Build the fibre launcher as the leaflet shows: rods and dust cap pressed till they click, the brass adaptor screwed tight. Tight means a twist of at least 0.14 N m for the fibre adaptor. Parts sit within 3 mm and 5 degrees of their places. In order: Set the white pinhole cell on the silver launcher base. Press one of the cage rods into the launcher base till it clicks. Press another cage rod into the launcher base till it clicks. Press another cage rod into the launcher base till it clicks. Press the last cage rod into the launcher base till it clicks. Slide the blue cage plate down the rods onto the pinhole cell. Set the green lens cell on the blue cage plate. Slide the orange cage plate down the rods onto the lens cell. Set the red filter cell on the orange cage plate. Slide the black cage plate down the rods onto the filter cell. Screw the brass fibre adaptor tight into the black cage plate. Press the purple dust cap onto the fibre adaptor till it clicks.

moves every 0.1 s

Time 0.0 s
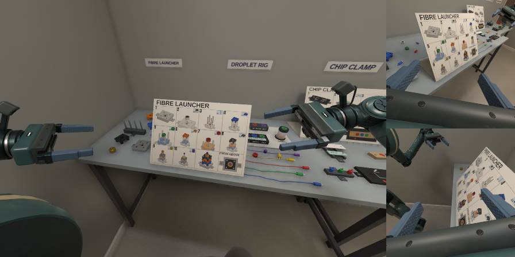C534 R557550325406531512504474597110e621566252 L426557325580530552553505415110e391595244

hold
R500495500 L500503504499498501500
R499487499500499500500 L500508510497495503500
R499475498500498500500 L501515516494492505500
R498465497500497501500 L501519521492489506500
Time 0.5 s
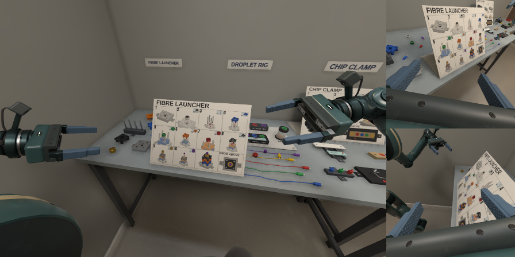C534 R557542325405531510502474597110e621563254 L427562330574537556560503420110e390594244

R498460497500496501500 L500521524491487507500
R498461497500496501500 L500522525491487507500
R499467498500497500500 L500522524492488507500
R499476498500498500500 L500521523492488507500
R499487499 L499518520493489506500
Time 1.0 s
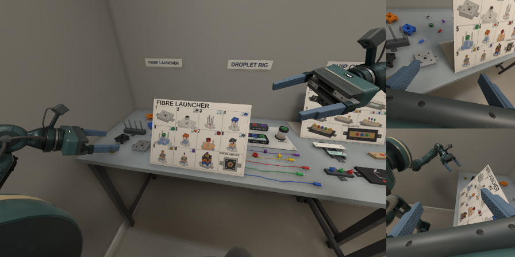C534 R556526323405530505497474597110e619554261 L427573342555554564576500435110e385588246

R499495500 L499514515494491505500
L499508509496494503500
R500500500 L500503504
hold
hold
B501500501
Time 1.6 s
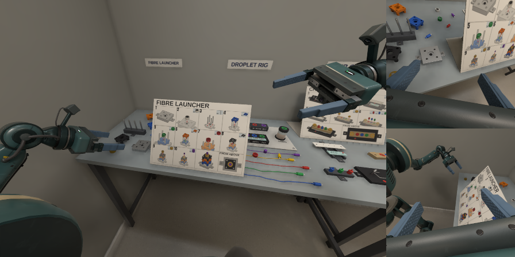C534 R556525323405530505497474597110e618554262 L427576346548559565580500440110e383584249

B509502504
B523505509
B538509516
B550512521
B556513524
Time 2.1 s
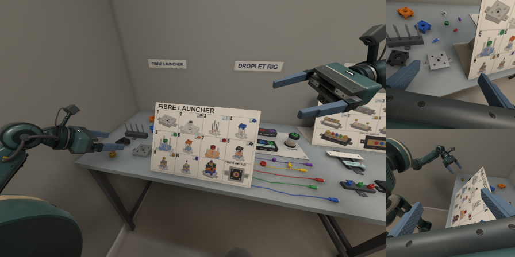C534 R556525323405530505497474597110e618554262 L427576346548559565580500440110e383585249

B558513525
B555513524
B548512520
B536509515
B522505509
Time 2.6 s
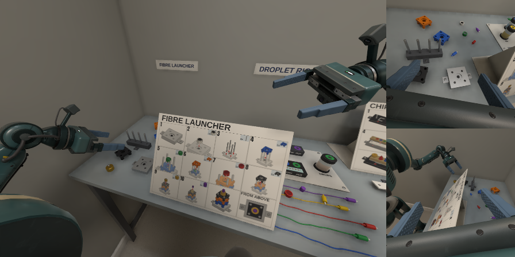C534 R556525323405530505497474597110e618554261 L427576346549559565580500440110e383584248

hold
hold
L500499498
hold
hold
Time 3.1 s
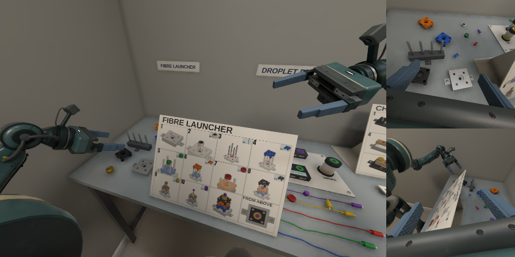C534 R556525323405530505497474597110e618554262 L427576346549559565580500440110e383585249

hold
hold
L507503507
L515506516500501500460
L523509524500501500460
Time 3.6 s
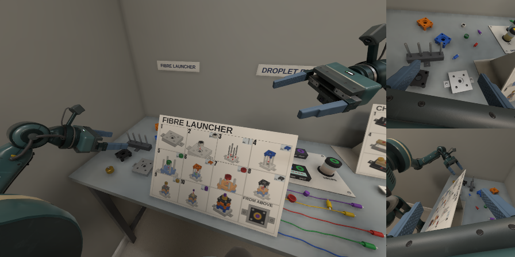C534 R556525323405530505497474597110e618554262 L430577349549559564580500440105e382583251

L529510529500501500460
L534512534500501500460
L536513536500502500460e491465540
L532511531500502500465e491458536
L525509525e496463531
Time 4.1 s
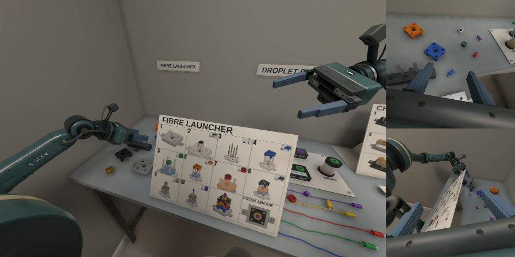C534 R556525323405530505497474597110e618554261 L446583365551559563578500437060e378568269

L521508521e505486527
L524509524500501500500e520521530
L531511530500502500500e534541536
L538513535500502500500
L539513536500502500500
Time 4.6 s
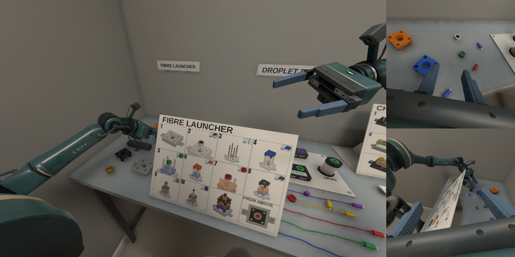C534 R556525323405530505497474597110e618554261 L459589380551560562577499436043e390576287

L539513537501502501500
L538514537501502501500
L538515537500502500500
L538515537
L537514536500501500500
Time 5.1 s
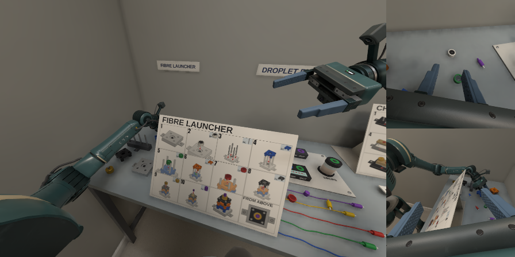C534 R556525323405530505497474597110e618554261 L479597399553560560575500434043e413583304

L535513535500501500500
L530512531500501500500
L522510523
L513506514500500500500
L505503506
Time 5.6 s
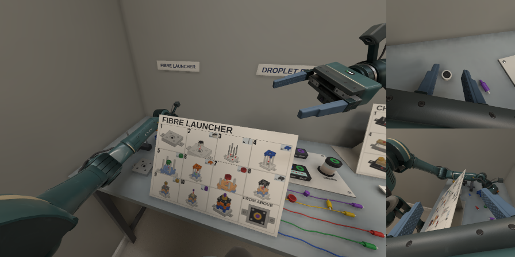C534 R556525323405530505497474597110e618554261 L493602413554561559574500432043e432580314

hold
hold
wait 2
L499500500
L498500500
hold
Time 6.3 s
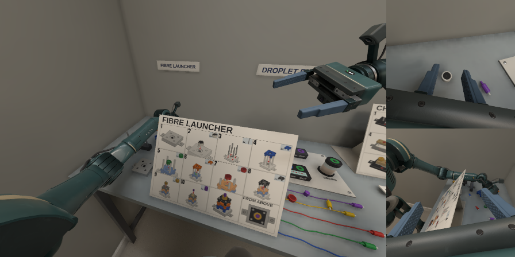C534 R556525323405530505497474597110e618554262 L493602414554560559574500432043e432580314

hold
hold
L502508502
L504516505
L505522506
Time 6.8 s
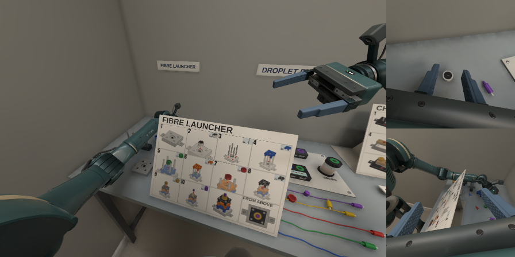C534 R556525323405530505497474597110e618554262 L493605414554560559574500432043e434580314

L506521506501501500500
L504519504
L503514503
L501508502
hold
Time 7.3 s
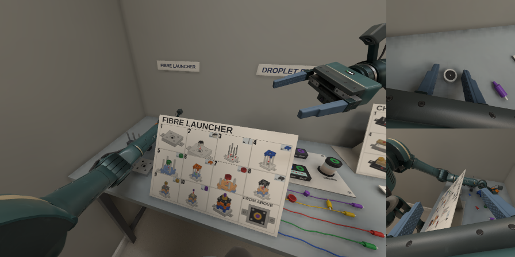C534 R556525323405530505497474597110e618554261 L495614417554560559573500432043e439581315

hold
L500499500500499500475
hold
L500500500500500500500
hold
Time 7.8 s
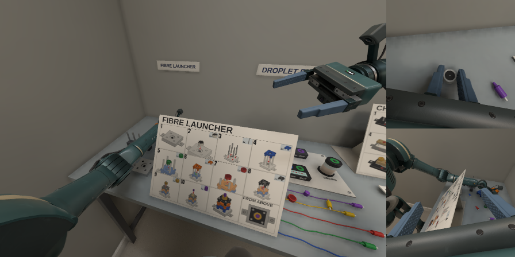C534 R556525323405530505497474597110e618554262 L495614417554560559574501432024e439581315

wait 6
L501500500
hold
hold
hold
L500490499
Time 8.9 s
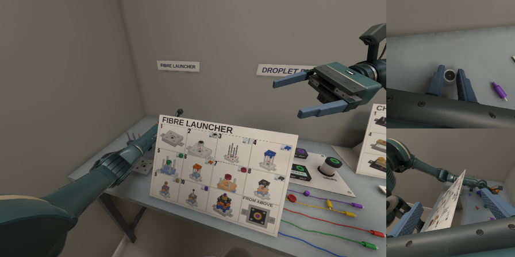C534 R556525323405530505497474597110e618554262 L495614417554560559573500432024e439581315

L499478499
L495468497
L492466495500499500500
L486467490500498500500e481498497
L479470485500497500500e475502493
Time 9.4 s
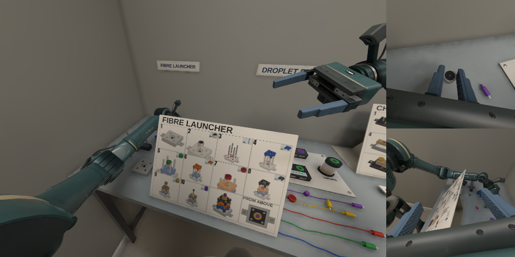C534 R556525323405530505497474597110e618554261 L493599414553560560574501433024e432579315

L469479478500495500500
L461487471500494500500
L456495467499494500500
L456499465499494500500
L458501463500493500500
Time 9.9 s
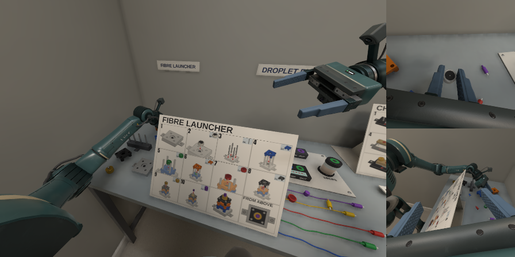C534 R556525323405530505497474597110e618554262 L473592399547560565581501441024e410582303

L461501460500493500500
L464501457500493499500
L467501454499493499500
L471502451499492500500e461481457
L475502451500492501500e463470459
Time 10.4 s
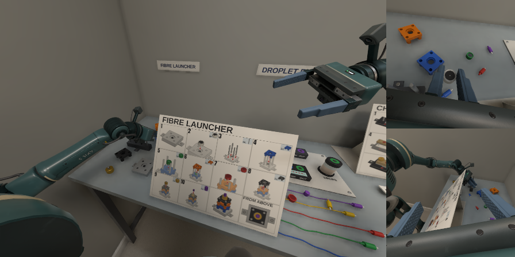C534 R556525323405530505497474597110e618554262 L456592375538560570588500452024e387576282

L481505455500493500500e470471463
L486508461500495500500e484494464
L487514465499496500500e497521460
L485524466499495500500e503530454
L486532470500496500500
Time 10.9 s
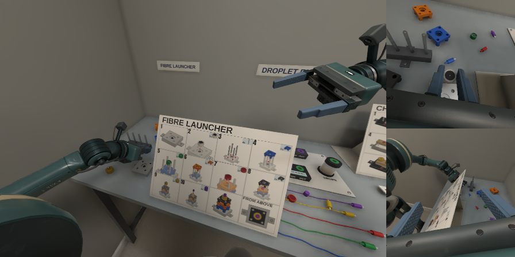C534 R556525323405530505497474597110e618554261 L449598354532560573591500460024e379576261

L491530480
L496522489500499500500
L499511496
L500504499
hold
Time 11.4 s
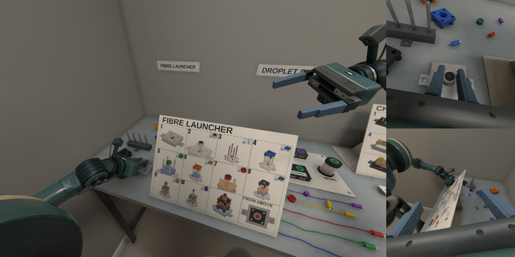C534 R556525323405530505497474597110e618554261 L447607348531560574592500461024e381582251

hold
hold
L501503500
L501506500
L501507500
L501506500
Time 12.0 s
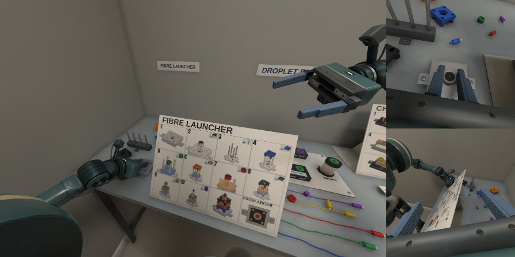C534 R556525323405530505497474597110e618554261 L447609348531560574592500461024e382583250

L500504500
L500502500
hold
hold
L500501499500500500510
L500501499500500500509
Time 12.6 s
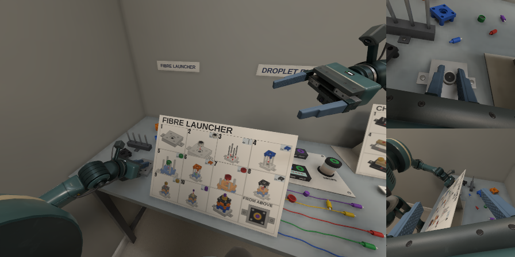C534 R556525323405530505497474597110e618554261 L447610348531560574592500462027e382584250

L500500500
hold
L500494502
L499485505500498500500
L496478513499494500491e498495520
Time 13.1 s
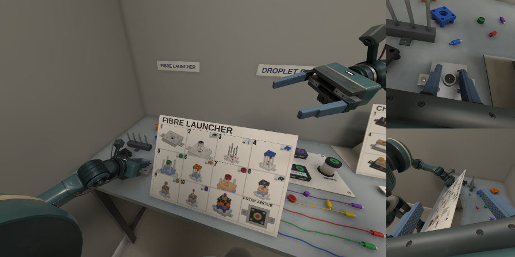C534 R556525323405530505497474597110e618554261 L447608349530560575593501462033e382583251

L493476525498488500500
L491477534497484501500
L490478537497482501500
L491482533497484500500
L493487525498488500500
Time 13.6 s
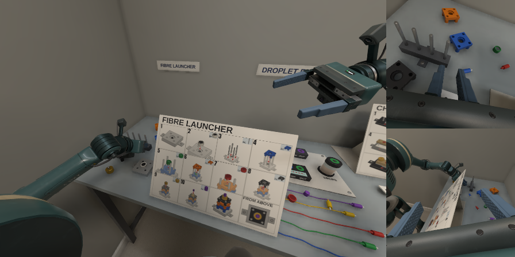C534 R556525323405530505497474597110e618554261 L442596365509563577599500488024e386583272

L496492515499493500500
L498496507
hold
hold
hold
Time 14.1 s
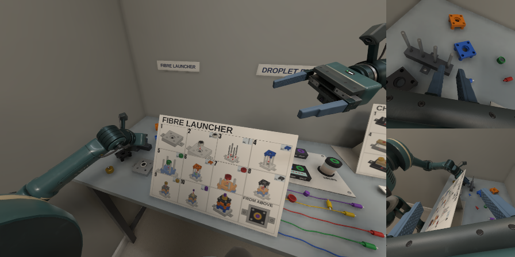C534 R556525323405530505497474597110e618554262 L441594369504564577600500495024e389584276

L500503508
L500507516
L500509522
L501509522
L501509518
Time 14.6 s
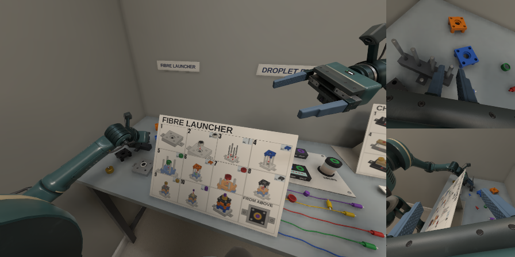C534 R556525323405530505497474597110e618554261 L440598378504564577600500495024e392586281

L501508512
L500504506
hold
L500500500
L500500500500500500477
hold
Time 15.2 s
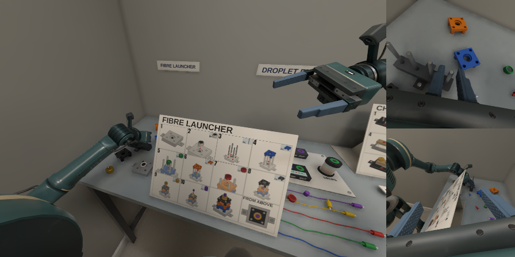C534 R556525323405530505497474597110e618554262 L440599380504564577600500495019e394587282

hold
hold
hold
hold
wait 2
L500489500
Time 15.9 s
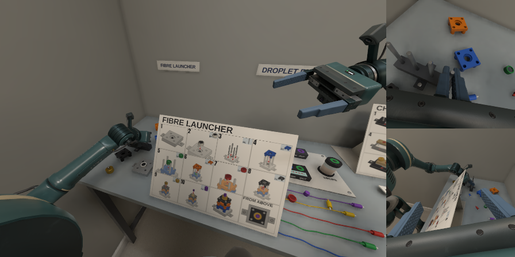C534 R556525323405530505497474597110e618554261 L440599380504564577600500495007e394587282

L501478498
L504473492500503500500
L508477483500506500500
L513489469501511500500
L518503457500515500500
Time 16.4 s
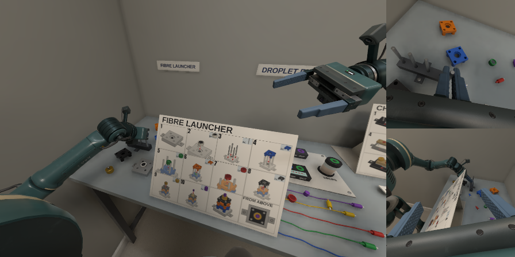C534 R556525323405530505497474597110e618554261 L445590371513563576599500483007e390582281

L521511452500517500500
L520512454500516500500
L516511464500512500500
L511507476500508500500
L505504489500504500500
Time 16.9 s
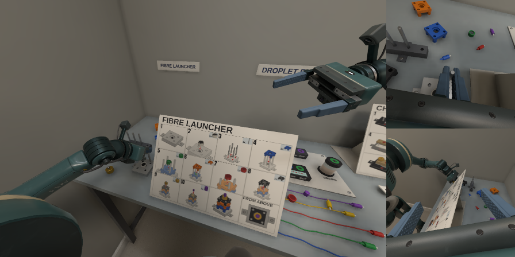C534 R556525323405530505497474597110e618554262 L454595352529564572592500462007e383580266

L502501496500502500500
L500500500
hold
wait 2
L499501500
L499502500499500501500
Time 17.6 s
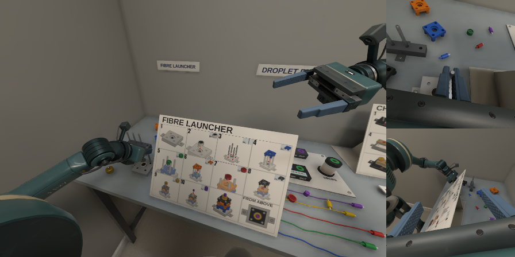C534 R556525323405530505497474597110e618554262 L453595352530564571592501461007e382580265

L499504500
L499505501
L500506500
L500506500
L500506500
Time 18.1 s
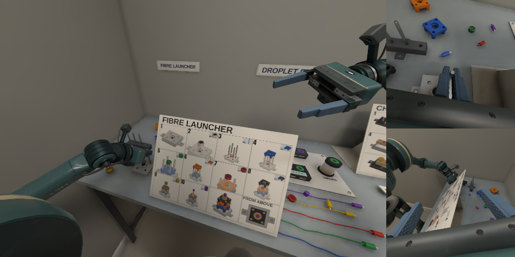C534 R556525323405530505497474597110e618554262 L453598352529564571592501461007e382580265

L500507500
L500507500
L500506500
L500507500499500500500
L500509500
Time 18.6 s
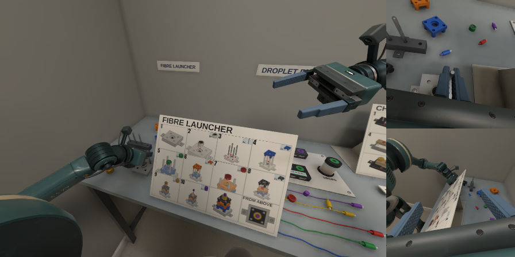C534 R556525323405530505497474597110e618554262 L453600352530564571592501461007e383582264

L500511500498500501500
L500514500e500499501
L500501501500500500500e500500500
L500501500499500500500
hold
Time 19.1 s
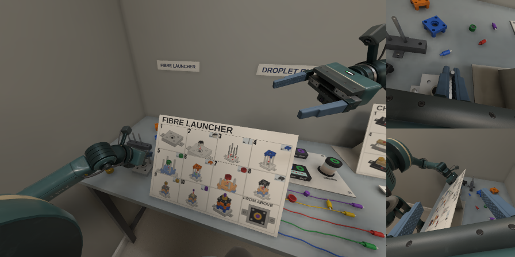C534 R556525323405530505497474597110e618554261 L453599352530564571592500461007e383581264

hold
hold
hold
L500501500498500501500
L500500500
L500500499499500501500
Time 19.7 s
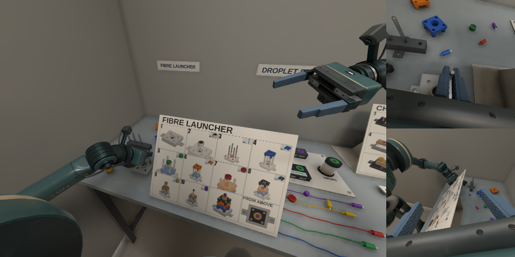C534 R556525323405530505497474597110e618554262 L453600352529565570592500461007e383581264

hold
hold
L500500500499500501517
hold
hold
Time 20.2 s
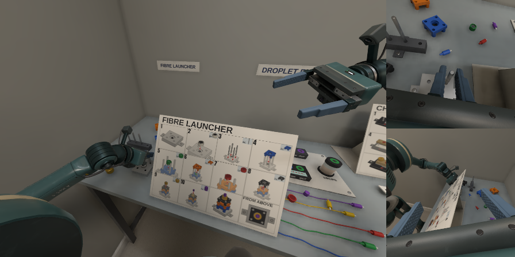C534 R556525323405530505497474597110e618554262 L453600352529565570592501461023e383581264

hold
L500498500
L500490500
L499481501
L494477506500498500500
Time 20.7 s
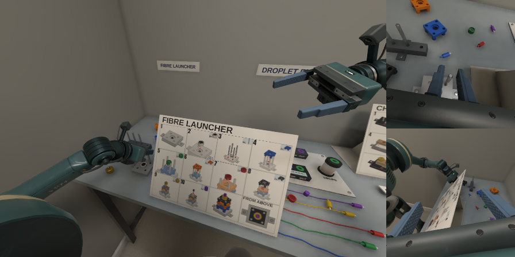C534 R556525323405530505497474597110e618554262 L453594352529565570592501461024e382579266

L487479513500494500500
L475490523500488500500
L466502530500485500500
L463509533500483500500
L466510531500484500500
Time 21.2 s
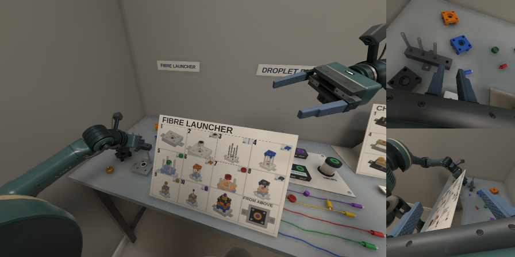C534 R556525323405530505497474597110e618554261 L438592366511565575599501484024e383579271

L474508524500487500500
L483506516500492500500
L491503508500496500500
hold
hold
hold
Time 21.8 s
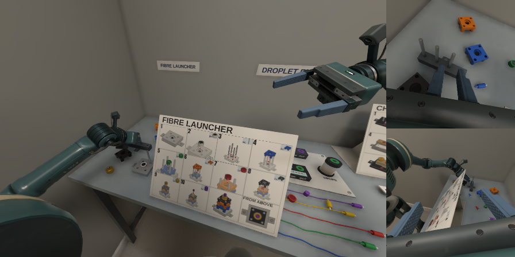C534 R556525323405530505497474597110e618554261 L431594372504565576600501495024e385580273

L501503508501500500500
L502506516
L502507522501500500500
L502508522501500501500
L501508517
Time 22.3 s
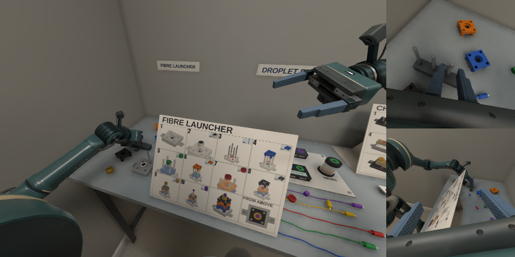C534 R556525323405530505497474597110e618554261 L432597380503564577600501495024e389583278

L501507512501500500500
L500504506
L501502502
hold
L500500500500500500476
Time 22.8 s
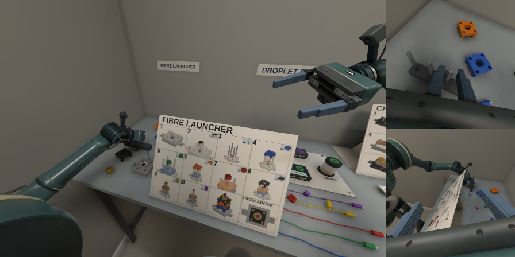C534 R556525323405530505497474597110e618554262 L432599383503564577600501495024e391584280

hold
hold
hold
hold
hold
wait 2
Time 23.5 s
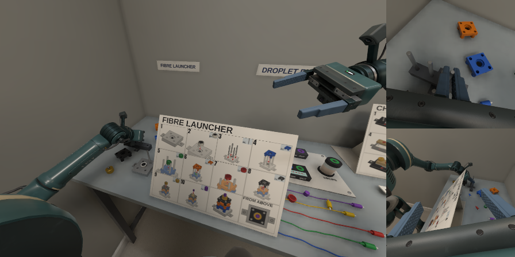C534 R556525323405530505497474597110e618554261 L432599383503563577600501495007e391584280

L500489500
L500478499
L503472493500502500500
L506476484500506500500
L511489469500511500500
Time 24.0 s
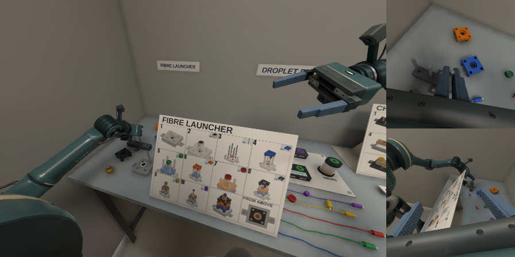C534 R556525323405530505497474597110e618554261 L433590380506563577600501492007e388580280

L516503457500515500500
L519511452500516499500
L518512454500516499500
L514511464500513500500
L509508476500509500500
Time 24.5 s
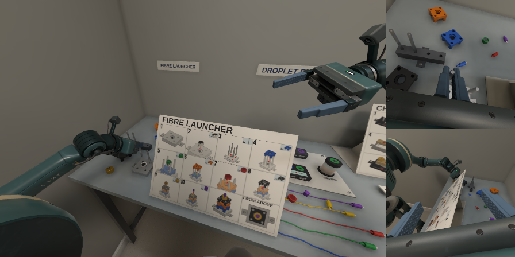C534 R556525323405530505497474597110e618554262 L442593358526563573594501465007e381578263

L504504489
L501501496
hold
L500500500
hold
L501503501
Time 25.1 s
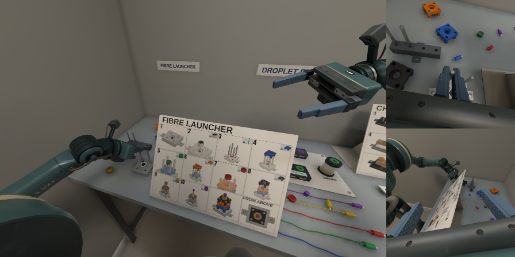C534 R556525323405530505497474597110e618554261 L444594355529563572592501462007e381579260

L501505501499501501500
L501506500
L500506500500500500500
L500506500
L500506500
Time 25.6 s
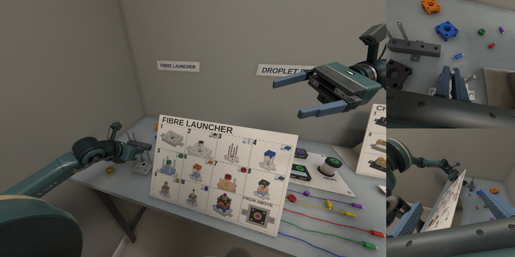C534 R556525323405530505497474597110e618554262 L444597355529564571592501462007e381580260

L500507500
L500506500
L500506500
L500507500499500500500
L500509500
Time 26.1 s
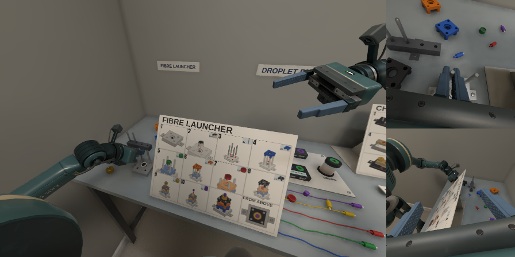C534 R556525323405530505497474597110e618554262 L444599355529563572592501461007e382581259

L500512500
L500514500497500501500
L500501501499500500500
L500501501499500500500
L500501500499500501500
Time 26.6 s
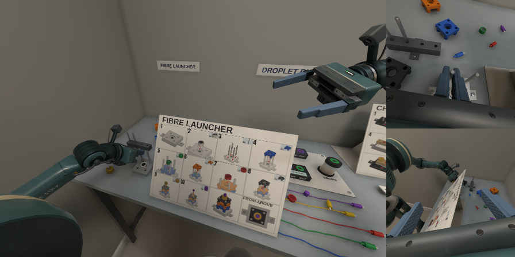C534 R556525323405530505497474597110e618554261 L444599355529564571592500461007e382581258

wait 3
L500501500498500501500
L500500500
L500500500499500501500
hold
hold
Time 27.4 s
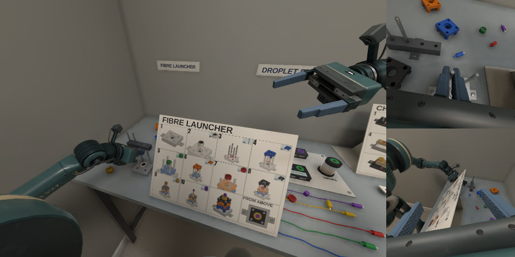C534 R556525323405530505497474597110e618554262 L444599355529564571592501462007e382581259

L500500500499500501517
hold
hold
hold
L500498500
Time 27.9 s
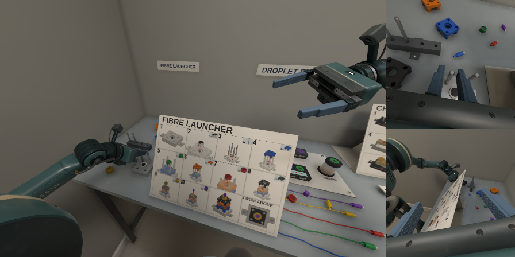C534 R556525323405530505497474597110e618554261 L444599355529565571592501462024e382581259

L500490500
L499481501
L494477506499497500500
L488479513498494500500
L477490523497489501500e496483519
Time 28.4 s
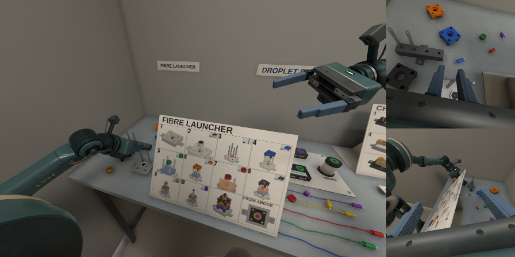C534 R556525323405530505497474597110e618554262 L441591358526566571594501466024e380577264

L469502531495485501500
L465509533495484501500
L468510531495484501500
L476508523497488501500
L484505516498492501500
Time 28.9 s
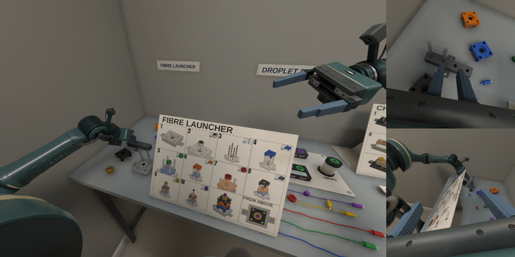C534 R556525323405530505497474597110e618554261 L425593373506571570600500491024e380570274

L492503508499496501500
L497501503
hold
hold
L501502508
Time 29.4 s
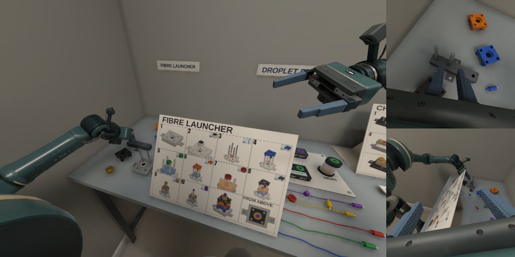C534 R556525323405530505497474597110e618554262 L423594375503572569600501495024e381571275

L501505516
L501508521
L501509522
L501508518501499500500
L501508512
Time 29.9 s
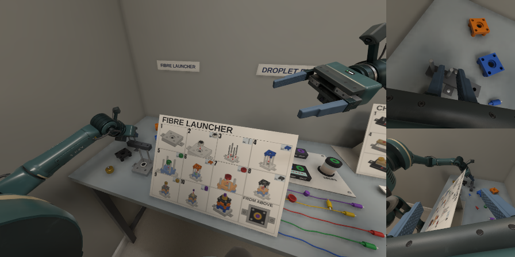C534 R556525323405530505497474597110e618554261 L423598384502572569600501495024e386575282

L501505505500500500500
hold
hold
L500500500500500500476
hold
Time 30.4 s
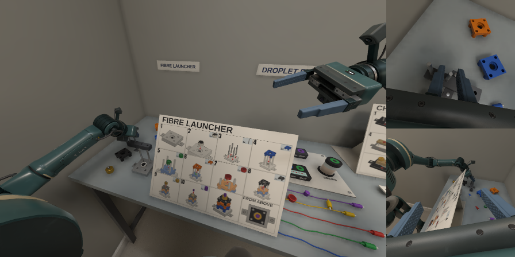C534 R556525323405530505497474597110e618554262 L423599386502572569600501495019e388576283

hold
hold
hold
hold
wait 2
L500489500
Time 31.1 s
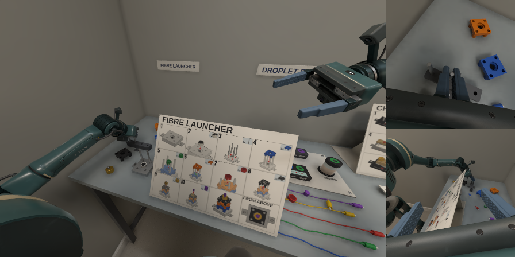C534 R556525323405530505497474597110e618554262 L423599386502572569600501496007e388576283

L500477500
L501465499
L501462498500501500500
L503461495500502500500
L506462490500503500500
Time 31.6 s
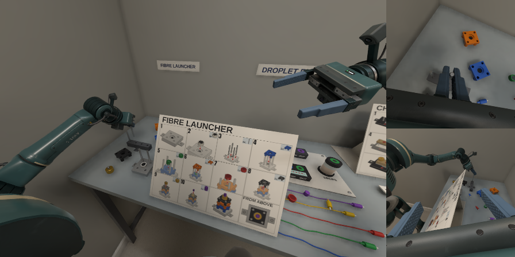C534 R556525323405530505497474597110e618554261 L424581384504572569600501494007e387571286

L512466481500505500500
L517472471500508500500
L523482461500510500500
L527491454500512500500e487493479
L530500451500513500500e491505478
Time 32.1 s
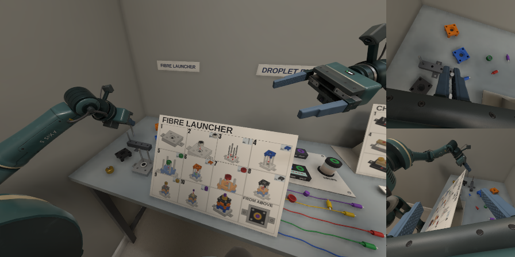C534 R556525323405530505497474597110e618554262 L436571366515571568597502477007e381564281

L530507451499513500500e496516480
L528519454499511499500
L525530460499509499500
L518542470500505500500
L512546479500502500500
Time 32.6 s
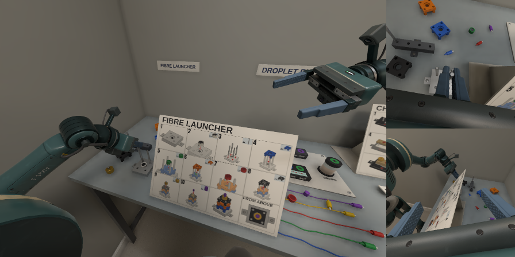C534 R556525323405530505497474597110e618554262 L448585346526572565593501462007e382578269

L508540487
L505527492
L502514496
hold
hold
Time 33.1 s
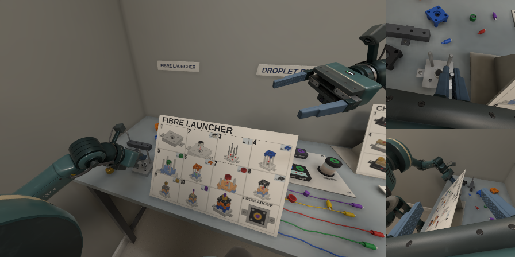C534 R556525323405530505497474597110e618554261 L450595342526572564592501462007e384585261

hold
hold
hold
L500499501
hold
L500500501
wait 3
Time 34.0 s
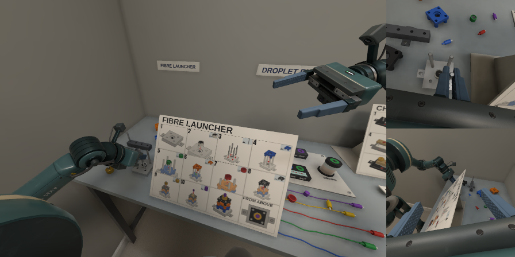C534 R556525323405530505497474597110e618554261 L450594343526572564592501462007e384585261

L500502499
L500505499500501500500
L500506499
L500506500
L500506500
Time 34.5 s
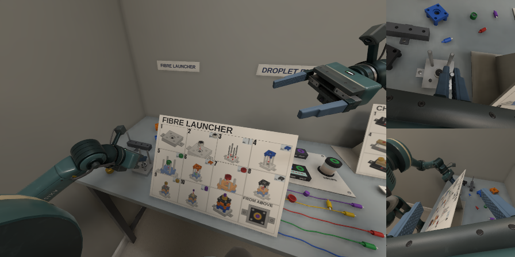C534 R556525323405530505497474597110e618554261 L450597343526572564592501461007e385586260

L500506500
L500507500
L500506500
L500506500
L500506500
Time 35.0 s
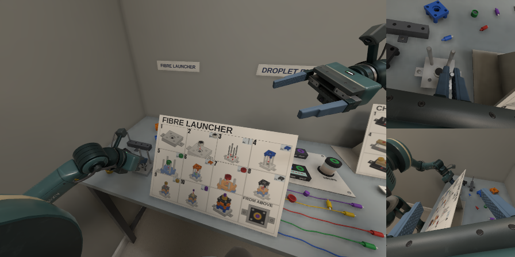C534 R556525323405530505497474597110e618554262 L450599343527572565592501461007e385587258

L500508500
L500510500498500501500
L500512500
L499514500
L499501500499500500500
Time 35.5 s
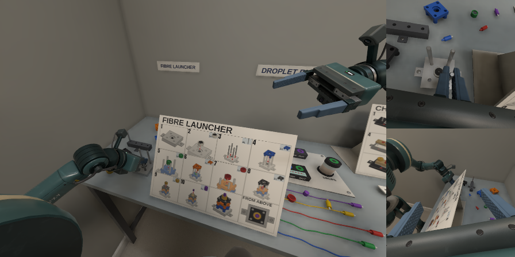C534 R556525323405530505497474596110e618554262 L450600343527571565592501461007e385587258

hold
L500501500
hold
L500501500499500501500
hold
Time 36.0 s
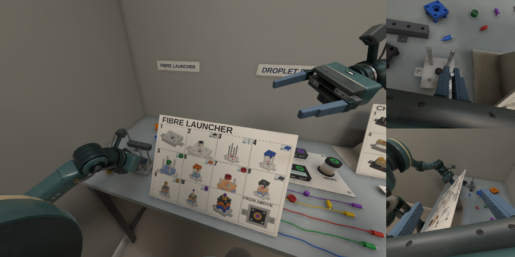C534 R556525323405530505497474597110e618554262 L450600343527572564592501461007e385587258

L499501500499500501500
L499500500
hold
hold
L500500500499500501517
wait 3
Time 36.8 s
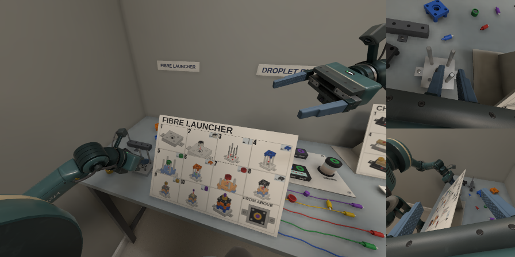C534 R556525323405530505497474597110e618554261 L450600343526572564592501461024e385587259

L500495499
L500486499
L497477503501499500500
L492474508
L483478516501498499500
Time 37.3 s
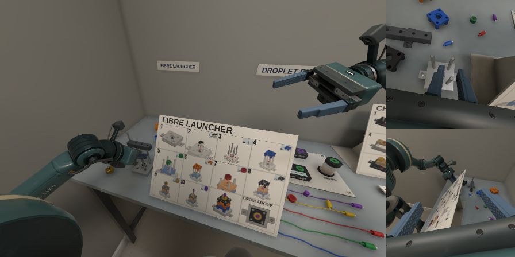C534 R556525323405530505497474597110e618554262 L449592344526572564592501462024e384584263

L472487525502496499500
L464495532503495499500
L461499536503494499500
L460501537504494499500
L459502537504494499500
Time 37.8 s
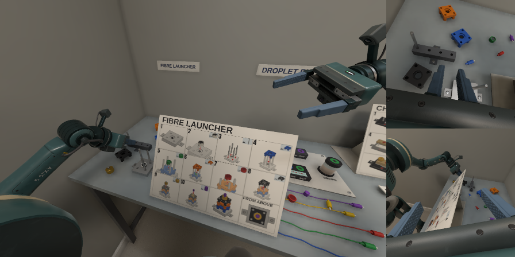C534 R556525323405530505497474597110e618554261 L431588360521568570595501470024e384583264

L460505536504494499500
L463508535503495499500
L469512529502496499500
L479514519502497500500
L490513509
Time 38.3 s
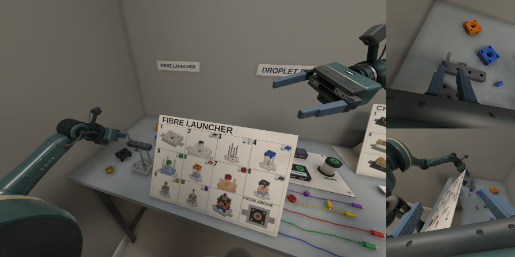C534 R556525323405530505497474597110e618554261 L413592376517565574597501478024e384582267

L496507503
hold
L500500500
hold
L502501504
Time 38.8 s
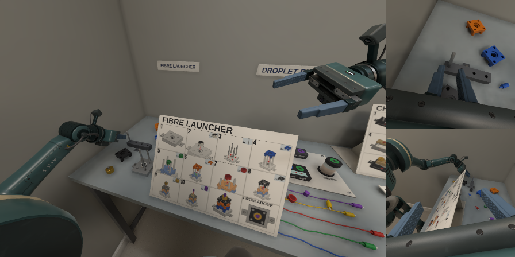C534 R556525323405530505497474597110e618554261 L412594377516564575598501478024e385583267

L503504511
L504507519
L506508523
L506508521
L505508515
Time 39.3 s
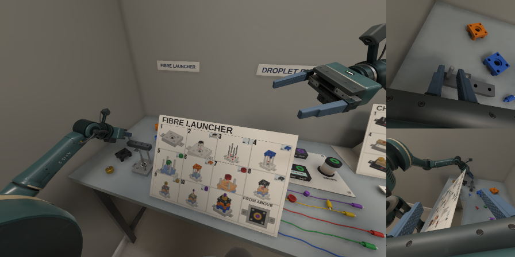C534 R556525323405530505497474597110e618554261 L415598386516564575598501478024e387582275

L503506510
hold
hold
hold
L501500500501500500476
hold
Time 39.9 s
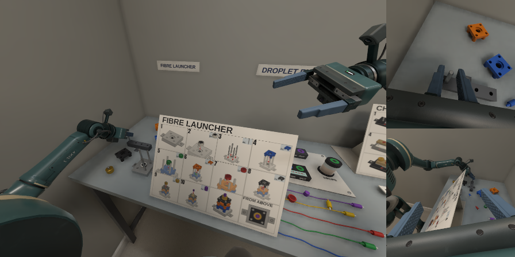C534 R556525323405530505497474597110e618554261 L415599388516564575598501478023e388583277

hold
hold
hold
hold
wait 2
L500490500
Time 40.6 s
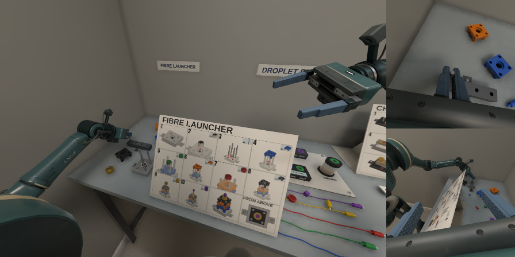C534 R556525323405530505497474597110e618554261 L415599388515564576598502479007e389583276

L500479499
L503471494500501499500
L507472487
L514481475500503500500
L521491463500505500500
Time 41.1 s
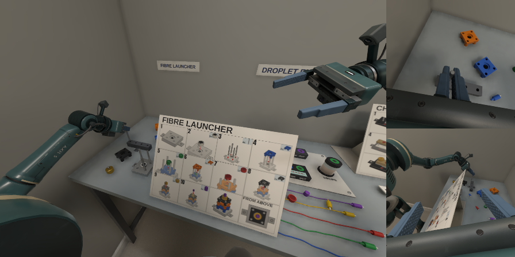C534 R556525323405530505497474597110e618554261 L418587383518564575597501476007e385579275

L525499456500505500500
L526502453499505500500
L527504453499506500500
L527505453500506500500
L526509455500505500500
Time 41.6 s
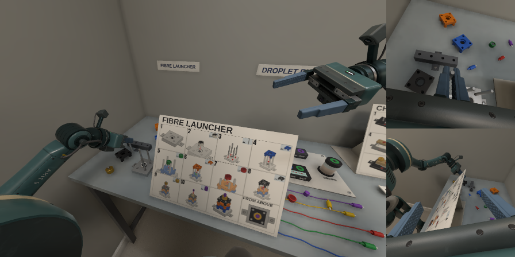C534 R556525323405530505497474597110e618554261 L433588359525564573594501466007e385586260

L524512459500504500500
L518515471500503500500
L510515483500502500500
L505510493
hold
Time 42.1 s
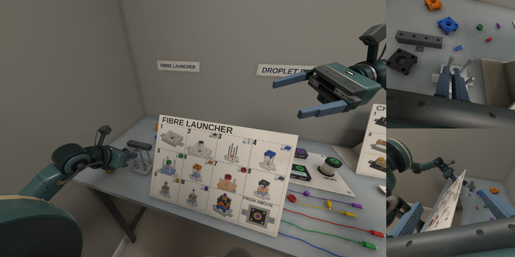C534 R556525323405530505497474597110e618554261 L441595346529564572592501462007e388592249

L500500500
hold
hold
L500502500500501500500
L500504500
L500506500
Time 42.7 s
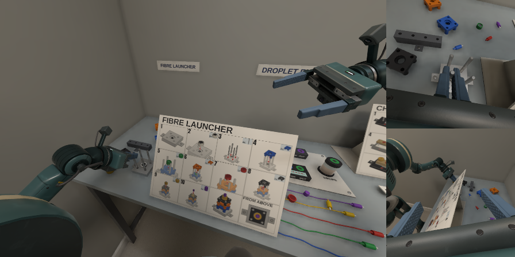C534 R556525323405530505497474597110e618554261 L441595346529564571592501461007e388592248

L500506500
L500506500
L500506500
L500508500
L500507500
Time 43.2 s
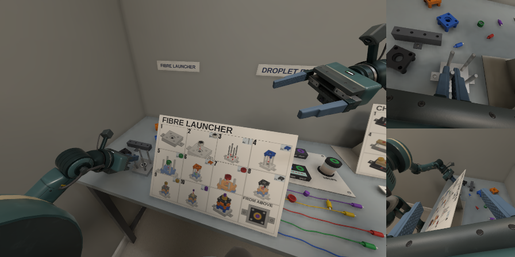C534 R556525323405530505497474597110e618554261 L441599346529564571592501461007e389593247

L500506500499500500500
L499506500
L499509500
L499511500
L500513500498500501500
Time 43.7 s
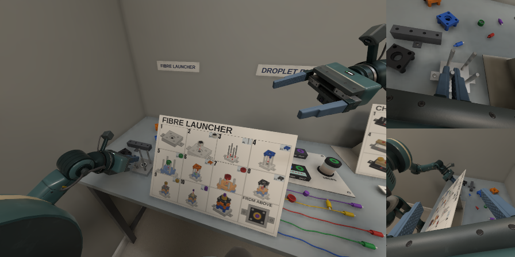C534 R556525323405530505497474597110e618554262 L441600346530563572592501461007e389593246

L499501501499500500500
L499501500
L499501500499500501500
hold
hold
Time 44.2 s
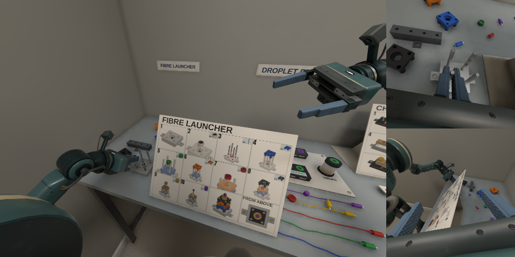C534 R556525323405530505497474597110e618554262 L441599346530564571592501461007e389593246

hold
L499501500498500501500
L499500500
L499500500499500501500
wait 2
L499500500499500501518
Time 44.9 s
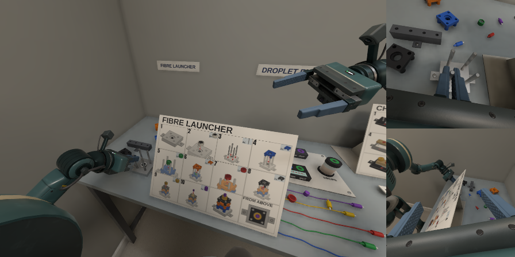C534 R556525323405530505497474597110e618554262 L441600346530564571592500461007e389593246

hold
hold
hold
hold
hold
L500494500
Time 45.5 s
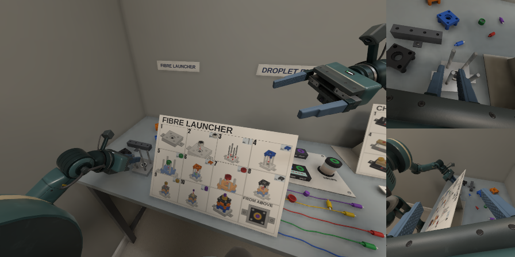C534 R556525323405530505497474597110e618554261 L441600346529565570592501461025e389593247

L500484500
L501477504500501500500
L503474511500504500500
L505479523500509500540
L509488534499515500540
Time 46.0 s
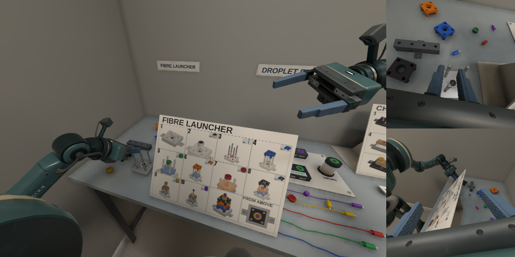C534 R556525323405530505497474597110e618554262 L442589350534565568589501455025e385587257

L511495541499519501540
L511498544499520501540
L510500544499519501500
L510501543500518500500
L510502543500519500500
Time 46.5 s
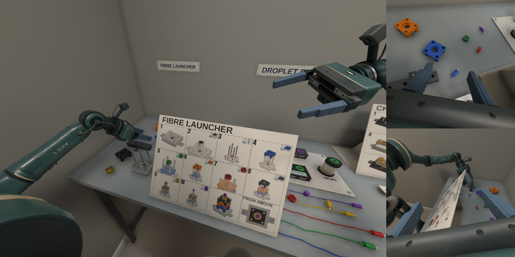C534 R556525323405530505497474597110e618554261 L446588373552567553570501429070e385574280

L512505544500520501500
L512511543500519501500
L512521539499516501500
L510527531500511501500
L507526520500506500500
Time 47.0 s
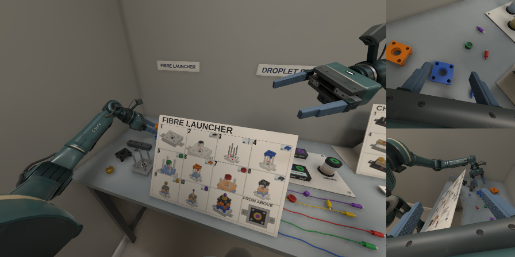C534 R556525323405530505497474597110e618554261 L450595393564569535547500412074e404576303

L503519509
L501510503
hold
hold
hold
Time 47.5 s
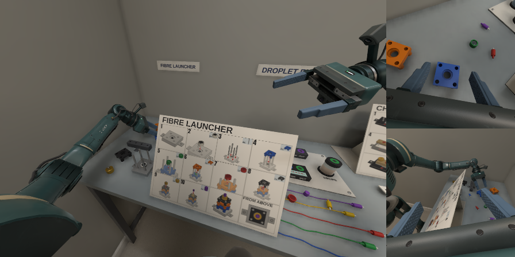C534 R556525323405530505497474597110e618554261 L451601396564569533546500411074e407577304

hold
L502508501
L503517503501499501500
L505523504
L505523503500499500500
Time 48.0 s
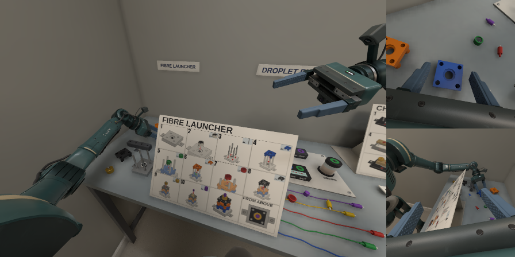C534 R556525323405530505497474597110e618554261 L452608397564569535547502412074e409579304

L504519502500499500500
L503514502
L501507501
L501503500
hold
L500500500500500500470
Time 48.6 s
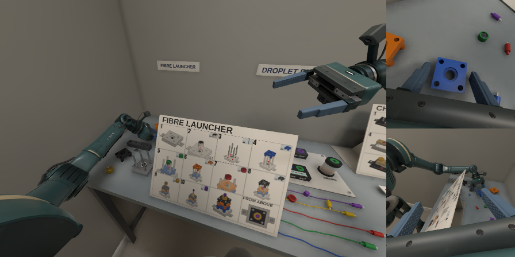C534 R556525323405530505497474597110e618554261 L453613397563569535547502412074e410581304

hold
hold
hold
hold
hold
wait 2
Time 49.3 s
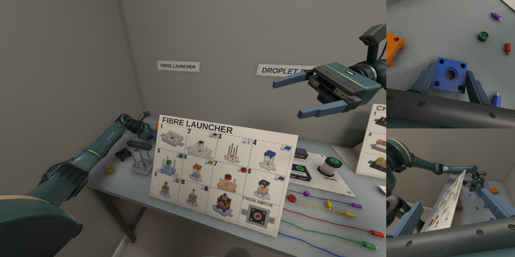C534 R556525323405530505497474597110e618554261 L453613397563569535547502412055e411581304

L500489500e500499500
L500477499500499500500e498497500
L499468497500498500500
L498465493500497500500
L497465488500494500500
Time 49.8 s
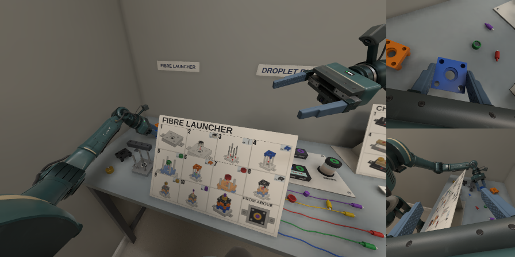C534 R556525323405530505497474597110e618554261 L453601396562569537550502413055e408579303

L496468483500491500500
L495473475500487499500
L493477468500484499500
L493484464499482500500
L493488462499482500500e469490467
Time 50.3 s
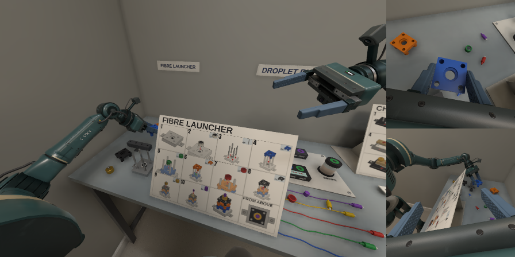C534 R556525323405530505497474597110e618554261 L450588382551569551569502428055e392576291

L493491461500481500500
L492492461500481500500
L493492461500481499500
L493494460499481499500e487495474
L493498460499481500500e495509477
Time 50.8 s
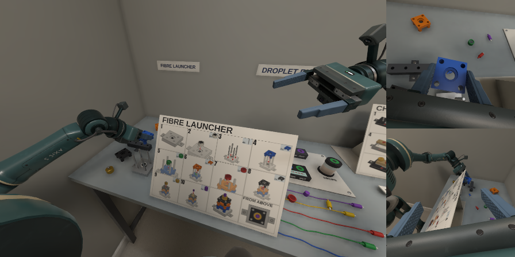C534 R556525323405530505497474597110e618554262 L448583362533568566589502454055e380569274

L492503462500482500500
L493508471500487500500
L495511482499492500500
L498509492
hold
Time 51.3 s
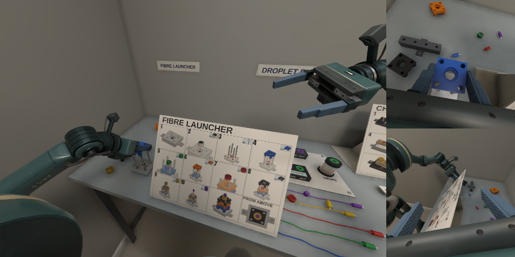C534 R556525323405530505497474597110e618554261 L446587348519568570596501472055e380576265

hold
hold
L501503499
L503507498501501499500
L503508499
L501508500
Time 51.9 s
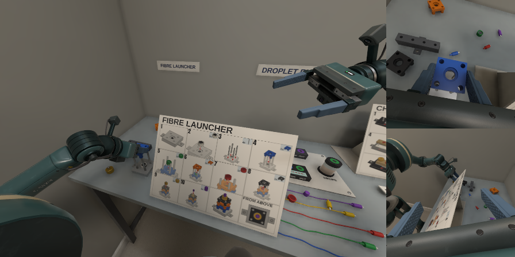C534 R556525323405530505497474597110e618554261 L446589348521568571596501471055e381578264

L500507500
L500507500
L500504500
hold
hold
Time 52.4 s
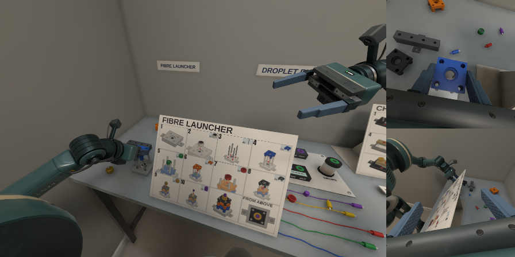C534 R556525323405530505497474597110e618554261 L446592348521568571596501471055e381580263

L500508500
L500518500
L500525500499500500500
L501526500
L501525500
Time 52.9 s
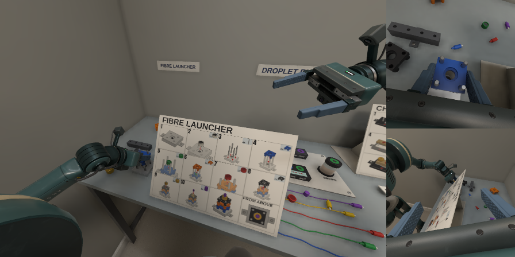C534 R556525323405530505497474597110e618554261 L447600348521568570596501471055e383583259

L500523499e502506491
L500518499
L500512500
L500506500
hold
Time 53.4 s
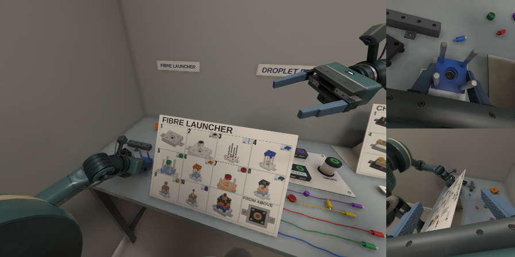C534 R556525323405530505497474597110e618554262 L447608348521568570596501471055e384586256

hold
L500502500499500500515
hold
hold
L500499500
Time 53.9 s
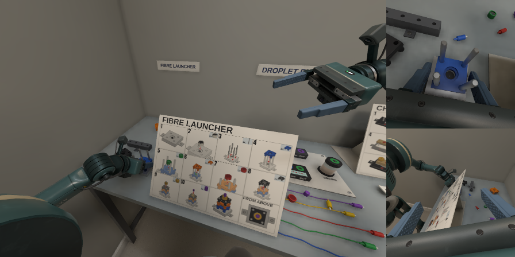C534 R556525323405530505497474597110e618554261 L446609348520569570596501471070e384585256

L500493500
L500484500
L500473500
L500467500
L500463500500500500472
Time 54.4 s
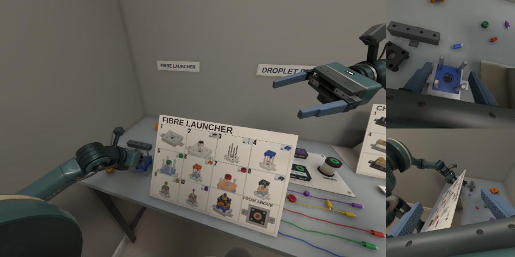C534 R556525323405530505497474597110e618554262 L447597348520569570596501471070e382582260

L500462501
L500465500e494481516
L500472500
L500482500
L500492500
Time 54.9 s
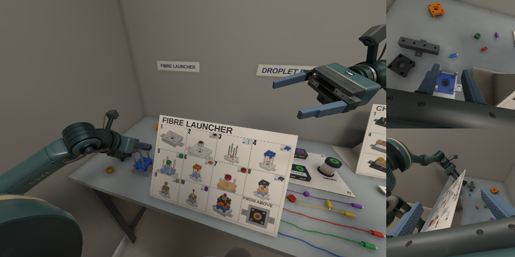C534 R556525323405530505497474597110e618554261 L446583348520569570596501471042e380575267

hold
L500500500
hold
B504501500
B517502500
B533504500
B544505499
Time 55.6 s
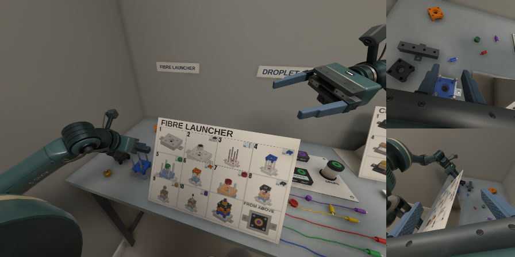C533 R556525323405530505497474596110e619554262 L447583348520568570596501471042e380575268

B546506499
B538505500
B522503500
hold
hold
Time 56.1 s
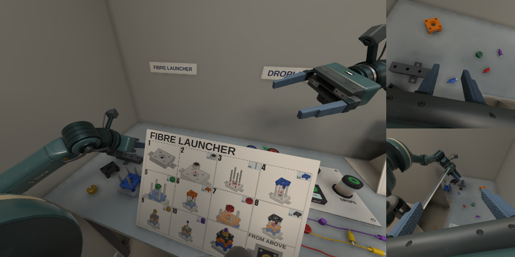C534 R556526323405530505497474597110e618554261 L446583348520569570596501471042e380574267

hold
hold
hold
hold
L501500501
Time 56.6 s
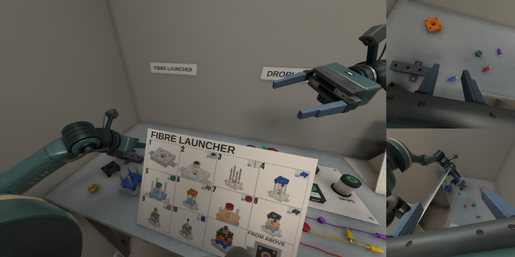C534 R556525323405530505497474597110e618554261 L446583348520569570596501471042e380574267

L505501508497503502500
L509501515493505504500
L510501519492506505500e502472533
L509501518492506505500e511494531
L509501517492506505500e521514531
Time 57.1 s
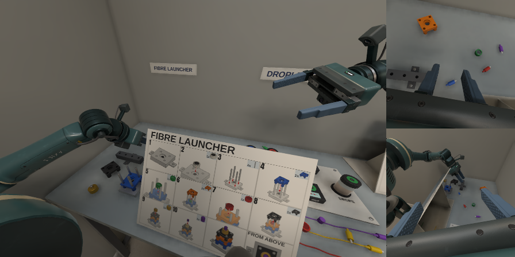C534 R556525323405530505497474597110e618554261 L450584355520577561593504464042e381566280

L512502519491507506500e528520535
L517503523489509507500e536517542
L520505524487510508500e541511544
L523508522487510508500
L526511518487510508500
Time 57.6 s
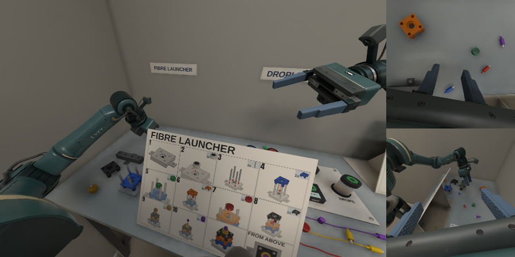C534 R556526323405530505497474597110e618554261 L458587366517590540586506450042e400573300

L528514514487510509500
L530516511487510509500e538491530
L532519508487510509500e536487526
L532520506487509508500e536486523
L533521505487509508500e539485521
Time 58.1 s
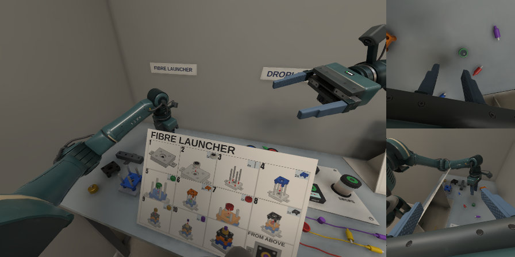C534 R556525323405530505497474597110e618554261 L473596372507599514575504434042e420569316

L529519503489508507500e536489516
L522514502492506505500
L513509501496503503500
hold
L501501500500500500500
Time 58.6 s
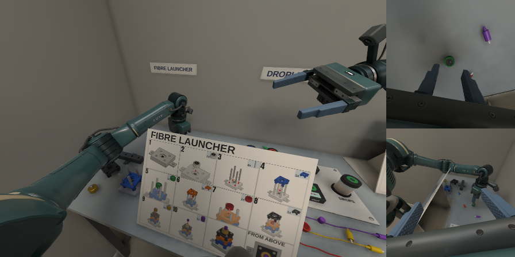C534 R556525323405530505497474597110e618554261 L483603373499600501569501427042e433565321

L499500500500500500500
hold
L500505501
L499513501
L499521501
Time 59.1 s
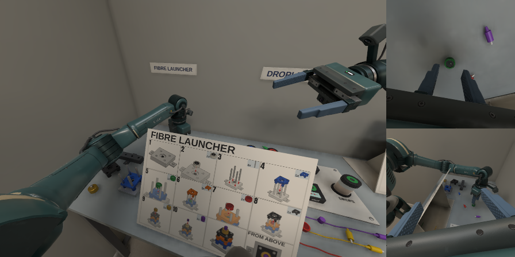C534 R556525323405530505497474597110e618554261 L483606373499600501569501427042e433566321

L498525501500499500500
L499524500
L499519500
L500512500
hold
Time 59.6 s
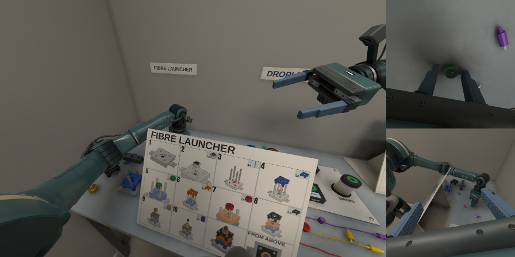C534 R556525323405530505497474597110e618554261 L482616374499600501569501428042e433570319

hold
L500500500500500500476
hold
hold
hold
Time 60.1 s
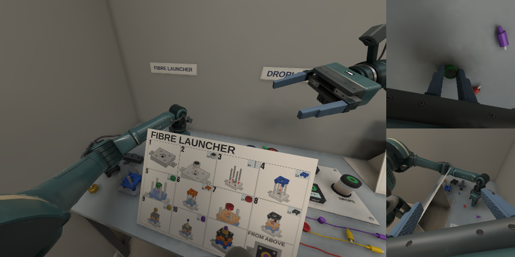C534 R556525323405530505497474597110e618554261 L482616374499600501569501428024e433570319

hold
hold
L500500500500500500494
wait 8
L500489499
L500478499
L499468499
L499464499
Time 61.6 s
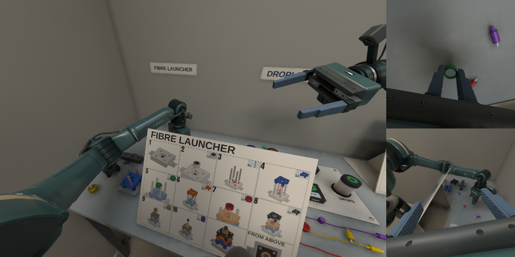C534 R556525323405530505497474597110e618554261 L482608373499600501569501428024e432567320

L498461498500499500500e494475506
L497461497e490468506
L495461495500498500500e489467505
L494463493500498500500e489469503
L492464491500497500500e486470500
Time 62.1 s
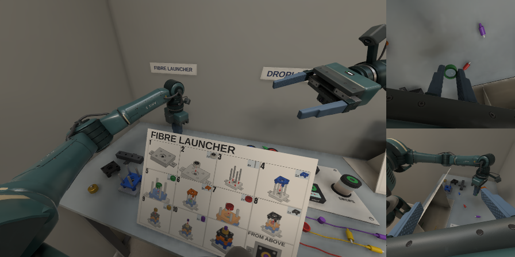C534 R556525323405530505497474597110e618554261 L481588371500600501571501430024e428552322

L489464488500496500500e484471498
Re500500500 L483465481500493500500e476469494
L476467474500491501500e468468488
L470475467500488500500e458470480
L466484461499486500500e454476474
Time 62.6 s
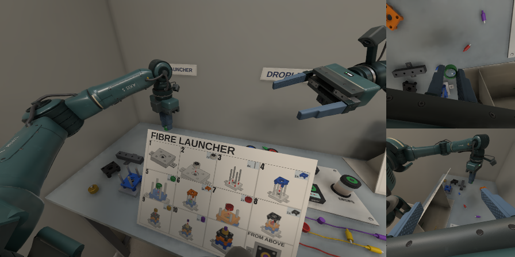C534 R556526323405530505497474597110e618554261 L471571360500600502580502440024e413537317

L463491458499485500500e455488471
L463492458499485500500
L463494458499486500500
L464498459500486500500
L466511462500488501500
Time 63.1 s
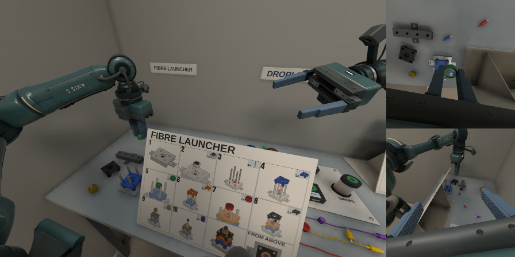C534 R556525323405530505497474597110e618554261 L452567338500600501593501463024e391535301

L469525466499490500500
L477538475499494500500
L485544483
L491537490
L494526494
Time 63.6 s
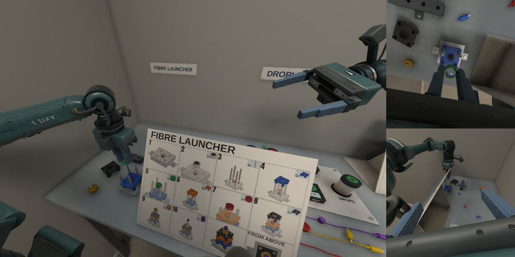C534 R556525323405530505497474597110e618554261 L442585325499600501596501472024e380541286

L497513497
hold
hold
hold
hold
L501507500500499499500
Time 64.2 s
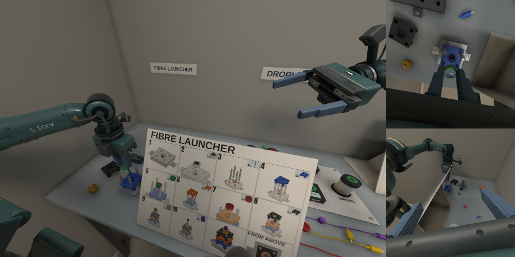C534 R556525323405530505497474597110e618554261 L441588324500600501596501472024e379541284

L502515499
L502525499
L501529500
L500528500499500500500
L500522500
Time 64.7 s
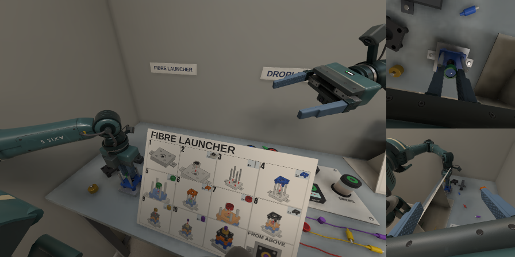C534 R556525323405530505497474597110e618554261 L441601324500600500596500473024e379543284

L500513500
hold
hold
L500500500
L500501500
L500504500
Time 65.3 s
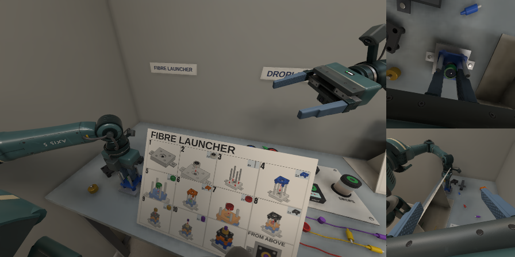C534 R556525323405530505497474597110e618554261 L441604324500600500596500473024e379544284

L500507500
L500509500
L500508500
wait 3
L500500500
hold
hold
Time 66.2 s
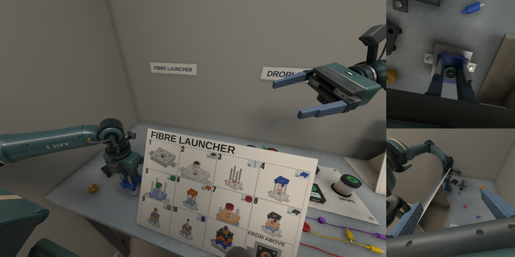C534 R556525323405530505497474597110e618554261 L441607324500600500596500473024e379544284

hold
L500500500500500500510
L500500500500500500509
hold
hold
L500496500
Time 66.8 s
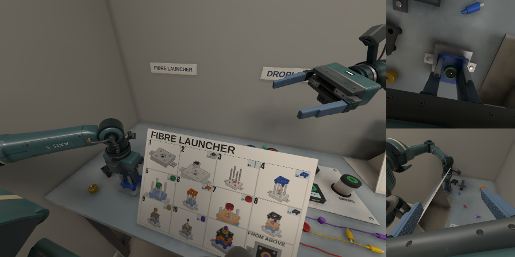C534 R556525323405530505497474597110e618554261 L441607324500600500596500473033e379544284

L500488499
L500477499
L499468500
L500467505502499500540
L500475517506496500540
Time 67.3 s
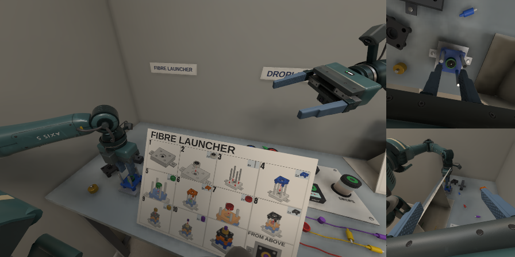C534 R556525323405530505497474597110e618554261 L441595325500600501596500473033e379542284

L500486530510494500540
L500496540513492500532
L500503546515490500500
L500508548516490501500
L500509548517490501500
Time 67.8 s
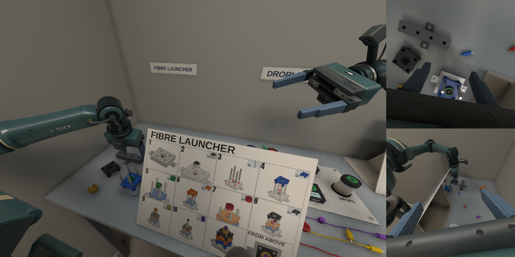C534 R556525323405530505497474597110e618554261 L441592345498597524599505489074e382543289

L500509547517490500500
L500508548517490500500e509501514
L499508548517490501500e512502516
L499508548517490501500
L499509547516490500500
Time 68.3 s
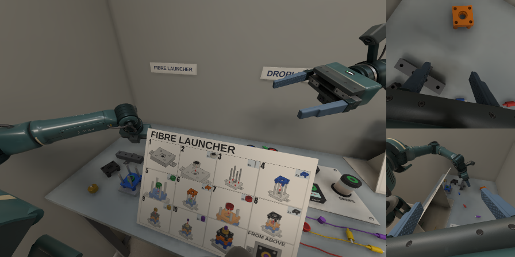C534 R556525323405530505497474597110e618554262 L440596370489586550599507508074e388545297

L499508547517490500500
L499507547517490500500
L499507546517490501500
L499507545516490501500
L499507540515492500500
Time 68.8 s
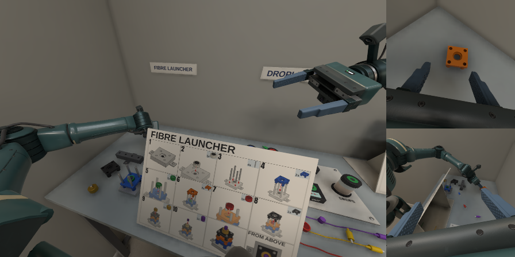C534 R556525323405530505497474597110e618554262 L439600394478569569596503528074e398551307

L499505531512494500500
L499503520508496500500
L500501509
L500501502501499500500
hold
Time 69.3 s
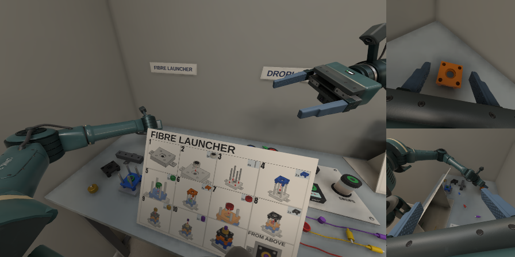C534 R556525323405530505497474597110e618554262 L439601403473560575594499534074e403554310

hold
L500508504
L500516508500501501500
L500522510500502501500
L499522509e508505504
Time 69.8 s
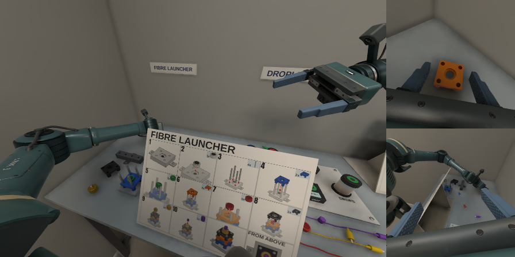C534 R556525323405530505497474597110e618554261 L439607406473560576594500533074e405556311

L499518507
L499513505
L500508502
hold
hold
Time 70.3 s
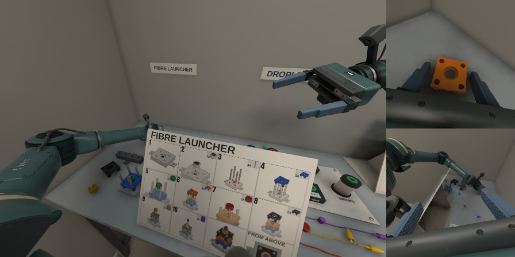C534 R556525323405530505497474597110e618554261 L439613408474560576595500533074e407558313

L500500500500500500470
hold
hold
hold
hold
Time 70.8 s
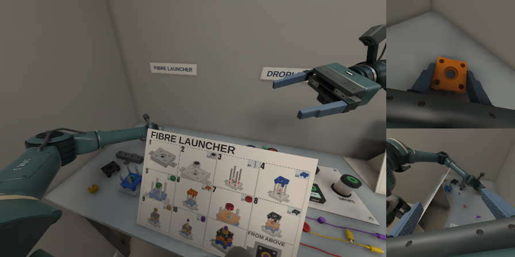C534 R556525323405530505497474597110e618554261 L438613408474560576595500533056e407558313

hold
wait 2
L500489500
L500478498500501500500
L500469495500502500500
L501467489500504500500
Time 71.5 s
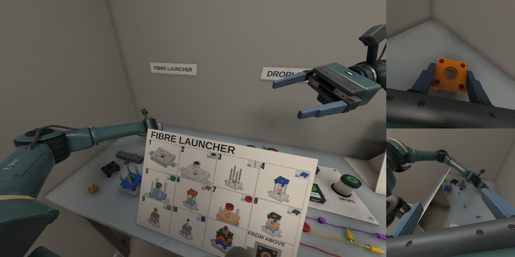C534 R556525323405530505497474597110e618554261 L439604407475560576595500531056e405555311

L502468482500506500500
L502471475500508500500
L503478464500511500500
L504482456500515500500
L504487450500517500500
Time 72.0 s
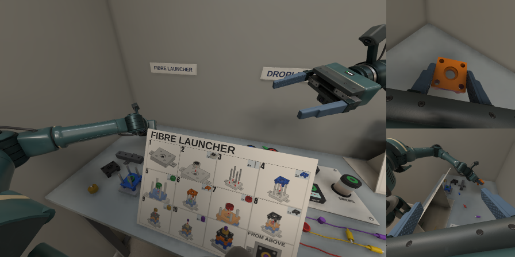C534 R556525323405530505497474597110e618554261 L441591389491559580599500511056e391549300

L504490448500517500500
L505491447500517500500
L505491447499517500500
L505492448499516500500
L504493452500515500500
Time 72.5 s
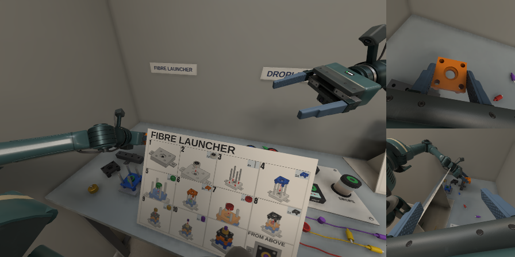C534 R556525323405530505497474597110e618554261 L443586362514560579598501482056e376544278

L504495464500512500500
L503496476500508500500
L501498488500504500500
L500500496
hold
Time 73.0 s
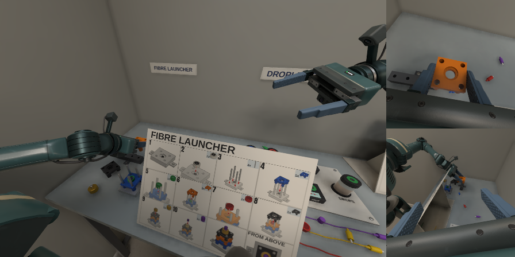C534 R556525323405530505497474597110e618554261 L444585353522560577596501472056e373541267

hold
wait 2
B496499500
B484497500
B468494500
B455492500
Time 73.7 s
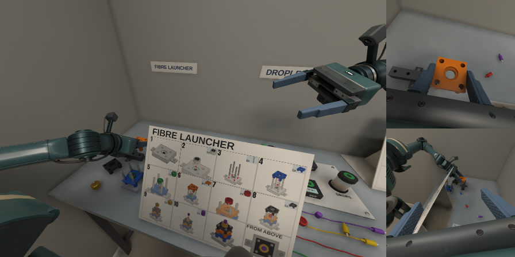C534 R556526323405530505497475597110e618554261 L444585353522560577596501472056e373540267

B449491500
B452492500
B463494500
B480497500
hold
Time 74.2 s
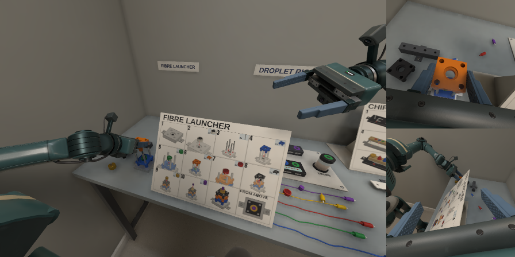C533 R556525323405530505497474596110e619554262 L444585353522559578596501472056e373541268

hold
hold
hold
hold
hold
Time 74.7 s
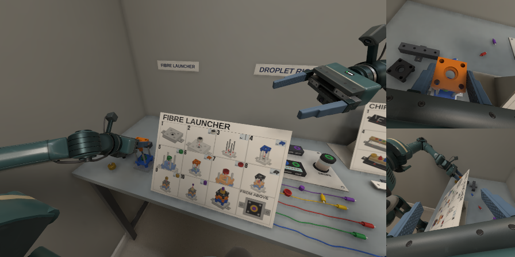C534 R556525323405530505497474597110e618554261 L444585353522560577596501472056e373541268

L500501500
L501504499
L501508498
L502510498
L501509499
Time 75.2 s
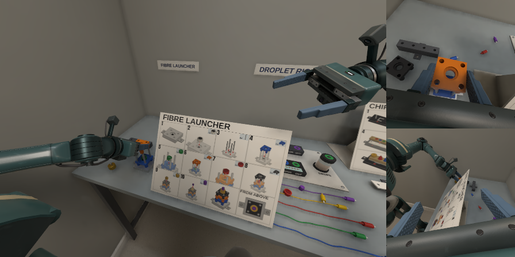C534 R556525323405530505497474597110e618554261 L445588352522560577596501472056e373541268

L501508499
L500507500
L500506500
L500506500499500499500
L500504500
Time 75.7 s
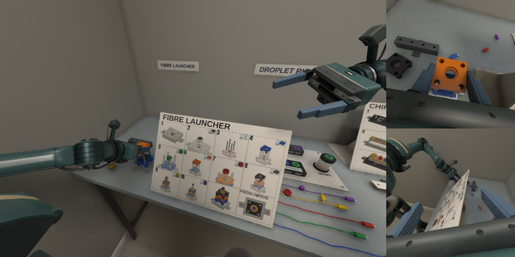C534 R556525323405530505497474597110e618554261 L445592352522560577596500472056e373541269

hold
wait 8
L500499500
Le499506500
Re499500500 L500499500500500501500e500507499
Le501507498
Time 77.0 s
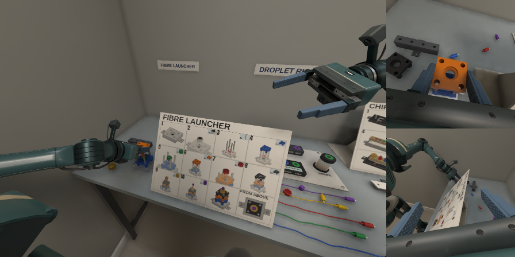C534 R556525323405530505497474597110e618554261 L445592352522560577596500472056e373542269

hold
Re499500500 L499500500e500505498
Le500505498
L499505500
L500515499
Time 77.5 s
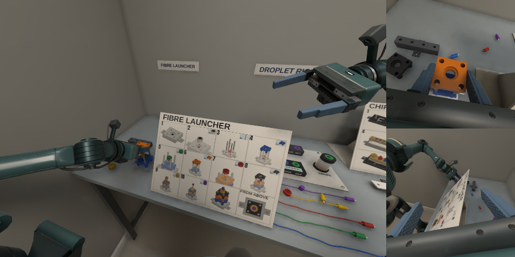C534 R556525323405530505497474597110e618554262 L445593352522560577596500472056e373544268

L500521500
L500522500501500501500
L499518500
L498513500e502503504
L498508500e501502502
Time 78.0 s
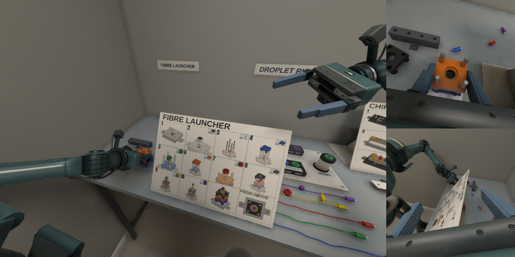C534 R556525323405530505497474597110e618554262 L445602352522559577596501472056e374544272

Le501501501
Le501500500
Le500501500
Le500500500
Le500500500
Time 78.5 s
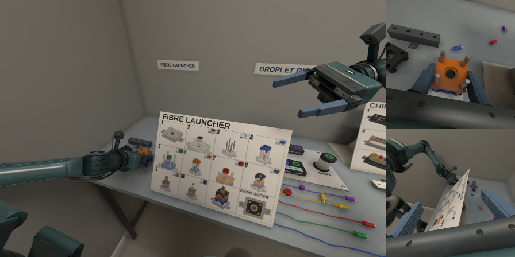C534 R556525323405530505497474597110e618554262 L445602352522560577596500472056e374544272

Le500500500
Le500500500
Le500500500
Le500500500
Le500500500
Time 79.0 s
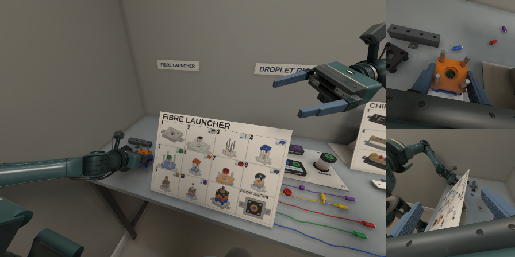C534 R556525323405530505497474597110e618554262 L445602352522560577596500472056e374544272

Le500500500
Le500500500
Le500500500
Le500500500
Le500500500
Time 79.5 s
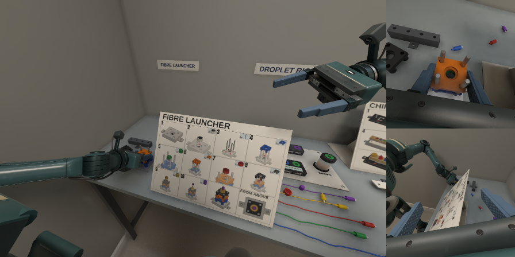C534 R556525323405530505497474597110e618554262 L445602352522560577596501472056e374544272

Le500500500
Le500500500
Le500500500
Le500500500
Le500500500
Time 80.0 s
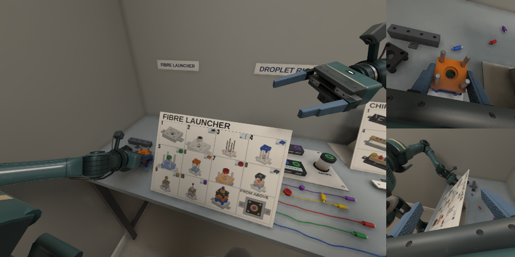C534 R556525323405530505497474597110e618554262 L445602352522560577596501472056e374544272

Le500500500
Le500500500
Le500500500
hold
hold
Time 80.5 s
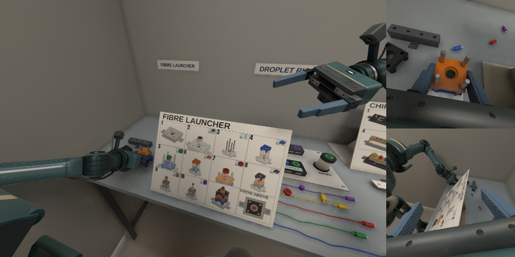C534 R556525323405530505497474597110e618554262 L445602352522560577596501472056e374544272

L498500500500499500515
hold
hold
hold
L501499500
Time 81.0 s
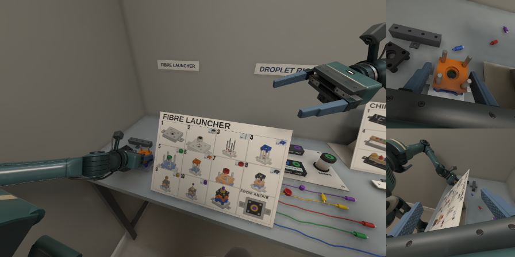C534 R556525323405530505497474597110e618554262 L444603352521560577596501473071e374544272

L500491500
L500481500
L500470499
L501464499e498501489
L501461499499501501500e499501491
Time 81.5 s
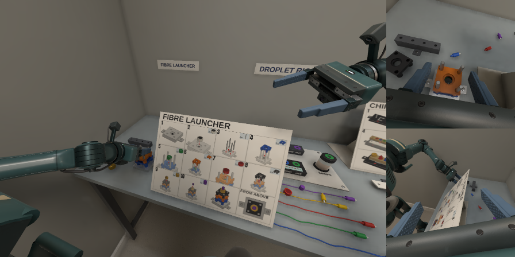C534 R556525323405530505497474597110e618554262 L444591352521559578596501473071e373543268

L502461499e500502494
L503460497498501501500
L504462495498501501500
L507463493496502502500
L510464490495503503472
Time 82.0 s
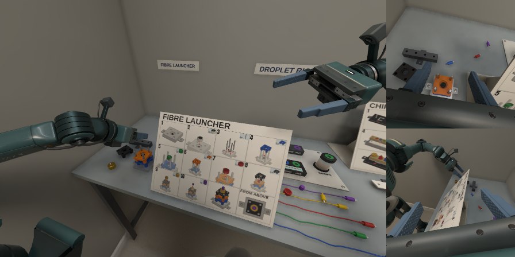C534 R556525323405530505497474597110e618554262 L446571350522563575596501471071e373543268

L515465484492504504500
L520467477489506505500
L524474473486508507500
L526484470485508508500
L527491469484508508500
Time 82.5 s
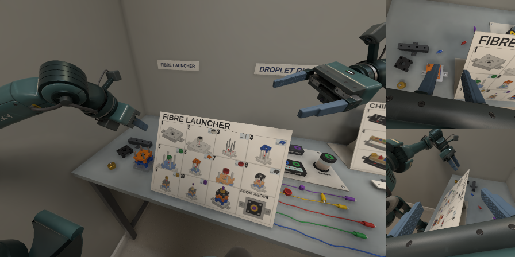C534 R556525323405530505497474597110e618554262 L457556339522579558591504460043e379536283

L527493468484509508500
L528497467483509508500e524476531
L529502466484508508500
L528512467485507507500
L526524469487507506500
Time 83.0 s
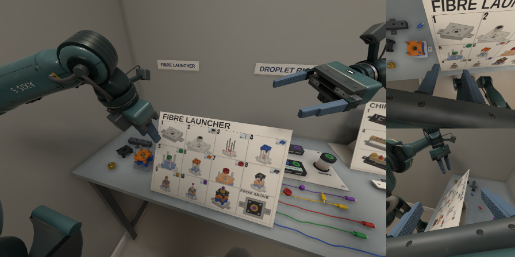C534 R556525323405530505497474597110e618554262 L472556322517594530584502445043e391525299

L519529477491505504500
L512526487
L505516495
L502507498
hold
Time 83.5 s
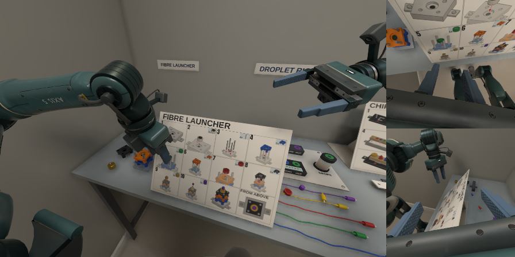C534 R556525323405530505497474597110e618554262 L478567315515597522581501442043e397526304

hold
hold
B500499500
B500497500
B499493500
B497490500
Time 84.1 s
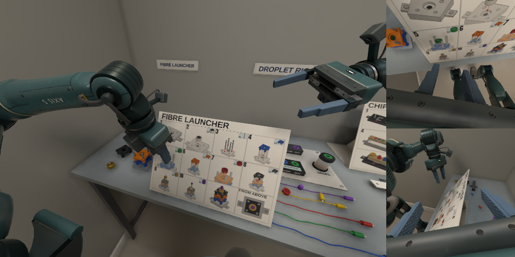C534 R556525323405530505497474597110e618554262 L478567315515597522581501442043e396526304

B496487500
B496484499
B495480499
B494477500
B493475500
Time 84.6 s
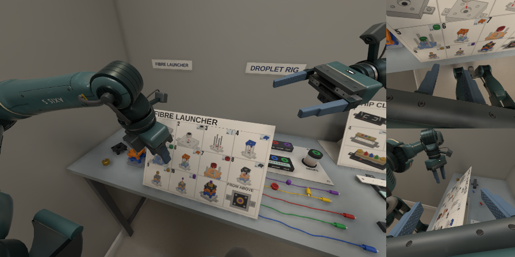C534 R556525323405530505497474597110e617554262 L478567315515597522581501442043e395526305

B493473499
B492470499
B492468499
B491466500
B491464499
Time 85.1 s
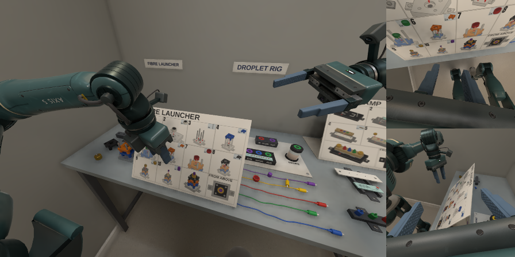C534 R556525323405530505497474597110e617554263 L478567315515597522581501442043e395526305

B490463499
B490462499
B490461500
B490459499
B489459499
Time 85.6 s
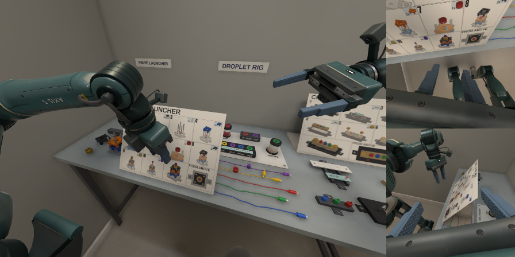C534 R556525323405530505497474597110e616554263 L478567315515597522581501442043e395526305

B489459499
B489459499
B489459499
B490460499
B490461499
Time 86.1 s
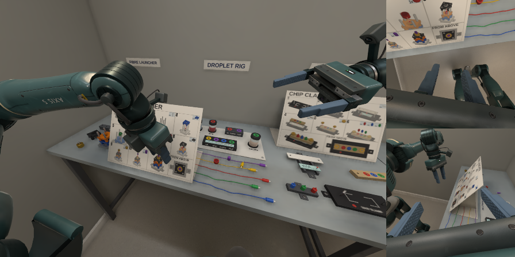C534 R556525323405530505497474597110e616554263 L478567315515597522581501442043e395526305

B490462499
B490464500
B491465500
B491467499
B492469499
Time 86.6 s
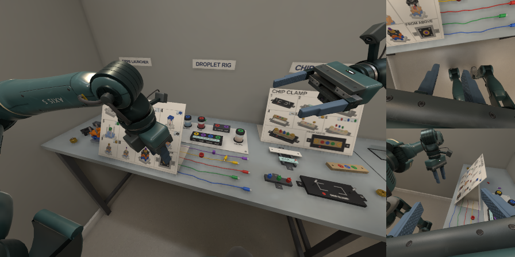C534 R556525323405530505497474597110e617554263 L478567315515597522581501442043e395526305

B493471499
B493473500
B494476500
B494479500
B495482499
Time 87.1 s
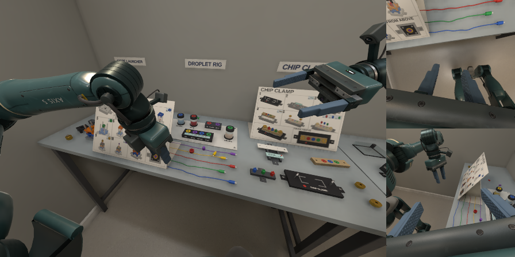C534 R556525323405530505497474597110e617554262 L478567315515597522581501442043e396526305

B496485499
B497488500
B498492500
B499495500
hold
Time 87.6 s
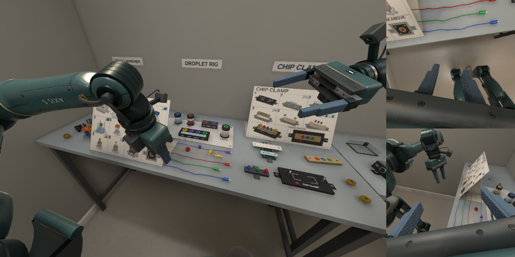C534 R556525323405530505497474597110e618554262 L478567315515597522581501442043e396526304

hold
hold
hold
hold
L502505508499503502500
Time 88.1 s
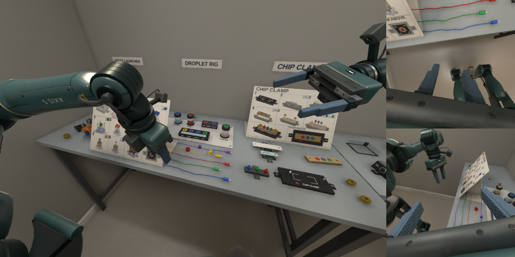C534 R556525323405530505497474597110e618554262 L478567315515597522581501441043e397526304

L505510517498505503500
L508516526496508505500
L510520533495511506500
L511524539495513507500
L512525542495514507500
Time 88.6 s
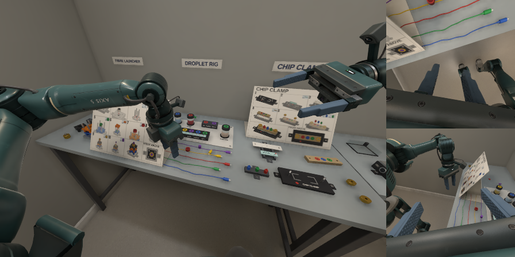C534 R556525323405530505497474597110e618554262 L482577331507599512569504427043e404529311

L512526543494514508500
L512526543494514508500e534505519
L512526544495514508500
L512525544495514508500
L512525544495514508500
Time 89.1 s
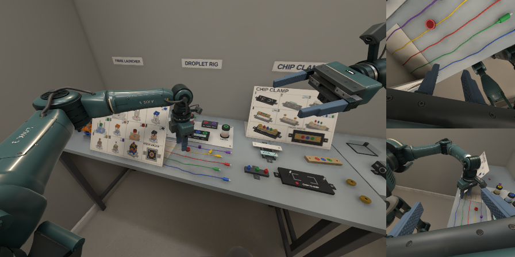C534 R556525323405530505497474597110e618554262 L488591354494600500548503412043e422533321

L512525544495514508500
L512524542495514507500
L511521538495512506500
L508516529497509505500
L506511520499507504500
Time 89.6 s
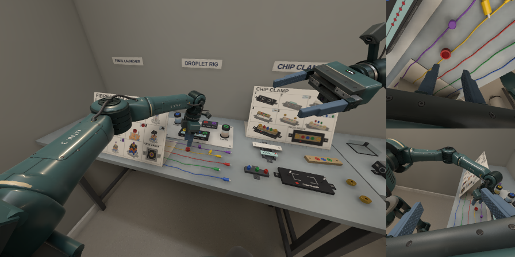C534 R556525323405530505497474597110e618554262 L493602373482598494528500404043e447540326

L503505510500504502500
hold
hold
hold
L499508502
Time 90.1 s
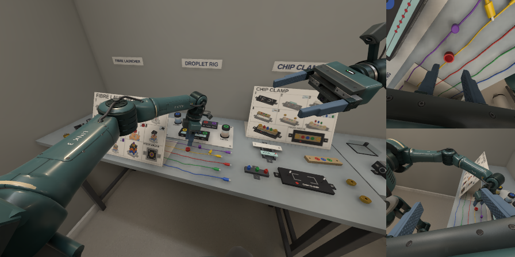C534 R556525323405530505497474597110e618554262 L493603375481598495526500403043e451541326

L498517503
L497524502
L497524502501500501500
L498520501
L499515500
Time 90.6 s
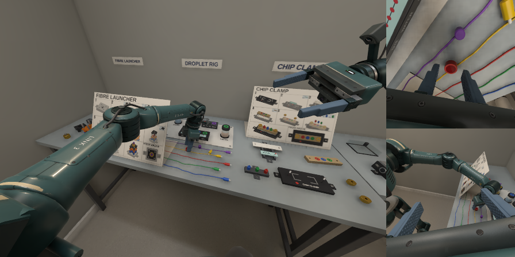C534 R556525323405530505497474597110e618554262 L492614375479598495526501403043e452546326

L499508500
hold
hold
L500500500500500500476
hold
hold
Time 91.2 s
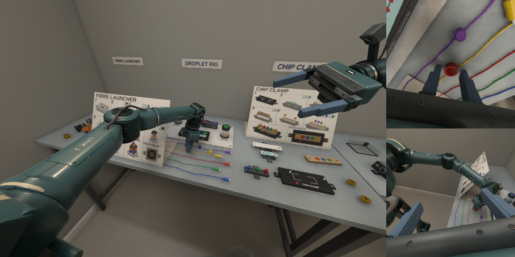C534 R556525323405530505497474597110e618554262 L492615376480598496526501403030e452547326

hold
hold
hold
L500500500500500500494
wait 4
L500490500
L500479500
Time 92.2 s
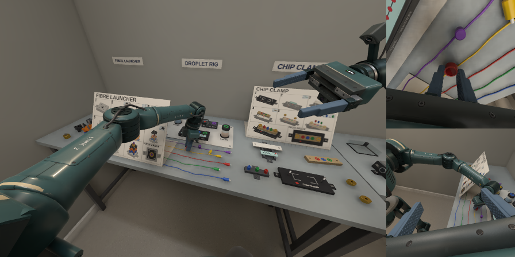C534 R556525323405530505497474597110e618554262 L492612376480598496526501403024e451546326

L500468500
L499464499500499500500
L498461498500498500500
L498461497
L497461496499498500500
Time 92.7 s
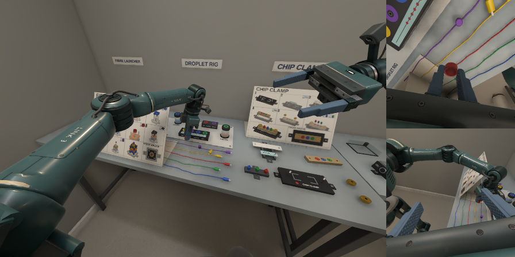C534 R556525323405530505497474597110e618554262 L491593375480598495528501404024e449537326

L497462495499497500500
L495463494500496500500
L493462492500494500500
L489460487500491500500e485476495
L486459482500488501500e481471492
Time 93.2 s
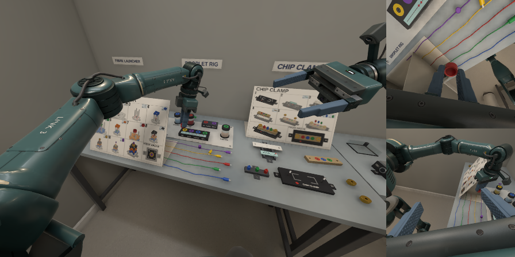C534 R556525323405530505497474597110e618554262 L487573370481598493539501408024e444527324

L482467477500484501500e475469489
L479477475500482500500e471472488
L477486476500481500500e469478487
L476490478499481500500e469487488
L475492482499481500500
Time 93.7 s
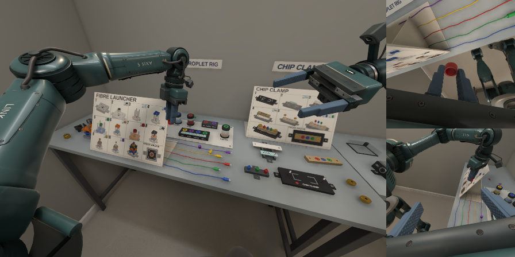C534 R556525323405530505497474597110e618554262 L476563358484598487567501425024e429514318

L474493486500481500500
L472495490500481500500
L470497494500481500500
L469499498500481500500
L469501500500481500500
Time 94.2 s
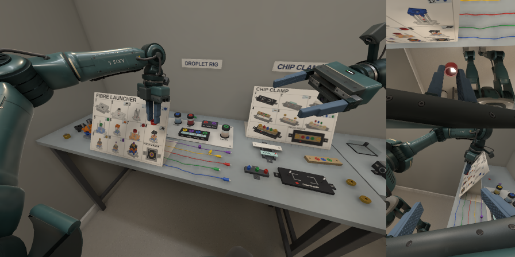C534 R556525323405530505497474597110e618554262 L461561354490598483588500453024e414515313

L468505501500481500500
L468509501500482500500
L475513501500488500500
L484514501500493500500
L493509501
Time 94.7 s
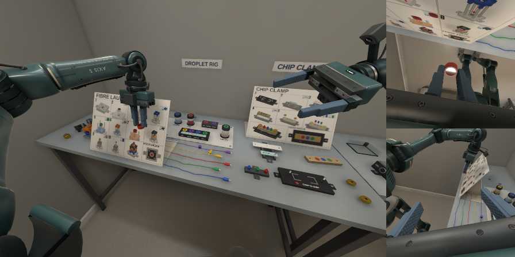C534 R556525323405530505497474597110e618554262 L448566354495598481597500475024e404519308

hold
L500500500
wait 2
B500502500
B500505500
B500508500
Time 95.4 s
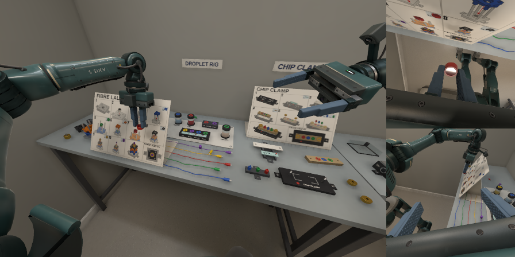C534 R556525323405530505497474597110e618554262 L448567354495598481597500474024e404519308

B499511500
B499514500
B499517500
B499520500
B499524500
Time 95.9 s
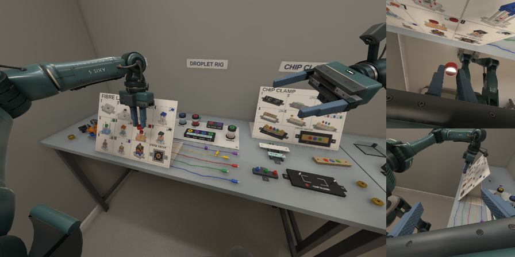C534 R556525323405530505497474597110e619554261 L448567354495598481597500474024e405519307

B499526500
B499528499
B499531499
B499533500
B498535500
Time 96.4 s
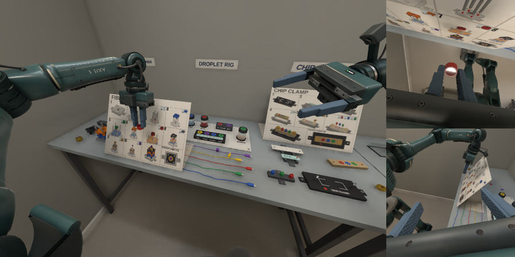C534 R556525323405530505497474597110e620554261 L448567354495598481597500474024e405519307

B498536500
B498538500
B499539500
B498540499
B498540499
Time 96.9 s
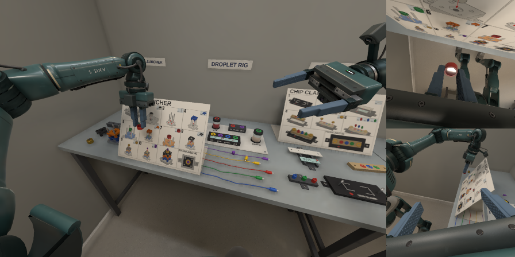C534 R556525323405530505497474597110e620554261 L448567354495598481597500474024e406519307

B498540500
B498541500
B498541500
B498540499
B499539500
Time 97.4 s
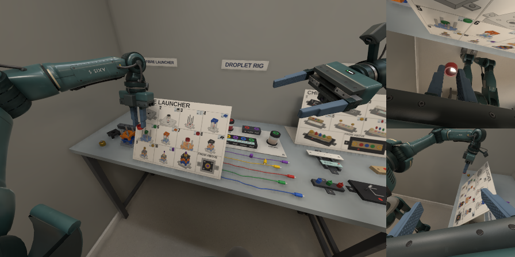C534 R556525323405530505497474597110e620554261 L448567354495598481597500474024e406519307

B499538500
B498538500
B498536499
B498534499
B499532500
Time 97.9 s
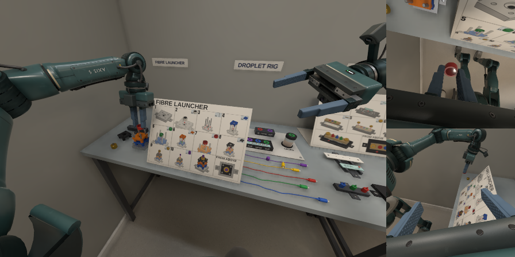C534 R556525323405530505497474597110e620554261 L448567354495598481597500474024e405519307

B499530500
B499527500
B499525500
B499522500
B499520500
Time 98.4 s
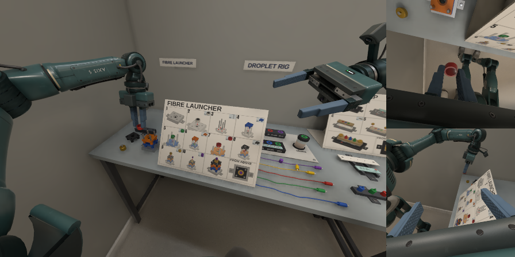C534 R556525323405530505497474597110e619554261 L448567354495598481597500474024e405519307

B499516500
B499513500
B500510500
B500507500
hold
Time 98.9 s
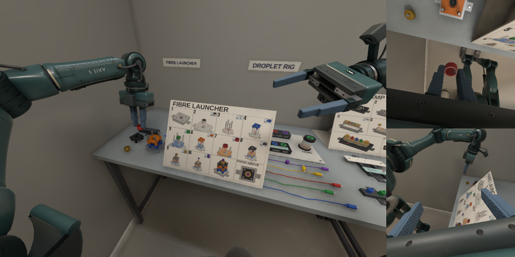C534 R556525323405530505497474597110e618554262 L448567354495598481597500474024e404519308

hold
hold
hold
hold
L500507509
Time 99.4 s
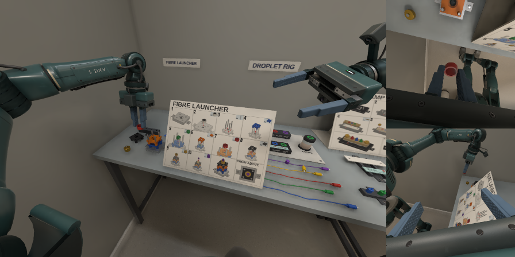C534 R556525323405530505497474597110e618554262 L448567354495598481597500474024e404519308

L502515519
L502525531
L503531539500500500500
L503534542
L503533541
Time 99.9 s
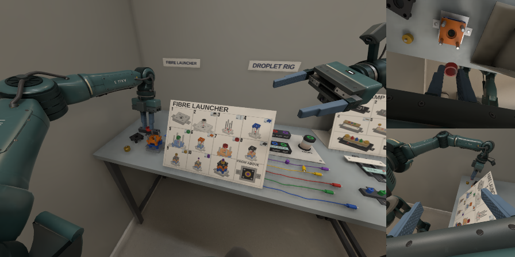C534 R556525323405530505497474597110e618554262 L449581372495598480597500475024e415524316

L502527533
L502518523
L501509512500500499500
hold
L500500500500500500500
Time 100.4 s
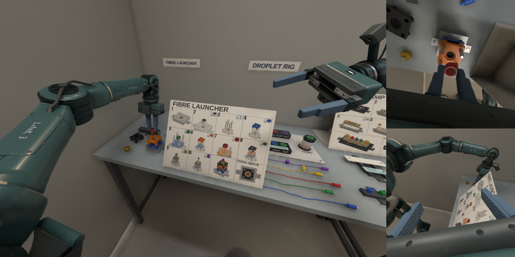C534 R556525323405530505497474597110e618554262 L449588380495598480597500475024e426530322

L500499500
L499500500
L498504500
L497510499
L498515499
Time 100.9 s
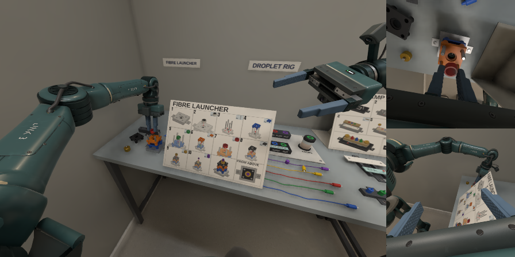C534 R556525323405530505497474597110e618554262 L449590380495598480597500475024e425531322

L499517500
L500516500
L500513500
L500508500
L500503500
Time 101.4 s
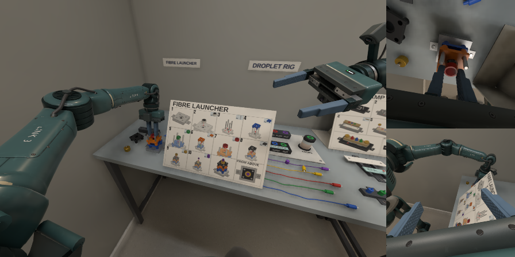C534 R556525323405530505497474597110e618554262 L448597380495598480597500475024e425534322

hold
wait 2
L500504500
L500508500
L500509500
L500507500
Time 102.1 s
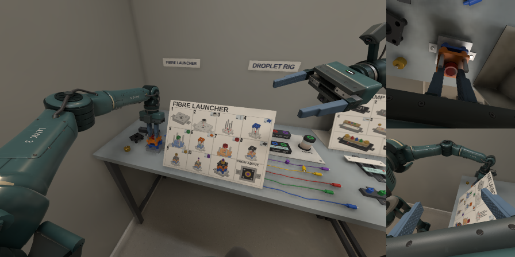C534 R556525323405530505497474597110e618554262 L448599380495598480597500475024e425535322

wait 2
L499501500
hold
L500501500500500500510
L500501500500500500509
hold
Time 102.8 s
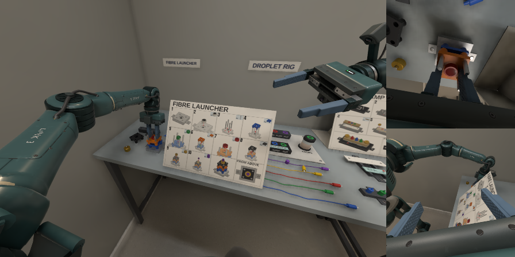C534 R556525323405530505497474597110e618554262 L448600380495598480597500474034e425536322

hold
L500498500
L500488500
L499478500501500500500
L495475502505501498500
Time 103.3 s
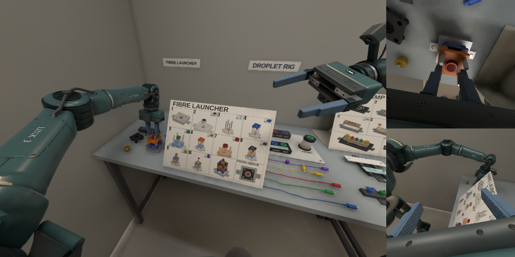C534 R556525323405530505497474597110e618554262 L448596380495598481597500474033e424533322

L490478505509503496540
L484487508513504494540e469489486
L482496509516505493537
L481501510517505492500
L481502510517506492500
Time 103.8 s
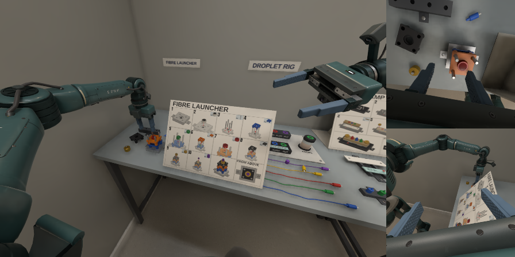C534 R556525323405530505497474597110e618554262 L441590384504600504594497467064e408530314

L481502510517506492500
L481503510517505491500
L481503510517505491500
L481503510517505492500
L482504510517505492500
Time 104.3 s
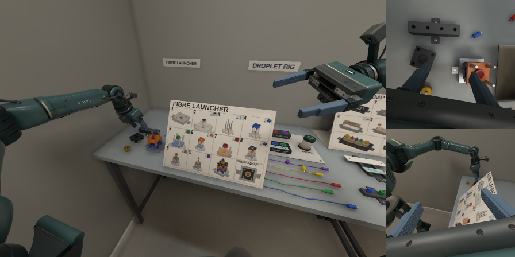C534 R556525323405530505497474597110e618554262 L431591389520592534590496457074e392535302

L482505509518506491500
L481506509517506491500
L480507509517505491500
L480512509517505491500
L480515509516505492500
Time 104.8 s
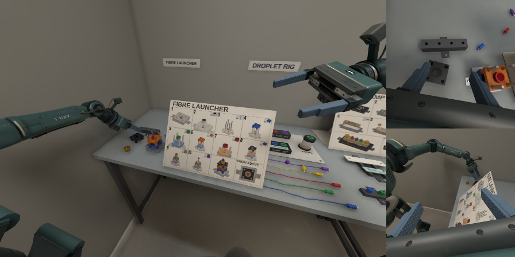C534 R556525323405530505497474597110e618554262 L421595393537573557585498447074e383542291

L482518507512504495500
L488517505507502497500
L494511502
hold
L501500500501500500500
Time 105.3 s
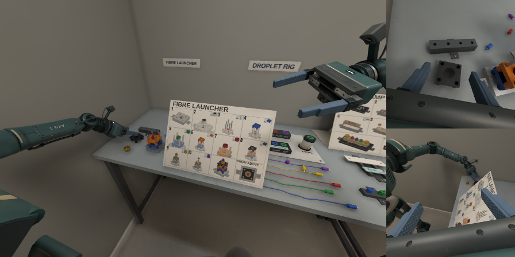C534 R556525323405530505497474597110e618554262 L414601395543564564583500444074e382545290

hold
hold
hold
hold
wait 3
L502508502
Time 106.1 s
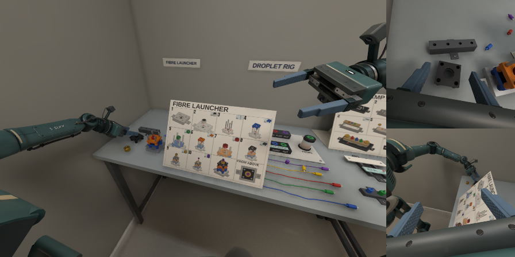C534 R556525323405530505497474597110e618554262 L415601395543564564583501444074e382545289

L504516504
L506522506499500500500
L505522507
L504519506
L503514503
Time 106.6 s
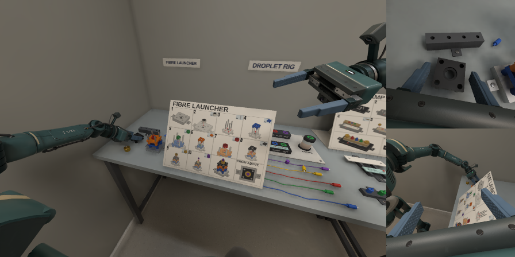C534 R556525323405530505497474597110e618554262 L417612398543564564583500444074e386549294

L502508501
Le501498501
hold
L500499500500500500470
L500500500
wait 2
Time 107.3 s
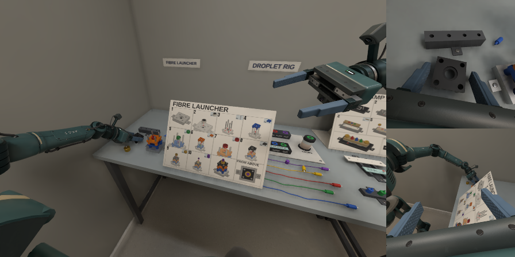C534 R556525323405530505497474597110e618554262 L417613398542564564583500444074e386549295

hold
hold
hold
hold
hold
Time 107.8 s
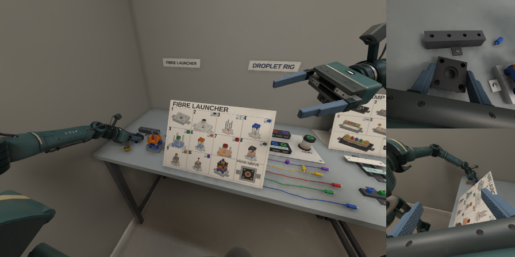C534 R556525323405530505497474597110e618554262 L417613398542564564583500444056e386549295

hold
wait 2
L500490500
L500479500
L502469499500499500500
L505465497500498500500
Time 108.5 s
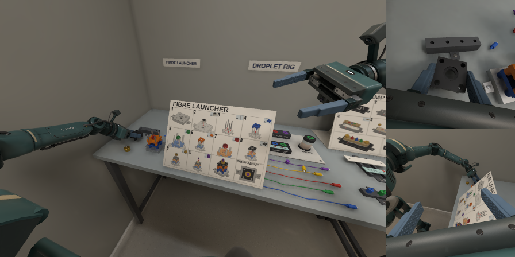C534 R556525323405530505497474597110e618554262 L418606398542564564583500445056e385546294

L509464495500497501500
L513466492500495501500
L521469488500492500500
L529472484500490500500
L534477481500488500500
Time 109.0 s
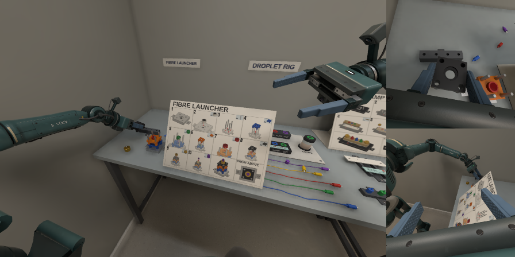C534 R556525323405530505497474597110e618554262 L427589393535564568589500454056e381540288

L536483480500487500500
L537491479500486500500
L537496480501487500500
L530503484501490500500
L519508490500494499500e507498510
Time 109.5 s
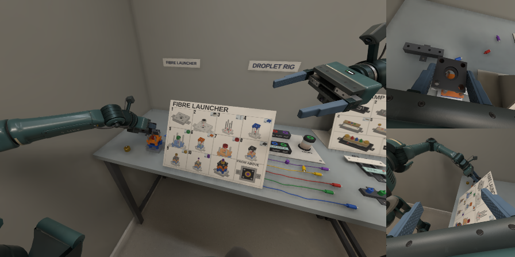C534 R556525323405530505497474597110e618554262 L446585383520564574596501474056e383539291

L509508495e504496505
L502504499e501499502
hold
hold
L502504500501501500500
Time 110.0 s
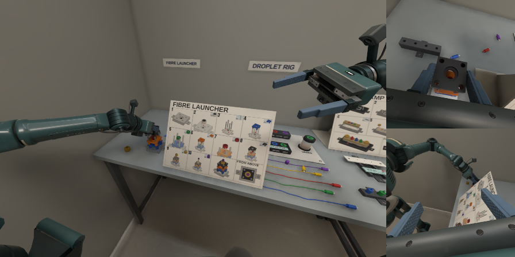C534 R556525323405530505497474597110e618554262 L448587382519564574597500475056e384539292

L504508500501501499500
L504509499500501499500
L501507500
L500507500
L500507500
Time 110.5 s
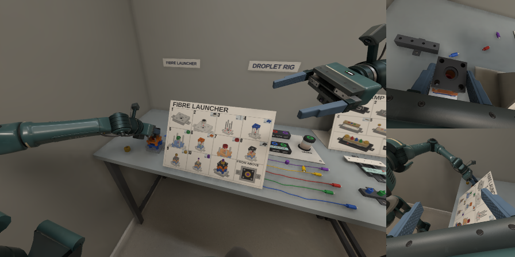C534 R556525323405530505497474597110e618554262 L450591382520564574597499474056e384540293

hold
hold
hold
L500506500
L500512500
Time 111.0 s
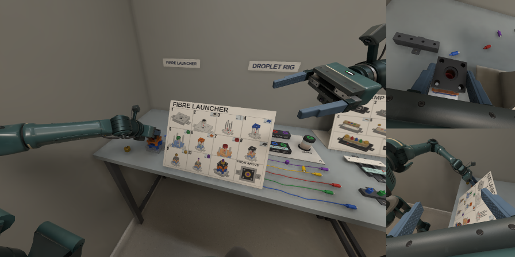C534 R556525323405530505497474597110e618554262 L450594382520564574597499474056e384540293

L500513500
L500510500
hold
L500502500
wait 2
L500500500500500500514
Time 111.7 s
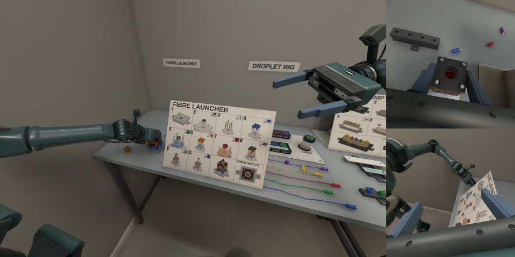C534 R556525323405530505497474597110e618554262 L450597382520564574597499474056e385542294

hold
hold
hold
L500494500
L500484500
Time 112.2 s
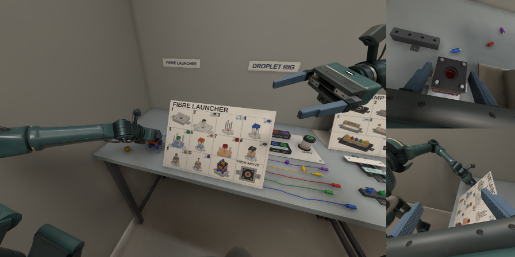C534 R556525323405530505497474597110e618554262 L450597382520564574597499474070e385541294

L495478499497497500500
L488481498492493499500
L484488498488490498477
L482495497486489498500e502490501
L481499496484488498500e503490503
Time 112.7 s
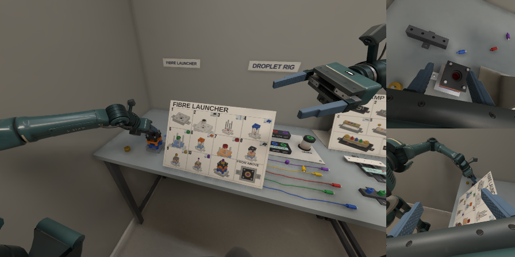C534 R556525323405530505497474597110e618554262 L444589381513574566599494487058e384538293

L480500497484488498500e504495505
L480502496484488499500e504496505
L480503496485488499500
L480503496485488499500
L481503496485488498500
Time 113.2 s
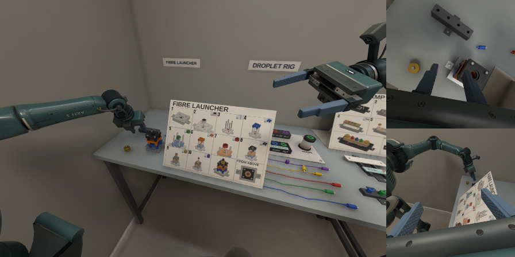C534 R556525323405530505497474597110e618554262 L433589379504589545599490511047e386535295

L481503496485487498500
L481504496485487498500
L480505495485488498500
L480506495485488499500
L479509496484488499500
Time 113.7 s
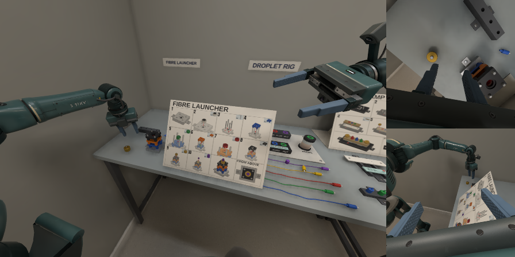C534 R556525323405530505497474597110e618554262 L423592376500598519593493536047e390534299

L479513496485488498500
L481517496488490498500
L485519497492493499500
L491515499495497500500
L496507500
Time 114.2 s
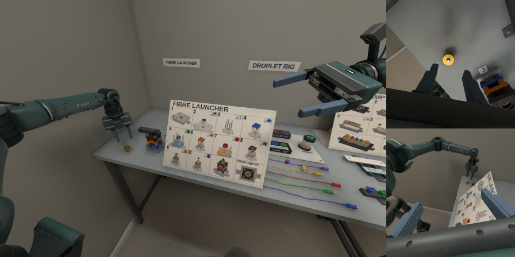C534 R556525323405530505497474597110e618554262 L414600375501600500586499550047e394536304

hold
hold
hold
L500510500
L499520499501499500500
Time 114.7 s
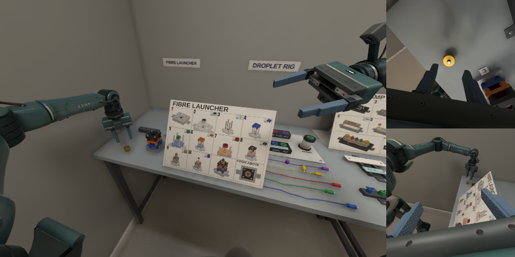C534 R556525323405530505497474597110e618554262 L414601375501600500587499550047e394536304

L497527498
L497527499
L498523499500500501500
L500516500
L500508500
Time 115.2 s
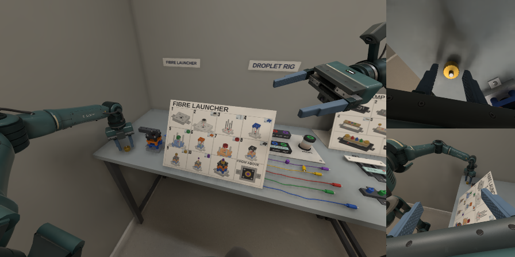C534 R556525323405530505497474597110e618554262 L413613374500600500586500551047e394540304

L500503500
hold
L500500500500500500470
hold
hold
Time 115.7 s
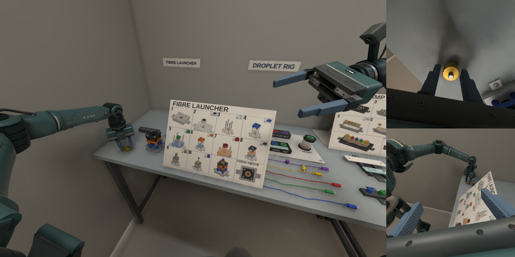C534 R556525323405530505497474597110e618554262 L413614374500600500586500551033e394540304

hold
hold
hold
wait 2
L500489500500499500500e500493500
L501477500500498500500
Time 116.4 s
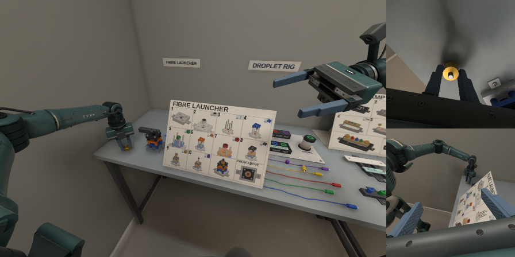C534 R556525323405530505497474597110e618554262 L413612374500600500586500552029e394540304

L505467501500494500500
L508464501500490500500
L512466502500486500500
L514472502500483500500
L516479502500481500500
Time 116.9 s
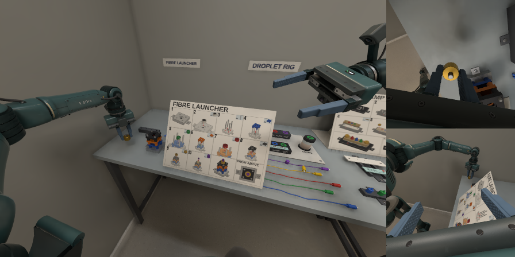C534 R556525323405530505497474597110e618554262 L418596375501600501572499570029e394534304

L516484503500480500500
L516487503500480500500
L515489502500481500500
L516492502500481500500
L516493503500480500500
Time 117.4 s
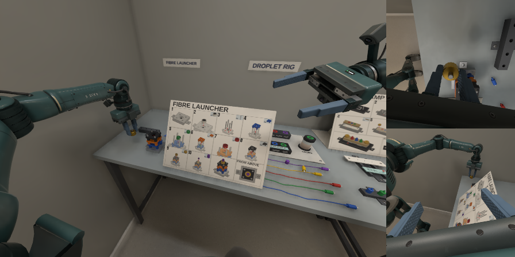C534 R556525323405530505497474597110e618554262 L427590376500600501543499590029e398532307

L516494503500480500500
L516495503500481500500e509492505
L515495502500481500500e509494506
L515495502500480500500e509495506
L516496502500480499500
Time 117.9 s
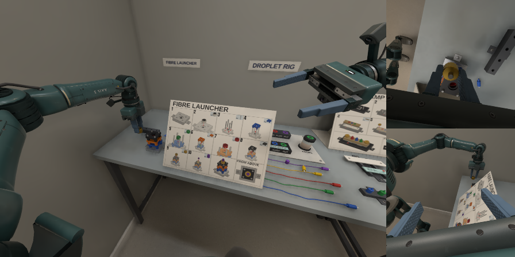C534 R556525323405530505497474597110e618554262 L435587378501600501508499600029e403529310

L516496503500481499500
L515496503500481500500
L516496502500480500500
L516496502500480500500
L517496503500480500500
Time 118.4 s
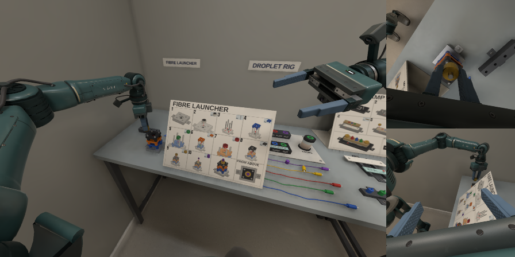C534 R556525323405530505497474597110e618554262 L443585379501600501472499596029e407527313

L516499503500481500500
L516502502500483500500
L510510502500489500500
L505516501
L501513500
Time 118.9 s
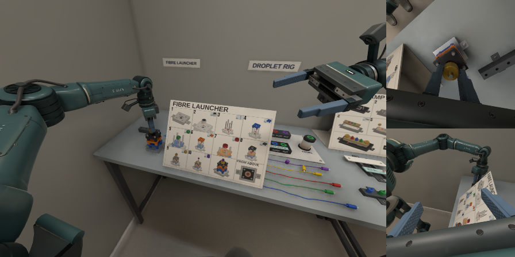C534 R556525323405530505497474597110e618554262 L449589380501600501454500589029e412528315

L500505500
hold
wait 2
L500504500
L500508501
L500509501
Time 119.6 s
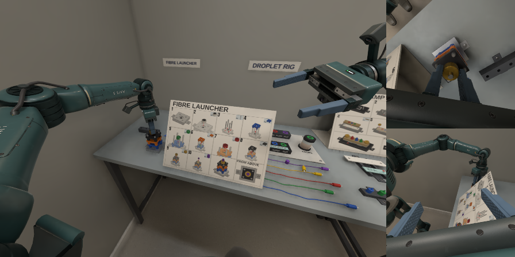C534 R556525323405530505497474597110e618554262 L449591381501600501454500589029e412529316

L500507500
L500504500
hold
hold
L500502500500521500500
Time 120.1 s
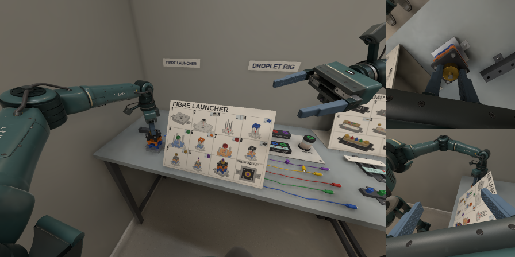C534 R556525323405530505497474597110e618554262 L449593381501600501454500589029e412530316

L500502500500543500500
L500502500500553499500
L500502500500552499500e499500499
L500502500500540500500
L500502500501527500500
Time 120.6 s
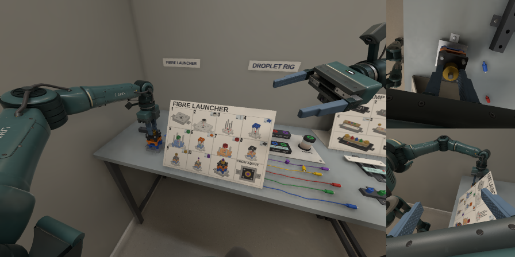C534 R556525323405530505497474597110e618554262 L449593381501600500530499595029e412530316

L500502500501520500500
L499502500500519500500
L500502500500519500500
L500502500500521500500
L500502500501533500500
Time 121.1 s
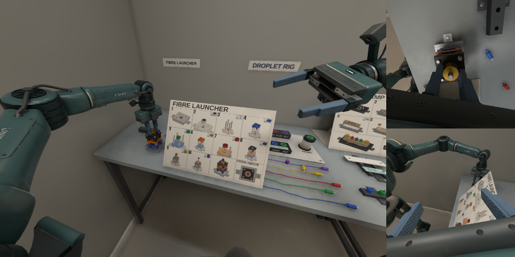C534 R556525323405530505497474597110e618554262 L449593381501600500561499579029e412531316

L500502500501546500500
L500502500501553500500
L500502500500554500500
L500502500500554500500
L500502500500552499500e499499499
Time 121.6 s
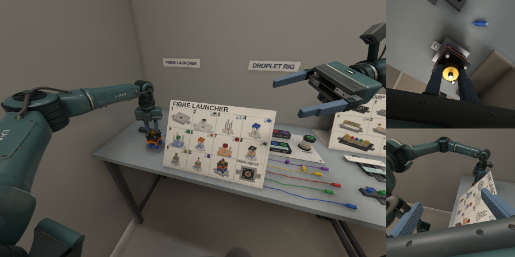C534 R556525323405530505497474597110e618554262 L449593381500600500600500502029e412533316

L500502500500541499500
L500502500500528499500
L500502500501520500500
L500502500500518500500
L500502500500518500500
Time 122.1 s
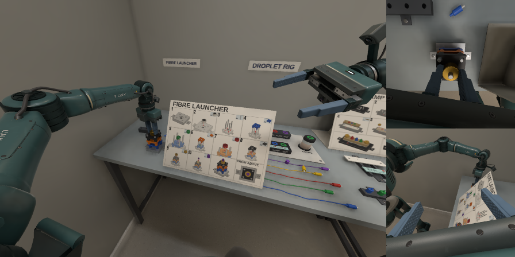C534 R556525323405530505497474597110e618554262 L449593381501600501588500452029e411532316

L500502500500517499500
L500502500500512499500
hold
hold
L500500500500500500500
hold
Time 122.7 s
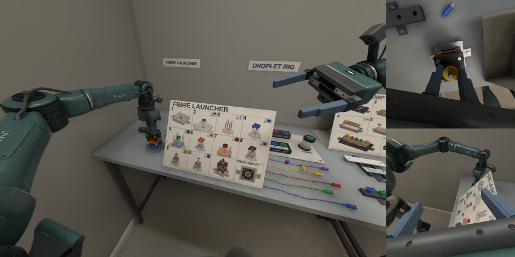C534 R556525323405530505497474597110e618554262 L449593381501600501579500438029e411533316

hold
hold
L500500500500500500510
L500500500500500500508
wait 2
L500500500500499500500
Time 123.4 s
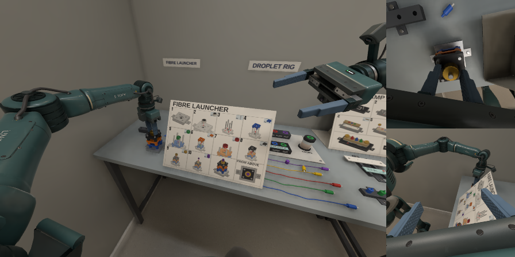C534 R556525323405530505497474597110e618554262 L449593381501600501579500438037e411533316

L500501500500482500500
L501502500500460500500
L501502500499447500500
L500501500499445500500
L500500500500444500500
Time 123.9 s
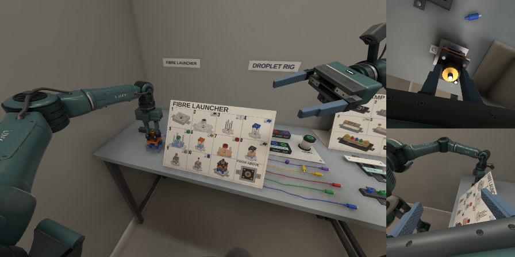C534 R556525323405530505497474597110e618554262 L449593381501600500600499500037e411533316

L500500500500444500500
L500500500500444500500e501495500
L500500500500444500500
L500499500500444500500
L500500500499444500500
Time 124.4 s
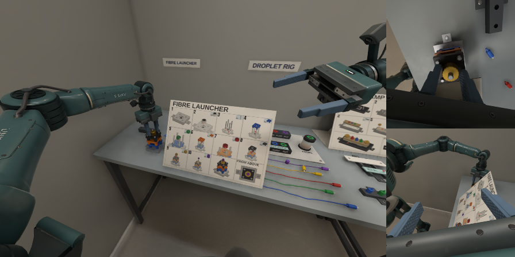C534 R556525323405530505497474597110e618554262 L449593381501600501553499585037e411531316

L499500500499444500500
L500500500500444500500
L500500500500444500500e500496499
L500500500500445500481
L500499500500462500500
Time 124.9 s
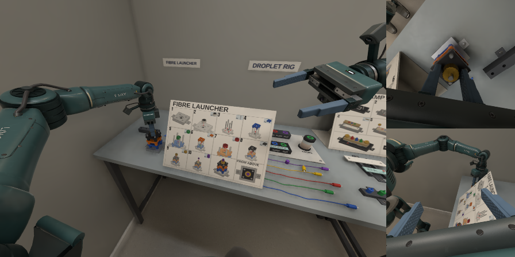C534 R556525323405530505497474597110e618554262 L449593381501600501457499590032e412530316

L499498500499484500500
hold
L500499500500500500500
hold
L500499500
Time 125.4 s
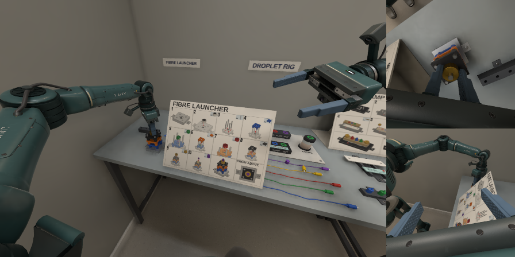C534 R556525323405530505497474597110e618554262 L449593381501600500445500583029e412530316

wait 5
L500499500
hold
hold
L500499500500522500500
L500499500500544500500
L499500500500555500500
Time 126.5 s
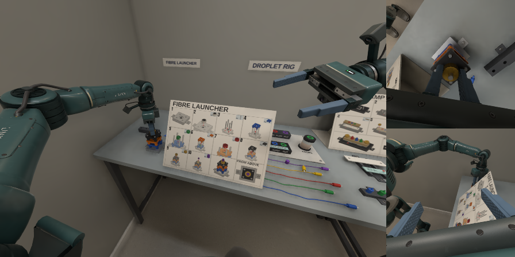C534 R556525323405530505497474597110e618554262 L449593381501600500481500598029e412531316

L499500500500556500500
L499500500501556500500e499500500
L499500500501556500500
L500499500501556500500
L500499500500554501500
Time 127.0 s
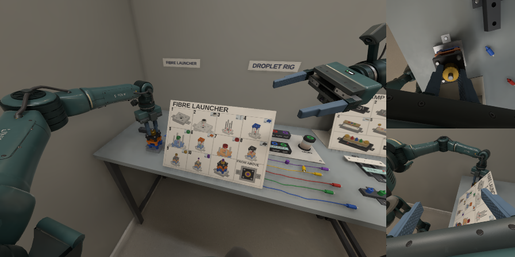C534 R556525323405530505497474597110e618554262 L449593381501600501566499575029e411532316

L500499500500541501500
L500499500500528500500
L500499500500520500500
L499500500500518500500
L499500500500518500500
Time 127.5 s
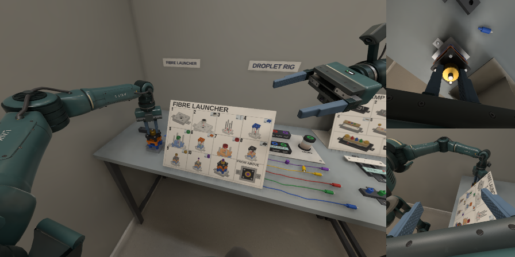C534 R556525323405530505497474597110e618554262 L449593381501600500596499527029e412533316

L499500500500521500500
L500500500501534500500e500497500
L500500500501547500500
L500499500500554500500
L500499500500552500500
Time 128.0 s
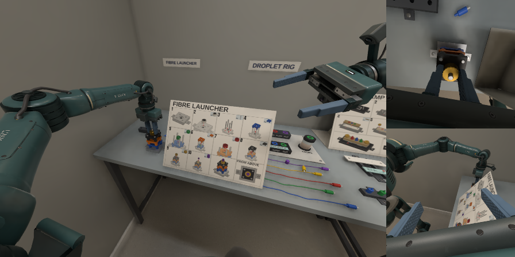C534 R556525323405530505497474597110e618554262 L449593381501600500590500456029e411533316

L500499500500534500500
hold
L500500500500502500500
hold
L500499500500500500510
L500499500500500500509
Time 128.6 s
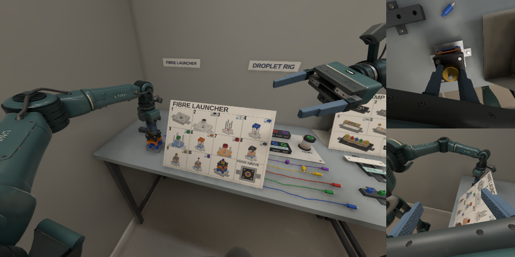C534 R556525323405530505497474597110e618554262 L449593381501600500579500438029e411533316

hold
hold
L500500500500497500500
L500500500500478500500
L500500500500457500500
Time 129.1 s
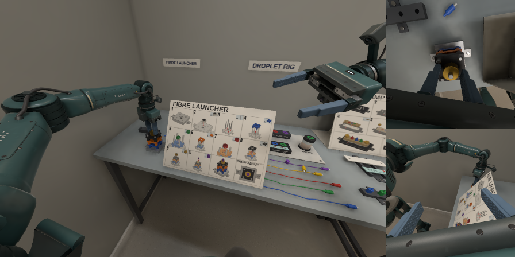C534 R556525323405530505497474597110e618554262 L449593381501600500586500448038e411533316

L500500500500446500500
L500500500500444500500
L500500500500444500500e501495500
L500500500500444500500
L500500500500444500500
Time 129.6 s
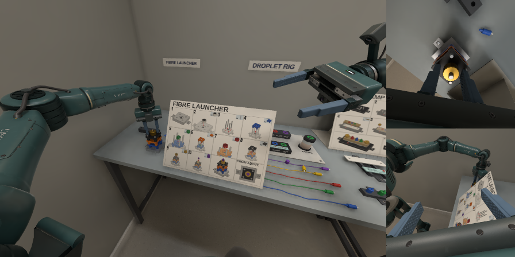C534 R556525323405530505497474597110e618554262 L449592381501600501590499543038e411531316

L500500500499444500500
L499500500499444500500
L500500500500444500500
L500500500500444501500
L500500500500444500500e501495500
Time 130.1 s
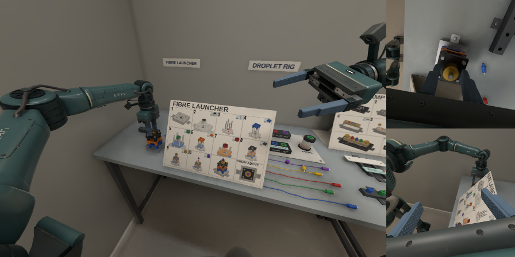C534 R556525323405530505497474597110e618554262 L449593381500600501511499599038e412531316

L500500500500444500500
L500500500500448500500
L500500500500467500500
L500500500500487500500
hold
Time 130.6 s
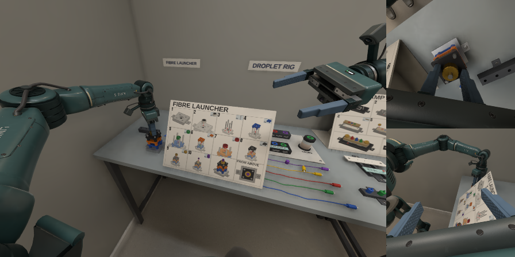C534 R556525323405530505497474597110e618554262 L449593381500600501445500583038e412530316

L500500500500500500480
hold
hold
hold
hold
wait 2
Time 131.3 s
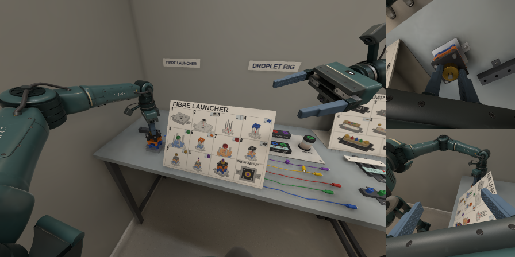C534 R556525323405530505497474597110e618554262 L449593381500600501445500583029e412530316

hold
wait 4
L500500500500522500500
L500500500500545500500
L500500500500555500500
L500500500500556500500
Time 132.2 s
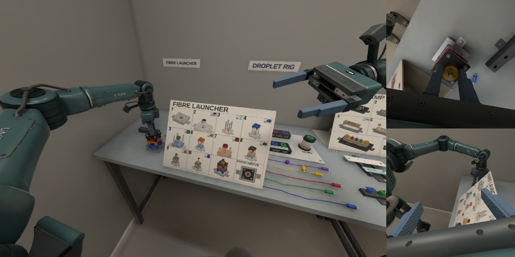C534 R556525323405530505497474597110e618554262 L449593381500600501492499600029e412531316

L500500500500556500500e501500501
L500500500500556500500
L500500500500556500500
L500500500500556500500
L500500500500556500500
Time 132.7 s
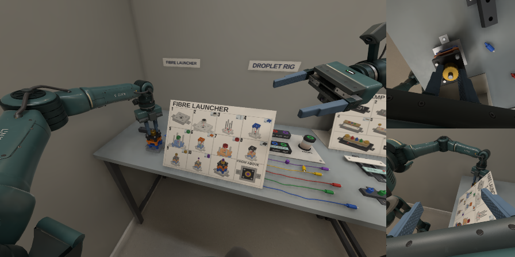C534 R556525323405530505497474597110e618554262 L449593381501600501580499560029e412532316

L500500500500556500500
L500500500500556500500
L499500500500556500500e500499500
L499500500500556500500
L500500500500553500500
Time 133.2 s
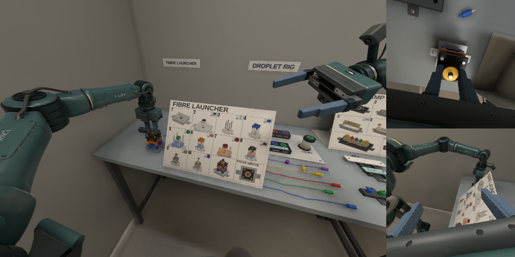C534 R556525323405530505497474597110e618554262 L449593381501600500593499465029e411533316

L500500500500534500500
L500500500500513500500
hold
hold
L499500500500500500510
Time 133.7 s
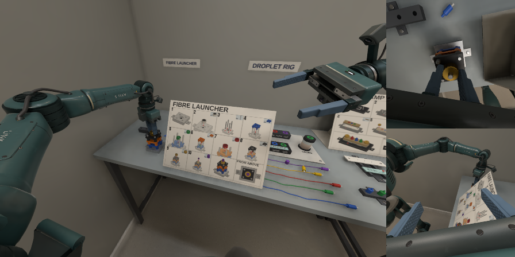C534 R556525323405530505497474597110e618554262 L449593381501600500579500438029e411533316

L499500500500500500509
hold
hold
L501500500500496500500
L501500500500478500500
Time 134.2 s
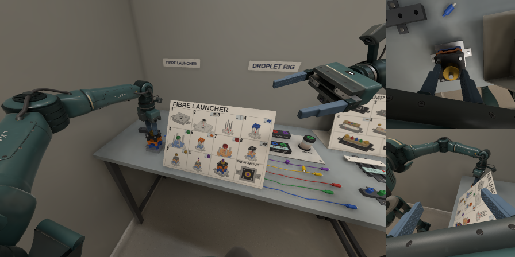C534 R556525323405530505497474597110e618554262 L449593381501600500582500443038e411533316

L500500500500457500500
L500500500500446500500
L500500500500444500500
L500500500500444500500e501495500
L500500500500444500500
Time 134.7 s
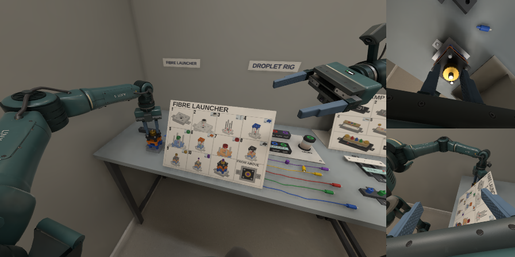C534 R556525323405530505497474597110e618554262 L449593381501600501594499534038e411532316

L500500500500444500500
L500500500500444500500
L500500500499444500500
L500500500499444500500
L500500500500444500500
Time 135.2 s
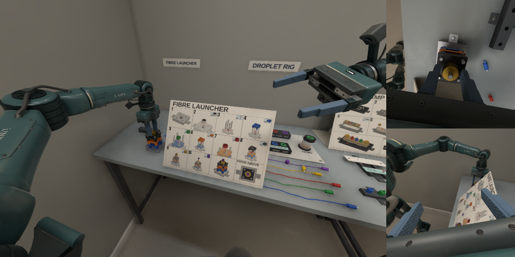C534 R556525323405530505497474597110e618554262 L449593381501600500521500598038e412531316

L500500500500444501500e502494500
L500500500500444500500
L500500500500447500500
L499500500500466500500
hold
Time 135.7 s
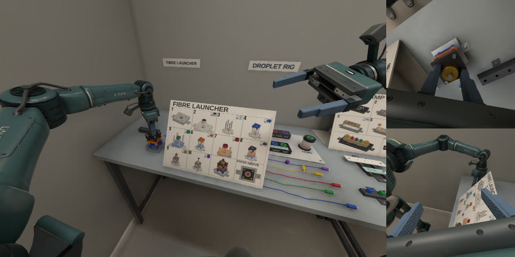C534 R556525323405530505497474597110e618554262 L449593381500600501445500584038e412530316

hold
L501500500500500500480
hold
hold
hold
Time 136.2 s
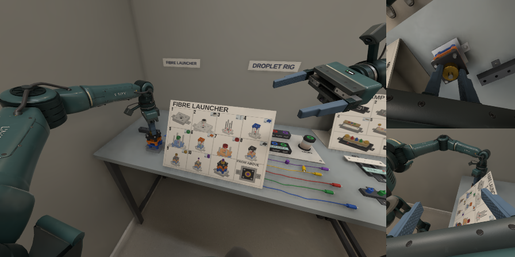C534 R556525323405530505497474597110e618554262 L449593381501600501444500583029e412530316

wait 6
L499501500
hold
hold
L500501500500523500500
L500501500500545500500
L500501500500555500500
L499501500500556500500
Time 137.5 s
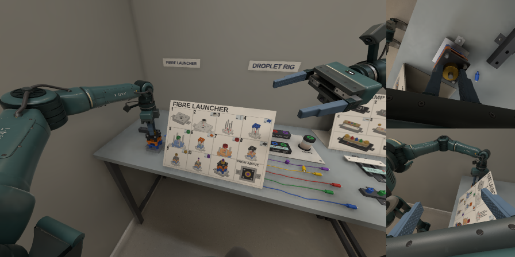C534 R556525323405530505497474597110e618554262 L449593381501600501501499600029e412531316

L499501500500556500500
L500501500500556500500e500500500
L500501500500556500500
L500501500500556500500
L500501500500556500500
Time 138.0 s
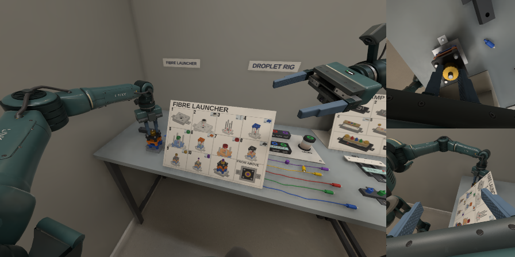C534 R556525323405530505497474597110e618554262 L449593381500600501585499552029e412532316

L500501500500557500500
L500501500500556500500
L500501500500556500500
L500501500500556500500e500500500
L500501500500553500500
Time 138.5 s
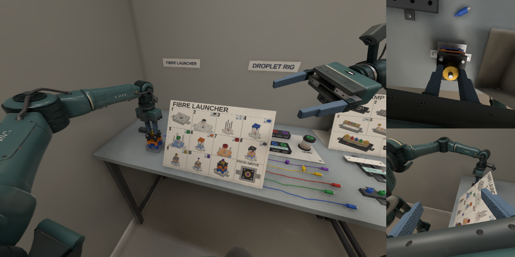C534 R556525323405530505497474597110e618554262 L449593381500600501590500456029e411533316

L500501500500534500500
L500501500500513500500
hold
hold
L500501500500500500510
L500501500500500500508
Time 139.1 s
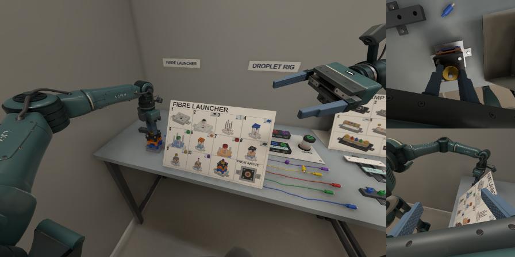C534 R556525323405530505497474597110e618554262 L449593381500600501578500438030e411533316

hold
hold
L500499500500496500500
L500499500500477500500
L500500500500457500500
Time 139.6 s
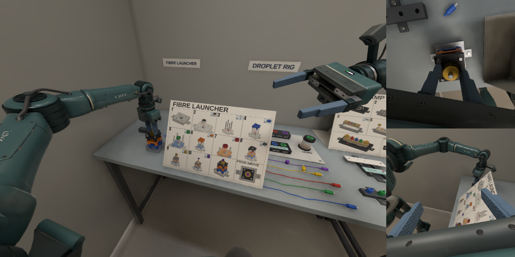C534 R556525323405530505497474597110e618554262 L449593381500600500586500449037e411533316

L500500500500447500500
L500500500500444500500e501496500
L500500500500444500500
L500500500500444500500
L500500500500444500500
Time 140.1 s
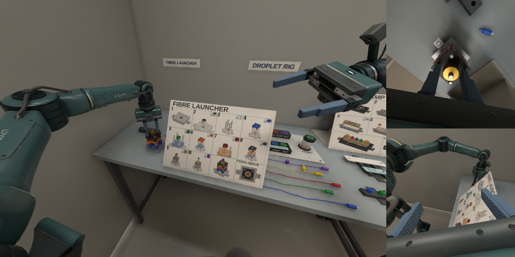C534 R556525323405530505497474597110e618554262 L449593381501600500590499543037e411532316

L500500500500444500500
L500499500500444500500
L500500500500444500500e501495500
L500500500500444500500
L500500500500444500500
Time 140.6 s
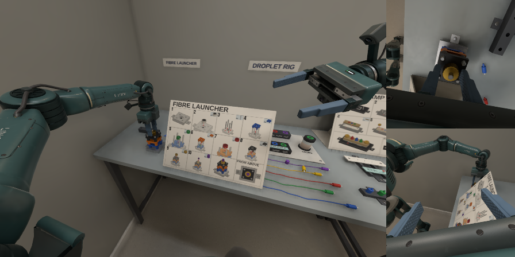C534 R556525323405530505497474597110e618554262 L449593381501600501512499599037e412531316

L500500500500444500500
L500500500500447500500
L500500500500466500500
hold
L500500500500498500500
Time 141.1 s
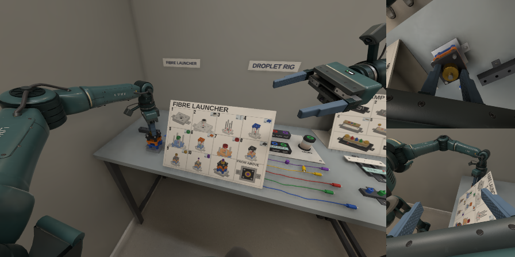C534 R556525323405530505497474597110e618554262 L449593381500600501444499583037e412530316

L500500500500500500480
hold
hold
hold
hold
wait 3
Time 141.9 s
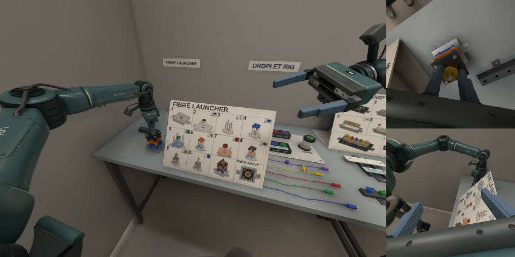C534 R556525323405530505497474597110e618554262 L449593381500600501444499583029e412530316

L500500500500522500500
L500500500500545500500
L500500500500555500500
L500500500500556500500e501500501
L500500500500556500500
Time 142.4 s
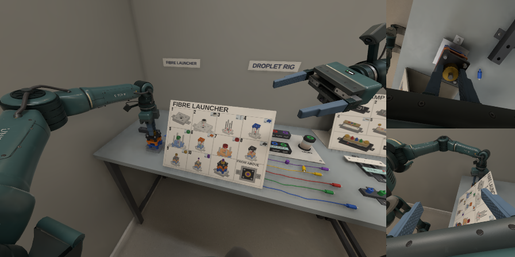C534 R556525323405530505497474597110e618554262 L449593381501600501512499599029e412531316

L500500500500556500500
L500500500500556500500
L500500500500556500500
L500500500500556500500
L500500500500557500500
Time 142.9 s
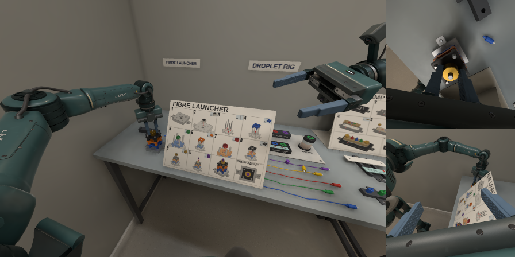C534 R556525323405530505497474597110e618554262 L449593381501600501590499543029e411532316

L499500500500557500500e500500500
L499500500500556500500
L499500500500556500500
L500500500500552500500
L500500500500534500500
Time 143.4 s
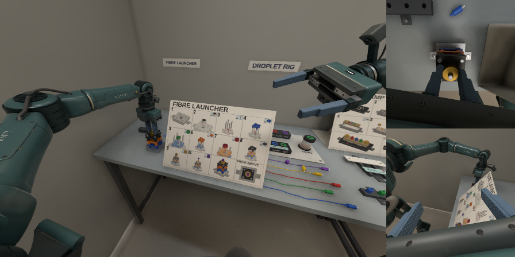C534 R556525323405530505497474597110e618554262 L449593381501600500585500448029e411534316

hold
hold
hold
L499500500500500500510
L499500500500500500508
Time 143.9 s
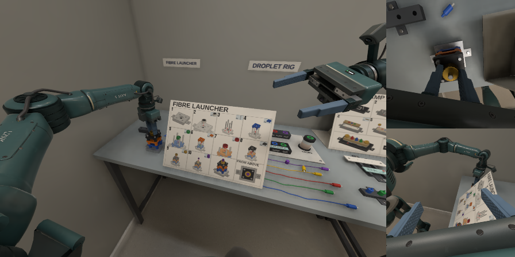C534 R556525323405530505497474597110e618554262 L449593381501600500579500438034e411534316

hold
hold
L501500500500488500500
L501500500500467500500
L500500500500451500500e500495499
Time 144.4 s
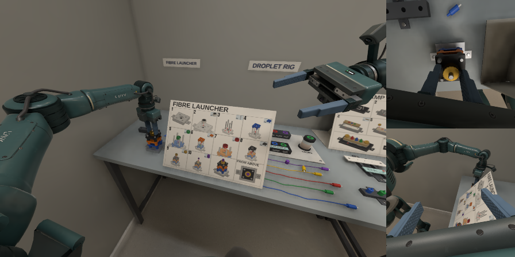C534 R556525323405530505497474597110e618554262 L449593381501600500590499456037e411534316

L500500500500445500500
L500499500500444500500
L500500500500444500500
L500500500500444500500
L500500500500444500500
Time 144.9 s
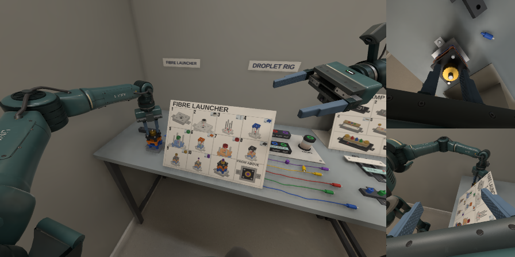C534 R556525323405530505497474597110e618554262 L449593381501600501586499552037e411532316

L500500500500444500500
L500500500499443500500e502495500
L500500500499444500500
L500499500500444500500
L500500500500444500500
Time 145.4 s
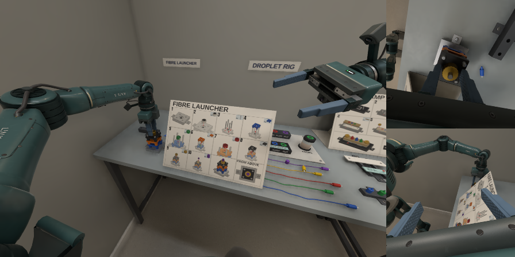C534 R556525323405530505497474597110e618554262 L449593381501600501501499600037e412530316

L499500500500444500500
L500500500500456500500
L500500500500477500500
L500500500
hold
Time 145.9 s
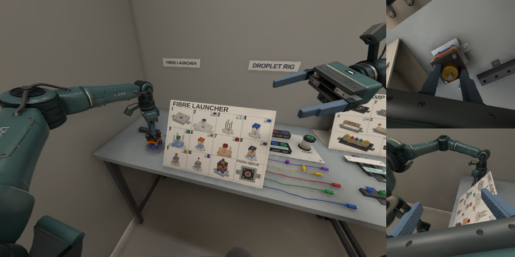C534 R556525323405530505497474597110e618554262 L449593381501600501444500583037e412530316

L500500500500501500480
hold
hold
hold
hold
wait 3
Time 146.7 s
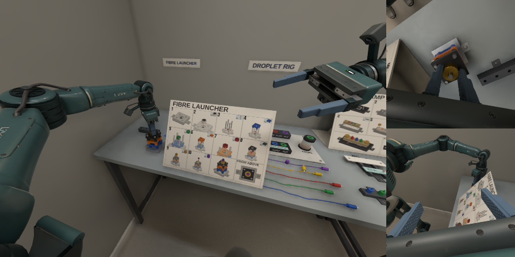C534 R556525323405530505497474597110e618554262 L449593381501600501445500583028e412530316

L500500500500522500500
L500500500500545500500
L500500500500555500500
L500500500500556500500e501500501
L500500500500556500500
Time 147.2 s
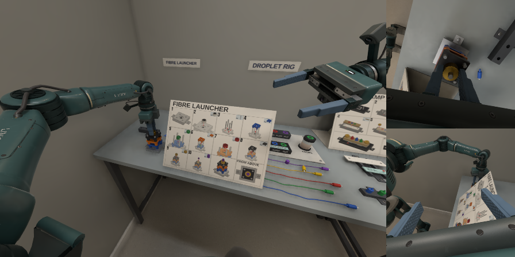C534 R556525323405530505497474597110e618554262 L449593381501600501512499599028e412531316

L500500500500556500500
L499500500500556500500
L499500500500556500500
L500500500500556500500
L500500500501556500500e500498500
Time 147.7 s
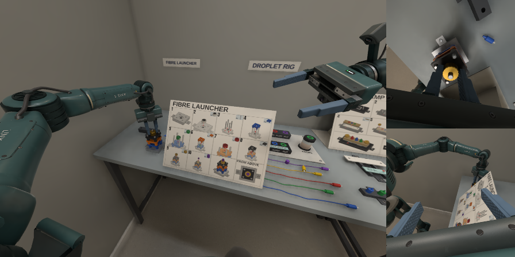C534 R556525323405530505497474597110e618554262 L449593381501600500590499543028e411533316

L500500500501556500500
L500500500500556500500
L499500500500556500500
L499500500500553500500
L499500500500534500500
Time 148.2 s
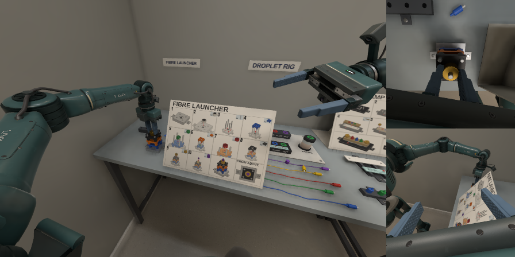C534 R556525323405530505497474597110e618554262 L449593381501600500585499448028e411533316

L500500500500513500500
hold
hold
L500500500500500500510
L500500500500500500509
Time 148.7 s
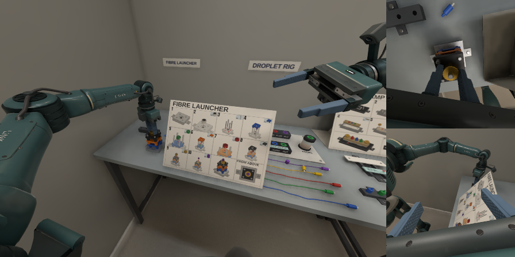C534 R556525323405530505497474597110e618554262 L449593381501600500579500439029e411533316

hold
L500500500
L500500500500488500500
L500500500500467500500
L500500500500451500500
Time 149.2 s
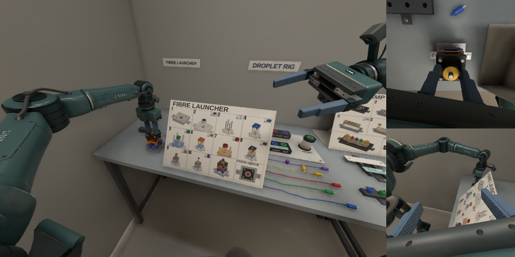C534 R556525323405530505497474597110e618554262 L449593381501600500594499465037e411533316

L500500500500445501500
L500500500500444501500e501494499
L500500500500444500500
L500500500500444500500
L500500500500444500500
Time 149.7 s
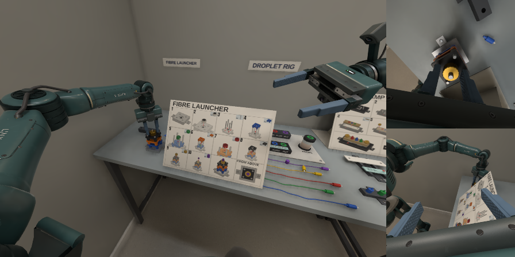C534 R556525323405530505497474597110e618554262 L449593381500600500580499560037e412532316

L500500500500444500500
L500500500500444500500
L500500500500444500500
L500500500500443500500
L500500500500444500500e501495500
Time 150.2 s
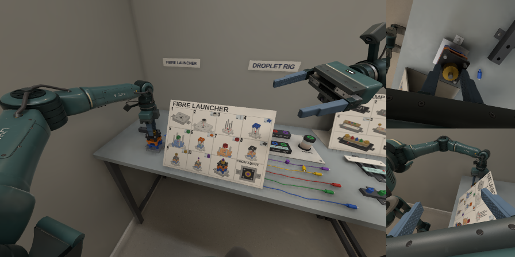C534 R556525323405530505497474597110e618554262 L449593381501600501491499600037e412531316

L500500500500444500500
L500499500500456500500
L500500500500477500500
hold
hold
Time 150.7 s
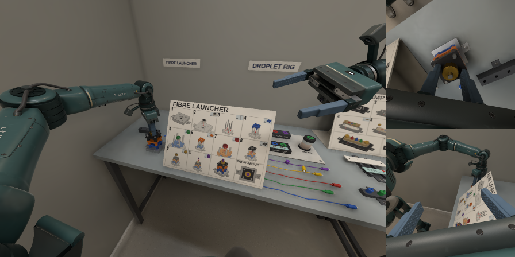C534 R556525323405530505497474597110e618554262 L449593381500600501444499583037e412530316

L500500500500501500480
hold
hold
hold
hold
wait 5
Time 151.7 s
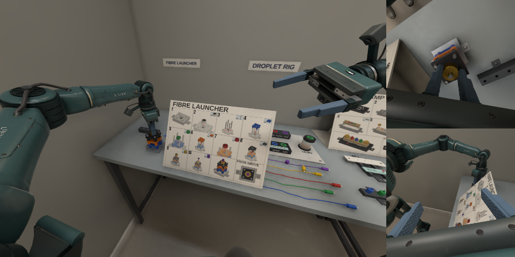C534 R556525323405530505497474597110e618554262 L449593381500600501444499583029e412530316

L500500500500520500500
L500500500500539500500
L500500500500549500500
L500500500500549500500
L500500500500549500500
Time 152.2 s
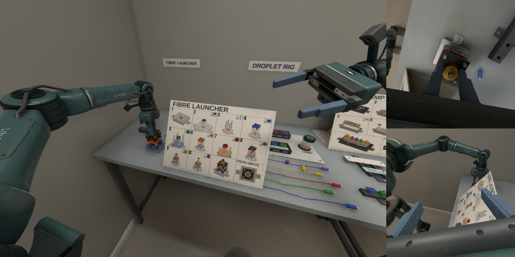C534 R556525323405530505497474597110e618554262 L449593381501600501512499599029e412531316

L499500500500547500500
L499500500500534500500
L500500500500519500500e501497500
L500500500500510500500
L500500500500509500500
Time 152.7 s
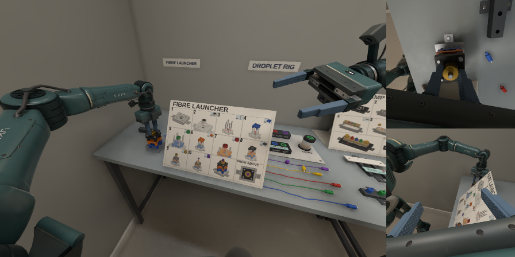C534 R556525323405530505497474597110e618554262 L449593381501600501555499584029e412531316

L499500500500509500500
L499500500500510500500
L500500500500516501500
L500500500500522501500
L500500500500526500500
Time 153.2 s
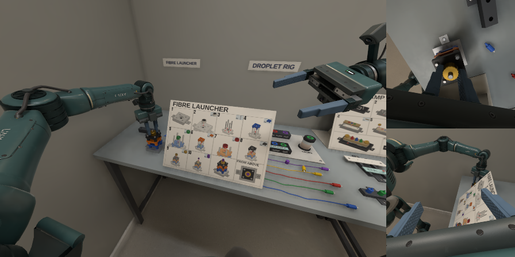C534 R556525323405530505497474597110e618554262 L449593381500600501574499568029e412532316

L499500500500527500500
L499500500500527500500
L500500500500527500500
L500500500500527500500
L499500500500526500500
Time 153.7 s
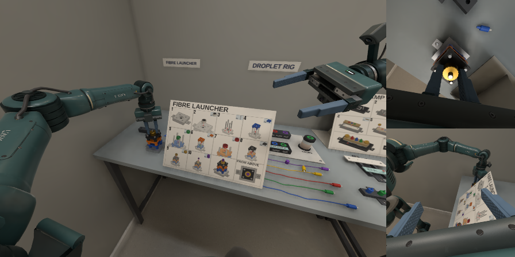C534 R556525323405530505497474597110e618554262 L449593381501600501598499521029e411533316

L500500500500493500500
L500500500500483500500
hold
hold
hold
L500500500500506500500
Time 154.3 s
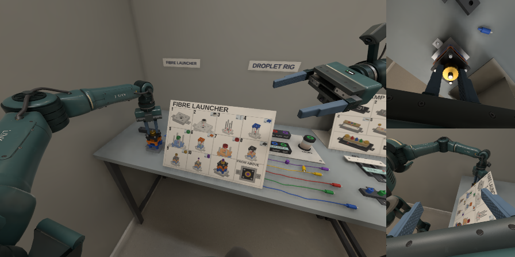C534 R556525323405530505497474597110e618554262 L449593381501600501595499531029e411533316

L500500500500512500500
L500500500500515500500
L500500500500515500500
L500500499500510500500
hold
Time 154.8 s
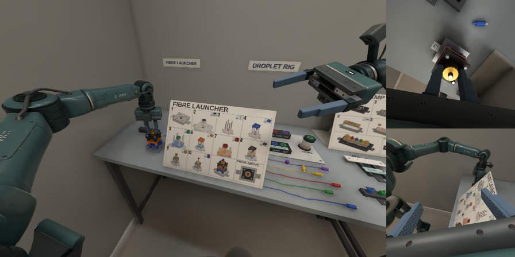C534 R556525323405530505497474597110e618554262 L449593381501600501599499510029e411533316

hold
L500500500500501500512
hold
hold
hold
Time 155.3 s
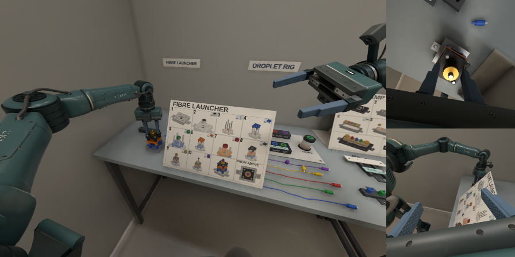C534 R556525323405530505497474597110e618554262 L449593381501600501600499509040e411533316

L500498500
L500489500
L500477499
L501467499
L501463498
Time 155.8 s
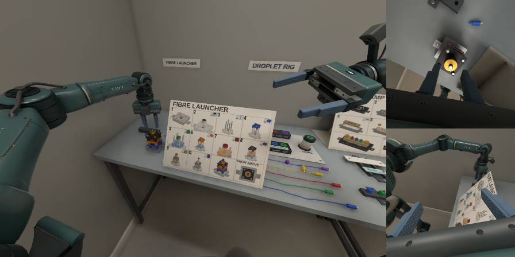C534 R556525323405530505497474597110e618554262 L449583381501600501600499509040e411530316

L503461497501501500500
L505461494502503500492
L509462491503504500500e499482495
L513464487504505500500
L520467480507508500500
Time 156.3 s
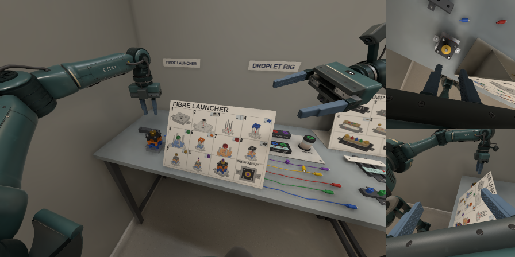C534 R556525323405530505497474597110e618554262 L454563376501600506600499502032e411522313

L527471472509512499500
L534480466511514499500
L536493464511514499500
L534511467509512500500
L529524472506509500500
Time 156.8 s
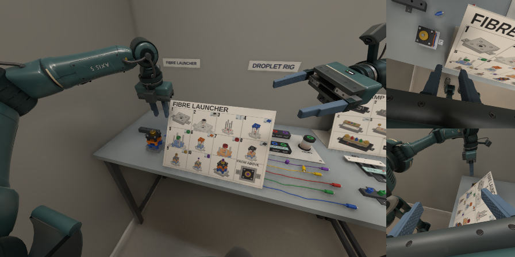C534 R556525323405530505497474597110e618554262 L471559359505597524598500479032e405519309

L520528481504505499500
L510523490e498504500
L503514496
hold
L500501500
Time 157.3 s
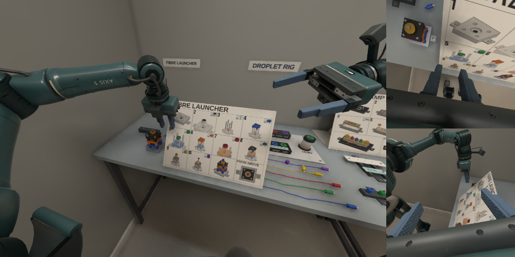C534 R556525323405530505497474597110e618554262 L476567355507596526597499476032e405521309

hold
hold
B500498500
B500496500
B499492500
B499489500
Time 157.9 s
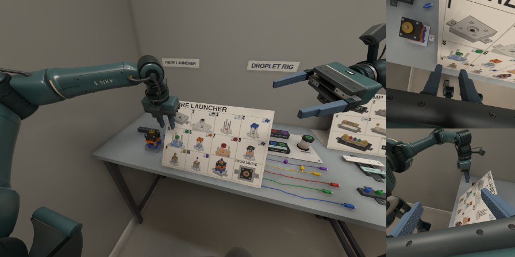C534 R556525323405530505497474597110e618554262 L476567355507596526597499476032e404521310

B499485500
B499482500
B498479500
B498477500
B498474500
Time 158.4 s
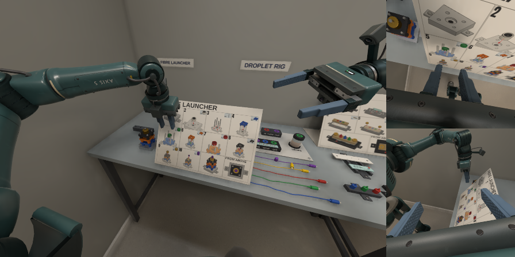C534 R556525323405530505497474597110e617554262 L476567355507596526597499476032e404521310

B498472500
B497469500
B497467500
B497465500
B497464500
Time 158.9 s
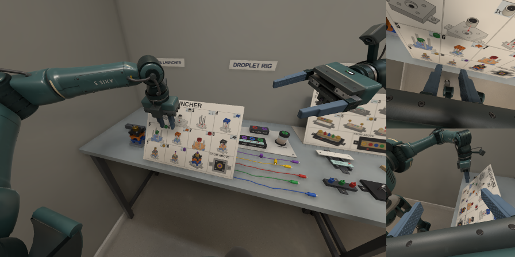C534 R556525323405530505497474597110e616554262 L476567355507596526597499476032e403521310

B497462500
B497461500
B497460500
B497459500
B497459500
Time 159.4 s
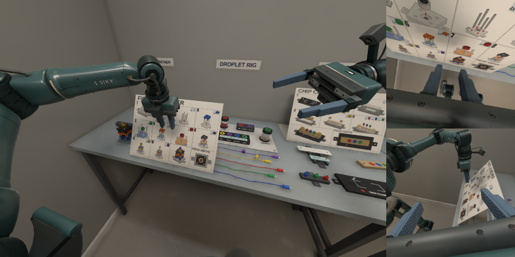C534 R556525323405530505497474597110e616554262 L476567355507596526597499476032e403521310

B497459500
B497460500
B497460500
L500500500 B496461500
B496462500
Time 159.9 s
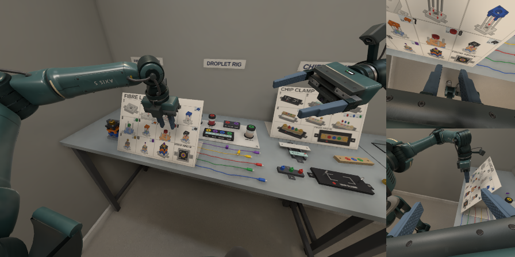C534 R556525323405530505497474597110e616554262 L476567355507596526597499476032e403521310

B497463499
B498465499
B498467500
B497469500
B497471500
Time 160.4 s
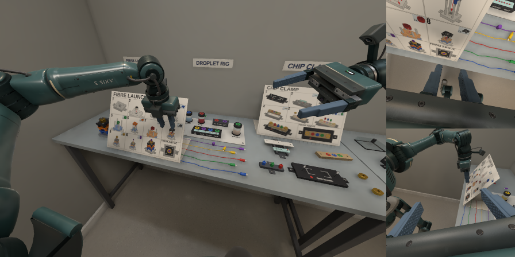C534 R556525323405530505497474597110e617554262 L476567355507596526597499476032e403521310

B498473500
B498475500
B498478500
B499482500
B499485500
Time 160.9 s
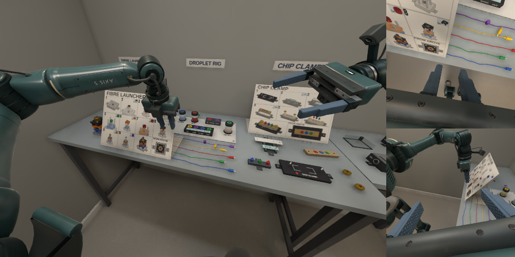C534 R556525323405530505497474597110e617554262 L476567355507596526597499476032e404521310

B499488500
B499491500
B500495500
hold
hold
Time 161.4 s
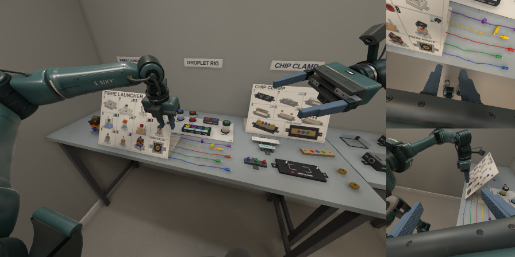C534 R556525323405530505497474597110e618554262 L476567355507596526597499476032e405521309

hold
hold
hold
hold
L505506505503500499500
L512513511506501498500
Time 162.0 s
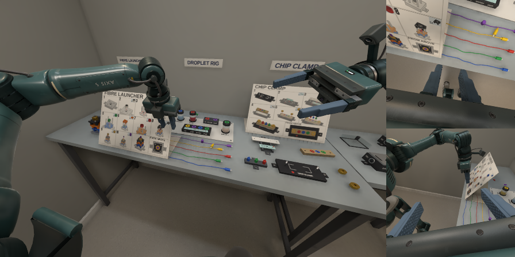C534 R556525323405530505497474597110e618554262 L477569356508596529597499476032e405522310

L519520518509502497500
L524525523512502496500
L528529527514502495500
L530531529516503495500
L531532530516503494500
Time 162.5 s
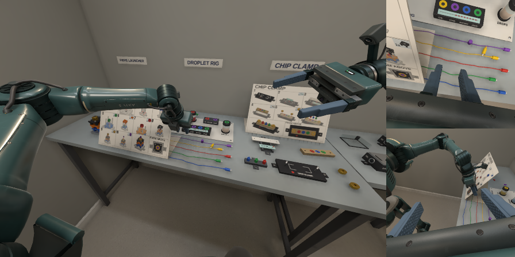C534 R556525323405530505497474597110e618554262 L490583369516586549596499472032e411527315

L532532530516503494500
L531531530517502494500e523519513
L531530529517502494500
L530528528516503495500
L527526525514502495500
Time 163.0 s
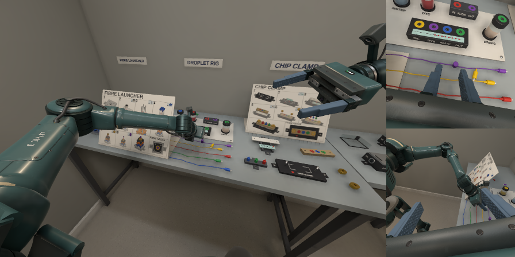C534 R556525323405530505497474597110e618554262 L506599384525567570594499467032e423539322

L520520519511502496500
L514513512507501497500
L507506506504501499500
hold
hold
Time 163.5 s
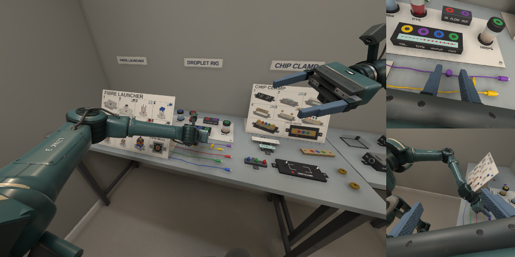C534 R556525323405530505497474597110e618554262 L510604389528560575594499465032e429546323

hold
hold
L502507505
L503514508
L505519510e512509502
L505520510e513509502
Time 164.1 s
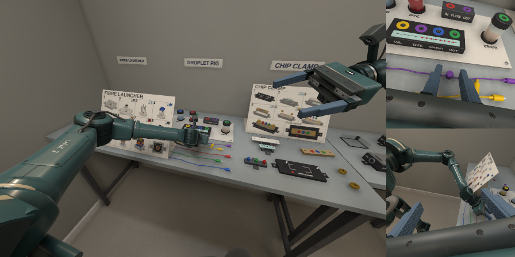C534 R556525323405530505497474597110e618554262 L512609392528560575594499465032e432549324

L504517508
L502514504
L501507502500500499500
hold
hold
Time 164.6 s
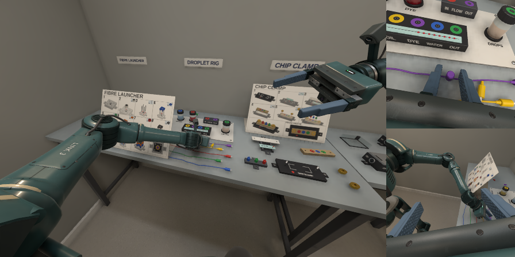C534 R556525323405530505497474597110e618554262 L513614394529560575594499465032e435552324

L500500499500500500474
hold
L500500500
hold
hold
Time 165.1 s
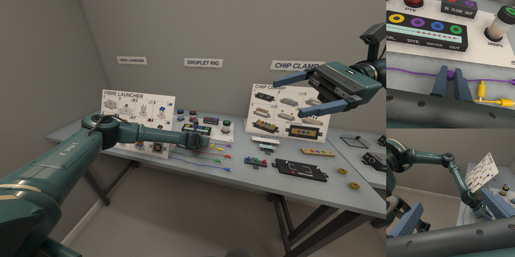C534 R556525323405530505497474597110e618554262 L513614394529560575594499465014e435552324

hold
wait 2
L500490500
L500479500
L499469500
L499465499e493478500
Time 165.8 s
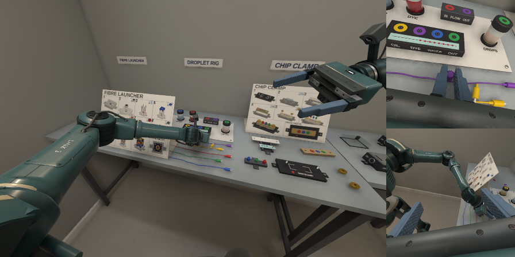C534 R556525323405530505497474597110e618554262 L513607394529560575594499465014e433548324

L498462499e493475500
Re500500500 L497462498e493476499
L496463497
L495463497500500501500
L493464497
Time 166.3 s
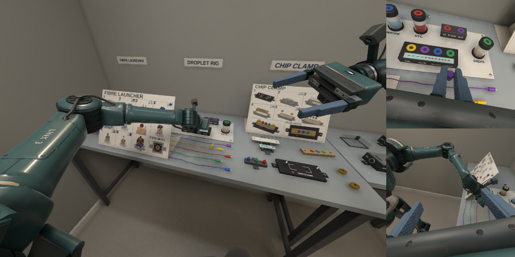C534 R556525323405530505497474597110e618554262 L511587393528560575594499465014e429536323

L491464495
L487464493e485480493
L483464490e479480490
L474468484e471484486
L465474479e462488481
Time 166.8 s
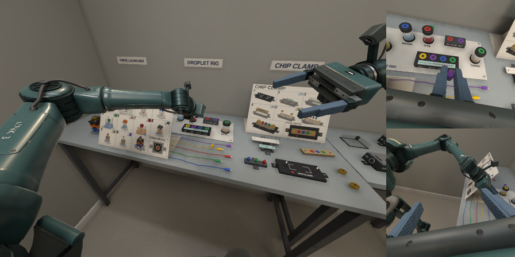C534 R556525323405530505497474597110e618554262 L503569388528560575594499465014e419527319

L458481475
L454487474
L453491473
L454492473
L455496473
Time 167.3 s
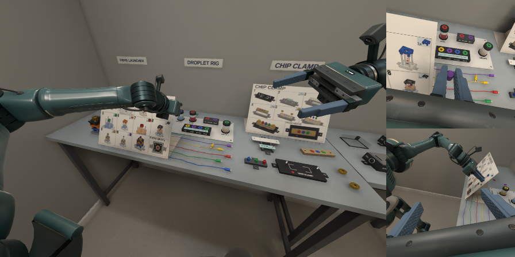C534 R556525323405530505497474597110e618554262 L480561374529559575594499465014e396528304

L458502475
L469508483
L482511490
L492509496
hold
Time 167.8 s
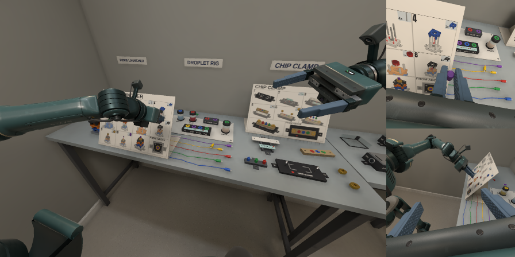C534 R556525323405530505497474597110e618554262 L466564365529560575594499465014e384534291

hold
L500501500
hold
B500502500
B500505500
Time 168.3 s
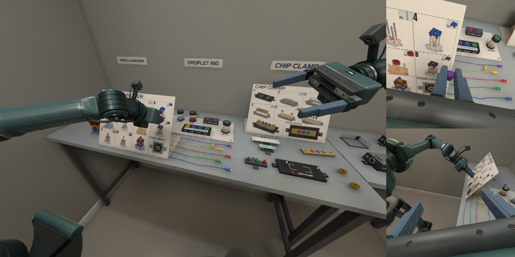C534 R556525323405530505497474597110e618554262 L466564365528560575594499465014e384534291

B500508500
B500511500
B500515500
B500518500
B500521499
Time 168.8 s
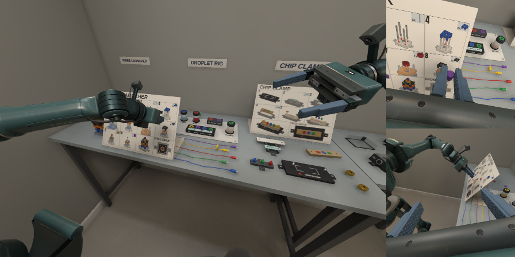C534 R556525323405530505497474597110e619554261 L466564365528560575594499465014e385534291

B500523499
B500526500
B499529500
B499531500
B500533499
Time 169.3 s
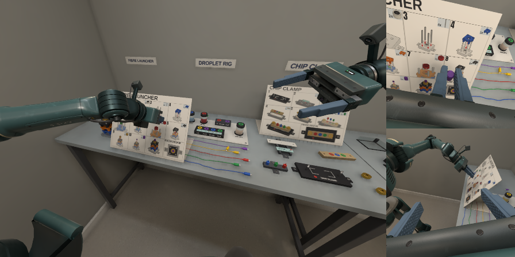C534 R556525323405530505497474597110e620554261 L466564365528560575594499465014e386534291

B500535499
B500537499
B500538500
B500539500
B500540500
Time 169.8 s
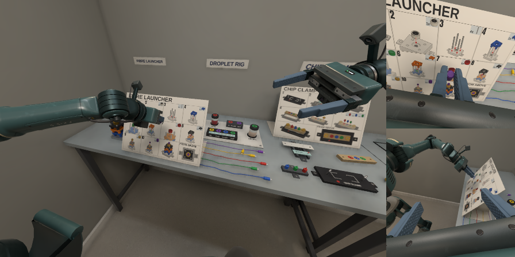C534 R556525323405530505497474597110e620554261 L466564365528560575594499465014e386534291

B499540499
B499541499
B500541500
B500541500
B500540500
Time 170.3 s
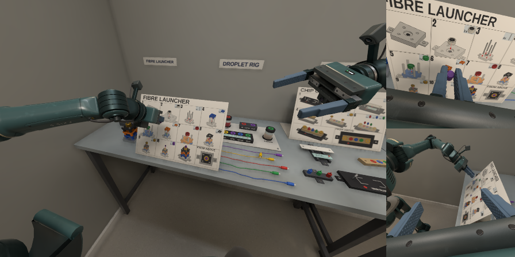C534 R556525323405530505497474597110e620554261 L466564365528560575594499465014e386534291

B500539499
B500538499
B499536499
B499535500
B500533500
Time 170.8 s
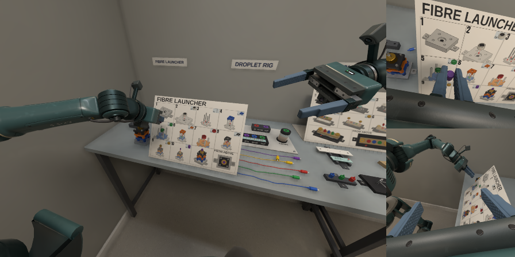C534 R556525323405530505497474597110e620554261 L466564365528560575594499465014e386534291

B500531500
B500528499
B500526499
B500524500
B500521500
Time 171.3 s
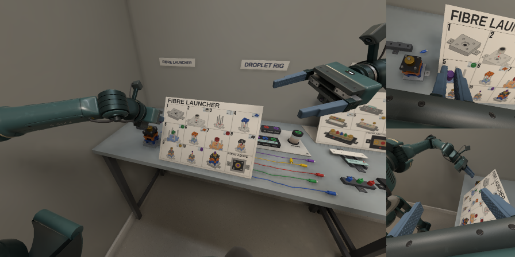C534 R556525323405530505497474597110e619554261 L466564365528560575594499465014e385534291

B500517500
B500514500
B500511500
B500508500
B500505500
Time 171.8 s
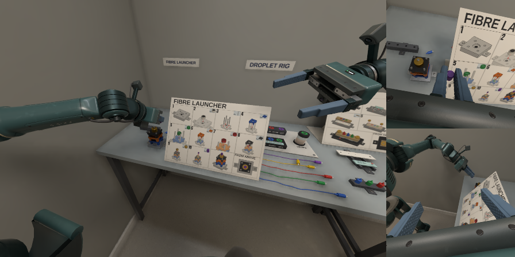C534 R556525323405530505497474597110e619554262 L466564365528560575594499465014e384534291

hold
hold
hold
L496504506
L492510513
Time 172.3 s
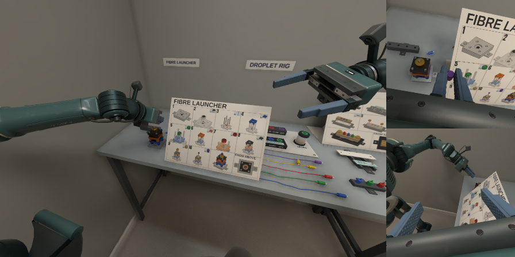C534 R556525323405530505497474597110e618554262 L465565367528560575594499465014e384534291

L487517521
L484520527
L481523531
L480524532500500499500
L480524531
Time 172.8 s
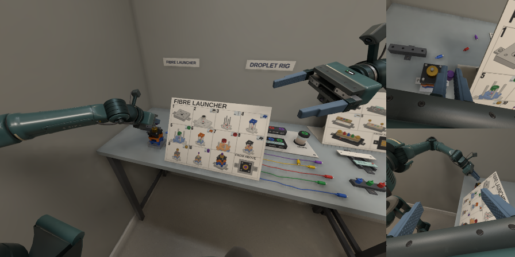C534 R556525323405530505497474597110e618554262 L456577381529560575594498465014e384537292

L482521528
L487516521
L491511514
L495505507
hold
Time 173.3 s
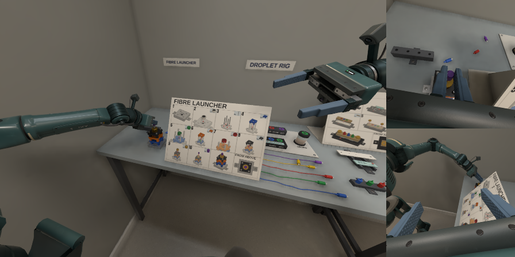C534 R556525323405530505497474597110e618554262 L450583390529559575594498465014e385539294

hold
L501500500
hold
L500501500
L499503500
L499505500
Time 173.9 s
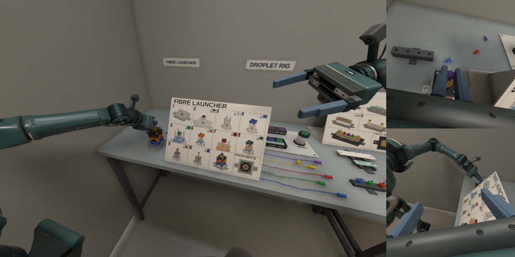C534 R556525323405530505497474597110e618554262 L450584390529559575594498465014e385539294

L499506500
L500506500
L500506500
L500507500
L501510500
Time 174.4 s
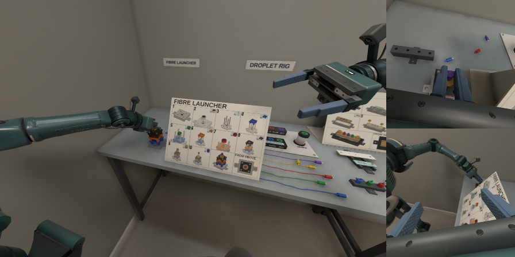C534 R556525323405530505497474597110e618554262 L450585390529559576594499465014e385540294

L501512500
L501515500497501501500e503497503
L501517500496501501500
L500512500497500501500
L500515500497500501500
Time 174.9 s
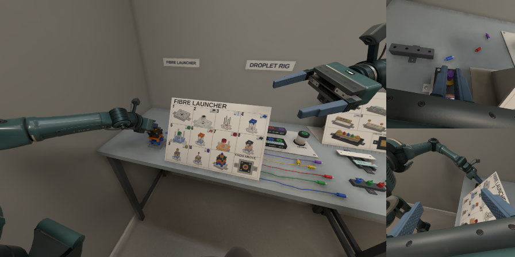C534 R556525323405530505497474597110e618554262 L450587390529559575594499465014e386539295

L500517500496500501500
L501520500
L500502501498500500500
hold
hold
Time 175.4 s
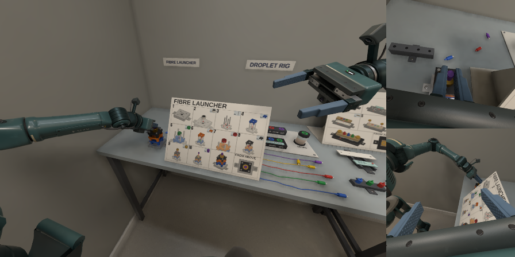C534 R556525323405530505497474597110e618554262 L450587390529560574594498465014e386539294

L501501501500500501500
hold
hold
L501501501499500500500
L501501501499500500517
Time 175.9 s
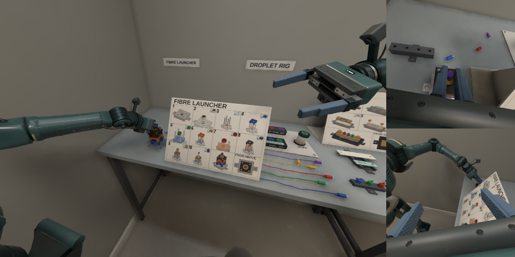C534 R556525323405530505497474597110e618554262 L450587390529561574594499465014e386539295

L501500501500500500500
hold
hold
L500498499
L500491499
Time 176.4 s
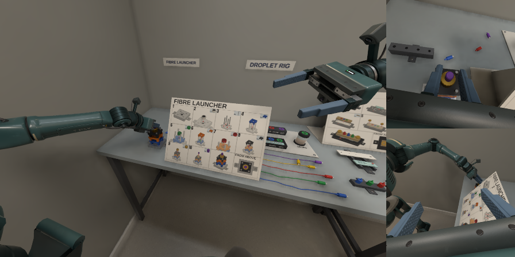C534 R556525323405530505497474597110e618554262 L450587390529561574594499465031e386539295

L499482499
L498473497
L497468493
L494465484
L491464477
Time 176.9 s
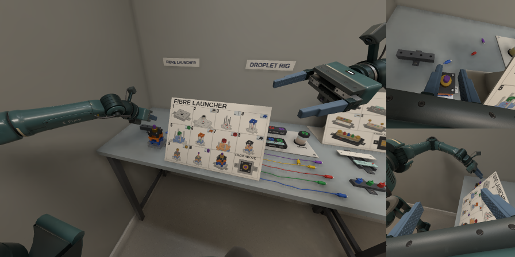C534 R556525323405530505497474597110e618554262 L449573386528561574594498465031e383537291

L489465473
L489469473
L491476478
L494484485
L497493493
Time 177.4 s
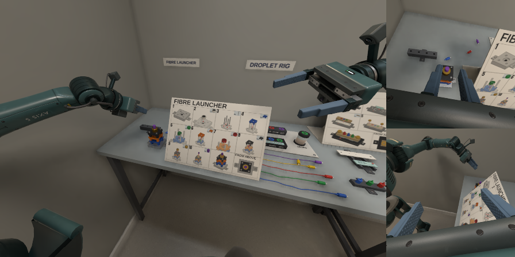C534 R556525323405530505497474597110e618554262 L444559375528560574594498465031e378538281

hold
L500500500
hold
hold
hold
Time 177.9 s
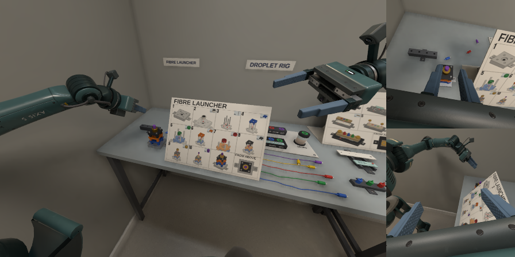C534 R556525323405530505497474597110e618554262 L444558374529561574594498465031e377538281

hold
hold
hold
hold
hold
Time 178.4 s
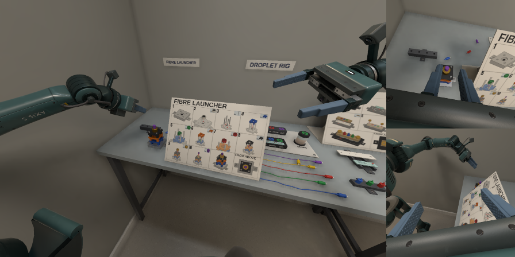C534 R556525323405530505497474597110e618554262 L444558374529561574594498465031e377538281

done
